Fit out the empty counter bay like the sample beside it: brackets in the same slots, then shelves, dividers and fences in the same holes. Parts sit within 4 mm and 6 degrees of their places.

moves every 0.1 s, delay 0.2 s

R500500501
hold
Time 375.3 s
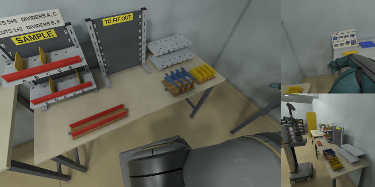C553 R606571309486556582599501516081t513490603i520589604m505590605e510553251 E483552

Ri501500500
Rm501500500
Ri502500500m502500500
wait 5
E510495
E532485
E556474
E567469
E555474
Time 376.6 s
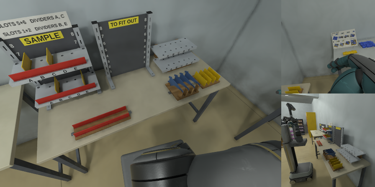C551 R607568308489556582599501513081t513490603i520589604m505590605e509551254 E487551

hold
hold
hold
hold
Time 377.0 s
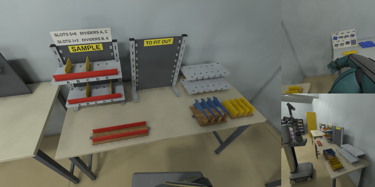C546 R621572280508556583599501489081t513490603i520589604m505590605e514555250 E500545

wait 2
R501499502t500501500i500497501m500499500
R501498502t500506501i500491501m500493500
Rt500511501i500486501m500488500
Rt500515501i500488500m500488500
R500499501t500513500i500490500m500488500
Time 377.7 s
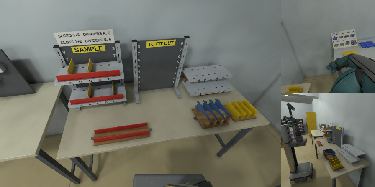C545 R622572278509556582599501488073t513496604i520579606m505583605e514555249 E500545

Rt500511500i500489500m500488500
Rt500512500i500489500m500488500
Rt500512500i500489500m500488500
Rt500511500i500489500m500488500
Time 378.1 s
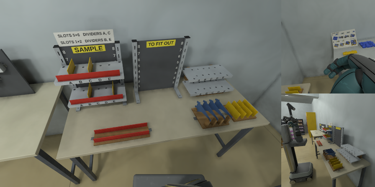C545 R622572278509556582599501488047t513509605i520567606m505570605e514555249 E500545

Rt500510500i500494500m500493500
R501500502t500503500i500495500m500495500
R501500503t500504500m500496500
Rt500506498i500495499m500496499
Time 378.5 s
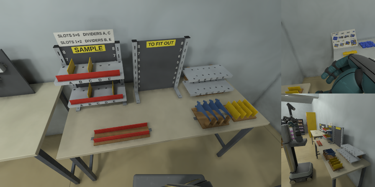C545 R622572277509556582599501488022t513522605i520556606m505557605e514555249 E500545

Rt500502500i500499500m500499500
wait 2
Ri500501500
R501499501
B504500502
B515501509
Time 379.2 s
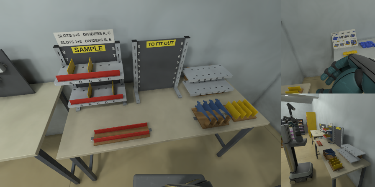C545 R622572278509556582599501488017t513524605i520554606m505554605e514555249 E500545

B531503519
B545505528
B554507534
B557507536
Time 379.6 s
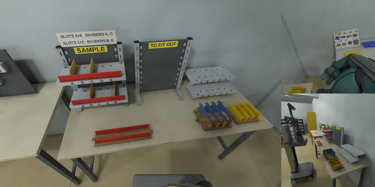C545 R621572285508556583599501490018t513524605i520554606m505554605e513555257 E500545

B555506534
B547505529
B534504521
B517502512
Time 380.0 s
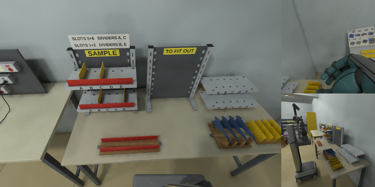C545 R623569281509556582599501489018t513524605i520554606m505554605e515552251 E500545

hold
hold
R501500499
hold
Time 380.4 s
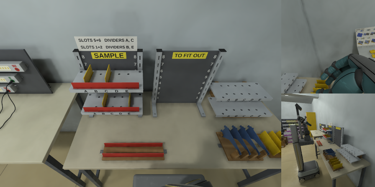C545 R618572273510556582599501487018t513524605i520554606m505554605e510555245 E500545

hold
hold
hold
R502501502499500500500
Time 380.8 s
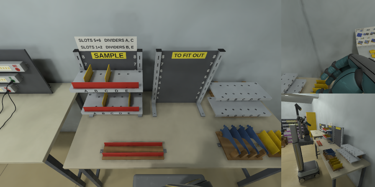C544 R617574275510556582599501487018t513524605i520554606m505554605e509558246 E500545

R505506505497501500500
R512515510494502501500e509495508
R520527516490503502500e516492514
R528541522485503503500e525489520
R534557527481503504500e533487523
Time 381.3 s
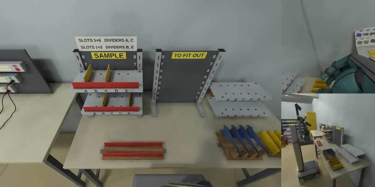C544 R619577276510559580599501486018t513524605i520554606m505554605e511556248 E500545

R537572530479503505500e542487524
R537586532478502506500e550489523
R532598533478500506500e557492521
R525606535480497506500e563497516
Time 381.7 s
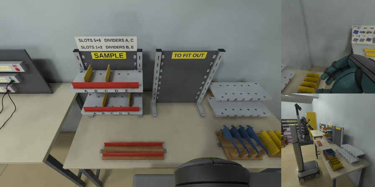C544 R629594283510574567598503483018t513524605i520554606m505554605e523552255 E500545

R514608537484495506500
R503604541489493505500e568506500
R493595545494492504500e566511492
R485579549499492502500e562515484
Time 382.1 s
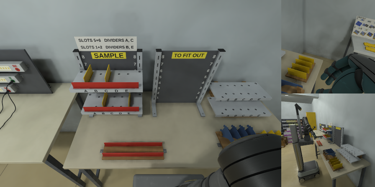C544 R636623292504585552599506484018t513524605i520554606m505554605e537552259 E500545

R480560552504493500500e556519477
R478539553508494498500e548521472
R479519551511496496500e541522469
R483503546513497495500
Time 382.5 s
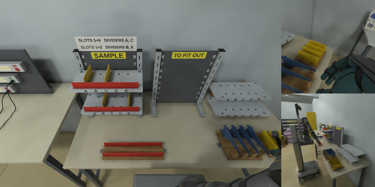C544 R633650305496588548599509492018t513524605i520554606m505554605e557555256 E500545

R487492539513499494500e526520470
R491487531512500495500e520518474
R494486523510500496500
R497489514507500497500
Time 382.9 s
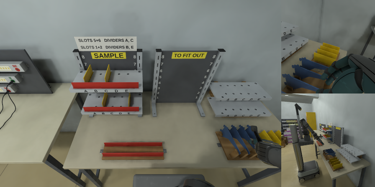C544 R627654320498582558600505497018t513524605i520554606m505554605e568562247 E500545

hold
R499497504
hold
hold
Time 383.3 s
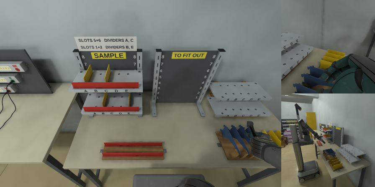C544 R626650326501576565600501497018t513524605i520554606m505554605e571565242 E500545

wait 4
R500500500
hold
hold
hold
R500508503
R501517507
R502531512
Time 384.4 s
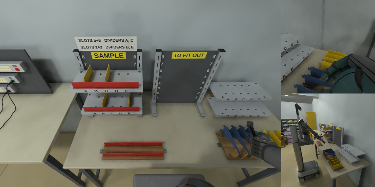C544 R626650326501576565600501497018t513524605i520554606m505554605e572566242 E500545

R503542515500499499500
R503549518e545548504
R502550519
R501544517500500499500
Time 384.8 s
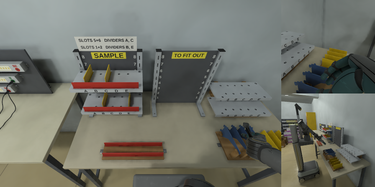C544 R627659329501576565600501497018t513524605i520554606m505554605e583575242 E500545

R500535514
R499522509
hold
hold
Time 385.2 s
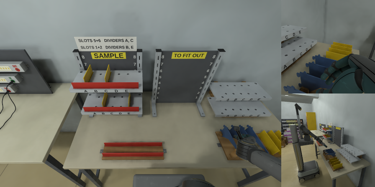C544 R627673334502576565600500498018t513524605i520554606m505554605e591587245 E500545

R500501501
hold
R500500501
R500501502
R500508505
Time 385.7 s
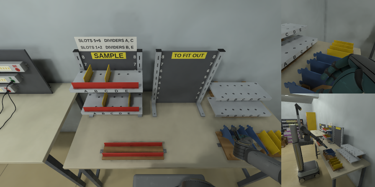C544 R627674335502576565600500498018t513524605i520554606m505554605e592588245 E500545

R500517509
R500525512
R500530514t500504500i500496500m500497500
R500529514t500506500i500494500m500495500e512530512
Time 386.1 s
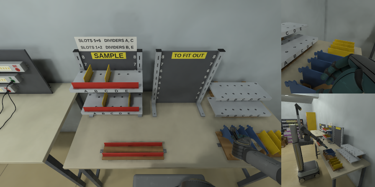C544 R627678337502576565600500498018t513524605i520554606m505554605e594592247 E500545

R500525512t500506500i500494500m500494500
R499517508t500506500i500494500m500494500
R499509505t500506500i500494500m500494500
Rt500506500i500494500m500494500
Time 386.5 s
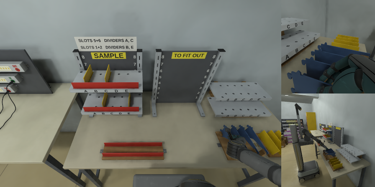C544 R627686340502576565600500498007t513530605i520549606m505549606e597599250 E500545

Rt500503499i500497499m500499499
Rt501508497i499496498m500497498
Rt501513494i498495497m500495496
Rt501515494i498495497
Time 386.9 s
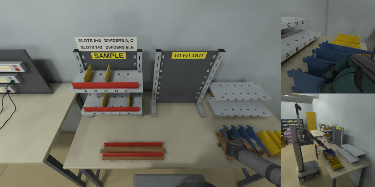C544 R627687341502576565600500498000t513532605i520543606m505545605e597601251 E500545

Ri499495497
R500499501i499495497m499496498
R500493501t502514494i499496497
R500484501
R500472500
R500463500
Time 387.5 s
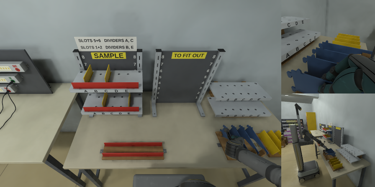C544 R627687341502576565600500497000t513533604i520544606m505545605e597601251 E500545

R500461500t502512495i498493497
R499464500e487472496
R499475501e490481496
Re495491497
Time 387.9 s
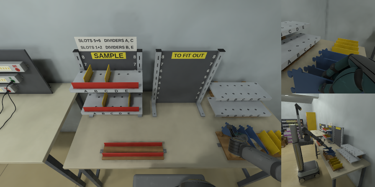C544 R627678341502576565600500498000t513534604i520545605m505545605e594592251 E500545

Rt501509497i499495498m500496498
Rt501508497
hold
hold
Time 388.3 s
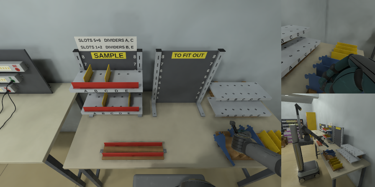C544 R627671341502576565600500498000t513538602i520543605m505543604e592587250 E500545

hold
Rt501506498i499496499m499498499
Rt500498500i500502500m500503500
Rt500490501i500508500m500509501
Rt500487501i501510500m500510501
Ri500508500
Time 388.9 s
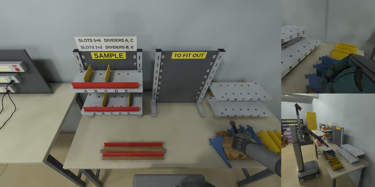C544 R627671341502576565600500498000t513538603i520544605m505544604e592587250 E500545

Rt500494501i500505501
hold
hold
hold
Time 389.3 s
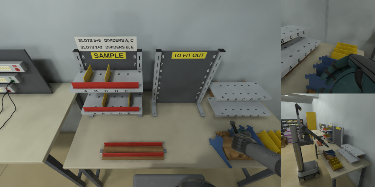C544 R627671341502576565600500498017t513525604i520555606m505554605e592587250 E500545

hold
R508498495
R516497490
R527495483
R531496481
R531499483
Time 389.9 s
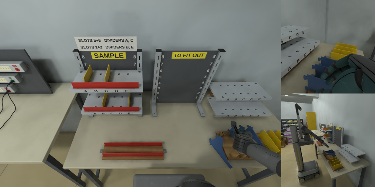C544 R630671339502576565600500498017t513525604i520555606m505554605e592587248 E500545

R525503488
R516510496
R508514502
R503513504
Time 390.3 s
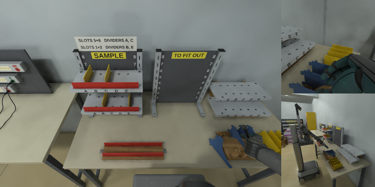C544 R639671335502576565600500498017t513525604i520555606m505554605e591587246 E500545

hold
R500503502
hold
hold
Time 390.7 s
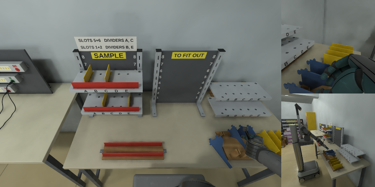C544 R640674335502576565600500498017t513525604i520555606m505554605e593590247 E500545

R499508505
R499516509
R499526513
R499530514t500503500i500496500m500498500e512530510
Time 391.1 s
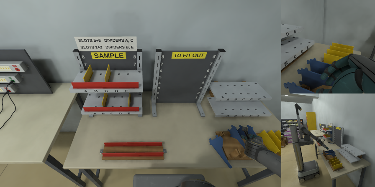C544 R640675336502576565600500498017t513525604i520555606m505554605e593591247 E500545

R500529514t500505500i500494500m500496500e511531510
R499525512t500505500i500494500m500495500
R499517508t500505500i499493499m500495500
Rt500505500i499493500m500495500
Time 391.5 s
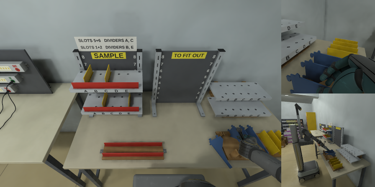C544 R640685340502576565600500498009t513528605i521550606m505551605e597601250 E500545

Rt500505500i500494500m500495500
R500501501t500505500m500495500
Rt500502500m500500499
Rt500507497i498495498m500498498
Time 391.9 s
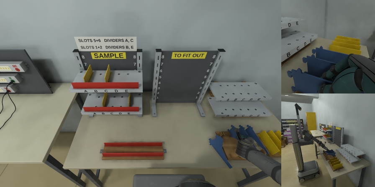C544 R640687341502576565600500498001t513532605i521545606m505546605e598603251 E500545

Rt501512495i498493497m500496497
Rt501515494i497492497m500495498
R500499501
R500492501i497491497m499495498
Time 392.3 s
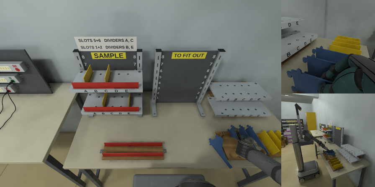C544 R640687341502576565600500498000t513533605i521543606m505545604e598603251 E500545

R500484501
R500472501
R500463500
R499460500500499499500
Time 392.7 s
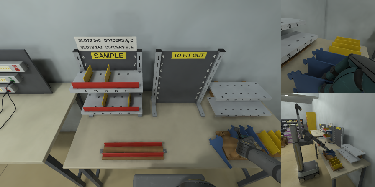C544 R640684341502576565600500497000t512533604i519543606m505545605e597600251 E500545

R499463500
R499475500
hold
hold
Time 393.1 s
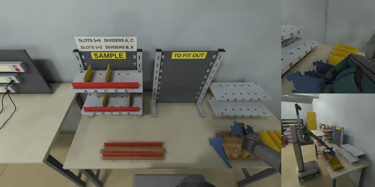C544 R640674341502576565600499498000t512533604i519543606m505545605e594592251 E500545

hold
hold
hold
R490499504
R479499508500501501500e500500502
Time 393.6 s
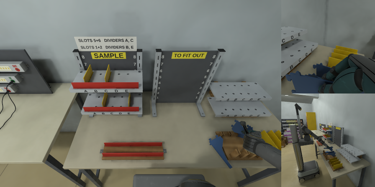C544 R640671341502576565600499498000t512533604i519543606m505545605e593589251 E500545

R463500513
R451501517
R440502520501501501500
R434501522e501502520
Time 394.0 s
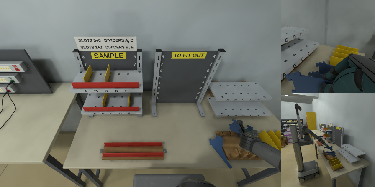C544 R633671343502576565600500498000t512533604i519543606m505545605e593588253 E500545

R430502523501501501500e502505525
R429501524501501501500e502507530
R429502523501501501500e501510536
R429502524t503514495i499493497e500511540
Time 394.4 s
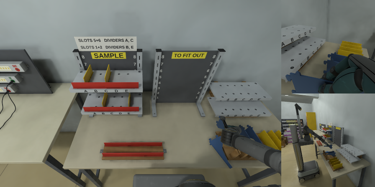C544 R616672349502575566600500497000t512533604i519543606m505545605e593588257 E500545

R429502523501501500500e498514545
R429502523501501501500e495516548
R429501523501502501500e491518552
R429502523e486519554
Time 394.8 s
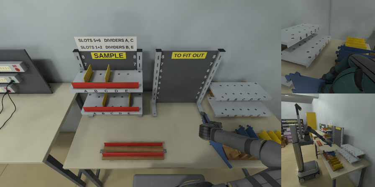C544 R591673357503574567600501495000t512532605i520541605m505545605e593593272 E500545

R429501524e481520556
R429502524501501501500e476521556
R429501523e470521555
R429502523501501501500t504515494i498496498e464522554
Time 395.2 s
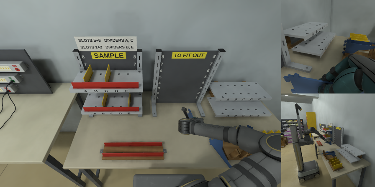C544 R570673365503574567600502493000t512532605i520541605m505545605e588599289 E500545

R430502524501501501500e460524551
R430502525501501501500
R431502527501501501500
R433502528501501501500
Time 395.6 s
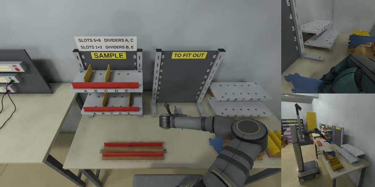C544 R551674371503573568600503492000t512532605i519541605m505545605e581604302 E500545

R440503530501501501500
R449503532501501501500e452520526
R464504534501501501500
R477504536
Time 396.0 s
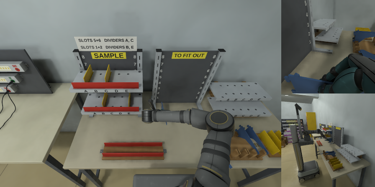C545 R532672380504573569600503491000t512532605i519541605m505545605e566608315 E500545

R488504536501500500500
R495503532
R499502523
hold
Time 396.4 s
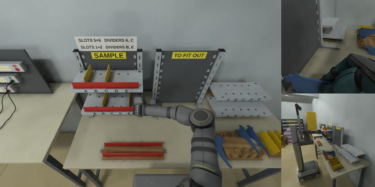C545 R522674392504572569599504490000t512532605i519541605m505545605e553613320 E500545

hold
hold
hold
Rt505516494
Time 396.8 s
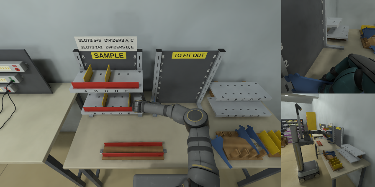C545 R522675397504572569599504490000t512532605i519541605m505545605e551614321 E500545

hold
hold
R501499499
hold
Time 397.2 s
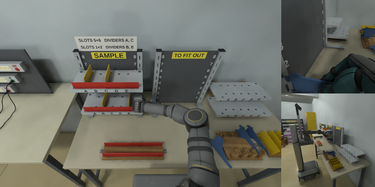C545 R522675397504572569599504490000t512532605i519542605m505545605e551614321 E500545

hold
hold
R503498501500502504500
R504497503499503508500
R505497506499503508500
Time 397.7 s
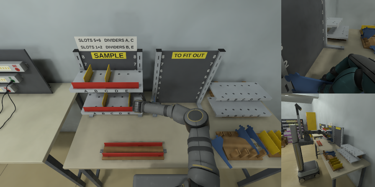C545 R522675397504572569599504490000t512532605i519542605m505545605e552614321 E500545

R503498509499502506500
R501499512
R501499514
R500499514
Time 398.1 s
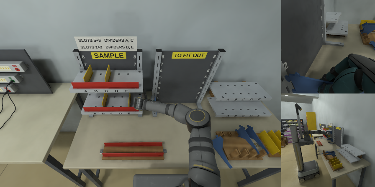C545 R523674399501573568598511487000t512532605i519542605m505545605e553614321 E500545

R500499513
R501499511
R500500508
R501503505
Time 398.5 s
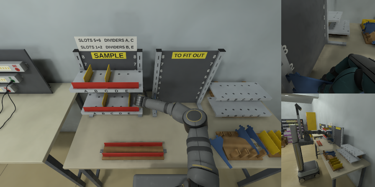C545 R523674403501573568598512487000t513532605i519542605m505545605e550615321 E500545

R500506502
R501509500i500496499
R500510500
hold
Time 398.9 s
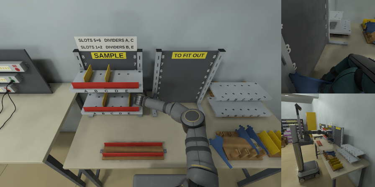C545 R523675404501573568598512487000t513532605i519542605m505545605e549615321 E500545

R500504500
hold
hold
hold
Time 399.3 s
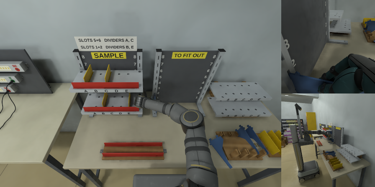C545 R523678404501573568598512487000t513533604i521543606m505545605e548616322 E500545

Rt503512495m500496498
Rt501504499i499499500m500499500
Rt500499500i500501500m500501500
Rt500499500i500501500m500501500
Rt500499500i500502501m500502500
Rt501498500i500505501m500503500
Rt501495500i501509500m500506500
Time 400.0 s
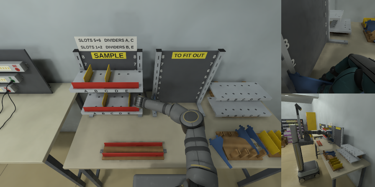C545 R523678404501573568598512487002t512530605i520542606m505546605e548617322 E500545

Rt500493500i500512500m500507500
Rt500496499i500509499m500505500
Ri499504499m500502500
hold
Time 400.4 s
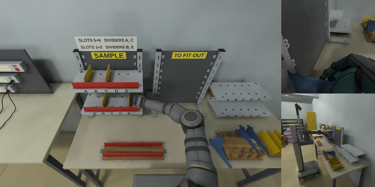C545 R523678404500573568598512487017t513525605i520554606m505554605e548617321 E500545

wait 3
R501494491
R501488481e516493497
R501481469
R503476462
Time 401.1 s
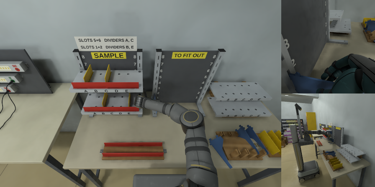C545 R523677404500573568598512487017t513525604i520554605m505554605e549616321 E500545

R508475462501500499500
R516475464
R529479467502499498500
R541483467e544482476
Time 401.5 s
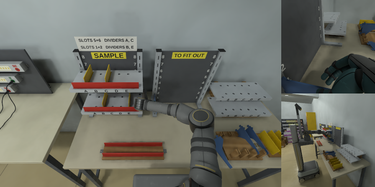C545 R524670392500572569598512487017t513525604i520554605m505554605e559610318 E500545

R553489467502499498500e549483469
R561492467502499498500e551483462
R566496468502499498500e550482456
R568498469502499498500e546482452
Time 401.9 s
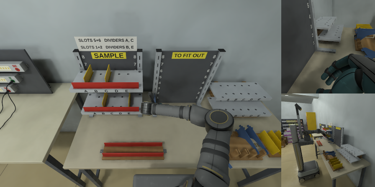C545 R534665384501571570599510488017t513525604i520554605m505554605e569605313 E500545

R569500470502499498500e542482448
R569500470502499498500e537483445
R570500470502499498500e532482441
R570501471502499497500e527482440
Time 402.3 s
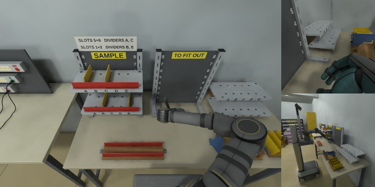C544 R555666373501569572599508490017t513525604i520554605m505554605e586601294 E500545

R570501471e521484440
R569501471502499497500e516485440
R569501471e511487441
R569501471502499498500e506487444
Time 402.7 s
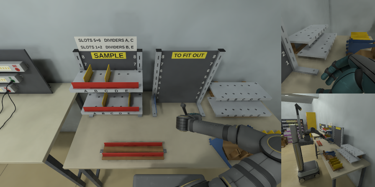C544 R574666365502567574599506492017t513525604i520554605m505554605e592597280 E500545

R570501471502499498500e503490446
R570501471502498498500e500492449
R570501471502498498500e498496453
R570501471502498498500e497499458
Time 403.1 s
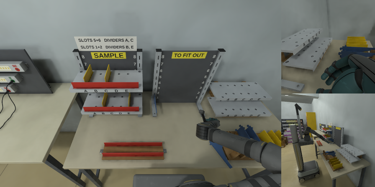C544 R598667356502566575600504493017t513525604i520554605m505554605e595592259 E500545

R569501471502499498500e496501462
R570501471502499497500e497506467
R570502471503499497500
R569503472
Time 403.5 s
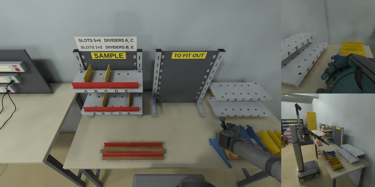C544 R620667347502564577600502495017t513525604i520554605m505554605e594592247 E500545

R565505475503499498500
R559507478502499498500
R548510485502499498500
R537513491502499498500
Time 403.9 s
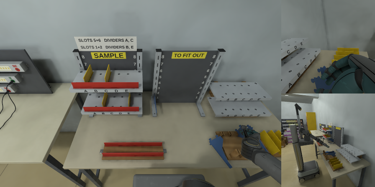C544 R638668339503562579600500496017t513525604i520554605m505554605e594595241 E500545

R522517499
R511519505
R503515506
hold
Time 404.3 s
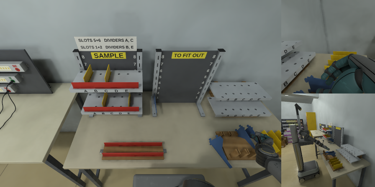C544 R651671336503560580600499498017t513525604i520554605m505554605e595603239 E500545

R500504502
hold
hold
hold
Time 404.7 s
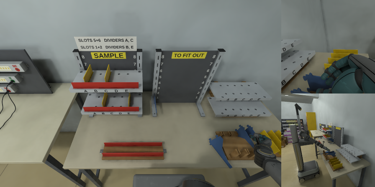C544 R652675337503560580600498498017t513525604i520554605m505554605e596607240 E500545

hold
hold
R499499501
R499499502
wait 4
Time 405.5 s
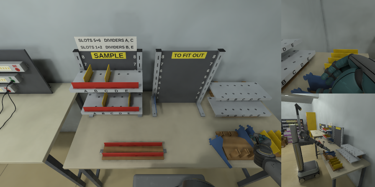C544 R652675337503560580600498498017t513525604i520554605m505554605e596607240 E500545

R500509504
R500517508
R499527512500500501500
R500530514t500501500i500498500m500498500e505530511
R499530514t500503500i500496500m500496500
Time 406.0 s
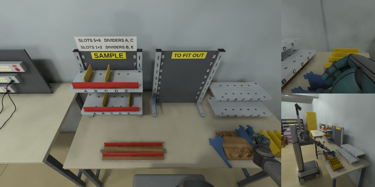C544 R652677338503560580600498498017t513525604i520554605m505554605e597608241 E500545

R500525512m500496500
R499517508t500503501i500496500m500495500
Ri500496500m500495500
R500504502t500503500i500496500m500495500
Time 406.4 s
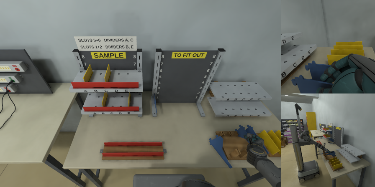C544 R652686342502559580600499498012t513527604i520551605m505551605e598617244 E500545

Rt500505500i500495500m500495500
Rt500505500i500495500m500495500
Rt499505500i500495500
Rt500503499i500499500m500498499
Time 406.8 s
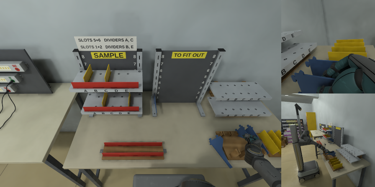C544 R652688343502560580600499498003t513530604i520547605m505545605e598619245 E500545

Rt500508496i499498498m500496497
R499499501t501513494i498496497m499494495
R499492500
R500483500i499495498m499493497
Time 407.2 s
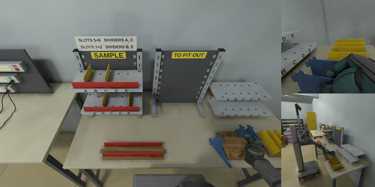C544 R652688343502560580600499498000t513532605i520544605m505544606e598619245 E500545

R500471500
R500463500t502511496
R499461500
R499464500
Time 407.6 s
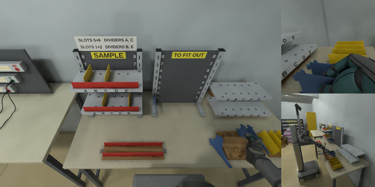C544 R652684343502560580600499498000t513533604i520544605m505544605e598615245 E500545

R500475501
hold
R500494501
hold
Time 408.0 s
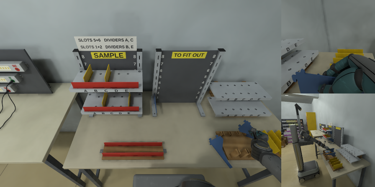C544 R652673343502560580600499498000t513533604i520545605m505543605e597604245 E500545

hold
hold
R493500507500499499500
R485500515
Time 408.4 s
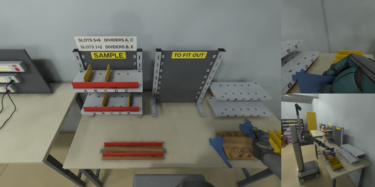C544 R652672343502560580600499498000t513533604i520545605m505543605e597604245 E500545

R472501528500500498500
R463502537500500498500e504503524
R455503545500500497500e504504530
R450504549500500497500e504508537
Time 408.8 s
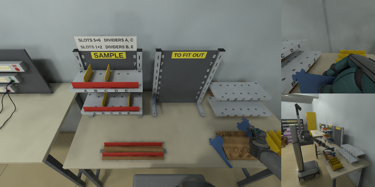C544 R647672348503559580600498498000t513533604i520545605m505543605e598604249 E500545

R448504552500500496500e502508543
R447504553e500511546
R448504553500500496500e497513550
R449504554e494515551
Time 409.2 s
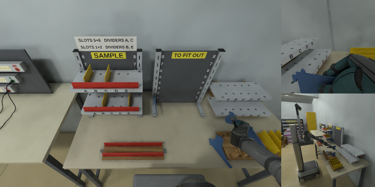C544 R635674361505559580600495498000t513533604i520545605m505543605e599606257 E500545

R453504555500500496500e490515553
R457504557500500497500e486518554
R467505556500500497500e483519551
R477505553t500512496i499494498
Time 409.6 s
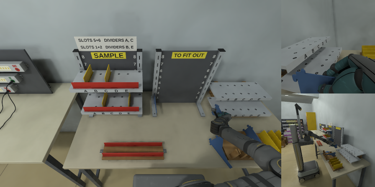C544 R619675377507559580600491498000t513533604i520545605m505543605e597610273 E500545

R487505545
R494504537500500499500
R498502524
R499501513
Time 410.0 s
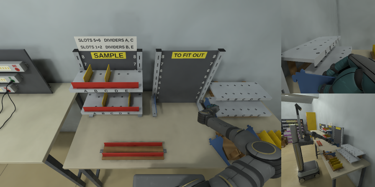C545 R612675394509559580599489498000t513533604i520544605m505543605e593614288 E500545

hold
hold
hold
hold
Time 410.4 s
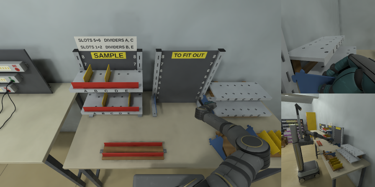C545 R612675400509559580599488498000t513533604i520544605m505543605e590616293 E500545

R500499503500501501500
R500499507500502501500
R500499512500503501500
R500499514
R500500514
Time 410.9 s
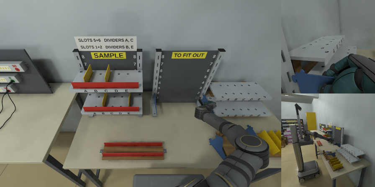C544 R610678401509559580599489497000t513533604i520544605m505543605e589618294 E500545

R500500513
R500500511
R500500509
R500503505
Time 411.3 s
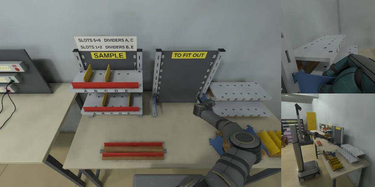C545 R612676405511559580599489495000t513533604i520544605m505543605e586618298 E500545

R500506503
R499509501
R499510500
R499508500
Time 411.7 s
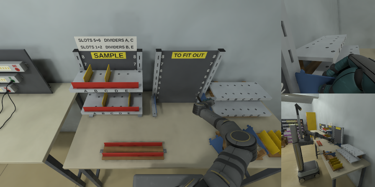C544 R611679407511559580599489495000t512533604i520544605m505543605e584621299 E500545

hold
hold
hold
hold
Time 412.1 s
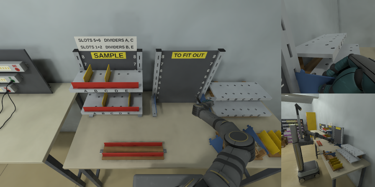C544 R611681407511559580599489495000t512533604i520544605m505543605e584622300 E500545

Rt501506498i499497499m500496498
Rt499500500i500499500m500499500
Rt500499500i500501500m500501500
Rt500499500i500502500m500502500
Rt500498500i500503500m500503500
Rt500498500i500503500m500503500
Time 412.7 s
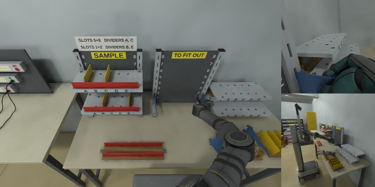C544 R611681407510559580599489495001t512531604i520545605m505544605e584622300 E500545

Rt500494500i500507500m500509500
Rt500495500
Ri500505500
Rm501502500
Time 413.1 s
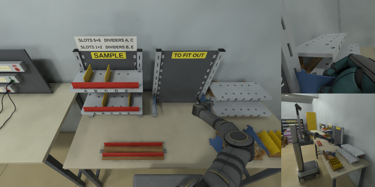C545 R612679407511559580599489495008t512528604i520549605m505548605e585620300 E500545

hold
hold
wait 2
R500492495
R500484489e511489487
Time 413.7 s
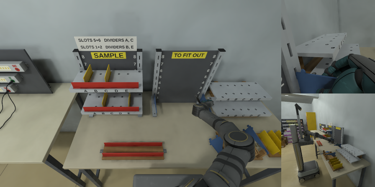C545 R612679407511559580599489495017t512525604i520554605m506554605e585620300 E500545

R501474481e517481479
R504469475
R509469469499499501500
R516473464497500501500
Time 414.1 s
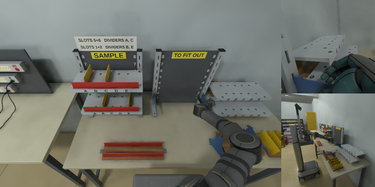C545 R612673402511559580599489495017t512525604i520554605m506554605e589615295 E500545

R526480457496500502500
R534485451495500502500e517473455
R540490447494500502500e515475451
R543493445494499502500e512478450
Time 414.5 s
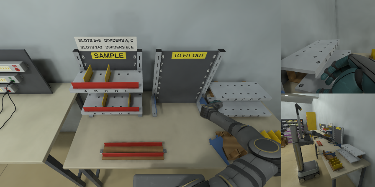C544 R616669392510561579599490495017t512525604i520554605m506554605e592611287 E500545

R545495444494500503500e509481450
R546497444495500503500e505481454
R546498444495500503500e502482457
R547499444495500502500e499482461
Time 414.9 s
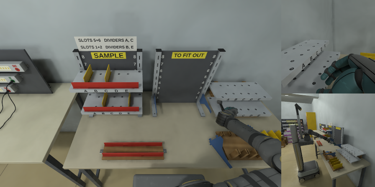C544 R629666375508566575600492496017t512525604i520554605m506554605e597604272 E500545

R546500444495500502500e497484464
R547500445495500502500e496486468
R547501445494500502500
R546501446494500502500
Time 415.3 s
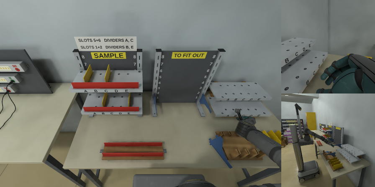C544 R643666358506570571600495497017t512525604i520554605m506554605e597598259 E500545

R543503450494500502500
R538505457495500502500
R531509468496500502500
R523512479496500502500
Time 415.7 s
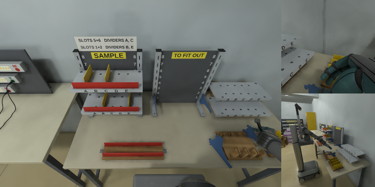C544 R659667339504575566600497497017t512525604i520554605m506554605e595593251 E500545

R514516491
R506517501
R502514504
R500509503
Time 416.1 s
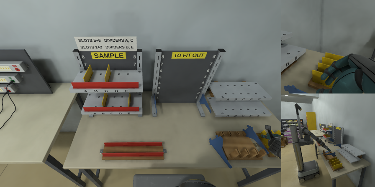C544 R664671334503577564600499497017t512525604i520554605m506554605e595593252 E500545

hold
hold
R500500501
hold
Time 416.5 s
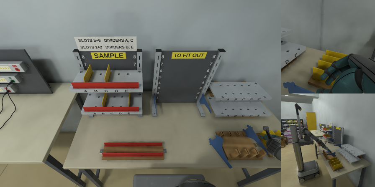C544 R665674335503577564600499497017t512525604i520554605m506554605e596596253 E500545

R500501502
R500508505
R500516509
R500525513
R500530514t500503500i500498500m500497500
R500529514t500505500i500495500m500495500
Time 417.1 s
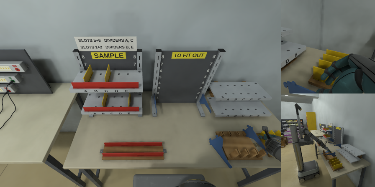C544 R665676336503577564600499497017t512525604i520554605m506554605e597598254 E500545

R499525512t500505500m500495500e505525509
R499517509499500500500t500505500i500495500m500494500e503518506
Rt500504500i500495500m500494500e501510502
Rt500504500i500495500m500494500
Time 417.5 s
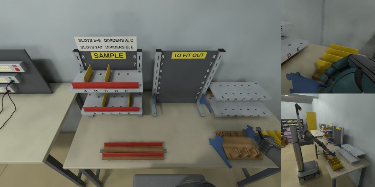C544 R665685340503577564600499497009t512529604i520550605m506550605e599606257 E500545

Rt500505500i500494500m500495500
Rt500503499i499499499m499498499
Rt501508497i499497498m499496497
Rt501513494i498496497m499494495
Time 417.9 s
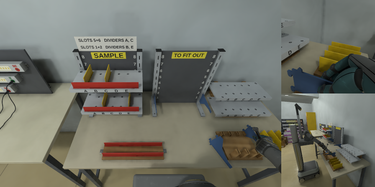C544 R665687341503577563600499497000t513532605i521545606m506544606e599609258 E500545

Rt502513495i499495498
R500498500t501513495i499494498m499493497
R500492500
R500483500
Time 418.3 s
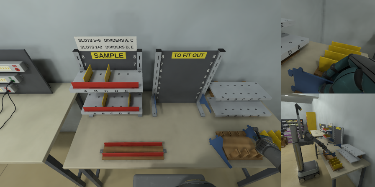C544 R665687341502577563600499497000t513534604i520545605m505545605e599609258 E500545

R500472500
R499463500
R499461500
R499464500
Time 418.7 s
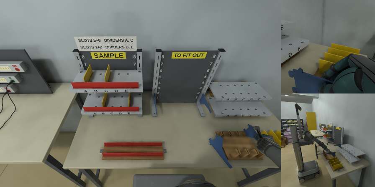C544 R665682341503577563600499497000t512533604i520544605m504544605e598603258 E500545

R499474501
hold
hold
hold
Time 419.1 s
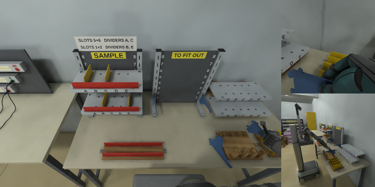C544 R665673341503577563600499497000t512533604i520544605m504544605e596595259 E500545

hold
R491496503
R481493506
R465488510
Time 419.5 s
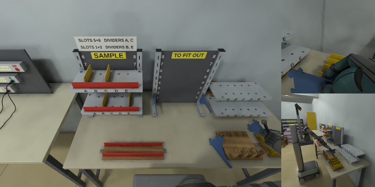C544 R665671341502577563600499497000t512533604i520544605m504544605e595594260 E500545

R453484513501500500500e493484488
R442481516e491481489
R437479518e489478493
R434478519500500499500e488477499
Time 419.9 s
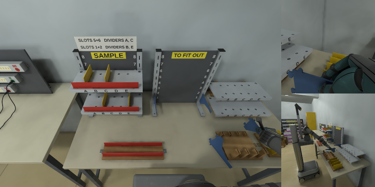C544 R656668344503577563600499497000t512533604i520544605m504544605e594590258 E500545

R432478520
R432478519
R432478519e484477510
R432478519
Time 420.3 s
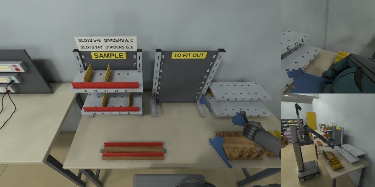C544 R634661350504577564600498497000t512533604i520544605m504544605e589581257 E500545

R432479519501500500500
R432478519e483481517
R432478519501500499500e483483519
R433478519e483485521
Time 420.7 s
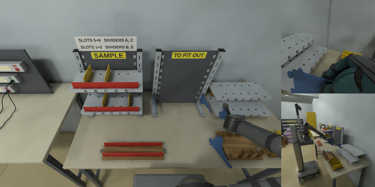C544 R614654356504577564600498497000t512533604i520544605m504544605e584575261 E500545

R433478519e483486523
R432478519e483488525
R432478519e482490527
R432478519e482493529
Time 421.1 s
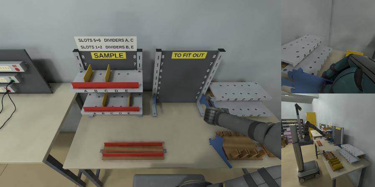C544 R593647362505576565600497496000t512533604i520544605m504544605e579570268 E500545

R432478519500500499500e481495531
R433478519
R433478519
R433478520
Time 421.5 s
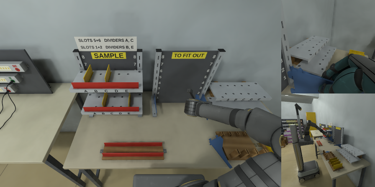C544 R575642367505576565600497496000t512533604i520544605m504544605e575569275 E500545

R433478520e475503536
R433478520e473506538
R433478521501500499500e471509538
R434479523
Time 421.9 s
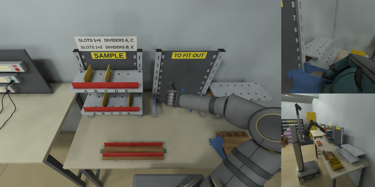C544 R554635373506576565600496496000t512533604i520544605m504544605e568568285 E500545

R436481525t500512495i498493497m500493496
R444484527
R454488529
R468492532
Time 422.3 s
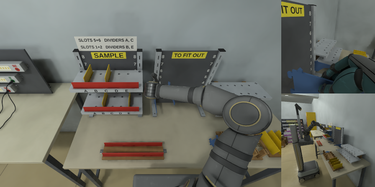C545 R533626381507576565600495495000t512533604i520544605m505544605e557570300 E500545

R480497535
R490500535
R496503531
R499502522
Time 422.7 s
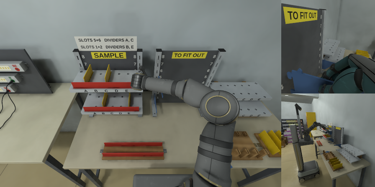C545 R523623389507576565600495495000t512533604i520544605m505544605e550574306 E500545

hold
hold
hold
hold
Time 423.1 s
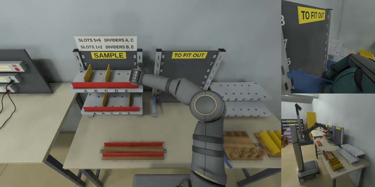C545 R522624398507576565600495496000t512533604i520544605m505544605e546578311 E500545

hold
hold
hold
R502499499
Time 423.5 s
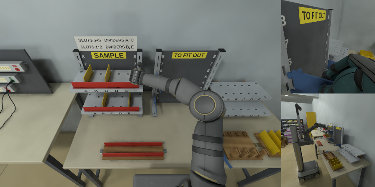C545 R522624398507576565600495496000t512533604i520544605m505544605e546578311 E500545

hold
hold
hold
hold
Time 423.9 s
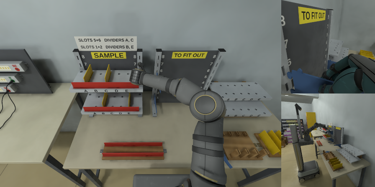C545 R522624398507576565600495496000t512533604i520544605m505544605e546578310 E500545

R501499504501501500500
R501498508501502500500t502513496
R501499512
R501499514
R501499514500501500500
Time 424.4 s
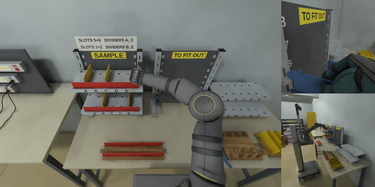C545 R522624399507575566600495495000t512533604i520544605m505544605e546579311 E500545

R501499513
R501500511
R501501509
R501503505
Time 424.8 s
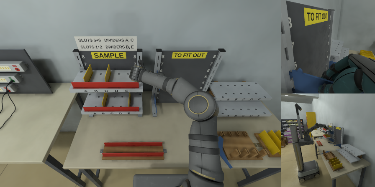C545 R522624404508575565600495493000t512533604i520544605m505544605e543582313 E500545

R500506502
R501508501
R501510500
R501508500
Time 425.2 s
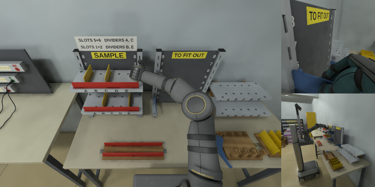C544 R521627405508575565600495494000t512533604i520544605m505544605e541585314 E500545

hold
hold
hold
hold
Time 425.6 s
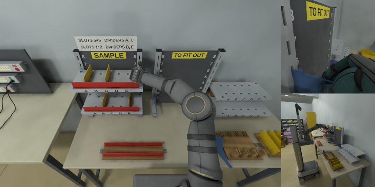C545 R522627405508575566600495493000t512533604i520544605m505544605e542583314 E500545

Rt501507498i499497499m500497499
Rt499500500i500499500m500499500
Rt500499500i500501500m500501500
Rt500498500i500502500m500502500
Rt500498500i500503500m500502500
Rt500498500i500503500m500503500
Rt501494500i500507500m500508500
Ri500507500
hold
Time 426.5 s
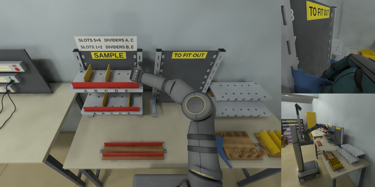C545 R523627405508575566600495493006t512529605i520547605m505547606e542583314 E500545

hold
hold
Rm501500500
hold
hold
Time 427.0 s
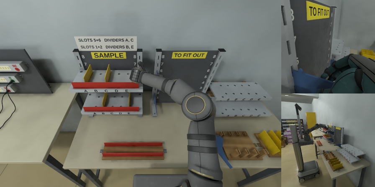C545 R523627405508575566600495493017t513524605i520554605m506554606e542583314 E500545

R500491494
R501482488e508490493
R503474481
R507472478501500500500
R516475477
R527481476502500500500
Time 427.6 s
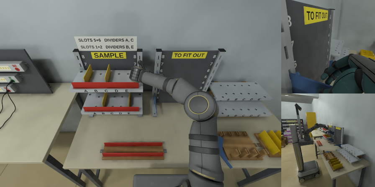C545 R523624402508575566600495494017t513524605i520554605m506554606e544581313 E500545

R541491475
R553500472502500501500
R561509471e541479460
R566515470502500501500e540482457
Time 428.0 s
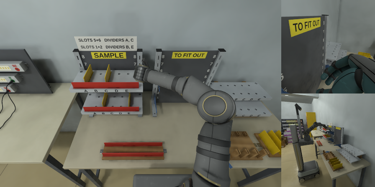C545 R529617395508574567600495494017t513524605i520554605m506554606e551573306 E500545

R568519470e537486456
R569521470502499501500e532488455
R569522471e528490456
R569523471502499501500e525493457
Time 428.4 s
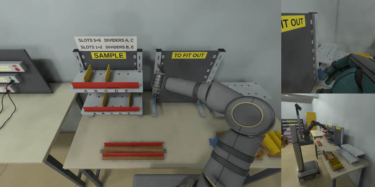C544 R547623386507572569600496494017t513524605i520554605m506554606e562570293 E500545

R569523471e522496459
R568524471502500501500e520499461
R568523471e519501463
R568523471502500501500e518504465
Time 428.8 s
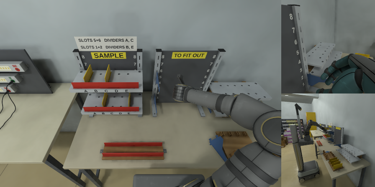C544 R568630377506571571600497495017t513524605i520554605m506554606e570567279 E500545

R569523472502500501500e518507466
R568524472502500501500e518510468
R569524472502500500500e519513469
R568523471502500500500e520516470
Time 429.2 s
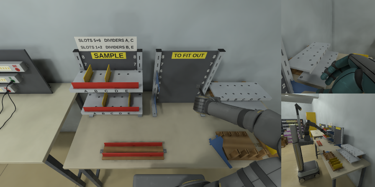C544 R592638367505569572600498495017t513524605i520554605m506554606e578569266 E500545

R568523471502500500500e520519471
R568523471502500501500e520522471
R568524472502499501500
R569523472503499501500
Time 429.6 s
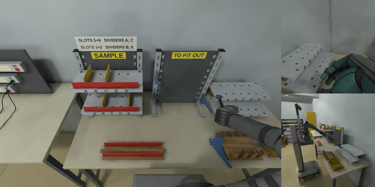C544 R610644360504568574600499495017t513524605i520554605m506554606e582572259 E500545

R569523472
R569523472502500500500
R568524472502500500500
R568524472502500500500
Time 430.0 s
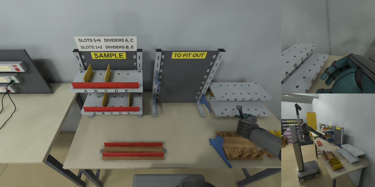C544 R634652350503565576600500496017t513524605i520554605m506554606e589582250 E500545

R568525472502500501500
R567525472502500501500
R565526474502500501500
R561526477503500500500
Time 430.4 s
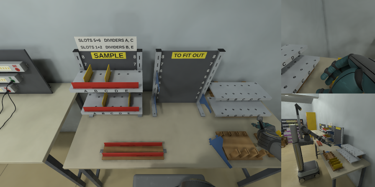C544 R655659342502564577600501497017t513524605i520554605m506554606e594592247 E500545

R551526484
R539526490502500500500
R523526498
R512524504
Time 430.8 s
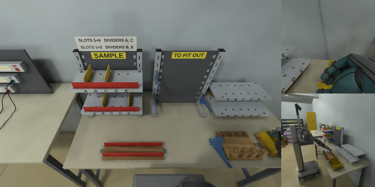C544 R672666336501562579600502497017t513524605i520554605m506554606e597602248 E500545

R504518506
hold
hold
hold
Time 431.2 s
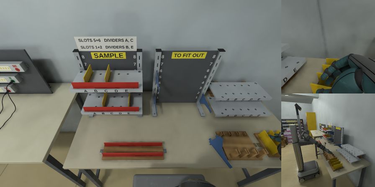C544 R677674335501561579600502498017t513524605i520554605m506554606e599611251 E500545

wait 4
R499499501
hold
hold
hold
R498493501
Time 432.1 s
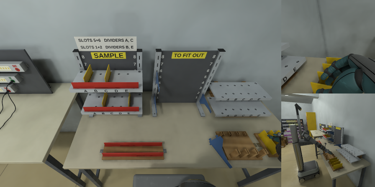C544 R677675336501561579600502497017t513524605i520554605m506554606e599612251 E500545

R496487501499500500500
R490484500497498499500
R481485499494497499500
R468491497490495498500
R456496496488494498500
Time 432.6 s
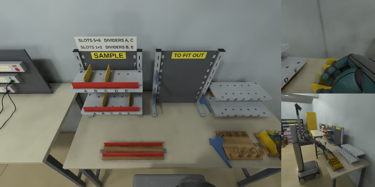C544 R676671336501562578600501498017t513524605i520554605m506554606e598606250 E500545

R444502495486493498500
R437507494485493498500e486463492
R432510494485492499500
R431513494486492499500
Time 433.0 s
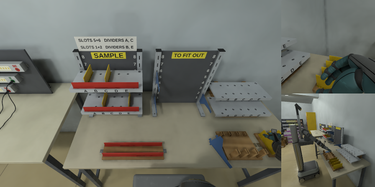C544 R665670335498570572600499503017t513524605i520554605m506554606e596598249 E500545

R430514494486492499500
R431516494486493498500
R431517495486493498500
R432518495486493499500e490480516
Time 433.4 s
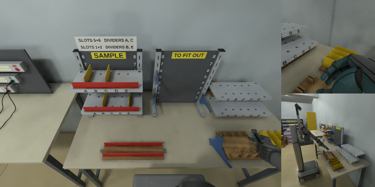C544 R644674333494580560599499511017t513524605i520554605m506554606e592588247 E500545

R435520496485493499500e492484520
R440523497485493499500
R451525499486493498500
R463526501489493498500
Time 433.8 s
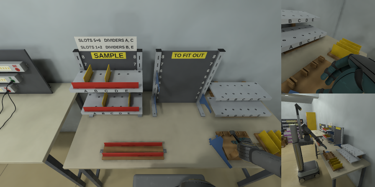C544 R621680330492589545598499519017t513524605i520554605m506554606e588580253 E500545

R477526504492495499500
R487524505
R494517505
R498510503
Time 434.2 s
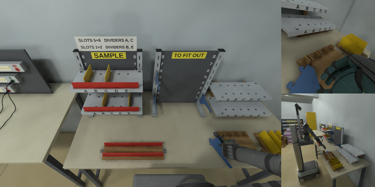C544 R610688330491593535597500525017t513524605i520554605m506554606e589581259 E500545

hold
hold
hold
hold
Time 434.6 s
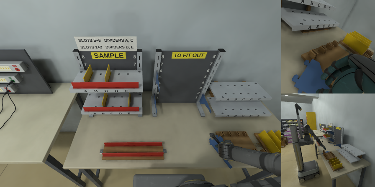C544 R608692331491594533596500526017t513524605i520554605m506554606e591585261 E500545

R500507503
R500514505
R500521507
R500524506
R499524505e510525505
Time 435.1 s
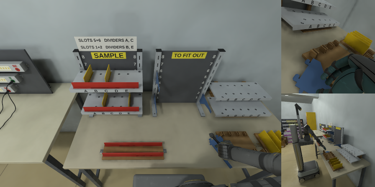C544 R609694332491594533596500526017t513524605i520554605m506554606e593588262 E500545

R499521503e509523502
R500515501e506516501
Re503508501
hold
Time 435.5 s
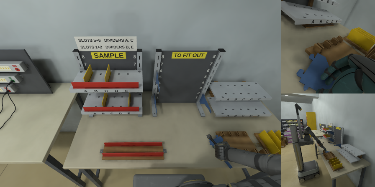C544 R608701333491594533596500526017t513524605i520554605m506554606e595594264 E500545

hold
Rm499501500
hold
Rm499502500
R499500501m500502501
R497501501m500503501
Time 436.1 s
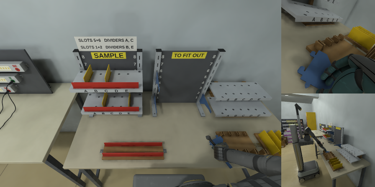C544 R608703333491594533596500526017t513524605i520554605m505553604e596596264 E500545

R494501502
R491501503
R488502505
R486502505m500502502
R484503505
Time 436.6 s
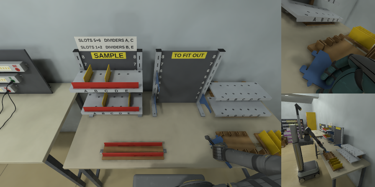C544 R606703334491594533596500526017t513524605i520554605m505555605e596596265 E500545

R482503505
R480503506m501501501e501507507
R479502507e501507507
R478501506m500499499
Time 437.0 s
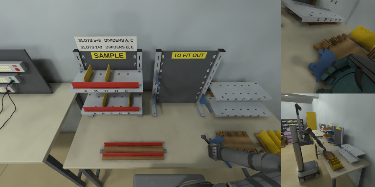C544 R602704335491594533596500526018t513524605i520554605m505556606e596597267 E500545

R476500507
R477500507m500498499
R478500507m500499500
R481500505
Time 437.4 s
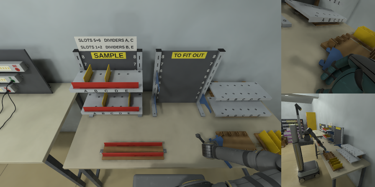C544 R595704337491594533596500526018t513524605i520554605m505555605e596598269 E500545

R484499504
R490496503
R494491502
R497484501e497488496
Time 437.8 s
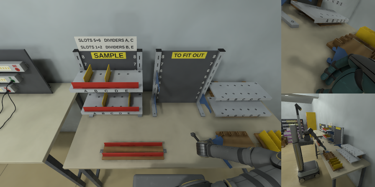C544 R589704338491594533596500526017t513524605i520554605m505554606e596599272 E500545

R499478500e496482492
R500472500e493476491
R500470500e491473491
R500476500e492479493
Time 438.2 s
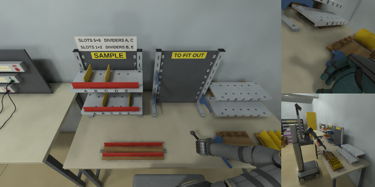C544 R588698338491594533596500526017t513524605i520554605m505554606e594595271 E500545

hold
hold
hold
hold
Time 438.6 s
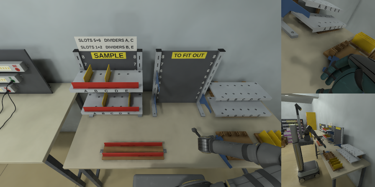C544 R588692338491594533596500526017t513524605i520554605m505554606e592589269 E500545

hold
hold
hold
R501500501
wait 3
R508501505497499499500t500498500i500502500m500502500
R518501511495497498500t500492500i500508500m500508500
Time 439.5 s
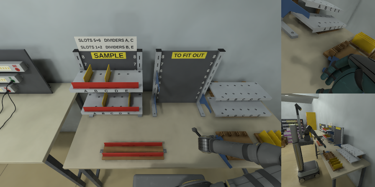C544 R589692339491594533596500526017t513524605i520554605m505554606e592589269 E500545

R530502519491494496500t500487500i500513500m500513500
R537502524489493496500
R537501525489493496500e493498520
R532500522490494497500
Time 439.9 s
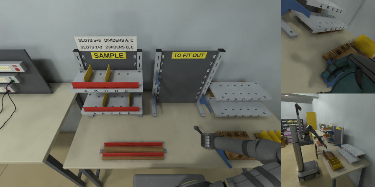C544 R596693342492596525595500531039t512514605i520565605m505565606e591588273 E500545

R521500515
R511500508
hold
hold
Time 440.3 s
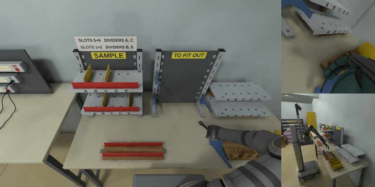C544 R603693347493598517593500535044t512511605i520567605m505567606e589588277 E500545

R500499500500499500500
hold
hold
hold
R500507500
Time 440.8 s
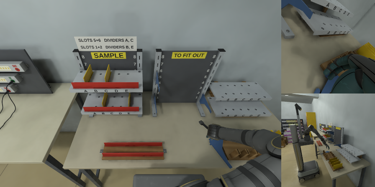C544 R604693348493598516593500536044t512511605i520567605m505567606e589588278 E500545

R501515500
R501522500
R501524500
R500523500
R499521500
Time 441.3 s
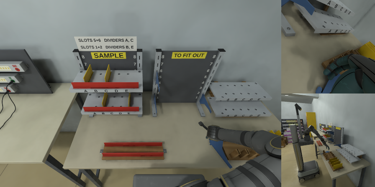C544 R604696348493598516593500537044t512511605i520567605m505567606e590590278 E500545

R498515499500499499500e505514501
R497509497500497500500e504508497
R495503496500495500500e503503495
R493501495500493500500e502499494
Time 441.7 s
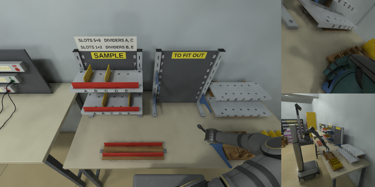C544 R604704347494598516593500537044t512511605i520567605m505567606e592596280 E500545

R491500493500491500500e502497492
R490500492500489500500e502497491
R488500490500487500500e503497488
R486501488500485500500
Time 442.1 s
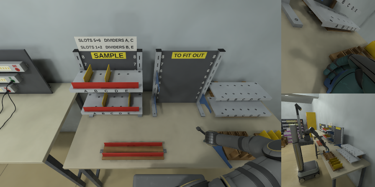C544 R602704346492598516590500544044t512511605i520567605m505568606e593596278 E500545

R485501487500484500500
R485501486500483500500
R485500485500483500500
R485500484500482500500
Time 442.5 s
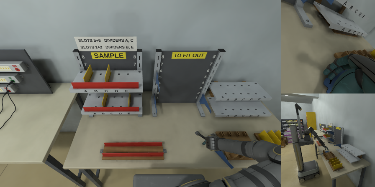C544 R598705343490598515583500556044t512511605i520567605m505568606e594595274 E500545

R487500483500483500500
R488500484500483500500
R489500485500484500500
R491501486500486500500
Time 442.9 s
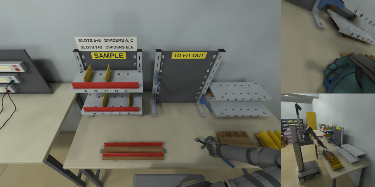C544 R593705337488598513570499571044t512511605i520567605m505568606e595594268 E500545

R493501488499488500500
R495500491499491500500m500500499
R497497496500496501500
R499492500500500501500
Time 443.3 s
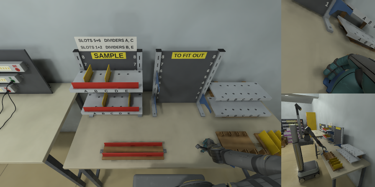C544 R591705333487599511558499581044t512511605i520567605m506568605e595593263 E500545

R500484502e494486497
R500476502e490478497
R500467502m500500501e485469496
R499463501e481465496
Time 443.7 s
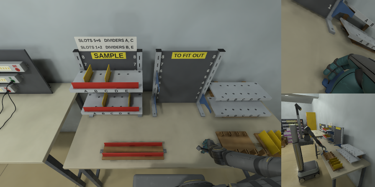C544 R590703332486598510557500582044t512511605i520567605m506568605e594592263 E500545

R500471501
R500483500
hold
hold
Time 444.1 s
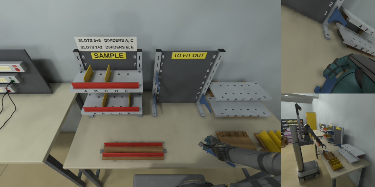C544 R590693332486598510558500582044t512511605i520567605m506568606e590582261 E500545

hold
hold
Rt500499500i499502501m500499499
Rt500495500i498507501m499491496
Rt500487500i496514500m499478484
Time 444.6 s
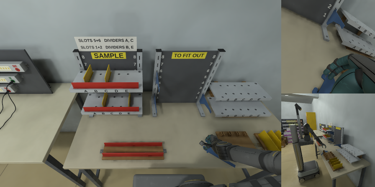C544 R590691332485598510557500582044t512511605i520567605m506568606e588580261 E500545

Rt500482499i495517498m499473469
Rt501484498i495514497m500481465
Ri496508498m501491475
Rt500495499
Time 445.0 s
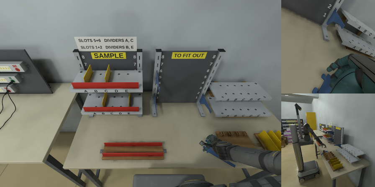C544 R590691332486598510557500582056t513494604i515586604m504539575e588581261 E500545

Rm501499495
Rm500500498
hold
hold
R495496508498501498500t500505501i500490499
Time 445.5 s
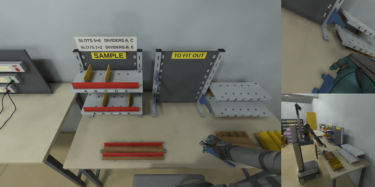C544 R590691332486598510557500582061t512489603i513589604m505537562e588581261 E500545

R491493516496501497500t500509500i500483491
R483487527494502494500t500512495i500484487
R476481534493504493500t500513489i500491489
R468473538493506492500t500511487
R462468538494508491500t500505498i500498499e444470544
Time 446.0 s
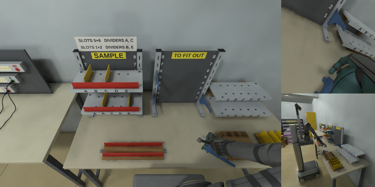C544 R587689337489599506559501581040t513501602i513570594m505537562e582575272 E500545

R459466534496508493500t500499500i500499500
R460468528498508495500t500501498
R465473520499507497500t500505496i500497499m500500499
R472480513499506498500t500508497i501494498m500500497
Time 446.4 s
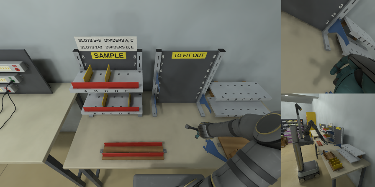C544 R578681347497600501564501577032t513508595i513568591m505537562e570568282 E500545

R482487507t500500498i500501500m500499500
Rt500498499m500500501
hold
hold
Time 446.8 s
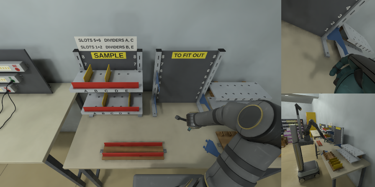C544 R569673352500600500569500572025t513513591i514564590m505537561e561564285 E500545

Ri500501500
hold
hold
B496494500
B488483500
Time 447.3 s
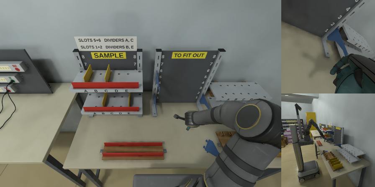C544 R568673352501600500569500572030t513510591i513568591m505537562e560563285 E500545

B479471500
B472461500
B468453501
R500500500 B465449501
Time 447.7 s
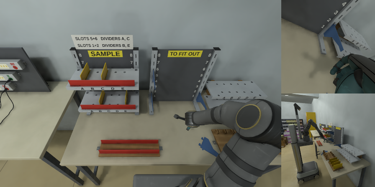C545 R579666350501600500569500572030t513510591i513569591m505537562e570557283 E500545

B464448501
B465451500
B469456500
B475464500
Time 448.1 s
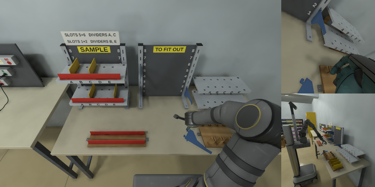C545 R576672348500600500570500572030t513510591i513569591m505537562e567563281 E500545

B483475501
R499500501500500500500 B491488500
hold
hold
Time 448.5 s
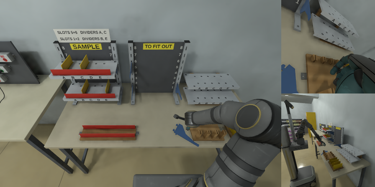C544 R575667356500600500569500573030t513510591i513569591m505537562e566558289 E500545

hold
hold
R501510500
R500521501
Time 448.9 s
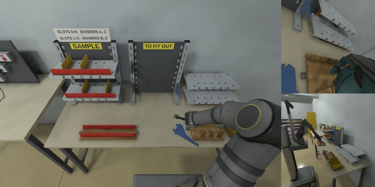C544 R575667356500600500569500573030t513510591i513569591m505537562e567557288 E500545

R501536501
R501545501
R501545501
R500539501e521532520
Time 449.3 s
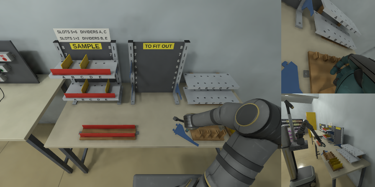C544 R575676356500600500569500573030t513510591i513569591m505537562e572563294 E500545

R501526500
R501514500
hold
hold
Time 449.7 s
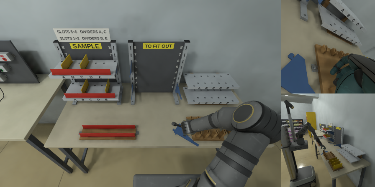C544 R575685356500600500569500573030t513510591i513569591m505537562e577571299 E500545

hold
R500500500500500501500
hold
hold
hold
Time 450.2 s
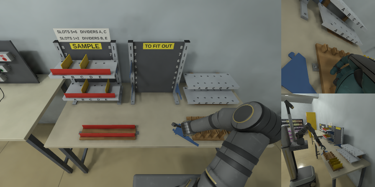C544 R575686356500600500569500573030t513510591i513569591m505537562e577572299 E500545

R500507501
R500515501
R501523501
R501527501
R500529501
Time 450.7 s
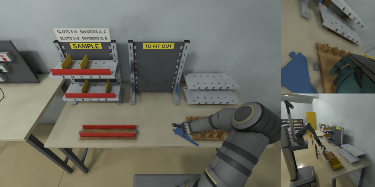C544 R575687356499600500569500573030t513510591i513569591m505537562e578573300 E500545

R500528501
R500527500
R500523500
R500516500
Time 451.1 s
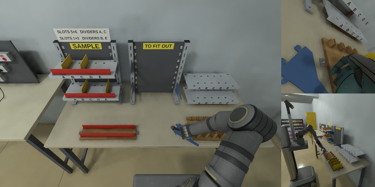C544 R575697357499600500569500573030t513510591i513569591m505537562e580582305 E500545

hold
hold
hold
hold
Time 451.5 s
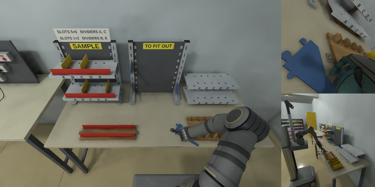C544 R575702357499600500569500573030t513510591i513569591m505537562e581586306 E500545

R500501500
R500502500
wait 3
Rt500505500i500495501
hold
Rt501505500i501495500
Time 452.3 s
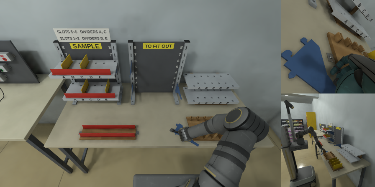C544 R575702357499600500569500573030t513510591i513569591m505537562e581586307 E500545

Rt501504500i501495500
Ri501495500
Ri500495501
Rt499497500i500495501
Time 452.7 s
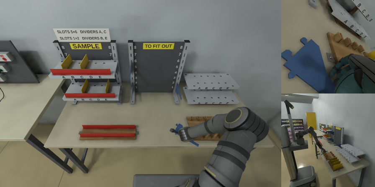C544 R575702357500600500569500573022t513516591i514562591m505537562e581586306 E500545

Ri500495500
Rt500500499i500499499
Rt501504499i501498499m500500498
Rm500500497
Rt500504500i500497500
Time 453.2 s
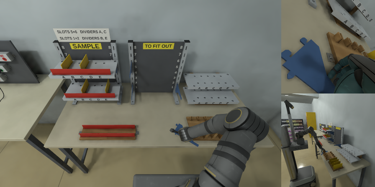C544 R575703357500600500569500573020t513515590i514558591m505537562e581586306 E500545

Ri500496499m500500497
hold
Rm500500498
hold
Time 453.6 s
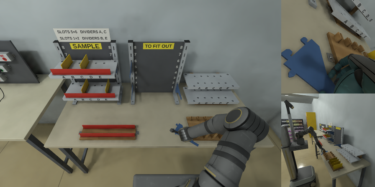C544 R575702357500600500569500573018t513517591i514559591m505537558e581586307 E500545

hold
R500498500
R500495500e502497497
R500492500
R500489500i501495498m500500498
R500488500t500500499i501497499
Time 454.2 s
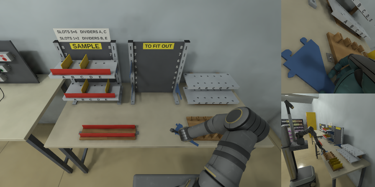C544 R575702357499600500569500573018t513517591i514559591m505537557e581586306 E500545

R500487500m500500499
R501487501t500501499i501496499
R501487500t499502499
R501487500t499503498i500495498m500501499
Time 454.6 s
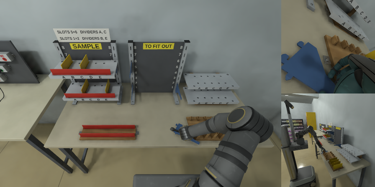C544 R575698356499600500569500573018t513517591i515558591m505537556e581583305 E500545

R500487500m500501498
R500487500t501504498i501494497
R499488501500501500500m500500498
R497491501498503501500i501493497
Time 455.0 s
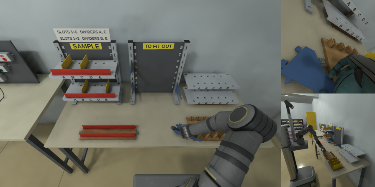C544 R575694357499600500569500573018t513517591i514558592m505538554e580579303 E500545

R493494501496505503500t500504498
R489496502493508506500
R486496503491511508500
R484496504490512509500e493499504
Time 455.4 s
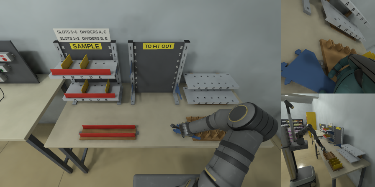C544 R574692357498600498571503570018t514518591i514558592m505538553e578577303 E500545

R484495504490513510500
R485495503490513510500
R488494503490513511500
R489493502490513511500
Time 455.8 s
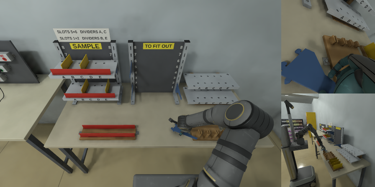C544 R569690357486598488579518558018t514518591i514558592m505538553e576576304 E500545

R490493502491513512500
R491493501491513512500
R492494501492513513500
R493494501492514513500
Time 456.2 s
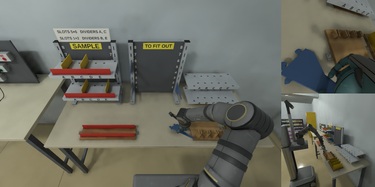C544 R565689358475595481583531546018t514518591i514558592m505538553e577577304 E500545

R493494502493514513500
R493494502493513513500
R494495501494513513500
R494496501494513513500
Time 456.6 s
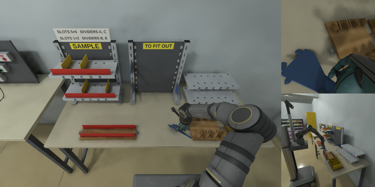C544 R562687358459589478583546530018t514518591i514558592m505538553e580579303 E500545

R494496501494513514500t498503498i501494497
R494496501495513514500
R495496501496513514500
R495497500496514514500
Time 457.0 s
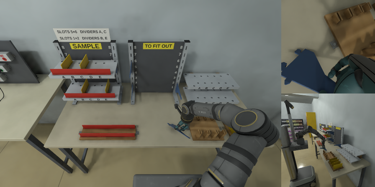C544 R560685358444580479579559515018t513518591i514559591m505538553e584583302 E500545

R495497500497514514500
R494498501497514514500
R495498500498513514500
R495499500498513515500
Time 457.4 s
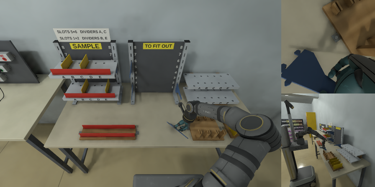C544 R557684359429569487570572500018t512518591i514559591m505538553e589587300 E500545

R495499500499513515500
R495499500499513515500
R495499500499513515500
R495500500500513515500
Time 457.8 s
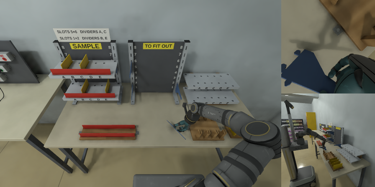C544 R555683359418557496557582490018t512518591i514559591m505538553e593592296 E500545

R495501500501514515500
R495501500502514514500
R494501500502514514500e514519483
R495501500502513514500e515523480
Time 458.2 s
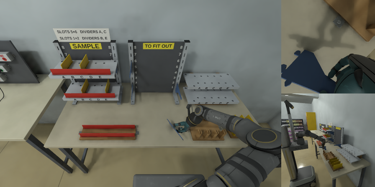C544 R554683359411545507543589484018t512518591i514559591m505538553e596595293 E500545

R495502500503513514500e515527478
R495502500503513514500e515530474
R495503500504513514500e513531474
R495502500504514514500e511530474
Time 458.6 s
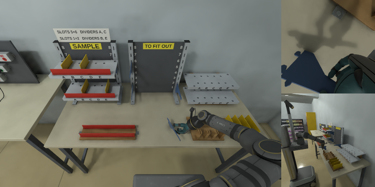C544 R552684360407531521527594481018t512518591i514559591m505538553e600602288 E500545

R496503500505514514500
R495503500506513514500
R495504500506513513500
R495504500505512512500
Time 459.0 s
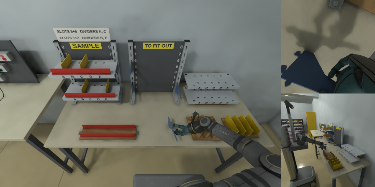C545 R548689357408514537508598483018t512518591i514559591m505538553e604618275 E500545

R496504500504510510500
R497503500503507507500e500519485
hold
R499500500
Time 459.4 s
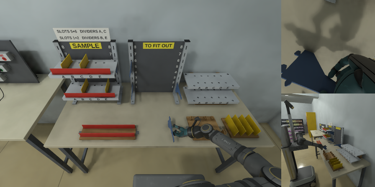C545 R547690357411502547496599487018t512518591i514559591m505538553e604623270 E500545

hold
hold
hold
R500491500
R498481501
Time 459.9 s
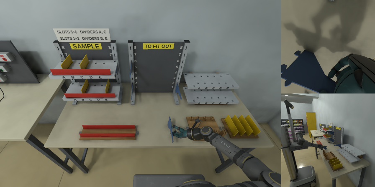C544 R549685361413500549493599488018t512518591i514559591m505538553e605622271 E500545

R490471502501499501500
R479465504501497503500e501491501
R466461504501494505500e500496504
R456458504501493506500
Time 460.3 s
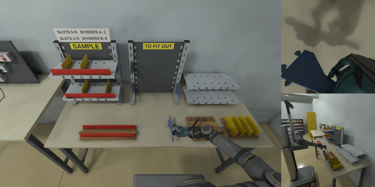C544 R547679361413499549493599489018t512518591i514559591m505538553e606618270 E500545

R451456503501492506500
R449454502501492506500
R448453500500492505500
R449452498499492504500e496490519
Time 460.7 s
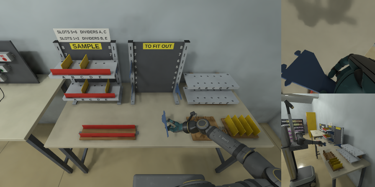C544 R537668362410494544489599489018t512518591i514559591m505538553e606617273 E500545

R450450497499493502500t500503498i501493498
R452449497498493501500
R455446498498495499500
R458444500497497497500e489467524
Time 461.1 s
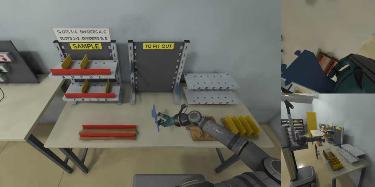C544 R519652361407491535485598487018t513518591i514559591m505538553e604611280 E500545

R463440504498500494500e487460521
R468439508498503492500e483455520
R476439513500507491500e481449514
R483442516501509492500e479449509
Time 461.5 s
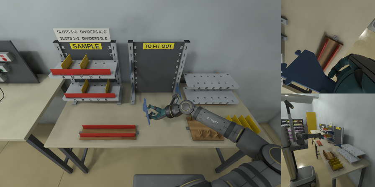C544 R506634361406496533490598484018t513518591i514559592m505538553e600600288 E500545

R489451515502510493500
R493462513502508495500
R496476508
R499487505501503499500
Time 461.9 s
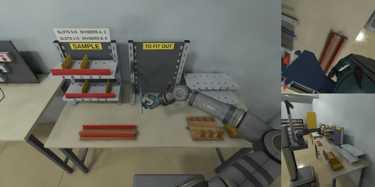C544 R501618366409504541497599485018t513518591i514559592m505538553e594585290 E500545

hold
hold
hold
hold
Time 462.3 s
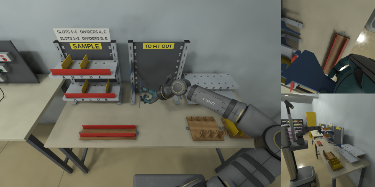C544 R500614368410505544499599486018t513518591i514559592m505538553e593583289 E500545

B501498500
B504491500
B508480500
B513468501
B517459501
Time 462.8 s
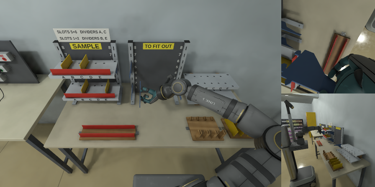C544 R501613368411505544499599486018t513518591i514559592m505538553e594582290 E500545

B521451501
B523444501
B525439501
B526437501
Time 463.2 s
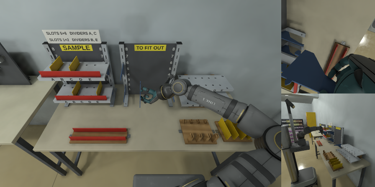C544 R502616370411505546498599486018t513518591i514559592m505538553e594585291 E500545

B527437502
B526438502
B525441501
B523446501
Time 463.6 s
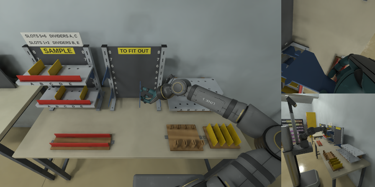C545 R501618366411505545498599486018t513518591i514559592m505538553e593587287 E500545

B520453501
B516462501
B511472500
B507483500
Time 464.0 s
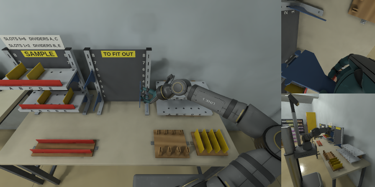C545 R501617366411505544498599486018t513518591i514559592m505538553e594586287 E500545

B503493500
hold
hold
hold
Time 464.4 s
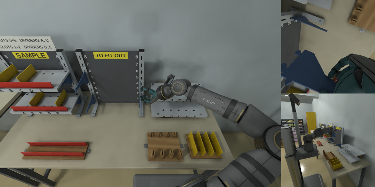C545 R500614369411505545498599486018t513518591i514559592m505538553e592583290 E500545

hold
R502503510
R503507522
R506512539
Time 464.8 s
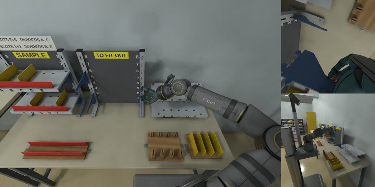C545 R500614369411505545498599486018t513518591i514559592m505538553e592583290 E500545

R507516552501500499500
R507518561
R506517564
R504514556
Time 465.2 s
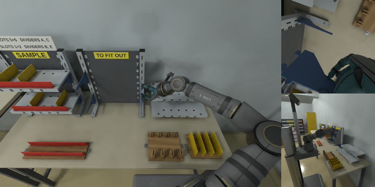C544 R501617378411505545498599486018t513518591i514559592m505538553e590587296 E500545

R502510545
R501505528
R501502515
hold
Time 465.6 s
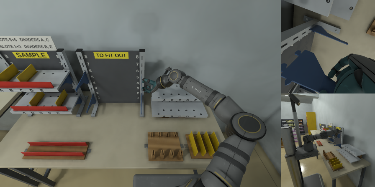C545 R502622397411505544499599486018t513518591i514559592m505538553e581595309 E500545

hold
hold
R500499500
hold
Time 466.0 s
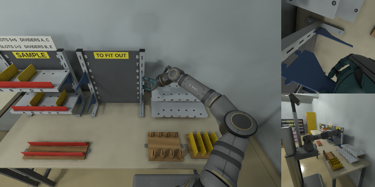C545 R503623399411505545499599487018t513518591i514559592m505538553e581595310 E500545

hold
hold
R500498500
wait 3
R500499501501501499500
R500499503
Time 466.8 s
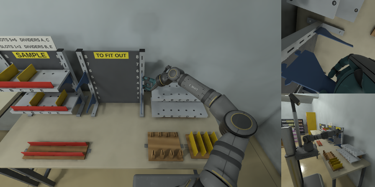C545 R503622399411505545499599487018t513518591i514559592m505538553e581595310 E500545

R500499506
R501499507500500500500
R501499507
R501499506
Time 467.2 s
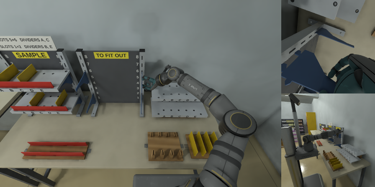C545 R502622401411506546500599487018t513518591i514559592m505538553e580595311 E500545

R500499505
R500499505
hold
R500499503t499502499i502492497
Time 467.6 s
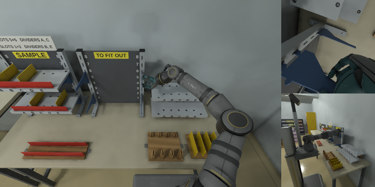C545 R503622403411506545500599487018t513518591i514559592m505538553e578596312 E500545

hold
hold
hold
R500500502499501501500
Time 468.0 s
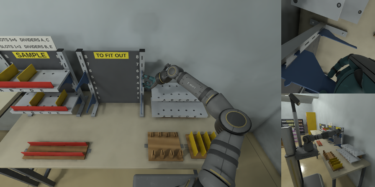C545 R503622403411506545500599487018t513518591i515559592m505538553e578596313 E500545

R500500504
R500500505499501501500
R500500506
R500500506
R500501505
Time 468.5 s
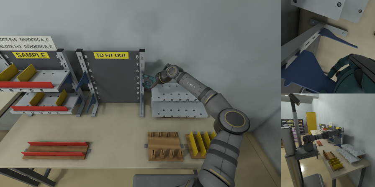C545 R502622404411505546499599486018t513518591i515559592m505538553e577596313 E500545

R500503504
R500505502
R501506501
R501507501
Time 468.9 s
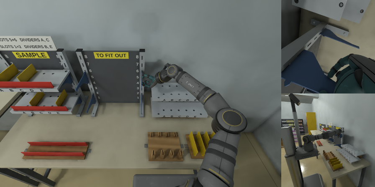C545 R502623406411505546499599486018t513518591i515559592m505538553e576597314 E500545

R501506500
R500505500
R500503500
hold
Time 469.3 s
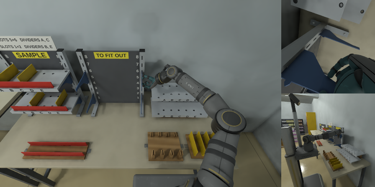C544 R502625406411505546499599486018t513518591i515559592m505538553e576598315 E500545

hold
R500500500
hold
hold
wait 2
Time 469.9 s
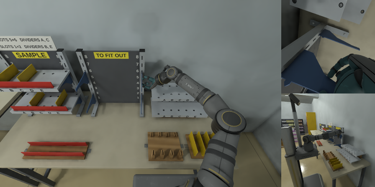C545 R502626406412505546499599486018t513518591i515559592m505538553e576598314 E500545

R500500500
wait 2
Rt500501499i500496498
R501500500t500499500i500499500
Ri500501500
Rt500498500i500502500
Rt500497500i500503500
Rt499495500i499507500m500499503
Rt500495500i499507500m500500505
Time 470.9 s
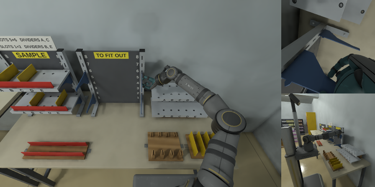C545 R502626406412505546499599486019t512517591i515559592m505538553e576599314 E500545

Rm500500505
Rm500500505
Rm500500504
Rm500499504
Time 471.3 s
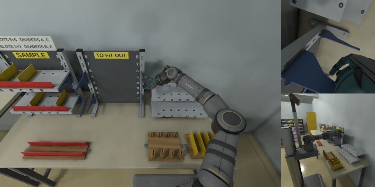C545 R502626406411505546499599486028t512511591i514567592m505537557e576599314 E500545

hold
hold
R507499496
R515499492
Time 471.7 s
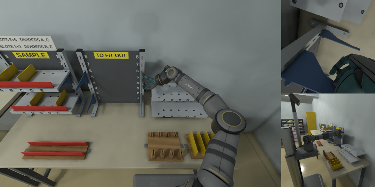C545 R502626406411505546499599486028t512511591i514567592m505536562e576599314 E500545

R525498487
R530497482
R529496476e526493475
R524495469
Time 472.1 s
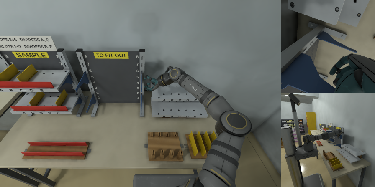C545 R508626403412505546499599486028t512511591i514567592m505536562e581598311 E500545

R518494459
R512493450
R508493445
R505493446
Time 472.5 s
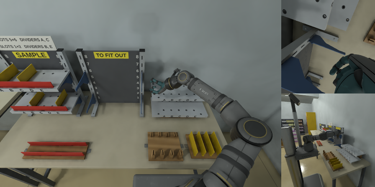C545 R515624392412505547499599486028t512511591i514567592m505536562e590595301 E500545

R503494454
R501495465
R500497478
hold
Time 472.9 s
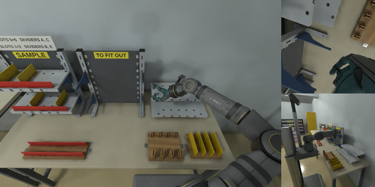C544 R516622377412505547498599486028t512511591i514567592m505536562e596591289 E500545

hold
hold
hold
hold
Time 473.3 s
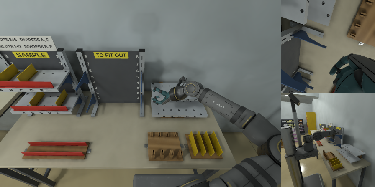C544 R516621374412505546499599486028t512511591i514567592m505536562e597591286 E500545

Rt501499503i500503504m500500504
Rt502493509i501510511m499505519
Rt501486512i502517512m499524537
Rt499481509i504517507m500544536
Rt500487504i505508503m501546522
Rt499493500i505503500m501532506
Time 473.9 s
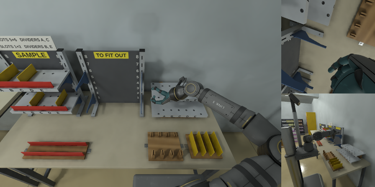C545 R516621374411505546499599486062t514497604i515586604m504557599e597591286 E500545

Rt500497499m501515500
hold
R500501500499500500500t500503501i500498500m500497500
R501505501498502498500t500509501i500492500m500490500
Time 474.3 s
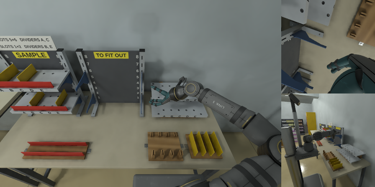C545 R516621374411505546499599486081t513490603i520587605m505589605e597591286 E500545

R503512503497505495500t500514501i500490500m500488500
R506521505495508491500t500513500i500492499m500488500
R508528506493512488500t500511500i500491499m500488500
R512533507493515485500t500502500i500499500m500498500
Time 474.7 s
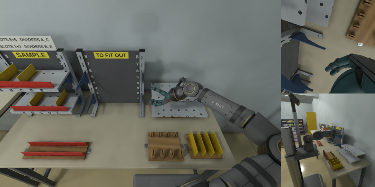C545 R517624375414510549502599483061t513503605i520576606m505576605e596589287 E500545

R515536508493517484500t500507500i500496500m500496500e476461505
R518535509495519483500t500504500i500496500m500497500e471460506
R522533511496520483500t500503500i500498500m500498500e468461507
R525530511498521484500t500507499i500496500m500496499e464463507
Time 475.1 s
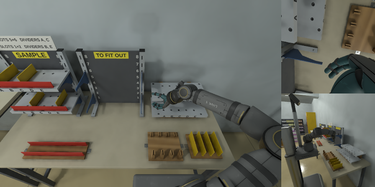C545 R520634377424525560513596476050t513509605i520572605m505571605e592582288 E500545

R527527512500521485500t499500500i500499500m500499500
R530524512503522486500t500504500i500497500m500497500
R531521512505522486500t500498500i500499500m500500501
R533517513507522487500
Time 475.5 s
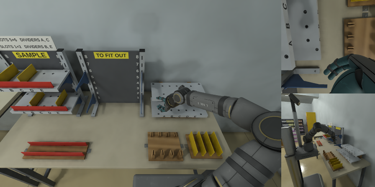C545 R528645381444538574522593470043t513513604i520568605m505568605e582570290 E500545

R533514513509521489500m500501500
R532509512510519491500
R528505511511517494500
R526502509510515495500e458491507
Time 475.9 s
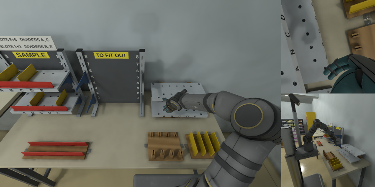C545 R540651386470537588528592471044t513511604i520567605m505568606e563560294 E500545

R526501509511514497500e484499507
R528501509512514498500
R530502510516514500500
R532501511519514502500
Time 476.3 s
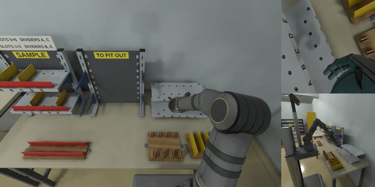C545 R549652388485528595529593477044t513511604i520567605m505568605e555558296 E500545

R533501510521512505500
R533502508522510509500
R533507504521507513500
R531514498517504517500
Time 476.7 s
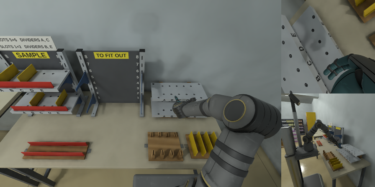C545 R559652391498509600524597492044t513511604i520567605m505568605e569565298 E500545

R528517493513501518500
R522518490508499516500
R515515491504499512500
R508510494
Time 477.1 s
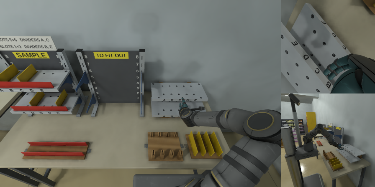C545 R568656391502494600508599506044t513511604i520567605m505568605e583575295 E500545

hold
hold
hold
hold
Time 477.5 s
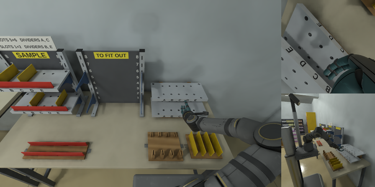C544 R570659389502492600500600508044t513511604i520567605m505568605e591582290 E500545

R500510505500499500500
R500520509
R500529516
R500531521
R500527525
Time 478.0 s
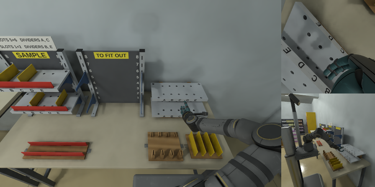C544 R570664391501492600500600508044t513511604i520567605m505568605e592586292 E500545

R500520526
R500512520
hold
hold
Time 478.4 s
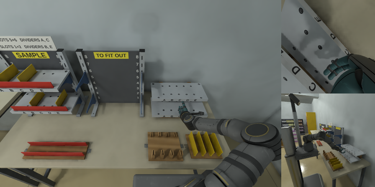C545 R570670398500492600500600508044t513511604i520567605m505568605e592593297 E500545

hold
hold
R500499510501500500500
R500499520
R500500532502500500500
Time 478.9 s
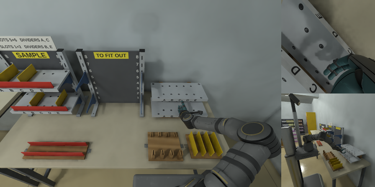C545 R570671400501492600500600508044t513511604i520567605m505568605e591595299 E500545

R500500538
R501500542
R501500542
R500500539
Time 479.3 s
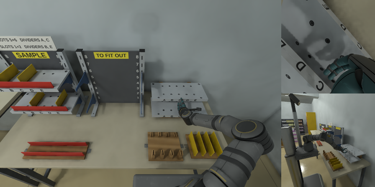C545 R570671407501490600500600510044t513511604i520567605m505568605e589598303 E500545

R500499534t500503500i500497500m500497500
R500498523502500500500t500508500i500492500m500491500
R500497513504500500500t500512500i500488500m500488500e496508504
R500498505506500500500t500511500i500488500m500488500
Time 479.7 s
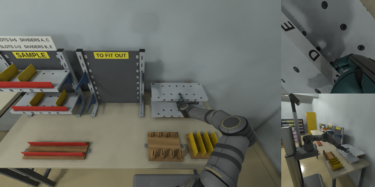C545 R571671421501490599500599510041t513513604i520566605m505566605e582603311 E500545

R500497502506501500500t500510500m500494500
R500498500505501500500t500503500i500494500m500494500
Rt500503500i500496500
R500499500t499500500i500499500m500499500
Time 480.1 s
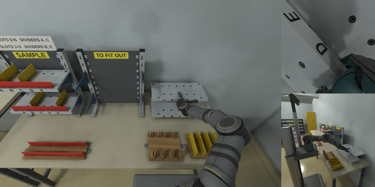C545 R571670423501485599500599515017t513524604i520554606m505554606e582605311 E500545

Rt500508498i499496498m500496498
Rt502516495i499491497m500492496
Rt502520492i498489496m499490495
Rt502517493
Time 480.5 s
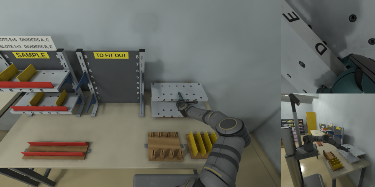C545 R571670423501483598500598517010t513529604i520550605m505551605e583606311 E500545

hold
R500499499t502515494
R500497499502499500500i499490497m500492497
R500494499505499500500t502514495i499491497
R500488498506500500500t501513495m500493497
R500483496506500500500t501511496i499492497
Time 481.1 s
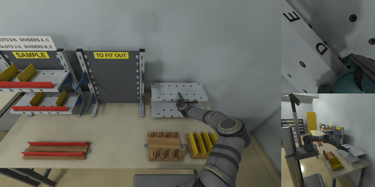C545 R571670423501482598500598518008t513530603i520550605m505550605e583606311 E500545

R500479493t501510497m500493497
R500478491503500500500t501509497
R500481493
Rt501509497
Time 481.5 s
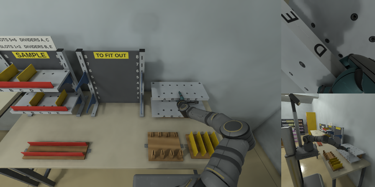C545 R571666421501477597500597523008t513530604i520551605m505551605e586607308 E500545

R500493498
hold
hold
hold
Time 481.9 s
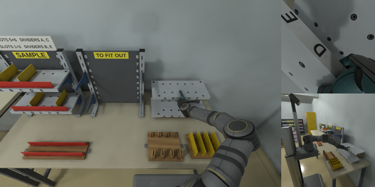C545 R571662420501477597500597523009t513530604i520551605m505551605e587603306 E500545

hold
hold
hold
hold
R500497500502500500500
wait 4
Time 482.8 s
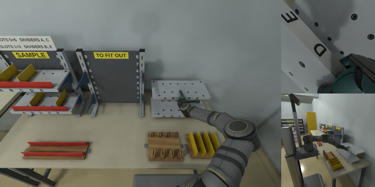C545 R571662420501476597500597524009t513530604i520551605m505551605e587603306 E500545

R500497492
R499495483
R499493471
R496491463
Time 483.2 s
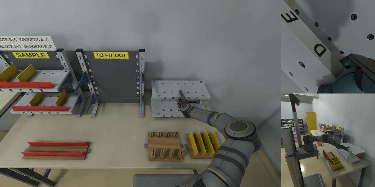C545 R571662419501476597500597524009t513530604i520551605m505551605e587603306 E500545

R491492455
R485492450
R478494448e509480479
R474494450e506482483
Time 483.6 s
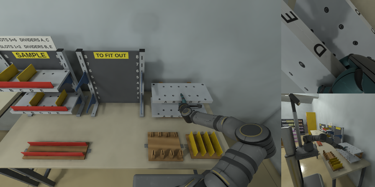C545 R569660406501476597500597524009t513530604i520551605m505551605e593598298 E500545

R469495457e502486490
R466496464
R460497471
R454497477
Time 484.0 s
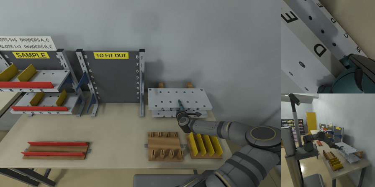C545 R561659393501476597500597524009t513530604i520551605m505551605e594594294 E500545

R446497482
R441497486
R437497489
R436497491
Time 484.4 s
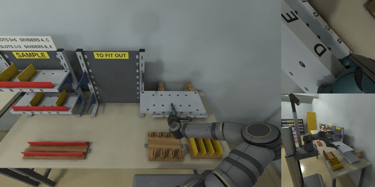C545 R545658385501475597500597525009t513530604i520551605m505551605e590593299 E500545

R435498492
R435497493
R435497494e459514535
R435497494
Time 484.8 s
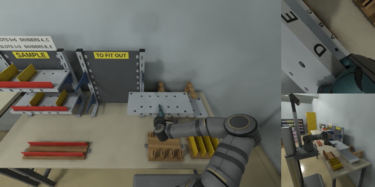C545 R525658383501475597500597525009t513530604i520551605m505551605e582598310 E500545

R435498494
R435498494
R435498495
R435498495
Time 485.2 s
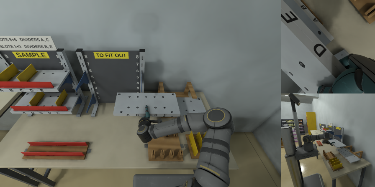C545 R507657381501475597500597525009t513530604i520551605m505551605e571601318 E500545

R435498496500499501500i498490497
R435498497
R436499498
R438499499
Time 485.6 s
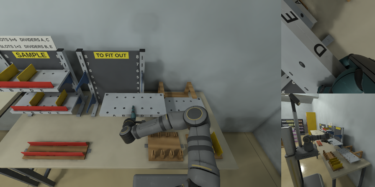C545 R487657380501476597500597524009t513530604i520551605m505551605e556607325 E500545

R444500501
R451501504
R462502508t501508498i499491497m500494498
R471503512
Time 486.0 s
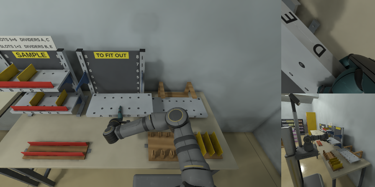C544 R468657380501476597500597524009t513530604i520550606m505551605e538611326 E500545

R481504518
R489505522t500507498i498492497
R495506523t500506498i498493497m499495498
R499505522t500504499i498493498
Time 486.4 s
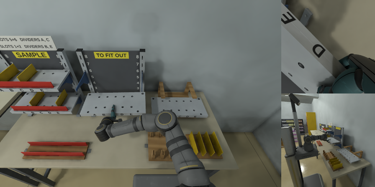C544 R459659384501476597500597524009t513530604i521550606m506551605e528614325 E500545

R500503515i499494498m499496499
R501501509t501505498i499492497m500494498
hold
hold
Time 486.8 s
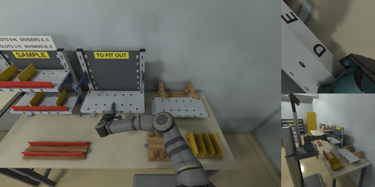C544 R458661390501476597500597524010t513530604i520551606m505552606e525616324 E500545

Rt501508498i498490497m499493497
Rt501511496i498489496m499492496
Rt501512496m499491496
hold
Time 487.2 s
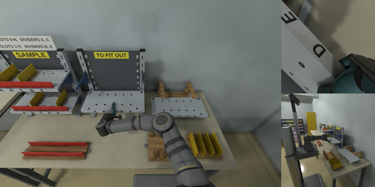C544 R458661391501476597500597524009t513530604i520551605m505551605e525616324 E500545

Ri498489496
hold
R502498500
hold
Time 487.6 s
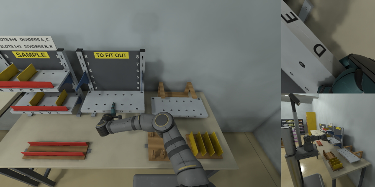C544 R458661391501476597500597524008t513530604i520551605m505551605e525616324 E500545

hold
hold
hold
R501498500502501499500
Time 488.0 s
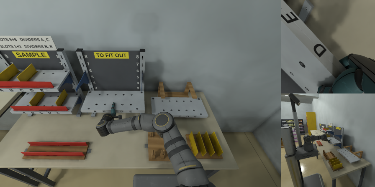C544 R458661391501476597500597524008t513530604i519551605m505551605e526616324 E500545

R501498501502502499500
R501502503
R501506505
R501510506500500500500
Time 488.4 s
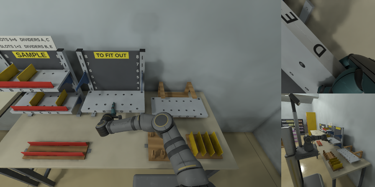C544 R458661391502475597501597525008t513530604i519551605m505551605e524616324 E500545

R501512505
R501512504499500500500
R501511503
R501509502501500500500
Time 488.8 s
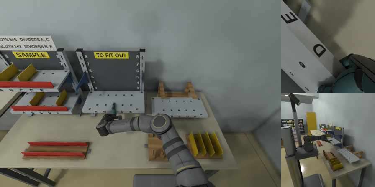C544 R458664392502476597501597524008t513530604i519551605m505551605e524618324 E500545

R501507501
R501506501502500500500
R501506501502500500500
R501504500
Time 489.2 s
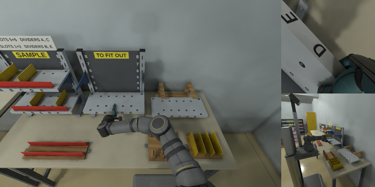C544 R458668393502476597501597524008t513530604i519551605m505551605e522620323 E500545

hold
hold
hold
R501501500t500506498i499494498m500496498
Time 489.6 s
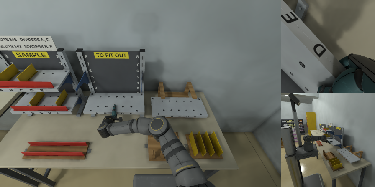C544 R458669393502475597501597525008t513530604i519551605m505551605e522621323 E500545

R501502500t500501500i500501500m500500501
R501503500t500499500m500501500
R501503500t500499500i500502500m500502500
Rt500499500i500502500m500503500
Rt500499500i500503500m500503500
Rt500492500i500508500m500508500
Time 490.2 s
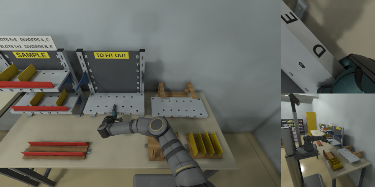C544 R458670394502474597501597526013t512527604i519552605m505552605e522622323 E500545

Rt501484500i500513500m500513500
Rt501481499i500513500m500513500
Rt501483499
Rt500495500
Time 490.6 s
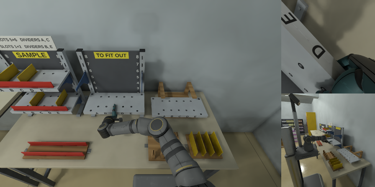C544 R458671394502474597501597526035t513516604i519563605m505563606e522623323 E500545

Rt499502501
Rt499505501
hold
R501500500t500502500
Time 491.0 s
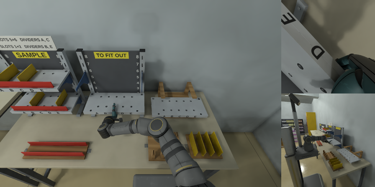C545 R458671394502474597501597526049t513507604i519568605m505569605e522623323 E500545

hold
hold
R501502490
R500503479
R500504462
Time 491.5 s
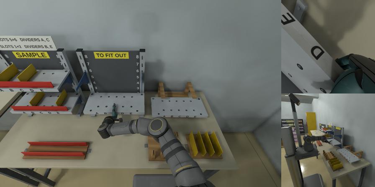C545 R458671394502474597501597526046t513510605i519568605m505569605e522623323 E500545

R501504451t500502500i501497500m500497500
R502504448t500505500i501495500m500495500
R505503452499500500500m500495500
R512502461498500501500t500505500i500496500m500495500
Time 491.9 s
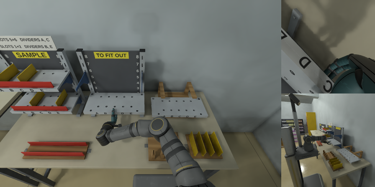C544 R458672382502474597501597526044t513511605i520567605m505567605e522622323 E500545

R522502470497500502500m500498500
R536502479497500503500t501514497i499493499m500493498
R550502486498500504500t500503500i500498500m500498500
R562502492499500505500t500498500i500501500m500501500
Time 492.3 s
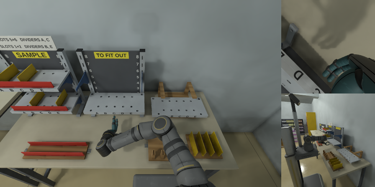C544 R463673369502477597500597523030t513519604i520561605m505561605e528621324 E500545

R570502495500500506500
R573502498502500506500
R574502499502500506500
R575501501501500506500
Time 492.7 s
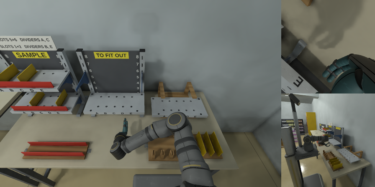C545 R480675368502478597495597523031t513518604i520561605m505561605e541619326 E500545

R576500501499499505500
R576500502497499503500
R576500501494499502500
R575500501490499500500
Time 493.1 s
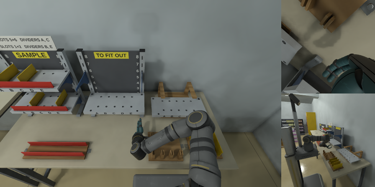C545 R503675368502477597489597523032t513517604i520562605m505562605e560613324 E500545

R575500501487499499500
R576499501484499497500
R576499502481499496500
R575500502479499494500
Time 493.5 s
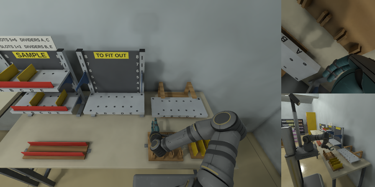C545 R526675369501487599488598513033t513517604i520562605m505562605e578601314 E500545

R574502503477499494500
R571505504476500494500
R566508505476500494500
R556513507478500495500
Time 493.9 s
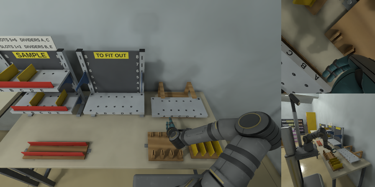C544 R549677369500509600494599491033t513517604i520562605m505562605e585584301 E500545

R545517510482499496500
R533520516486500498500
R522520520490500499500
R513518524
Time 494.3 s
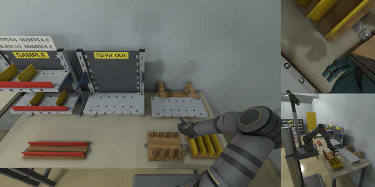C544 R567682372500532595500595468033t513517604i520562605m505562605e579575299 E500545

R506514525
R502509519
hold
hold
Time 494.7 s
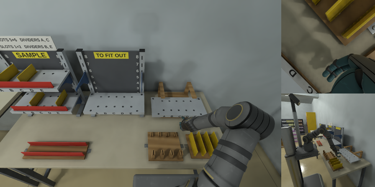C545 R571688379500537593500593463033t513517604i520562605m505562605e575579306 E500545

hold
R501500500
hold
R501500501
R500504507
R500508514502500500500
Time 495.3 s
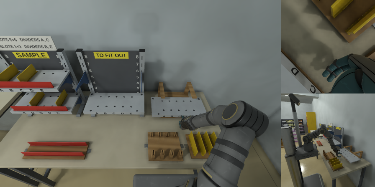C545 R571688380501537593500593463033t513517604i520562605m505562605e575579307 E500545

R500511520503500500500
R501511524504500500500
R501508526505500500500
R500505526505500500500
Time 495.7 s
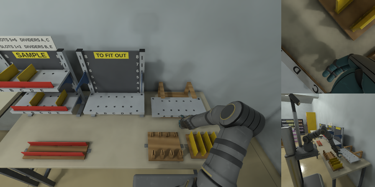C545 R571690383501536593500593464033t513517604i520562605m505562605e575582308 E500545

R500502525506500500500
R500500523506500500500
R500499518507500500500
R500499514508500500500e512516498
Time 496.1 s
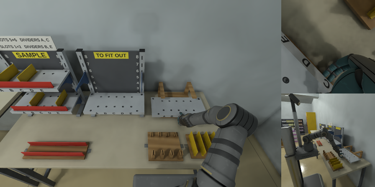C545 R571692391501531595500595469033t513517604i520562605m505562605e575588311 E500545

R501499510510500500500e516516494
R500498509510500500500e518517492
R500498508510500500500e518519492
R500498507510500500500t500503500i500498500m500498500
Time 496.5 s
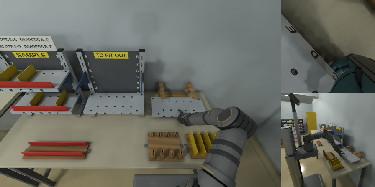C545 R571691397500522598500598478032t513517604i520562605m505561605e580594310 E500545

R501498504514500499500t500508500i500492500m500492500
R501498502518500500500t500512500i500488500m500489500
R501497499522500500500t500503500i500499500m500499500
R500495499523500500500t501512496i499497498m500498498
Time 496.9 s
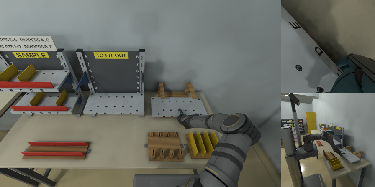C545 R571691399501511599500599489023t513522604i520557605m505557605e587601307 E500545

R500494499518500500500t503522490i498491496m499493495
R500496500512500500500t504529484i498485494m499486492
Rt503521488
Rt503524487i498482494m500483493
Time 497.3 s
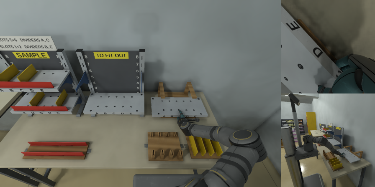C544 R571689398501490599500599510008t514534601i520554604m505554604e594613300 E500545

hold
R500499500t503524486
Rt503526485i497484494
hold
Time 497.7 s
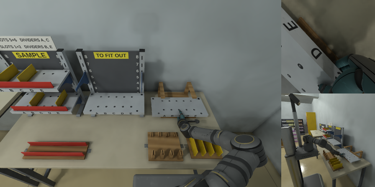C545 R571689398501486599500599514007t514533602i521553604m507553604e594615299 E500545

Rt502524486i497485494m497486493
R500498500503500500500
R500497500505500500500t503523487i498486495m498486494
R500496499508500500500
R500495499509500500500
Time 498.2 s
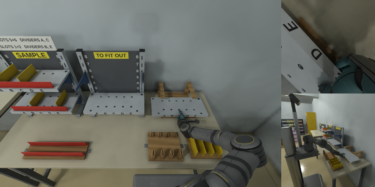C545 R571689398500485599500599515007t513533602i520553604m504553604e594615298 E500545

R500494499510500500500
R500493499511500500500
R500492495510500500500
R500491491509500500500t502523487i498487495m500487494
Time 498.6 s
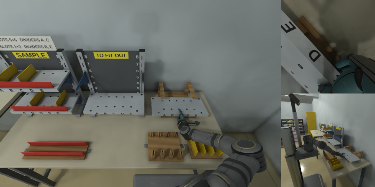C545 R571688398501477597500597523008t514532602i520553605m505553604e595619296 E500545

R500489485508500499500
R499487483507500500500
R500489486
hold
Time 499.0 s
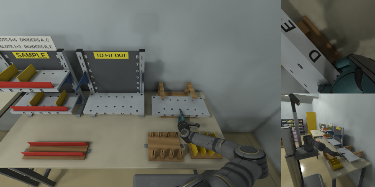C545 R571685395500469595501595531008t514532602i521552604m506553604e597623292 E500545

hold
hold
hold
R499498500
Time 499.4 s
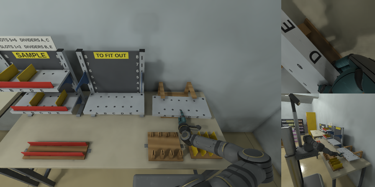C545 R571683392501467594500594533008t514532602i521552604m507554604e599622289 E500545

hold
R499498495502500500500e501497499
R500497488t504524487e503496495
R500496477e507493487
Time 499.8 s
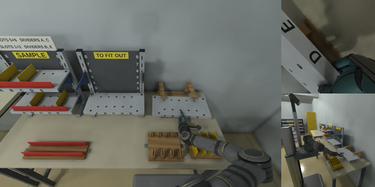C545 R571683392501467594500594533008t514532602i521552604m507554604e599622289 E500545

R500495467e510493479
R499496460e511493475
R500495458e511493472
R500493462e509493474
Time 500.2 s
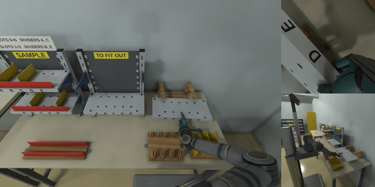C545 R571682385501466594500594534008t515532602i521552604m506553604e600620286 E500545

R500489470
R499483478
R498476486
R497466493
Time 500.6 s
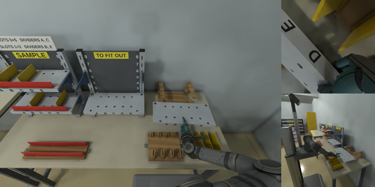C545 R571680373501466594500594534008t515532602i521552604m507553604e604616277 E500545

R496456500501499500500
R496447506
R495441511
R494437515501499500500t503525486m498487495
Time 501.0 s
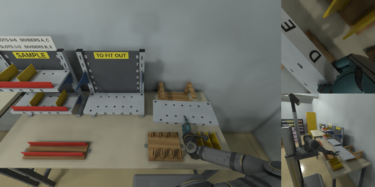C545 R570668371500466594500594534008t515532602i521552604m507553604e604607274 E500545

R493435518
R493434519e483447500
R492434519502499501500e480447498
R490435518e477448496
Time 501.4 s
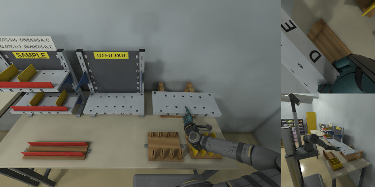C545 R568652376500467594500594533008t514532602i521552604m506553604e602595274 E500545

R488435516502499501500e474451494
R485438514e472454492
R482443510501499500500e471459491
R479450507501499500500e471464492
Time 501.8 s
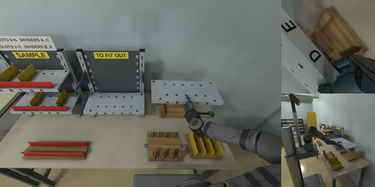C545 R566632381499466594499594534008t514532602i521552604m505553604e595578273 E500545

R475458503
R470466501
R465474499
R457481499501499501500
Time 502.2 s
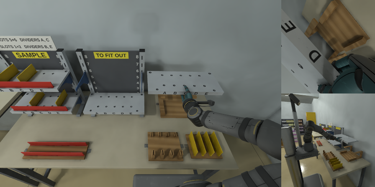C545 R558616383499467594498594533008t514532602i521552604m505553604e584563271 E500545

R450487499
R443493499e468484520
R438497498e466486526
R435501497
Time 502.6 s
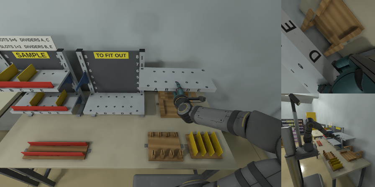C545 R546611383498467594497594533008t514532602i521552604m505553604e577559272 E500545

R434503496502499500500
R435504492
R436503487501499500500
R437501483501499501500
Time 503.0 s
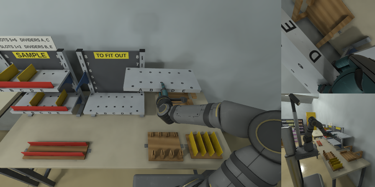C545 R524612382498466594497594534008t514532602i521552604m505553604e565555284 E500545

R436499481
R436497483
R435494487
R434493491500499500500
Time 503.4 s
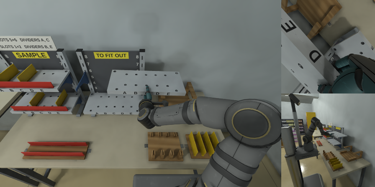C545 R504613376498466594496594534008t514532602i521552604m505553604e557556292 E500545

R434491494501498500500
R434490497
R435490499501498501500
R438490502
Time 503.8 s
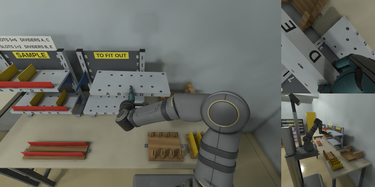C545 R486611374497467594496594533008t514532602i521552604m505553604e549559299 E500545

R444492504
R454494507
R464497511501499501500
R475500515
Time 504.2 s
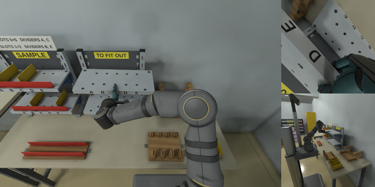C544 R467608375497467594495594533008t514532602i521552604m505553604e537564306 E500545

R484503521
R492504524
R497505525
R499504520
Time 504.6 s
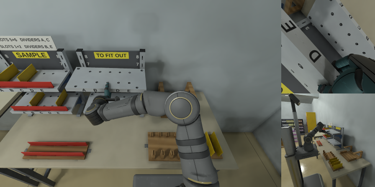C544 R458609380497467594494594533008t514532602i521552604m505553604e530570310 E500545

R501502513
hold
hold
hold
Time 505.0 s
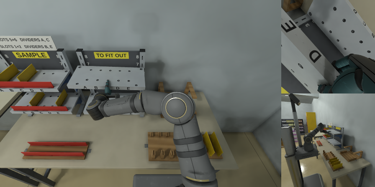C544 R458611386496467594494594533008t514532602i521552604m505553604e528573313 E500545

hold
hold
hold
R502497499t502525485m499488495
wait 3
R502498501500502498500t504526485i497487495m500487495
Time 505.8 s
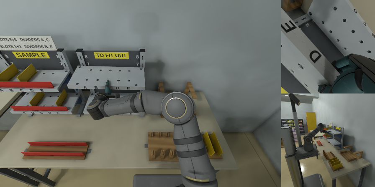C544 R458611386496467594494594533008t513532602i521552604m505554604e529573313 E500545

R503499502500503496500
R503502504500504496500
R502506506500502498500
R502510506500501499500
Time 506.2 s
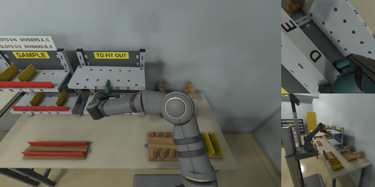C544 R458611386497468595497595532008t514532602i519553604m506554604e528574313 E500545

R502512506499500500500
R501511504
R501510503
R501509502501500500500
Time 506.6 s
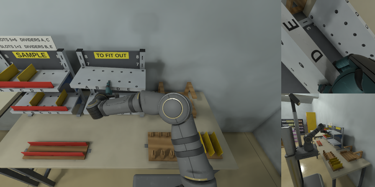C544 R458614388498469595499595531008t514533602i519553604m506554604e527576314 E500545

R501508502502500500500
R501507501
R501506500503500500500
R501504500
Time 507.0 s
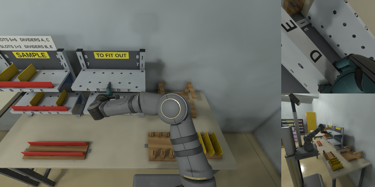C544 R458618389498469595499595531008t514533602i519553604m506554604e526577315 E500545

hold
hold
hold
R502502500500500500500t502520490i499490497m499490496
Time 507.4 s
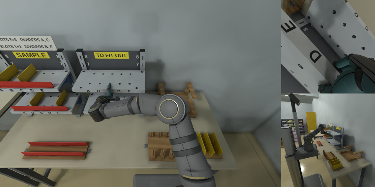C544 R458619389498468595499595532008t514532602i519553604m506553604e525578315 E500545

Rt500507497i500497499m500497499
R501503500t500499500i500501500m500501500
R501504500i500502500m500502500
Rt500500499i500503500m500503500
R501502500t500500499i500503500m500504500
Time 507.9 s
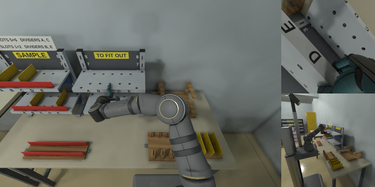C544 R459620389497468595499595532012t513529603i519553604m506553604e526579316 E500545

Rt500495500i500506501m500506501
Rt500486501i500512501m500511501
Rt500481501i500513501m500512501
Rt500487501m500508501
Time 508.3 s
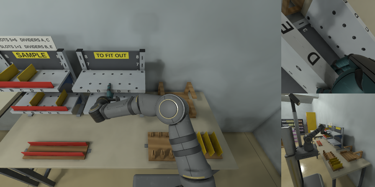C545 R459621389497468595499595532027t513522603i519560605m506561605e526579316 E500545

Rt500495500i500503500m500503500
hold
R501500499
R501501490
R501503478
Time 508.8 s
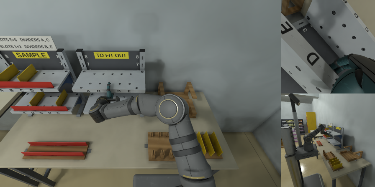C545 R459621389497468595499595532046t513510604i519569605m506568605e526579316 E500545

R501504464
R502505455t500504500i501497500m500497500
R505506457499501498500t500509500i501492500m500492500
R511507463498501496500t499512500i500488500m500488500
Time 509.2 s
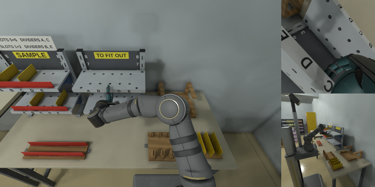C545 R459622382497468595499595532046t513510604i520568605m506568605e526578315 E500545

R523511474496501491500t499511500i500488500m500489500
R535515483495500488500t500504500i499498500m500498500e518490497
R550521491493500485500t502516496i499493498m499493497
R561524497492500483500t500501500i500498500m500498500
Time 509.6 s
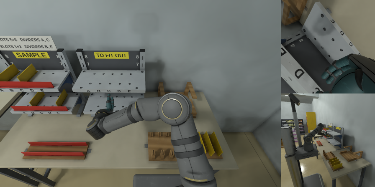C544 R463625370496471596506595529021t512522604i520556605m506556605e527573312 E500545

R568527501490501482500t500503500i500497500m500497500
R572527504490501483500t501513495i499492498m500492497
R573527506490500483500t500500501i500499500m500499500
R574527507490500483500t501509497i500495498m500495498
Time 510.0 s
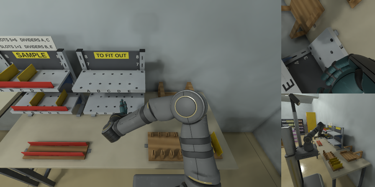C545 R480633370491479597521595522013t513528603i520553605m505553605e535570312 E500545

R573527507489500483500t499491503i501505501m500505502
R573527507489500484500t499492502e530492488
R573526508490500484500
R574526507490499484500
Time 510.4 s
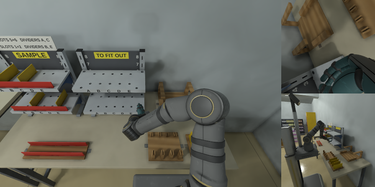C544 R505643372488493599540591511011t513529604i520552604m505552604e547565307 E500545

R574525507491499483500i500500501
R574525506491499483500
R574524504491499483500
R574523502492499484500
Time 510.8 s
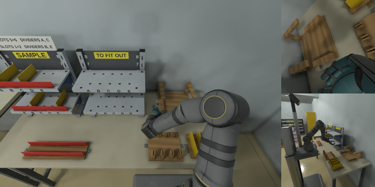C545 R527651375487505599555583503016t512525604i520554605m505554605e555564304 E500545

R574521498493499484500
R575520495494499484500
R575518490494499483500
R575516487495498483500
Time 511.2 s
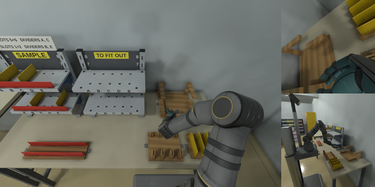C545 R550658375487515598569572498016t513525604i520553606m505554605e561565302 E500545

R574513482495498483500
R573511478496498484500
R572508473497499484500
R570506469498499483500
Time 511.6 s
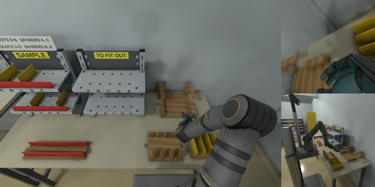C545 R570663371488522597580560496016t513525604i520553606m505554605e566566301 E500545

R568504465498499483500
R567502462498499483500e525505481
R565501458498499484500
R564500456497499484500
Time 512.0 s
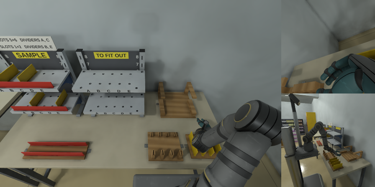C544 R594665360491527596590543496016t513525604i520553606m505554605e575568295 E500545

R562501453497499485500
R560502452496499484500
R558505451497500484500
R557508450497500483500
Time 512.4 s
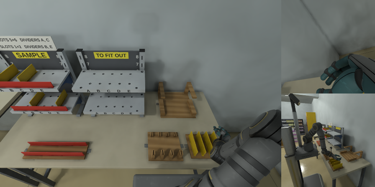C544 R614665346495531595596527496016t513525604i520553606m505554605e582570289 E500545

R554511451498501483500
R549513453497501484500
R541513460497501486500
R531510469498501489500
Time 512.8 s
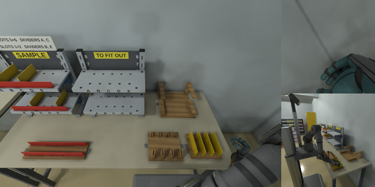C544 R631668331501534594599510495016t513525604i520553606m505554605e590576284 E500545

R519507481499500493500
R510503491499500496500
hold
hold
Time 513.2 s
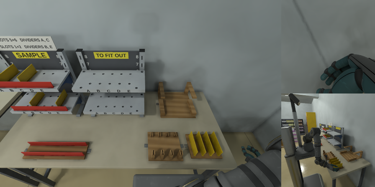C544 R639671323504535594600500495016t513525604i520553606m505554605e594580282 E500545

R500500500
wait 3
R499500501
R498501502
hold
hold
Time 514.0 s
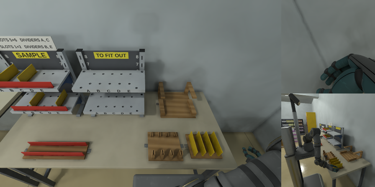C544 R639671323505536593600499495016t513525604i520553606m505554605e594581282 E500545

hold
hold
B500506500
B500518500
B500532500
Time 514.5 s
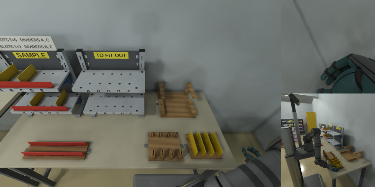C544 R639671323505536593600499495016t513525604i520553606m505554605e594581282 E500545

B500544499
B500554499
B500561499
B500565499
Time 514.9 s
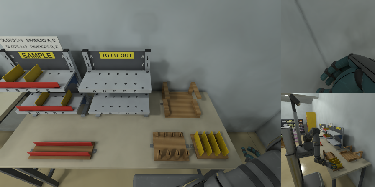C545 R634672318505536593600499495016t513525604i520553606m505554605e590582277 E500545

B500565499
B500562500
B500555500
B500545499
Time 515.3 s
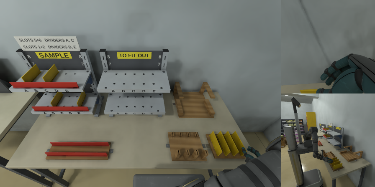C544 R632671325504536593600499496016t513525604i520553606m505554605e585581284 E500545

B500533499
B500520500
hold
hold
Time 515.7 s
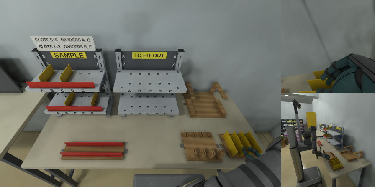C544 R635671323505536593600499495016t513525604i520553606m505554605e591581282 E500545

hold
hold
hold
R499505498
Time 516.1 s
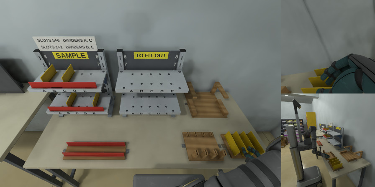C545 R639673323505536593600499495016t513525604i520553606m505554605e594583281 E500545

R499511496
R499517499
R499518503
R499514505
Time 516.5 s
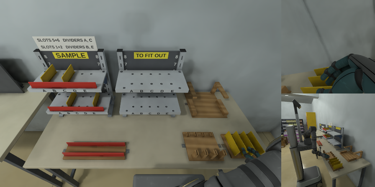C545 R639674322505536593600499495016t513525604i520553606m505554605e595584281 E500545

hold
hold
hold
hold
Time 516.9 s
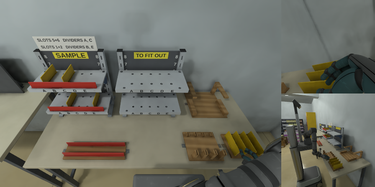C545 R638679323505536593600499495016t513525604i520553606m505554605e597588282 E500545

R500508504
R499517508
R499525512
R499529514t500502500i500496499m500498500
R500528514t500505500i500494499m500496500
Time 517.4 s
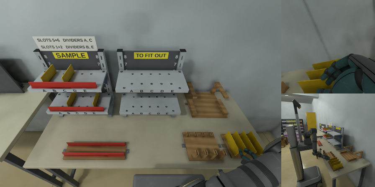C545 R637681323505536593600499495016t513525604i520553606m505554605e596591283 E500545

R500524512i500495500m500496500
R500516508t500504500i500496500m500496500
Rt500504500i500496500m500496500
Rt500504500i500495500m500496500
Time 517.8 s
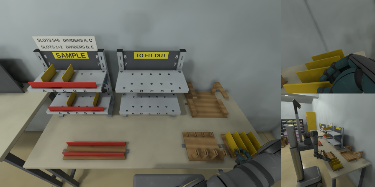C545 R638689328505535593600499495008t513529604i520549605m505551605e599598285 E500545

Rt500504500i500495500m500496500
R500501501t500499500i499500500m500495500
Rt500502499i499498499m500499500
Rt500507498i499496499m500499499
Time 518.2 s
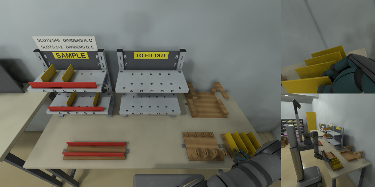C545 R638691329505535593600499495002t513531605i521545606m505546605e600600285 E500545

Rt501512496i499495498m500498498
R499499501t501512496i499494498m500496498
R499494501t500511496
R500487500t500511496i498493497
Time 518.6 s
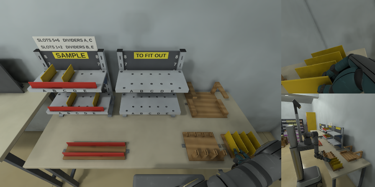C545 R637691328505536593600499495000t513532605i520545606m505546605e598600285 E500545

R500478500m499495497
R500471500
R500470501
R500472501
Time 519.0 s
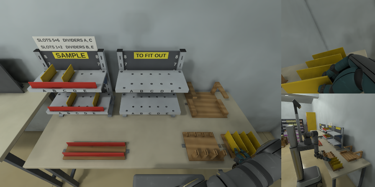C545 R638689329505536593600499495000t513533604i520544605m506545605e599597285 E500545

R500480501
hold
hold
hold
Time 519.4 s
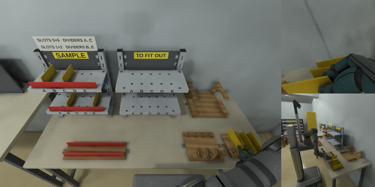C545 R638680329505536593600499495000t512533604i520544605m505545605e596589284 E500545

hold
R495494507
R489488514
R480479526500499502500
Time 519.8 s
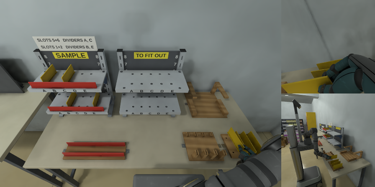C545 R638679329505536593600499495000t512533604i520544605m505545605e596588284 E500545

R472472534499499502500
R463469541500499502500
R455470544
R448474543502501501500
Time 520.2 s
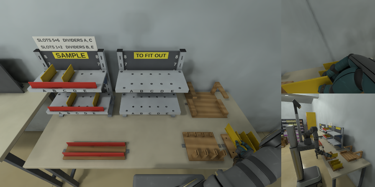C545 R634674335504536593600501496000t512533604i520544605m505545605e593583286 E500545

R443477542503502500500
R440481540503502500500
R438484538
R437485536502501501500
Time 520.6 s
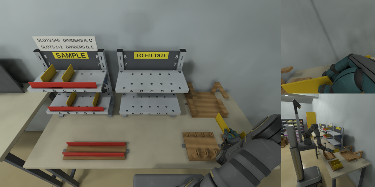C545 R619665348504535594600502495000t512533604i520544605m505545605e584575291 E500545

R436486535
R435486532502500501500t502511496i499495498m500496498
R434485530502500501500
R432484526502500501500
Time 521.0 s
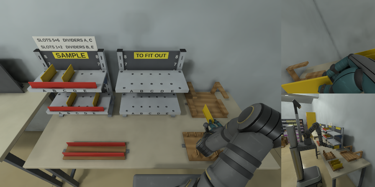C545 R598660361505532594600502493000t512533604i520544605m505545605e574571298 E500545

R431484523502500501500
R430485520502500501500
R430487519502500501500
R430490519502500502500
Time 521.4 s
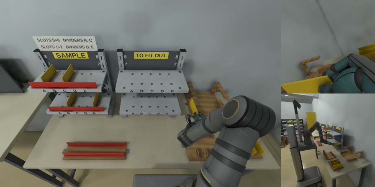C545 R577655369505530595600503493000t513533604i521544605m506546605e565570303 E500545

R432494520
R440499521
R450503524500500501500
R465505528500500501500e488520518
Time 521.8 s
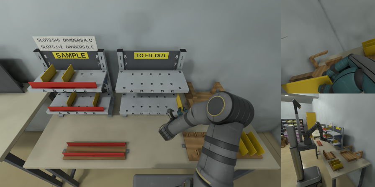C545 R558652374505529596600505493000t513533604i521544605m506546605e559572308 E500545

R478506532
R489506533500500501500
R495505531
R499503522
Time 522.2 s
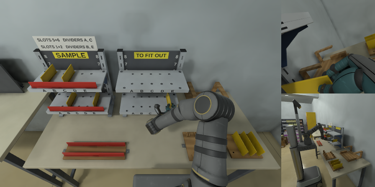C545 R545653382505529596600506493000t513533604i521544605m506546605e554577314 E500545

R500501512
hold
hold
hold
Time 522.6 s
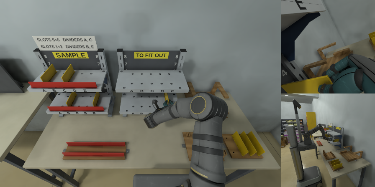C545 R543655390505529596600506493000t513533604i521544605m506546605e553581316 E500545

hold
hold
hold
R502499500
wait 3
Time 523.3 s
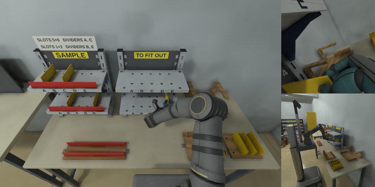C545 R544654390505529596600506493000t513533604i521544605m506546605e553581316 E500545

R500500500
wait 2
R500505500
R500509500500501500500
R500511500
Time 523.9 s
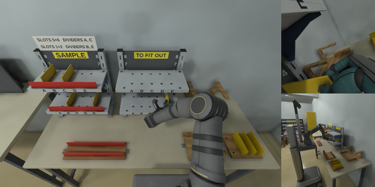C545 R544655390505529596600506493000t513533604i521544605m506546605e553581316 E500545

R500511500
R500509500
R500508500
hold
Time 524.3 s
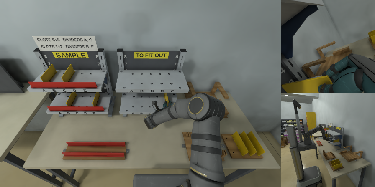C545 R544658390506529596599506492000t513533604i521544605m506546605e553583318 E500545

hold
R501501500
hold
hold
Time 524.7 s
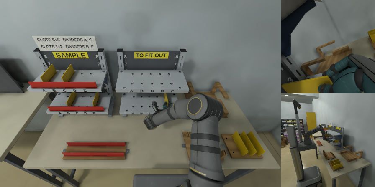C545 R544659390506529596599506492000t513533604i521544605m506546605e552585318 E500545

hold
R500501500499500500500
R500502500
R500503500
R500504500t501508498i499496499
Rt500503499i500499499m500499499
Rt500499500i500501500m500501500
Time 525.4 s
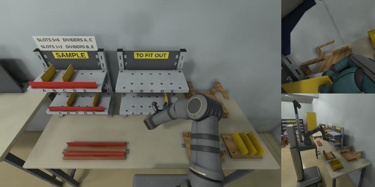C545 R544660390506530595599506492000t513533604i521544605m506546605e552585319 E500545

Rt500499500i500501500m500501500
Rt500498500i500502500m500502500
Rt500498500i500502500m500503500
Rt500494500i500507500m500506500
Rt500495500
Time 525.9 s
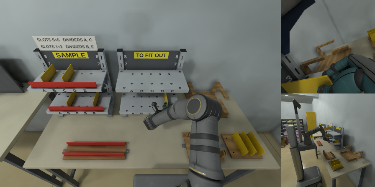C545 R543661390506530595599506492004t513531605i521546606m506548605e552586319 E500545

Ri499505500
hold
hold
hold
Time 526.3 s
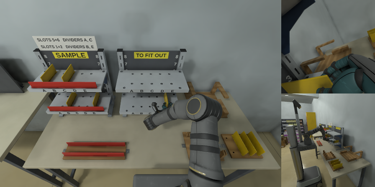C545 R543661390506530595599506492015t513526605i521553606m506553605e552586319 E500545

hold
R501491494
R501482488
R502474481
R505471478
R512474477
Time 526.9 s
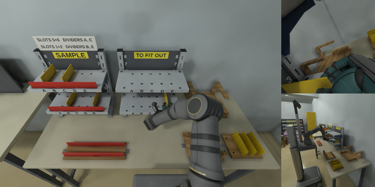C545 R544659389506530595599506492016t513526605i520553606m506553605e552584318 E500545

R522481477499500499500
R537490476499500498500
R550498476e521485481
R561505475500500497500e525489482
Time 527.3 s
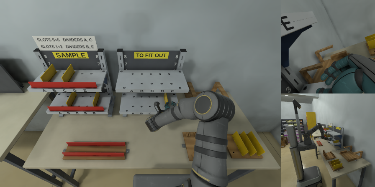C545 R546651382506530595600506492016t513526605i520553606m506553605e554575312 E500545

R567510475e527494483
R570512474500500497500e527497484
R571513474
R571514473500501497500
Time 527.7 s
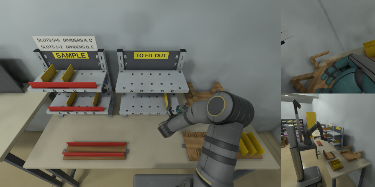C545 R563652375506530595600503492016t513526605i520553606m506553605e561571306 E500545

R570514472
R569513469500500498500
R568511466500500498500
R567510463499500498500
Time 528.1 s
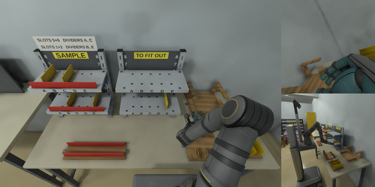C545 R585656367507530595600501492016t513526605i520553606m506553605e569571302 E500545

R565509460499500498500
R564509458
R563509457498499499500
R562511456498499498500
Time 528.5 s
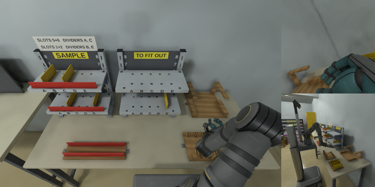C545 R608660355508530595600498493016t513526605i520553606m506553605e579573295 E500545

R560513455
R558517453500500497500
R556520453
R552523455501500497500
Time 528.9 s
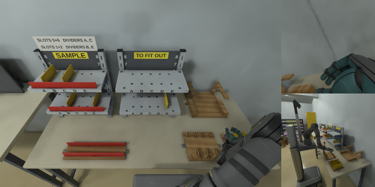C545 R625662343507531595600497494016t513526605i520553606m506553605e585575290 E500545

R548524459500500497500
R539525467500500497500
R530525477
R519524490
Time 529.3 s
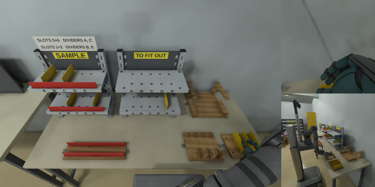C545 R643670328508530595600493494016t513526605i520553606m506553605e595586283 E500545

R510523500
R504516505
hold
hold
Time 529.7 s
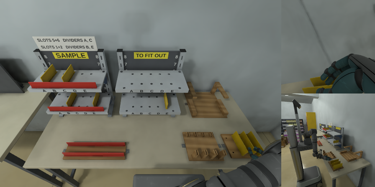C545 R648676323509530595599492493016t513526605i520553606m506553605e597592282 E500545

R499501501
hold
hold
hold
hold
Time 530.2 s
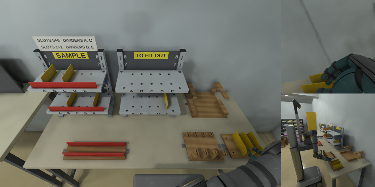C545 R650679325509530595599492494016t513526605i520553606m506553605e599594283 E500545

R499500501
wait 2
R499508505
R499515509500501501500
R499524513
R499527514t500503500i500496500m499498501
R500527513500500501500t500505500i500494500m499496501
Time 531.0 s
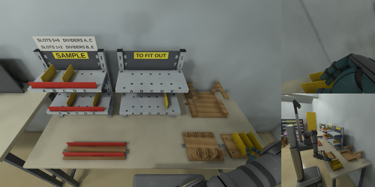C545 R648681325509530595599492493016t513526605i520553606m506553605e598597283 E500545

R500523511t500505500i500494500m500495500
R500515508t500505500i500493500m500494500
Rt500505500i500493500m500494500
R499503502t500505500m500494500
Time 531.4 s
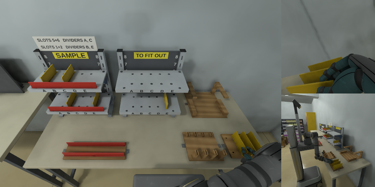C545 R649690330508530595600493493006t513530605i520548606m505549606e601605285 E500545

Rt500502499m500499499
Rt500507497i499496498m500498498
Rt501511495i498495498m499497497
Rt501513496m499496498
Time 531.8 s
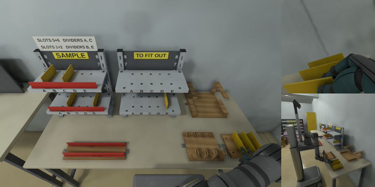C545 R647690330509530595600494493001t513531605i520543606m506546606e599605285 E500545

Rt501512496
R500500500
R500495500
R500488500
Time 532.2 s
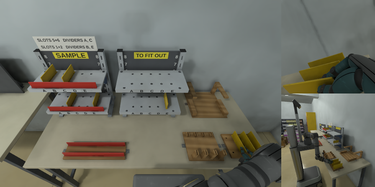C545 R647690330509530595600494493000t513531605i520543606m505545605e599605285 E500545

R500479500
R500472500
R500470500
R500472501
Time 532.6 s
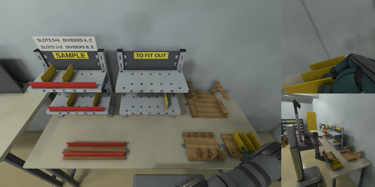C545 R649686330509530595600494493000t512532605i519542606m505545605e600601285 E500545

R500480501
R500488501
hold
hold
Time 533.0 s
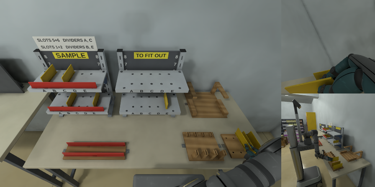C545 R649679331509530595600494493000t512532605i519542606m505545605e599595285 E500545

hold
hold
R493498508
R485495517
R473492530499500501500
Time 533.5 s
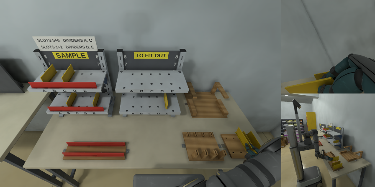C545 R649679331509530595600494493000t512532605i519542606m505545605e598594285 E500545

R464489539499500502500
R455488545498500503500
R449488547497500503500
R443490542496500503500
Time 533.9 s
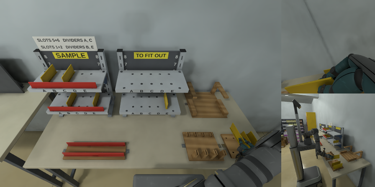C545 R641676339508531595600495493000t512532605i519542606m505545605e596591288 E500545

R438493535496500503500
R433496524496500502500
R429498516497500502500
R427500509497499502500
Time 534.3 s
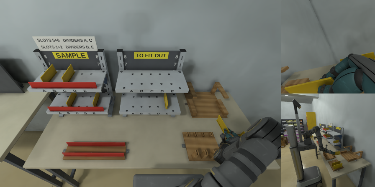C545 R624673352508535593600498493000t512532605i519542606m505545605e589585294 E500545

R425502505497499502500
R425503501497500502500
R424503498497501501500
R424503494498504500500
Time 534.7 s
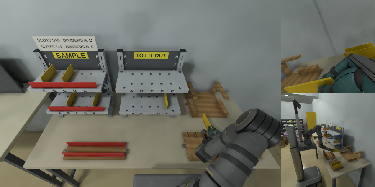C545 R601674355507538592600500493000t512532605i519542606m505545605e583582300 E500545

R424502490499508499500
R425498486500511499500
R426494483500513499500e471526531
R427490485e456514530
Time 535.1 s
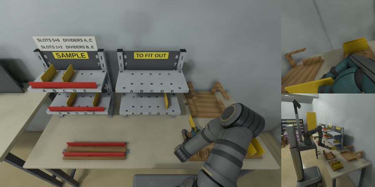C545 R578674353511539591599500488000t512532605i519542606m505545605e576585308 E500545

R427486489501505501500e442501526
R428481494502499501500e432487519
R429476497504495502500e429477509
R432471499505493502500e430469498
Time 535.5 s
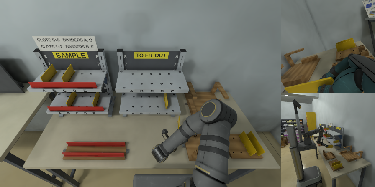C545 R553671348519539590598500479000t512532605i519542606m505545605e560590319 E500545

R436467501506492503500m500498499e434464487
R442465507507492504500e446465481
R447466514507493505500
R452470526507494505500t502513495i500497498
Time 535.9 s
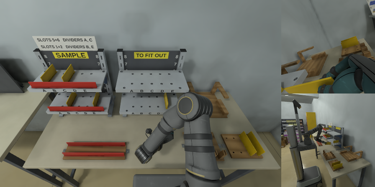C545 R532661349511534593599503487000t512532605i519543606m505546605e539580317 E500545

R454476536506495504500
R456482546505497503500
R457489554503498503500
R460495560503499503500
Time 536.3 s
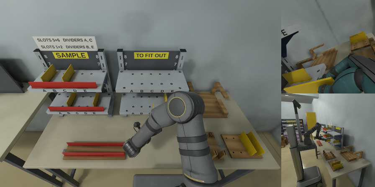C545 R517653358505528596599508493000t512532604i520542606m505546605e533576314 E500545

R464500564503499503500
R472504564503499503500
R481507561
R490507552
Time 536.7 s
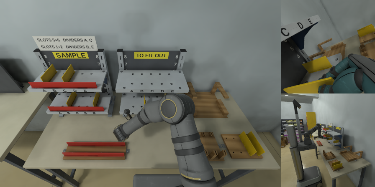C545 R506652374504526597599511493000t512532604i520542606m505546605e529580316 E500545

R497506542
R500504527
hold
hold
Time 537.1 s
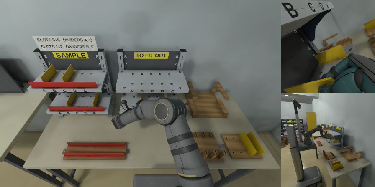C545 R502654391503525597599513493000t512532604i520542606m505546605e525589319 E500545

hold
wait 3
R502499500
hold
Rt503512495m500496498
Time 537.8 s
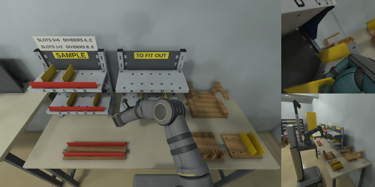C545 R502654392503525597599513494000t512532604i520542606m505546605e525589320 E500545

R502500500
hold
hold
R501503499499502504500
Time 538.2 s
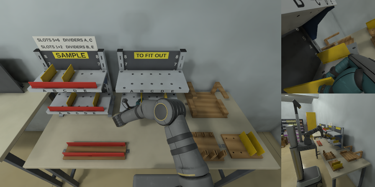C545 R503654392503525597599513494000t512532604i520542606m505546605e525589320 E500545

R501507499499504507500
R501509500499504507500
R501510500
R501508500
R501507500500500501500
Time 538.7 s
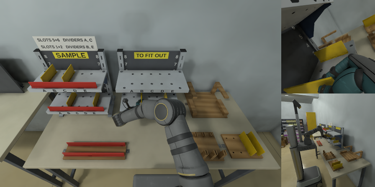C545 R503656392504526597598518491000t512532604i520542606m505546605e525591320 E500545

R501505500
hold
hold
Rt504513496i498497498
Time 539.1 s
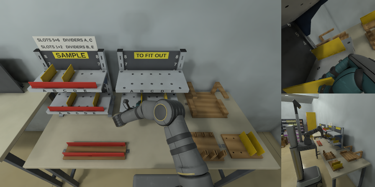C545 R503659392504526597598519490000t512532604i520542606m505546605e525592321 E500545

hold
hold
R501501500499500500500
R501502500498500499500
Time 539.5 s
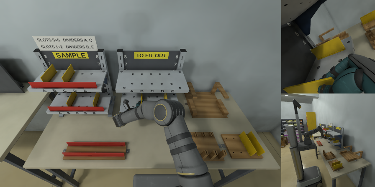C545 R503659392504526597598519491000t513532604i519543606m505546605e525592321 E500545

R501503500
R501503500t503510497i500498499m500497499
R501503500t501503499i500499500m500499500
Rt500499500i500501500m500501500
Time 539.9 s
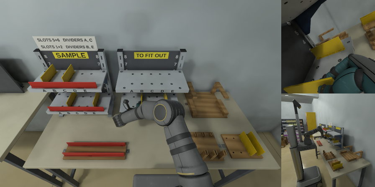C545 R503660392505527596598518490000t513532604i519543606m505546605e525592321 E500545

Rt500499500i500502501m500501500
Rt500499500i499502501m500502500
Rt500498500i500504501m500503500
Rt500495500i499508500m500506500
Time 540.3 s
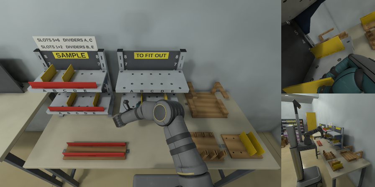C545 R503660392505527596598518490003t513530605i519543606m505547605e525593321 E500545

Rt500494500i500512500m500506500
Rt500497500i501510500m500504500
Ri501504499
hold
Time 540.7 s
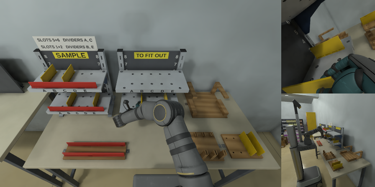C545 R503660392505527596598518490017t512524605i519554606m505553605e525593321 E500545

hold
Ri500499500
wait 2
R500491494e505494499
R501482488
R503474482
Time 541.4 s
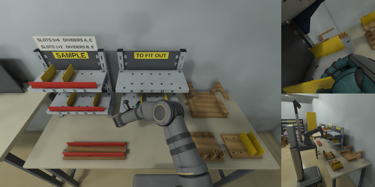C545 R503660392505527596598518490017t512525605i519554605m505554605e525593321 E500545

R506472480
R514476479499500499500
R524482480497500499500
R540490481496500498500
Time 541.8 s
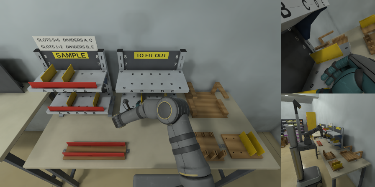C545 R504653387504527596598518490017t512525605i519554605m505554605e527587319 E500545

R553497482495500498500
R563504482495500498500
R569508482494500498500
R572510482494500498500e535481485
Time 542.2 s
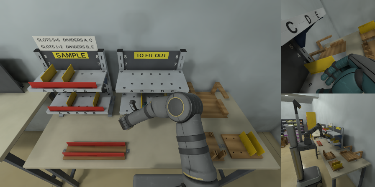C545 R518651380504532595598516490017t512525605i519554605m505554605e537576315 E500545

R573512483494500498500
R573513484495500498500
R573513484495500498500
R573514484495499498500
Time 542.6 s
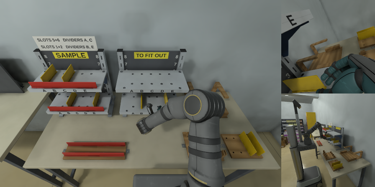C545 R540654375505537593599513490017t512525605i519554605m505554605e547571310 E500545

R573514483495500498500
R573514483495500498500
R572513482495500498500
R572513482495500498500
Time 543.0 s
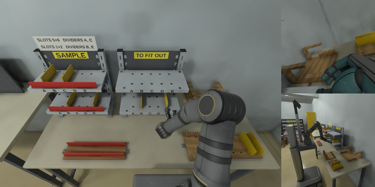C545 R559658371505541591599511490017t512525605i519554605m505554605e553568307 E500545

R572512480495500498500e530500486
R571511478495499498500
R571510475495499498500
R570509472495499498500
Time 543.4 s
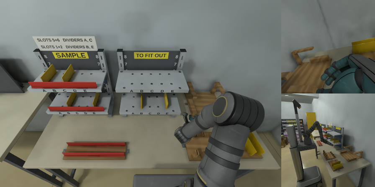C545 R584663365506546589599508490017t512525605i519553605m505554605e564568302 E500545

R569508470495499498500
R569508469495499498500
R568507468495499498500
R568507468495500498500
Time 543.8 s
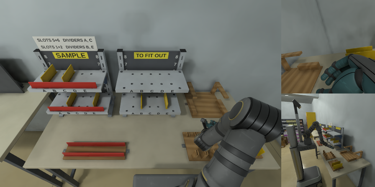C545 R606666356505550586599505491017t512525605i519553605m505554605e572568296 E500545

R568506467495500498500
R568506467494500498500
R568507467494499498500
R568507468494499497500
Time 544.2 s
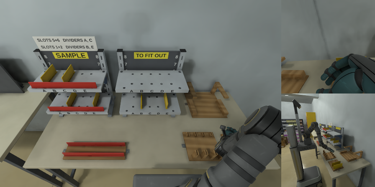C545 R624668348506554584600503491017t512525605i519553605m505554605e578569292 E500545

R567508468495500497500
R564509471495500497500
R559511473495500498500
R548513480495499498500
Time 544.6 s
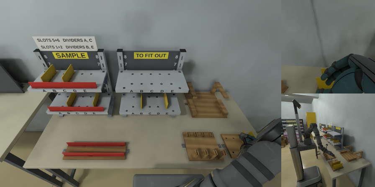C545 R647671337507559580600499492017t512525605i519553605m505554605e587575285 E500545

R536515487495500498500
R522518497
R511519504498500499500
R504515506
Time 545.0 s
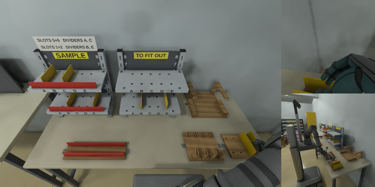C545 R658674330508562578600497492017t512525605i519553605m505554605e590579282 E500545

hold
hold
hold
hold
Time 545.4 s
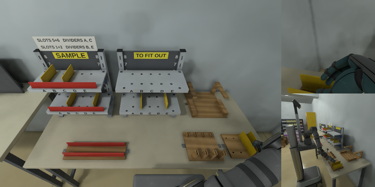C545 R661679333507563577600497493017t512525605i519553605m505554605e594585284 E500545

hold
hold
hold
R499499501
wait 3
R500508504500499501500
R501516508500499502500
R500525512
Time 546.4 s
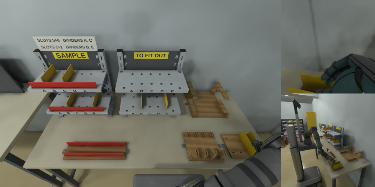C545 R661679333507563577600497493017t512525605i519553605m505554605e594585284 E500545

R500529515t500504500i501497500m500497500
R500528514500499501500t500506500i501495500m500495500
R500524512t500506500i500495500m500495500
R500516508t500506500i500494500m500495500
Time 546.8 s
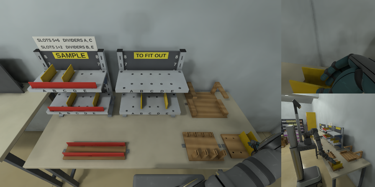C545 R661687337505563577600499494011t513528605i520551606m505551605e597592287 E500545

R499509505t500506500i500494500m500495500
Rt500506500i500494500m500495500
Rt500502499i500498499m500498499
Rt500506497i499497498m500498498
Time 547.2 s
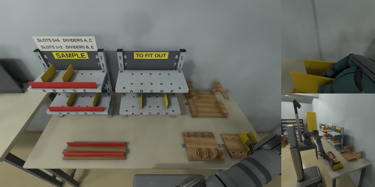C545 R661691339505563577600499495002t513532605i521546606m505547606e598596287 E500545

Rt501510496i498495497m500496497
Rt501514495i498496498m500496498
Ri499496497
R500500500i499497498
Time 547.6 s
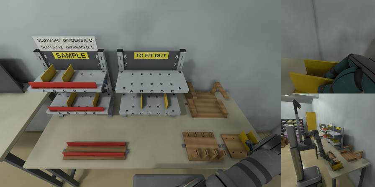C545 R661691339505563577600499495000t513532605i520544606m506545605e598596288 E500545

R500495500i499495497
R500488500
R500478501
R500471501
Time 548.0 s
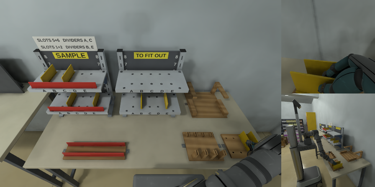C545 R661690339505563577600499495000t513534605i520545606m506546605e597595287 E500545

R500469501
R499472500
R499480500
hold
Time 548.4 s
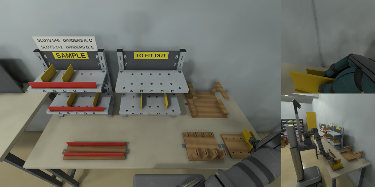C545 R661682339505563577600499495000t513534605i520545606m506546605e595588286 E500545

hold
hold
hold
hold
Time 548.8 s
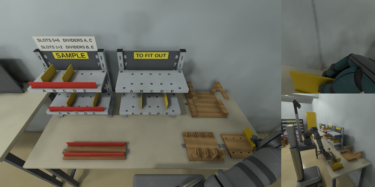C545 R661679339505563577600499495000t513534605i520545606m506546605e594586286 E500545

R493493505
R485487510
R473477517
R463469522500500499500
R455462527499500498500
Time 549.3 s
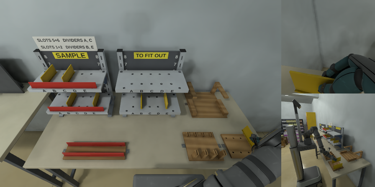C545 R658676341505563577600499495000t513534605i520545606m506546605e592582287 E500545

R450459530
R448457532499500497500
R447457532500500497500
R447456532500500496500t502511496m499495498
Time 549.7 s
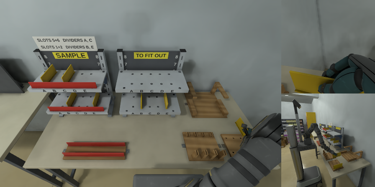C545 R644664350506564577600497494000t513534605i520545606m506546605e580571290 E500545

R447456531500500496500
R447456531499500496500
R447456532499500496500
R447456532500500496500
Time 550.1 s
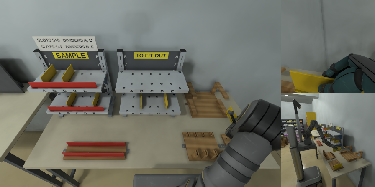C545 R630652358509564577600493494000t513534605i520545606m505546605e569563291 E500545

R447456532500500497500
R447456532500500497500
R447456531
R447456531
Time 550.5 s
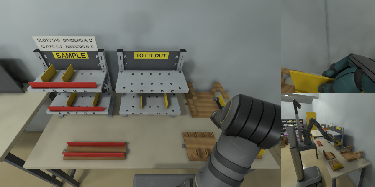C545 R614638368512563576599489494000t513534605i520545606m505546605e555556289 E500545

R447456531
R447456530499501500500
R446457529499501501500
R445457527
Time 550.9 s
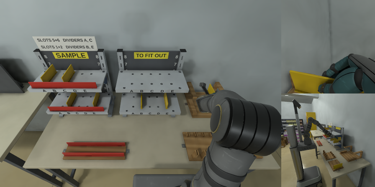C545 R596623379513563576599487494000t513534605i520545606m505546605e545552283 E500545

R444457524499501502500
R443459520
R441462516499501502500
R438470512500500504500
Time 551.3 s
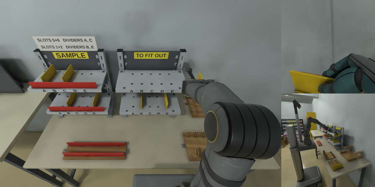C545 R578610386514564576599488493000t513534605i520545606m505546605e542551281 E500545

R436478508500500506500
R432486503500499507500
R430492500499499507500
R427497498499499506500
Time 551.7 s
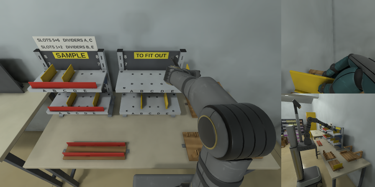C545 R561602389511565575599492492000t513534605i520545606m505546605e540551280 E500545

R427499497499500505500
R427501498500500504500
R431503500500500504500
R440505505
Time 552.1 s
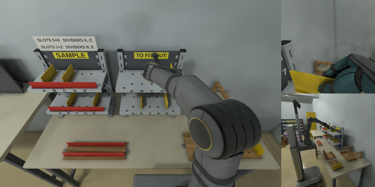C545 R539601389507566575600498493000t513534605i520545606m505546605e536552282 E500545

R451506511
R466507519499500501500
R479507525499500501500
R489506529
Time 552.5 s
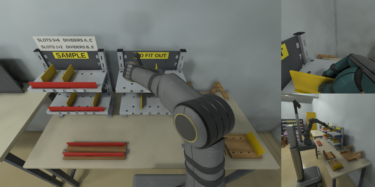C545 R519602391505566575600500493000t513534605i520545606m505546605e530556291 E500545

R496505529
R499503522
R501502513
hold
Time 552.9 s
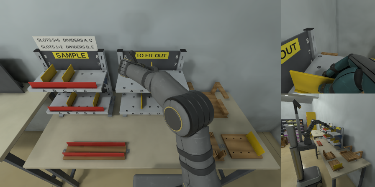C545 R516604399505567574600501493000t513534605i520545606m505546605e527560297 E500545

hold
hold
hold
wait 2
R502499500
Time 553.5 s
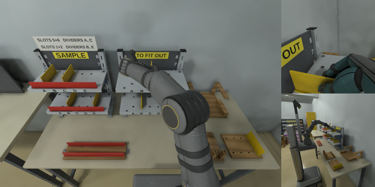C545 R516605401505567574600501493000t513534605i520545606m505546605e527562299 E500545

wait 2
R502503500
R502507499499500499500
R502510499
R501510500
R501509500
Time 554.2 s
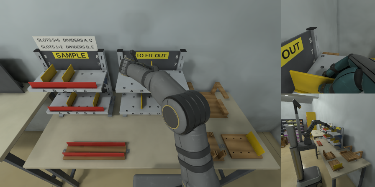C545 R516606401505567574600501493000t513534605i520545606m505546605e527562299 E500545

R501508500
R501505500
hold
hold
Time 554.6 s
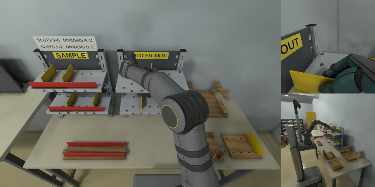C545 R516608401505567574600500493000t513534605i520545606m505546605e527563300 E500545

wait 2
R501501500
R501502500t501510496m500494497
R501503500
R501504500t500508498i499495499m499496498
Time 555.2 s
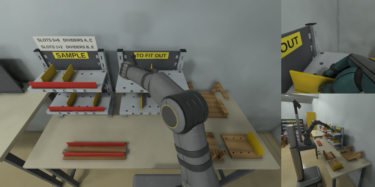C545 R516609401505567574600500493000t513534605i520545606m505546605e526563300 E500545

Rt500503499i500499499m499499499
Rt501500500i500501500m500501500
R501500500500500499500t500499500i500502500m500502500
Rt500498500i500502500m500502500
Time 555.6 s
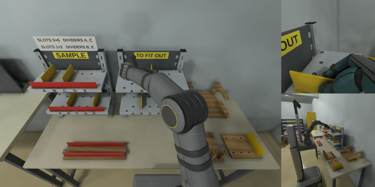C545 R516610401505567574600500493001t512533605i521546606m505547605e526563300 E500545

Rt500498500i500503500m500503500
Rt500495500i500506500m500505500
Rt500494500i500506500m500505500
hold
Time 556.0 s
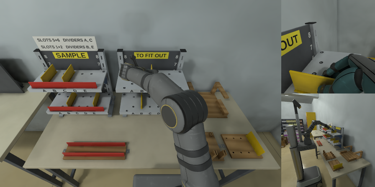C545 R517610401506567574600499493005t513531605i521548606m505549605e526563300 E500545

Ri499502500
hold
hold
hold
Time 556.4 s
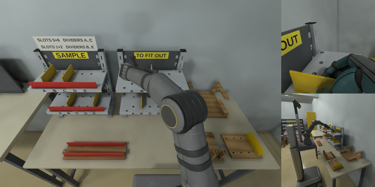C545 R516610401506567574600499493016t513525605i520554606m505554605e526563300 E500545

hold
R501491494
R501483488
R502473481
R505470476
R511473474501501500500
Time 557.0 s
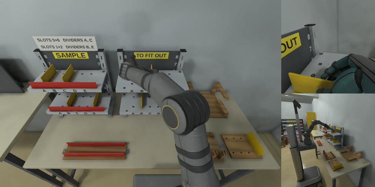C545 R517607398506567574600499493016t513525605i520554606m505554605e527561297 E500545

R518479473502501499500
R526491472
R531502471
R537517468500501499500
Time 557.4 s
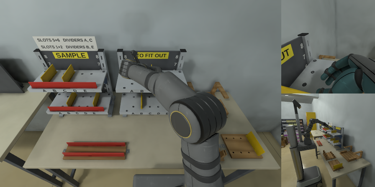C545 R520600391506566575600499492016t513525605i520554606m505554605e529557291 E500545

R541529465500502499500
R545539464500503498500
R547544465500504498500
R549547471500504498500
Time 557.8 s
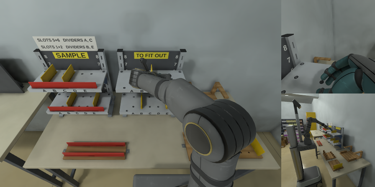C545 R532606380508565576600498491016t513525605i520554606m505554605e535551279 E500545

R552548478501502499500
R556547486502500499500
R559545491502498500500
R563542494502497501500
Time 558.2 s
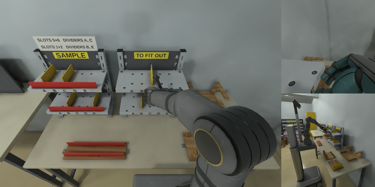C545 R548621372512564576599496488016t513525605i520554606m505554605e537550277 E500545

R565539494501496502500
R568535492
R569531490
R569528487501499501500
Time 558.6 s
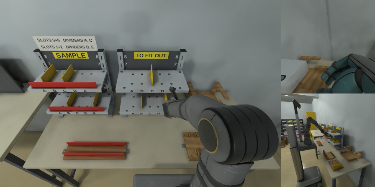C545 R568633370508562578600497492016t513525605i520554606m505554605e540551280 E500545

R570527485501500500500
R569526481
R569525478501500499500
R567524474502499499500
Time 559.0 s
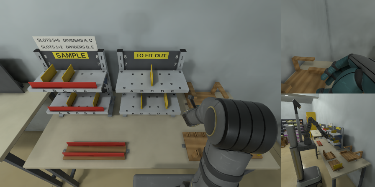C545 R586640367508561579600497492016t513525605i520554606m505554605e544552284 E500545

R566523471
R565523469502499500500
R565523468502500500500
R564523467
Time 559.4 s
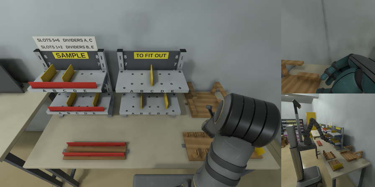C545 R607648359508560580600497493016t513525605i520554606m505554605e552555289 E500545

R564523467502500499500
R564523466
R564523466
R563523466501500499500
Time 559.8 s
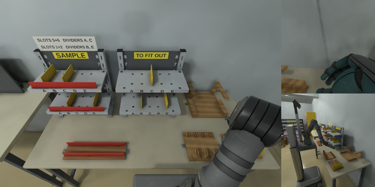C545 R627655349508558581600497493016t513525605i520554606m505554605e564561292 E500545

R563523466502500499500
R563524466
R563524467
R561525469502500499500
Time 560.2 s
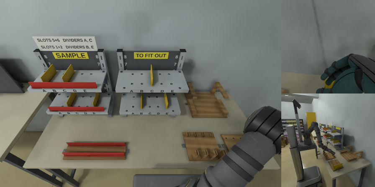C545 R649663338508557582600496493016t513525605i520554606m505554605e581572291 E500545

R557525472
R547525478
R536524486501500499500
R522524496
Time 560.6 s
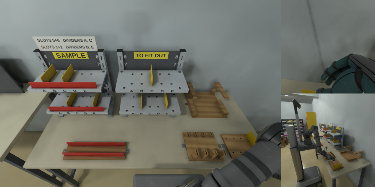C545 R667671329508555583600495493016t513525605i520554606m505554605e593584287 E500545

R512523503
R504517505
hold
hold
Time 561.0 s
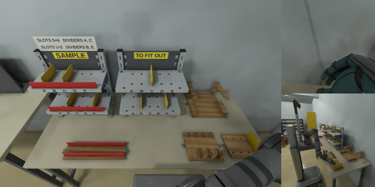C545 R671677327509555583600495493016t513525605i520554606m505554605e595591285 E500545

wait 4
R499500501
hold
hold
R499507505500499502500
R500515510500499504500
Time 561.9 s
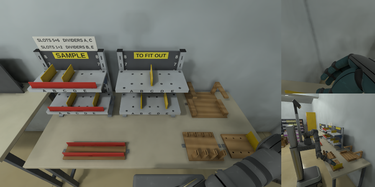C545 R673679329509555583600495493016t513525605i520554606m505554605e597594286 E500545

R500524514
R500529515t500504500i500496500m500497500
R500528514t500506500i500494500m500495500
R500524512t500506500i500494500m500495500
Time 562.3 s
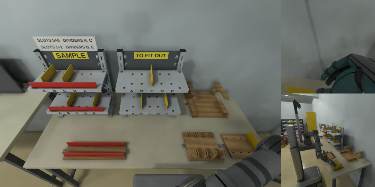C545 R673682331506555583600497494016t513525605i520554606m505554605e598596287 E500545

R499516509t500506500i500493500m500495500
R499509505t500506500i500493500m500495500
Rt500506499i500494499m500495500
Rt500501499i500498499
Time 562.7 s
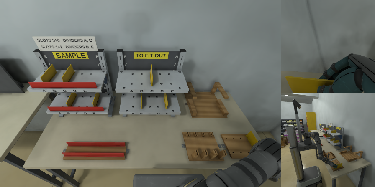C545 R673690335506555583600498494004t513531605i520547606m505548605e599604288 E500545

Rt500506498i499495499m500498499
Rt501511496i498494498m500497498
Rt501514495i498492497m500496497
hold
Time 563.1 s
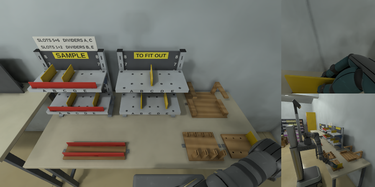C545 R671691334507555583600498493001t513532605i521545606m505546606e597604288 E500545

R500499501
R500494501
R500488501
R500478501
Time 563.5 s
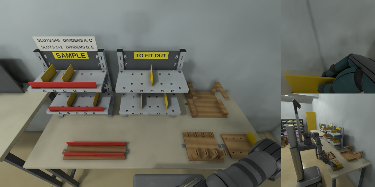C545 R671691334507555583600498493000t513533605i521545606m506546605e597604288 E500545

R500471500
R499469500
R499472500
R499480501
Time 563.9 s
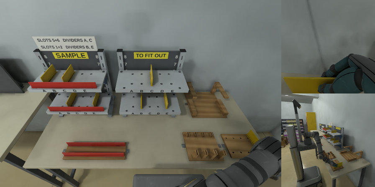C545 R673685335506555583600498494000t513533605i521544606m506546605e598598288 E500545

hold
R500495501
hold
R500499500
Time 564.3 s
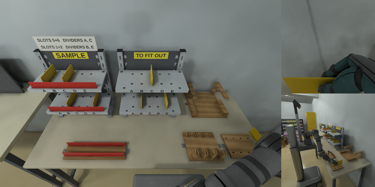C545 R673679335506555583600498494000t513533605i521544606m506546605e597594288 E500545

hold
R499498501
R492494505e494493506
R483487510m499494497
R470478517
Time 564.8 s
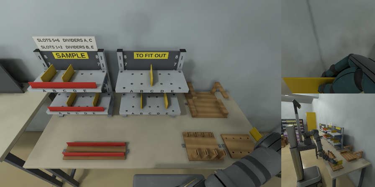C545 R673679335506555583600498494000t513533605i521544606m506546605e597594288 E500545

R459470523
R451464528500500499500
R446460531
R444459532500501498500
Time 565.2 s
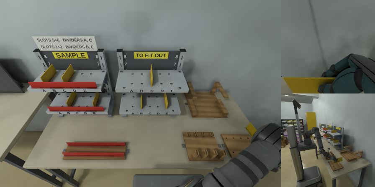C545 R664672340506555583600498494000t513533605i521544606m506546605e592587291 E500545

R443459533
R442459533501500498500
R442458533501500497500t503512495
R442458532
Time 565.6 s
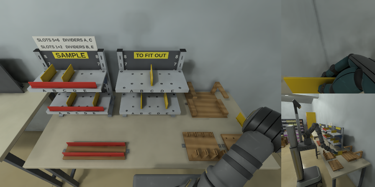C545 R647659350508554583600496493000t513533605i521544606m506546605e580573294 E500545

R442458533500500497500
R442459533500500497500
R442459533500501497500
R443459532500501497500
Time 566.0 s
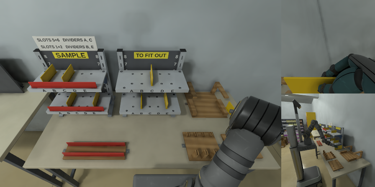C545 R629646360510554584599493492000t513533604i521544606m506546605e566562293 E500545

R443458532
R443458532501500498500
R442458532501500499500
R442459532
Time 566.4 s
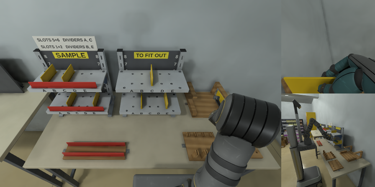C545 R610632371513553584599489491000t513533604i521544606m506546605e550554288 E500545

R442458532501501500500
R442458531
R442458529
R441458526501502501500
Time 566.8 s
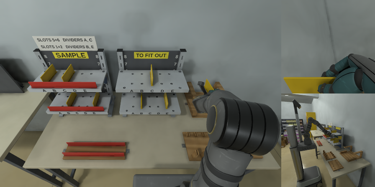C545 R594620380514552584599488491000t513533604i521544606m506546605e545552284 E500545

R440459523
R437461518501502502500
R434465514500501503500
R431469508500500504500
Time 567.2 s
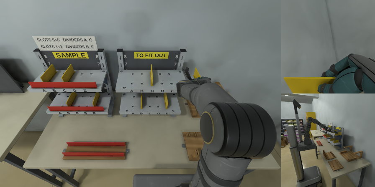C545 R576607388515551585599489489000t513533604i521544606m506546605e541551281 E500545

R429473504499500505500
R427475500500499505500
R427477496500499505500
R426478494501499505500
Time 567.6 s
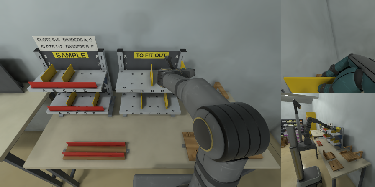C545 R555597391514552584599493488000t513533604i521544606m506546605e537551280 E500545

R427480492501500505500
R427484492502500504500
R428490491503500504500
R430499492502500504500
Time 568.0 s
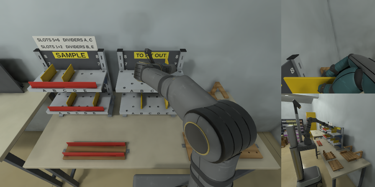C545 R529590388510552585599499489000t513533604i521544606m506546605e532552282 E500545

R432509492500500504500
R434520493498501504500
R436528496
R444530501499501503500
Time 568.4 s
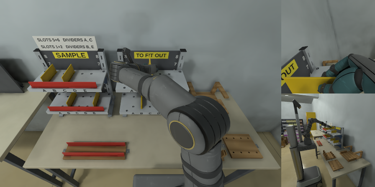C545 R507591386509551585599503488000t513533604i521544606m506546605e525556288 E500545

R454528507
R468523516
R480518524500500501500
R490512530
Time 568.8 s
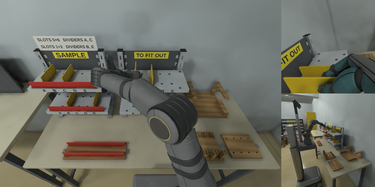C545 R491600387508552585599505487000t513533604i521544606m506546605e517563296 E500545

R497508530
R500504522
hold
hold
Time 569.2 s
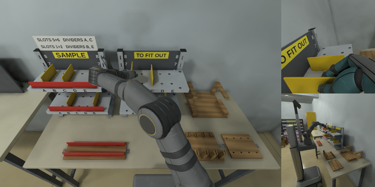C545 R488603395508553585599505487000t513533604i521544606m506546605e513570301 E500545

R502499502
hold
hold
hold
R501499500
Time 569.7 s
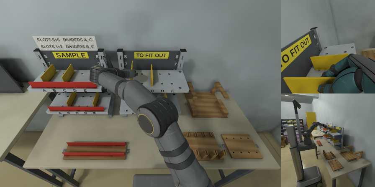C545 R489604397508552585599505487000t513533604i521544606m506546605e512572303 E500545

R501502500500500499500
R501506500501499498500
R501510499501499497500
R501510499
R501509499
R501508500
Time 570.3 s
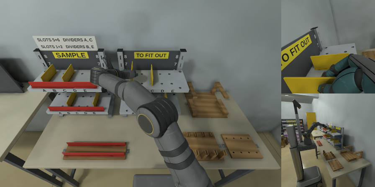C545 R489606397508552585599503488000t513533604i521544606m506546605e512572303 E500545

R502506500
R502504500
Rt502512497i497492497
hold
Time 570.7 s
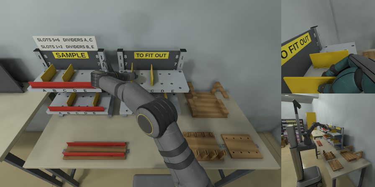C545 R489608397509551586599503488000t514533604i521545606m506546605e512572303 E500545

hold
hold
hold
R500500501
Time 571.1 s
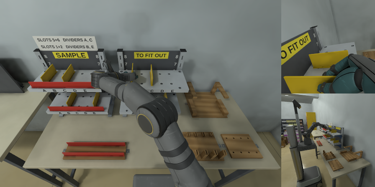C545 R488607397509551586599503488000t514534605i520545606m506546605e510572303 E500545

R500497501499500499500t500511496
R499495501499500496500
R499493500500500492500
hold
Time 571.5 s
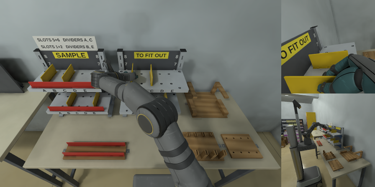C545 R489608397509551585599502488000t514534605i520545606m506546605e511572303 E500545

R500496499500500495500
hold
R501498500
hold
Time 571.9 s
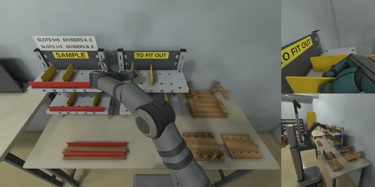C545 R488606397512551585599496488000t513533605i520545606m506546605e510573303 E500545

hold
R502500501501497504500
R503501501502495507500
R503503500502495507500
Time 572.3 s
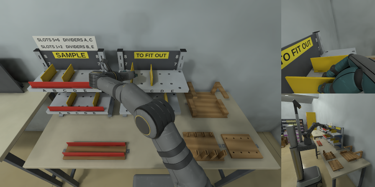C545 R488606397513551585599495488000t513533605i520545606m506546605e510574303 E500545

R503505500
R502506500501498502500
R501506500
R501504500
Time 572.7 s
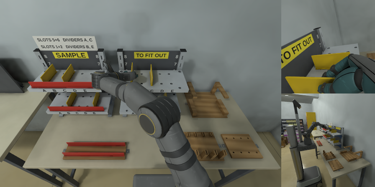C545 R488607397506550587600501493000t513533605i520545606m506546605e513570302 E500545

hold
R501501500
hold
hold
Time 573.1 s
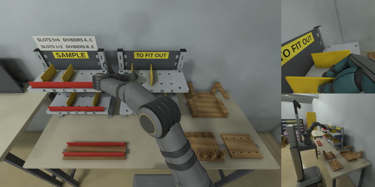C545 R489608397505549587600502494000t513533605i520545606m506546605e513570301 E500545

hold
hold
hold
R502499500
R503499500
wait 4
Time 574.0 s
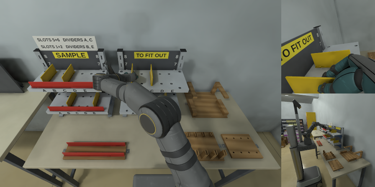C545 R489608397505549587600502494000t513533605i520545606m506546605e513570301 E500545

hold
R501501499500500499500
R501502499
R501504499
R501504500t501509497i499494498m499497499
Rt500503499i500498499m500499499
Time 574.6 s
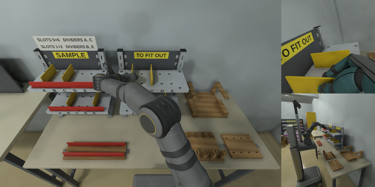C545 R489609397505549587600501494000t513533605i520545606m506546605e513570301 E500545

Rt500499500i500501500m500501500
Rt500499500
Rt500498500i499502500m500502500
Rt500498500i500502500m500502500
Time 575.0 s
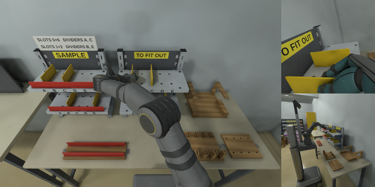C545 R489610397505549587600501494002t513532605i520546606m506547605e513570302 E500545

Rt500494500i499506500m500506500
Rt500493499i500507499m500507500
Rt500495499m500504500
hold
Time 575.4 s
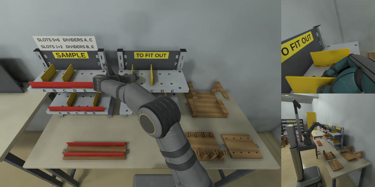C545 R489610397505549587600501494013t513527605i519551606m506552605e513570302 E500545

hold
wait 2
R501491494i500499500
R501482488500499500500i501500500
R500472479500498499500
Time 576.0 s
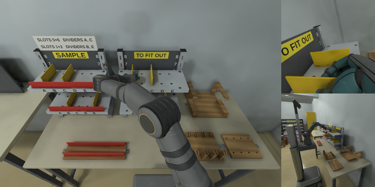C545 R489610397505549587600501494017t513524604i520554605m506554605e513570302 E500545

R500468473500495498500
R497471470499491497500
R494479470498487497500
R490490470497483498500
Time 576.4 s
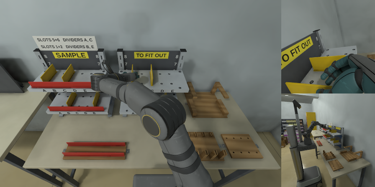C545 R488602390503549587600499497017t513524604i520554605m506554605e516563295 E500545

R487501471497481499500
R484514472497478499500
R482525473497476499500
R480535474496475499500
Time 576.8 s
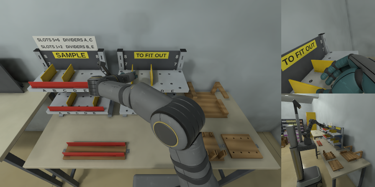C545 R485599381489551585599497514017t513524604i521554605m506554605e522556286 E500545

R478542476496475498500
R477547477496474498500
R476550477496474498500
R476551476495474498500
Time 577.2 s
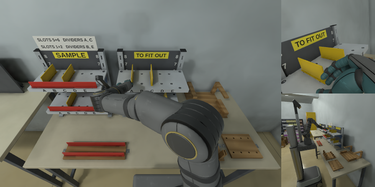C545 R477610373468554578592496540017t513524604i521554605m506554605e525553282 E500545

R476552476495474497500
R476552476496474497500
R475553476496474497500
R475553475496474498500e487508513
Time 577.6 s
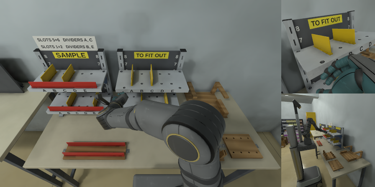C545 R470623367452558566579496561017t513524604i521554605m506554605e524554282 E500545

R475553474496473498500
R476553474496473498500
R476553474496473498500
R476553474496474497500
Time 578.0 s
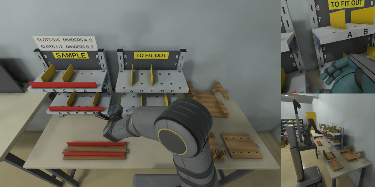C545 R460642357436562546557497582017t513524604i521554605m506554605e519557287 E500545

R475553474495474498500
R475552475495474498500
R475552476496474498500
R476551479496475498500
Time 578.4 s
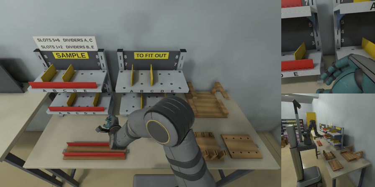C545 R452659349429566524532499595017t513524604i521554605m506554605e515564296 E500545

R476550482497477498500
R479544488498483499500
R484535493
R490522497500495500500
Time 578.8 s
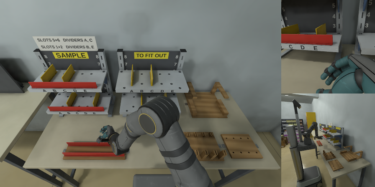C545 R444675341427568503506503600017t513524604i521554605m506554605e511576305 E500545

hold
R499504500
hold
hold
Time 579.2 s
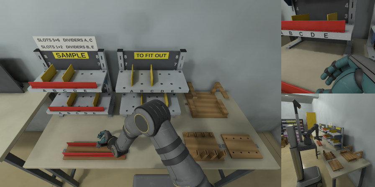C545 R441682340427568498500503600017t513524604i521554605m506554605e509581308 E500545

hold
R497507500501500500500
R493515500
R489523500
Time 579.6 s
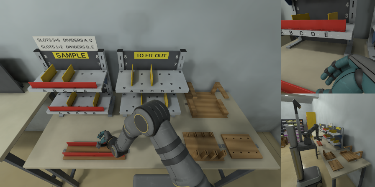C545 R441683340427568498500503600017t513524604i521554605m506554605e509581308 E500545

R487527500501500501500t500502500i499497500m500498500
R488525500t500504500i499495500m500495500
R490522500t500504500
R494514500t500504500i500495500m500495500
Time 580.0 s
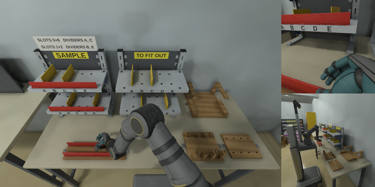C545 R437691340427568499500502600013t513526604i520552605m506552605e505589310 E500545

R497508500t500504500i500495500m500495500
Rt500504500i500495500m500495500
Rt500504500i500495500m500495500
Rt500501500m500499500
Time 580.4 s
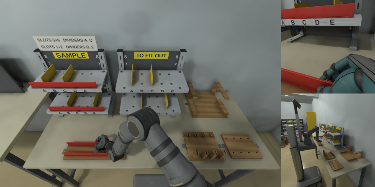C545 R435694340426568499500501600004t513530604i520547606m506546605e503593310 E500545

Rt501514495i498494497m499494497
Rt503528486i497488493m498488492
Rt505536477i496483490m498483488
R501497501t505534478m497484489
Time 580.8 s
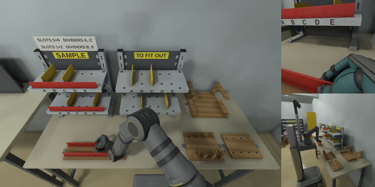C545 R435694340426568499500501600000t513532604i520544605m506544605e503593310 E500545

R501489501t505535478i495482491m496483489
R501479500t505534479
R501469500i496481490
R501466500
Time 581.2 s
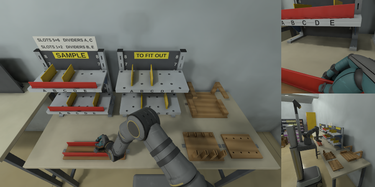C545 R435693340426568499500501600000t513534604i519544605m506544604e503592310 E500545

R501472500
hold
hold
R501497500
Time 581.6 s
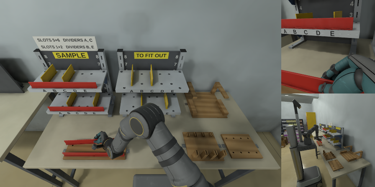C545 R435684340426568499500501600000t513534604i520544605m506544605e506584308 E500545

hold
hold
R510495504
R520491508501501500500
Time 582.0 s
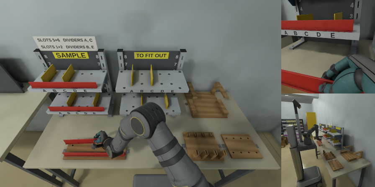C545 R435683340426568499500501600000t513534604i520544605m506544605e506583307 E500545

R535485514
R547481519
R557477522502500501500
R562475524
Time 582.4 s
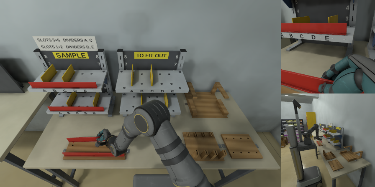C545 R441680342427568500500501600000t513534604i520544605m506544605e509581308 E500545

R565474525502500501500
R566473526
R567473526502501500500e542476490
R567473526502501501500e540478487
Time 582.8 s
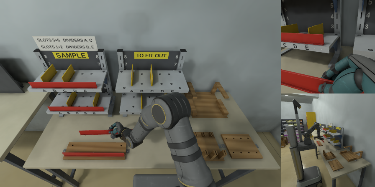C545 R460673350426567501501499600000t513534604i520544605m506544605e522573309 E500545

R566474526502501501500e538481486
R566474526
R566474527502501500500
R567474527502501500500
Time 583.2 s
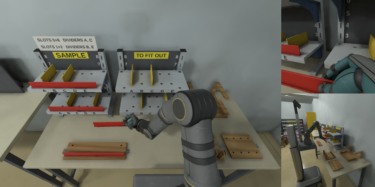C545 R480665358425566503502497600000t513534604i520544605m506544605e535566306 E500545

R567475528
R565477528502500501500
R559482528502500501500
R551488528502500501500
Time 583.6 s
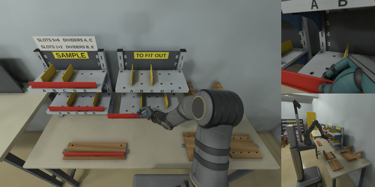C545 R500657367425566505503495600000t513534604i520544605m506544605e545562301 E500545

R539497527
R527505526
R516512524501500500500
R508516521501501500500
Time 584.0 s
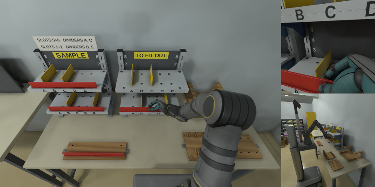C545 R515653375425565507503493600000t513534604i520544605m506544605e552563301 E500545

R503513515
R501508509
hold
hold
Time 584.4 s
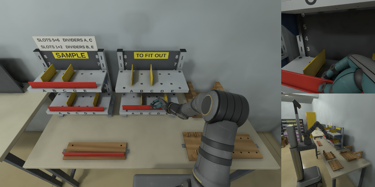C545 R518658382425565507503492600000t513534604i520544605m506544605e555568306 E500545

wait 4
R499499500
hold
hold
hold
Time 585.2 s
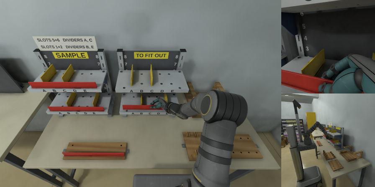C545 R518658382425565508503492600000t513534604i520544605m506544605e555569306 E500545

hold
R500503501
R500507502500500499500
R500509502
R500510502
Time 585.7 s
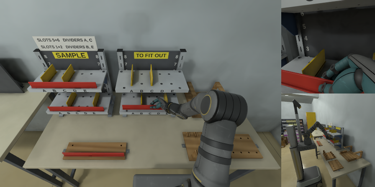C545 R517658382425565508503492600000t513534604i520544605m506544605e555569307 E500545

R500509501500500500500
R500508501500500501500
hold
R501503500
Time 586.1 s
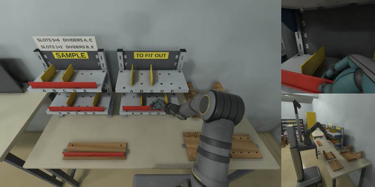C545 R517661383425566508503492600000t513534604i520544605m506544605e555571309 E500545

hold
hold
hold
R500500500
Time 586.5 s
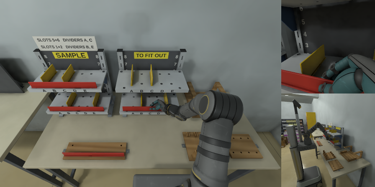C545 R517663383425565508503492600000t513534604i520544605m506544605e555572309 E500545

hold
R500501500
R500502500
R500504500500499500500
R500504500t503527486i496485493m498487493
Rt501510497i499495498m499495498
Rt500499500i499501500m499500500
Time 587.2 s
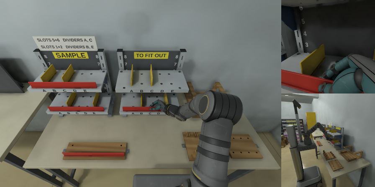C545 R517663383425565507503492600000t513534604i520544605m506544605e555573310 E500545

Ri499501500m500501500
Rt500499499i500502499m500502499
Rt500498499i500502499m500502499
Rt500495500i499506500m500506500
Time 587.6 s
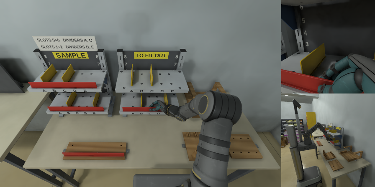C545 R517664383425565507502492600002t513531604i520546606m505545605e555573310 E500545

Rt499493500i499508500m500508500
Rt499495501
Ri500503500m500503500
hold
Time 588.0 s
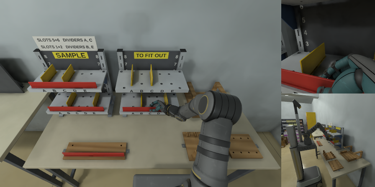C545 R517664383425565507502492600014t513526604i519552605m506552605e555573310 E500545

hold
R504491500
R508482500
R510474498
R508471496
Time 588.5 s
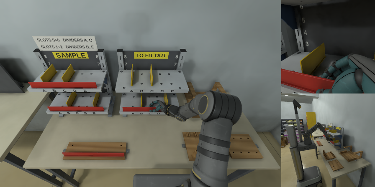C545 R517663383425565507502492600017t512524604i520554605m506554605e555572309 E500545

R500473491
R490478486
R477486479
R466493473
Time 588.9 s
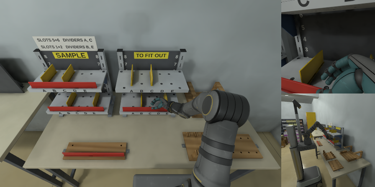C545 R520656382425565507503492600017t512524604i520554605m506554605e555567305 E500545

R456502468499499499500
R448509464
R444515462498499499500
R442517461
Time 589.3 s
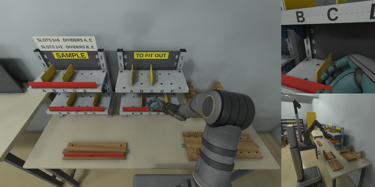C545 R511652375425565507503492600017t512524604i520554605m506554605e551562300 E500545

R442519460
R442520460499500499500
R443521460
R444521460499500499500e463508507
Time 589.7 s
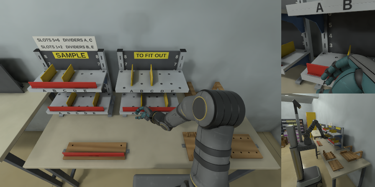C545 R493657363425566506502493600017t512524604i520554605m506554605e544561300 E500545

R445521459498499499500e461510507
R445520457
R447520455499499499500
R449520452
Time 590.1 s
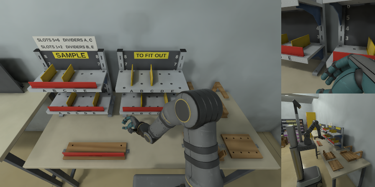C545 R475664351426567505501494600017t512524604i520554605m506554605e534563303 E500545

R452521452499500499500
R454522453
R460525460499500499500
R466526469
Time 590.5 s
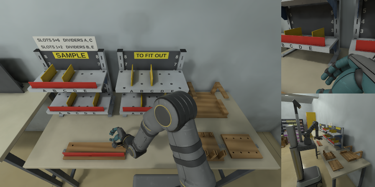C545 R459670336426567503500495600017t512524604i520554605m506554605e521568304 E500545

R475527480
R482525489
R489518495
hold
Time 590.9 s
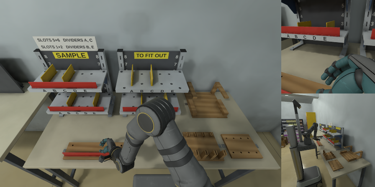C545 R447679325427568503500496600017t512524604i520554605m506554605e509578306 E500545

hold
hold
hold
hold
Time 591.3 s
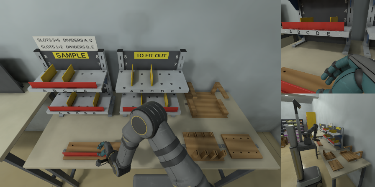C545 R444683324427568503500496600017t512524604i520554605m506554605e507581307 E500545

hold
R502499501
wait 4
R497506501498500500500
R493514502497500500500
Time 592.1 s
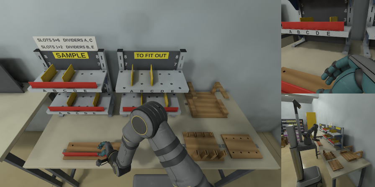C545 R445683324427568503500496600017t512524604i520554605m506554605e507581307 E500545

R490522502
R488526501t500503500i500498500m500498500
R489525500t500505500i500496500m500496500
R490521500t500505500
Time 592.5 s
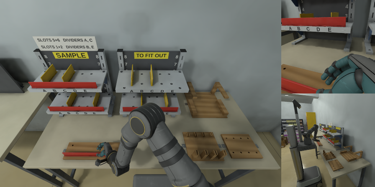C545 R442688325427568501500499600016t512525604i520554605m506554605e505586308 E500545

R494514501t500505500i500496500m500496500
Rt500505500i500496500m500496500
Rt500505500i500496500m500496500
Rt500505500i500496500m500496500
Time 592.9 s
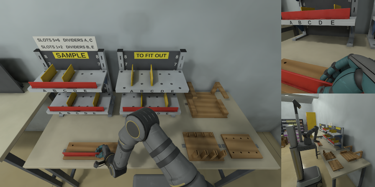C545 R439694325427568501500499600005t512531605i520549605m506549605e502591309 E500545

Rt500501500i500495500m500496500
Rt501507498i500497499m499497499
Rt503522490i498491496m499491495
Rt505535480i496485492m498486491
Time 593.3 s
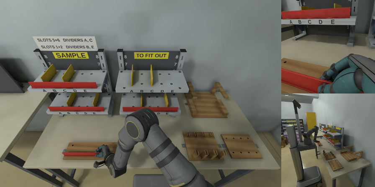C545 R439694325427568501500499600001t513532605i520546606m506546605e502592309 E500545

R501498500t506537476i496483491m498484489
R501489500t505537476i494482491m497483489
R501479500i493483491
R501469500
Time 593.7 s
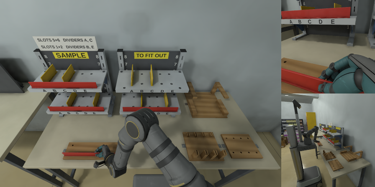C545 R439694325427568501500499600000t513535604i521545605m507545604e502592309 E500545

R501466500
R501473500
hold
hold
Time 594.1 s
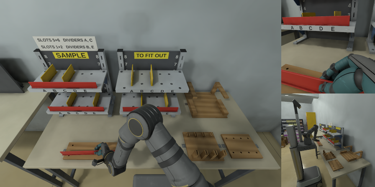C545 R439684325427568501500499600000t513535604i520545605m506545604e505583307 E500545

hold
hold
hold
R507492506
R514485512
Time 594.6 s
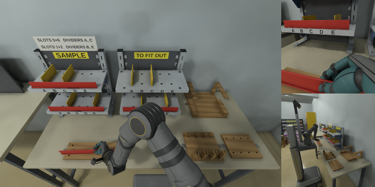C545 R439683324427568501500499600000t513535604i520545605m506545604e506582306 E500545

R525475521499500501500
R533468527498500502500
R540462532496500504500
R544458536495501505500
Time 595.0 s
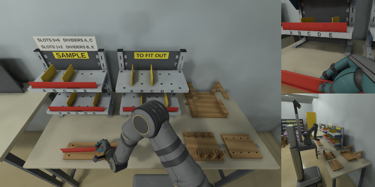C545 R442679327427568501500499600000t513535604i520545605m506545604e509578306 E500545

R547456537494501506500
R548456538494500507500
R548455537494500507500
R549455536494500506500
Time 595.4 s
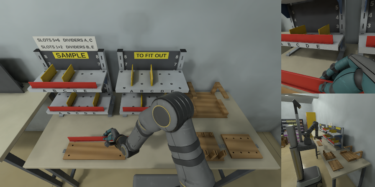C545 R456665339423564498501504600000t513535604i520545605m506545604e528565303 E500545

R550455534495500505500
R552455532496500504500
R553454529e532483466
R554453527499501502500e522483464
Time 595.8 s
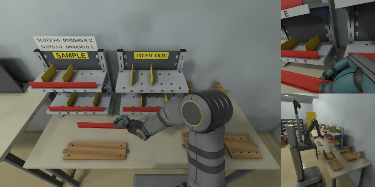C545 R468653349419558494500510599000t513535604i520545605m506545604e539559297 E500545

R554453525501500500500t507536477i495482490e511484462
R553452523502500500500
R552452521503499498500
R551450520504498498500
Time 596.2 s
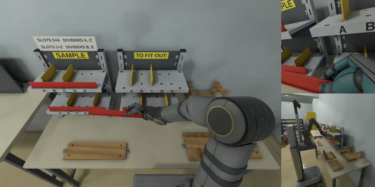C545 R486636358417556494501511599000t513535604i520545605m506545604e548553284 E500545

R550450521504498496500
R550450523505498495500
R548451525505499494500
R546453526505500494500
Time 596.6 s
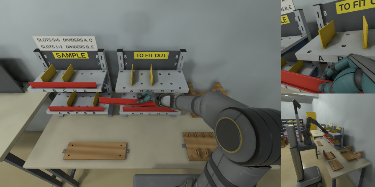C545 R500623364419558496499507600000t513535604i520545605m506545604e547550277 E500545

R542459525504502495500
R535468523504503496500
R527481521503503497500
R518494521502503498500
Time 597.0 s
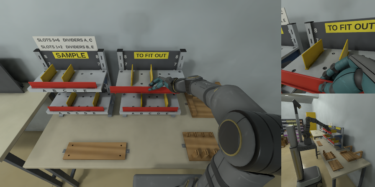C545 R514609372422563498499502600000t513535604i520545605m506545604e547550275 E500545

R511506521
R505513520
R502512515
hold
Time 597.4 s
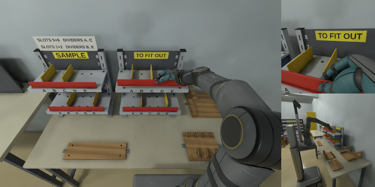C545 R521605379424565502502499600000t513535604i520545605m506545604e549551278 E500545

hold
hold
hold
R500503502501500499500
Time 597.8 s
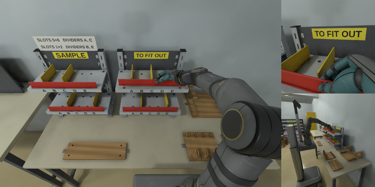C545 R522608382424565503503499600000t513535604i520545605m506545604e552552282 E500545

R500506503501500498500
R500508503
R500509502
R500509501
R500508500500500501500
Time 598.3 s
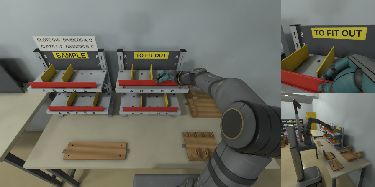C545 R521609383425566503503498600000t513535604i520545605m506545604e552553282 E500545

R500506500
hold
hold
hold
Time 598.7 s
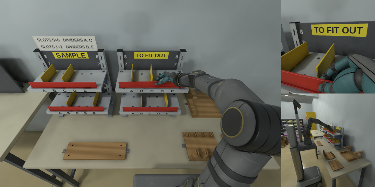C545 R521612383425566503503498600000t513535604i520545605m506545604e553553284 E500545

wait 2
R501501501
R501502501
R501504501
R501504501t504529484i496486493m498487493
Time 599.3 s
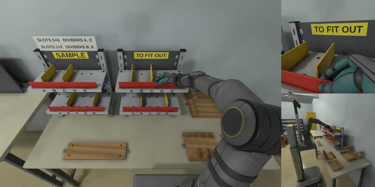C545 R521613383425566503503498600000t513535604i520545605m506545604e553553284 E500545

Rt501511496i499495498m499496498
Rt500499500i498501500m501500500
Ri497502500m501501500
Rt499499500i499502500m500502500
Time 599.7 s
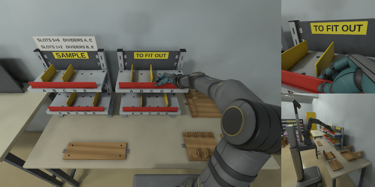C545 R522613383425566503503498600000t514533605i522545605m505545605e553554284 E500545

Rt499499500i500502500m500503500
Rt499494499i500506500m500506500
R500500500t499491499i500507500m500507500
Rt500494499i500505500m499505500
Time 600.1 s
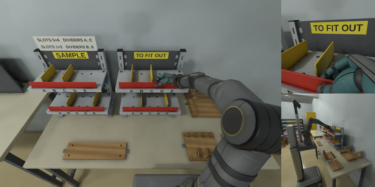C545 R522614383425566503503498600006t513530605i521549605m506549605e554554284 E500545

Rt500497500
hold
hold
R504491500
R508483500t500497500i499504500m500503500
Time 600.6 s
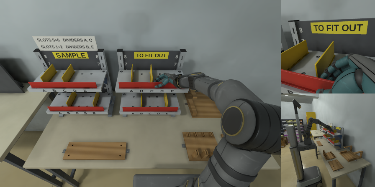C545 R521614383425566503503498600017t513524604i521554605m505554605e554554284 E500545

R512474498500499501500t500491500i499509500m500509500
R514470494t500489500i500511500m500511500
R516470487497500502500
R517472478495500503500
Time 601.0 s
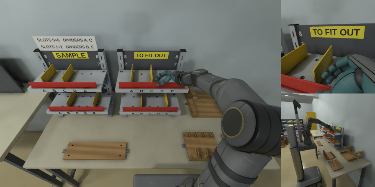C545 R524608383425566503502498600032t513517604i520562605m505562605e552553282 E500545

R519476465494500503500
R520479454
R520483447500500500500
R518486446504500498500
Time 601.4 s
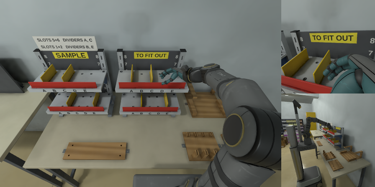C545 R530600374423564500502503600040t513513604i520566605m505566605e548550275 E500545

R515490453505500497500
R511493464504499498500
R507496478
R504498489
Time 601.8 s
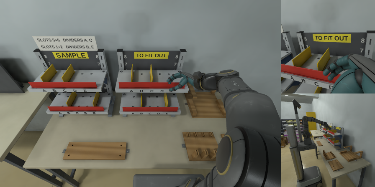C545 R533596360424565503504499600040t513513604i520566605m505566605e538548265 E500545

hold
R501500499500500500500
hold
hold
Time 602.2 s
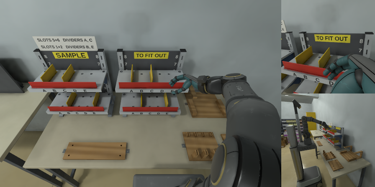C545 R536595356424565503502498600040t513513604i520566605m505566605e537548262 E500545

hold
hold
hold
hold
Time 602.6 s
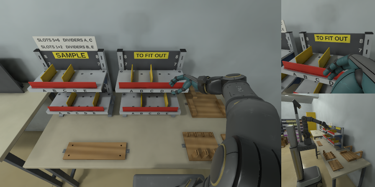C545 R536595356425566503502498600040t513513604i520566605m505566605e537548261 E500545

hold
hold
hold
hold
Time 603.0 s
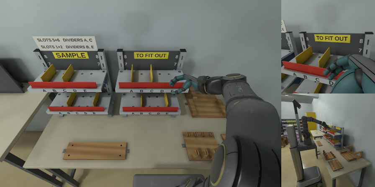C545 R536595356425566503502498600040t513513604i520566605m505566605e537548261 E500545

done
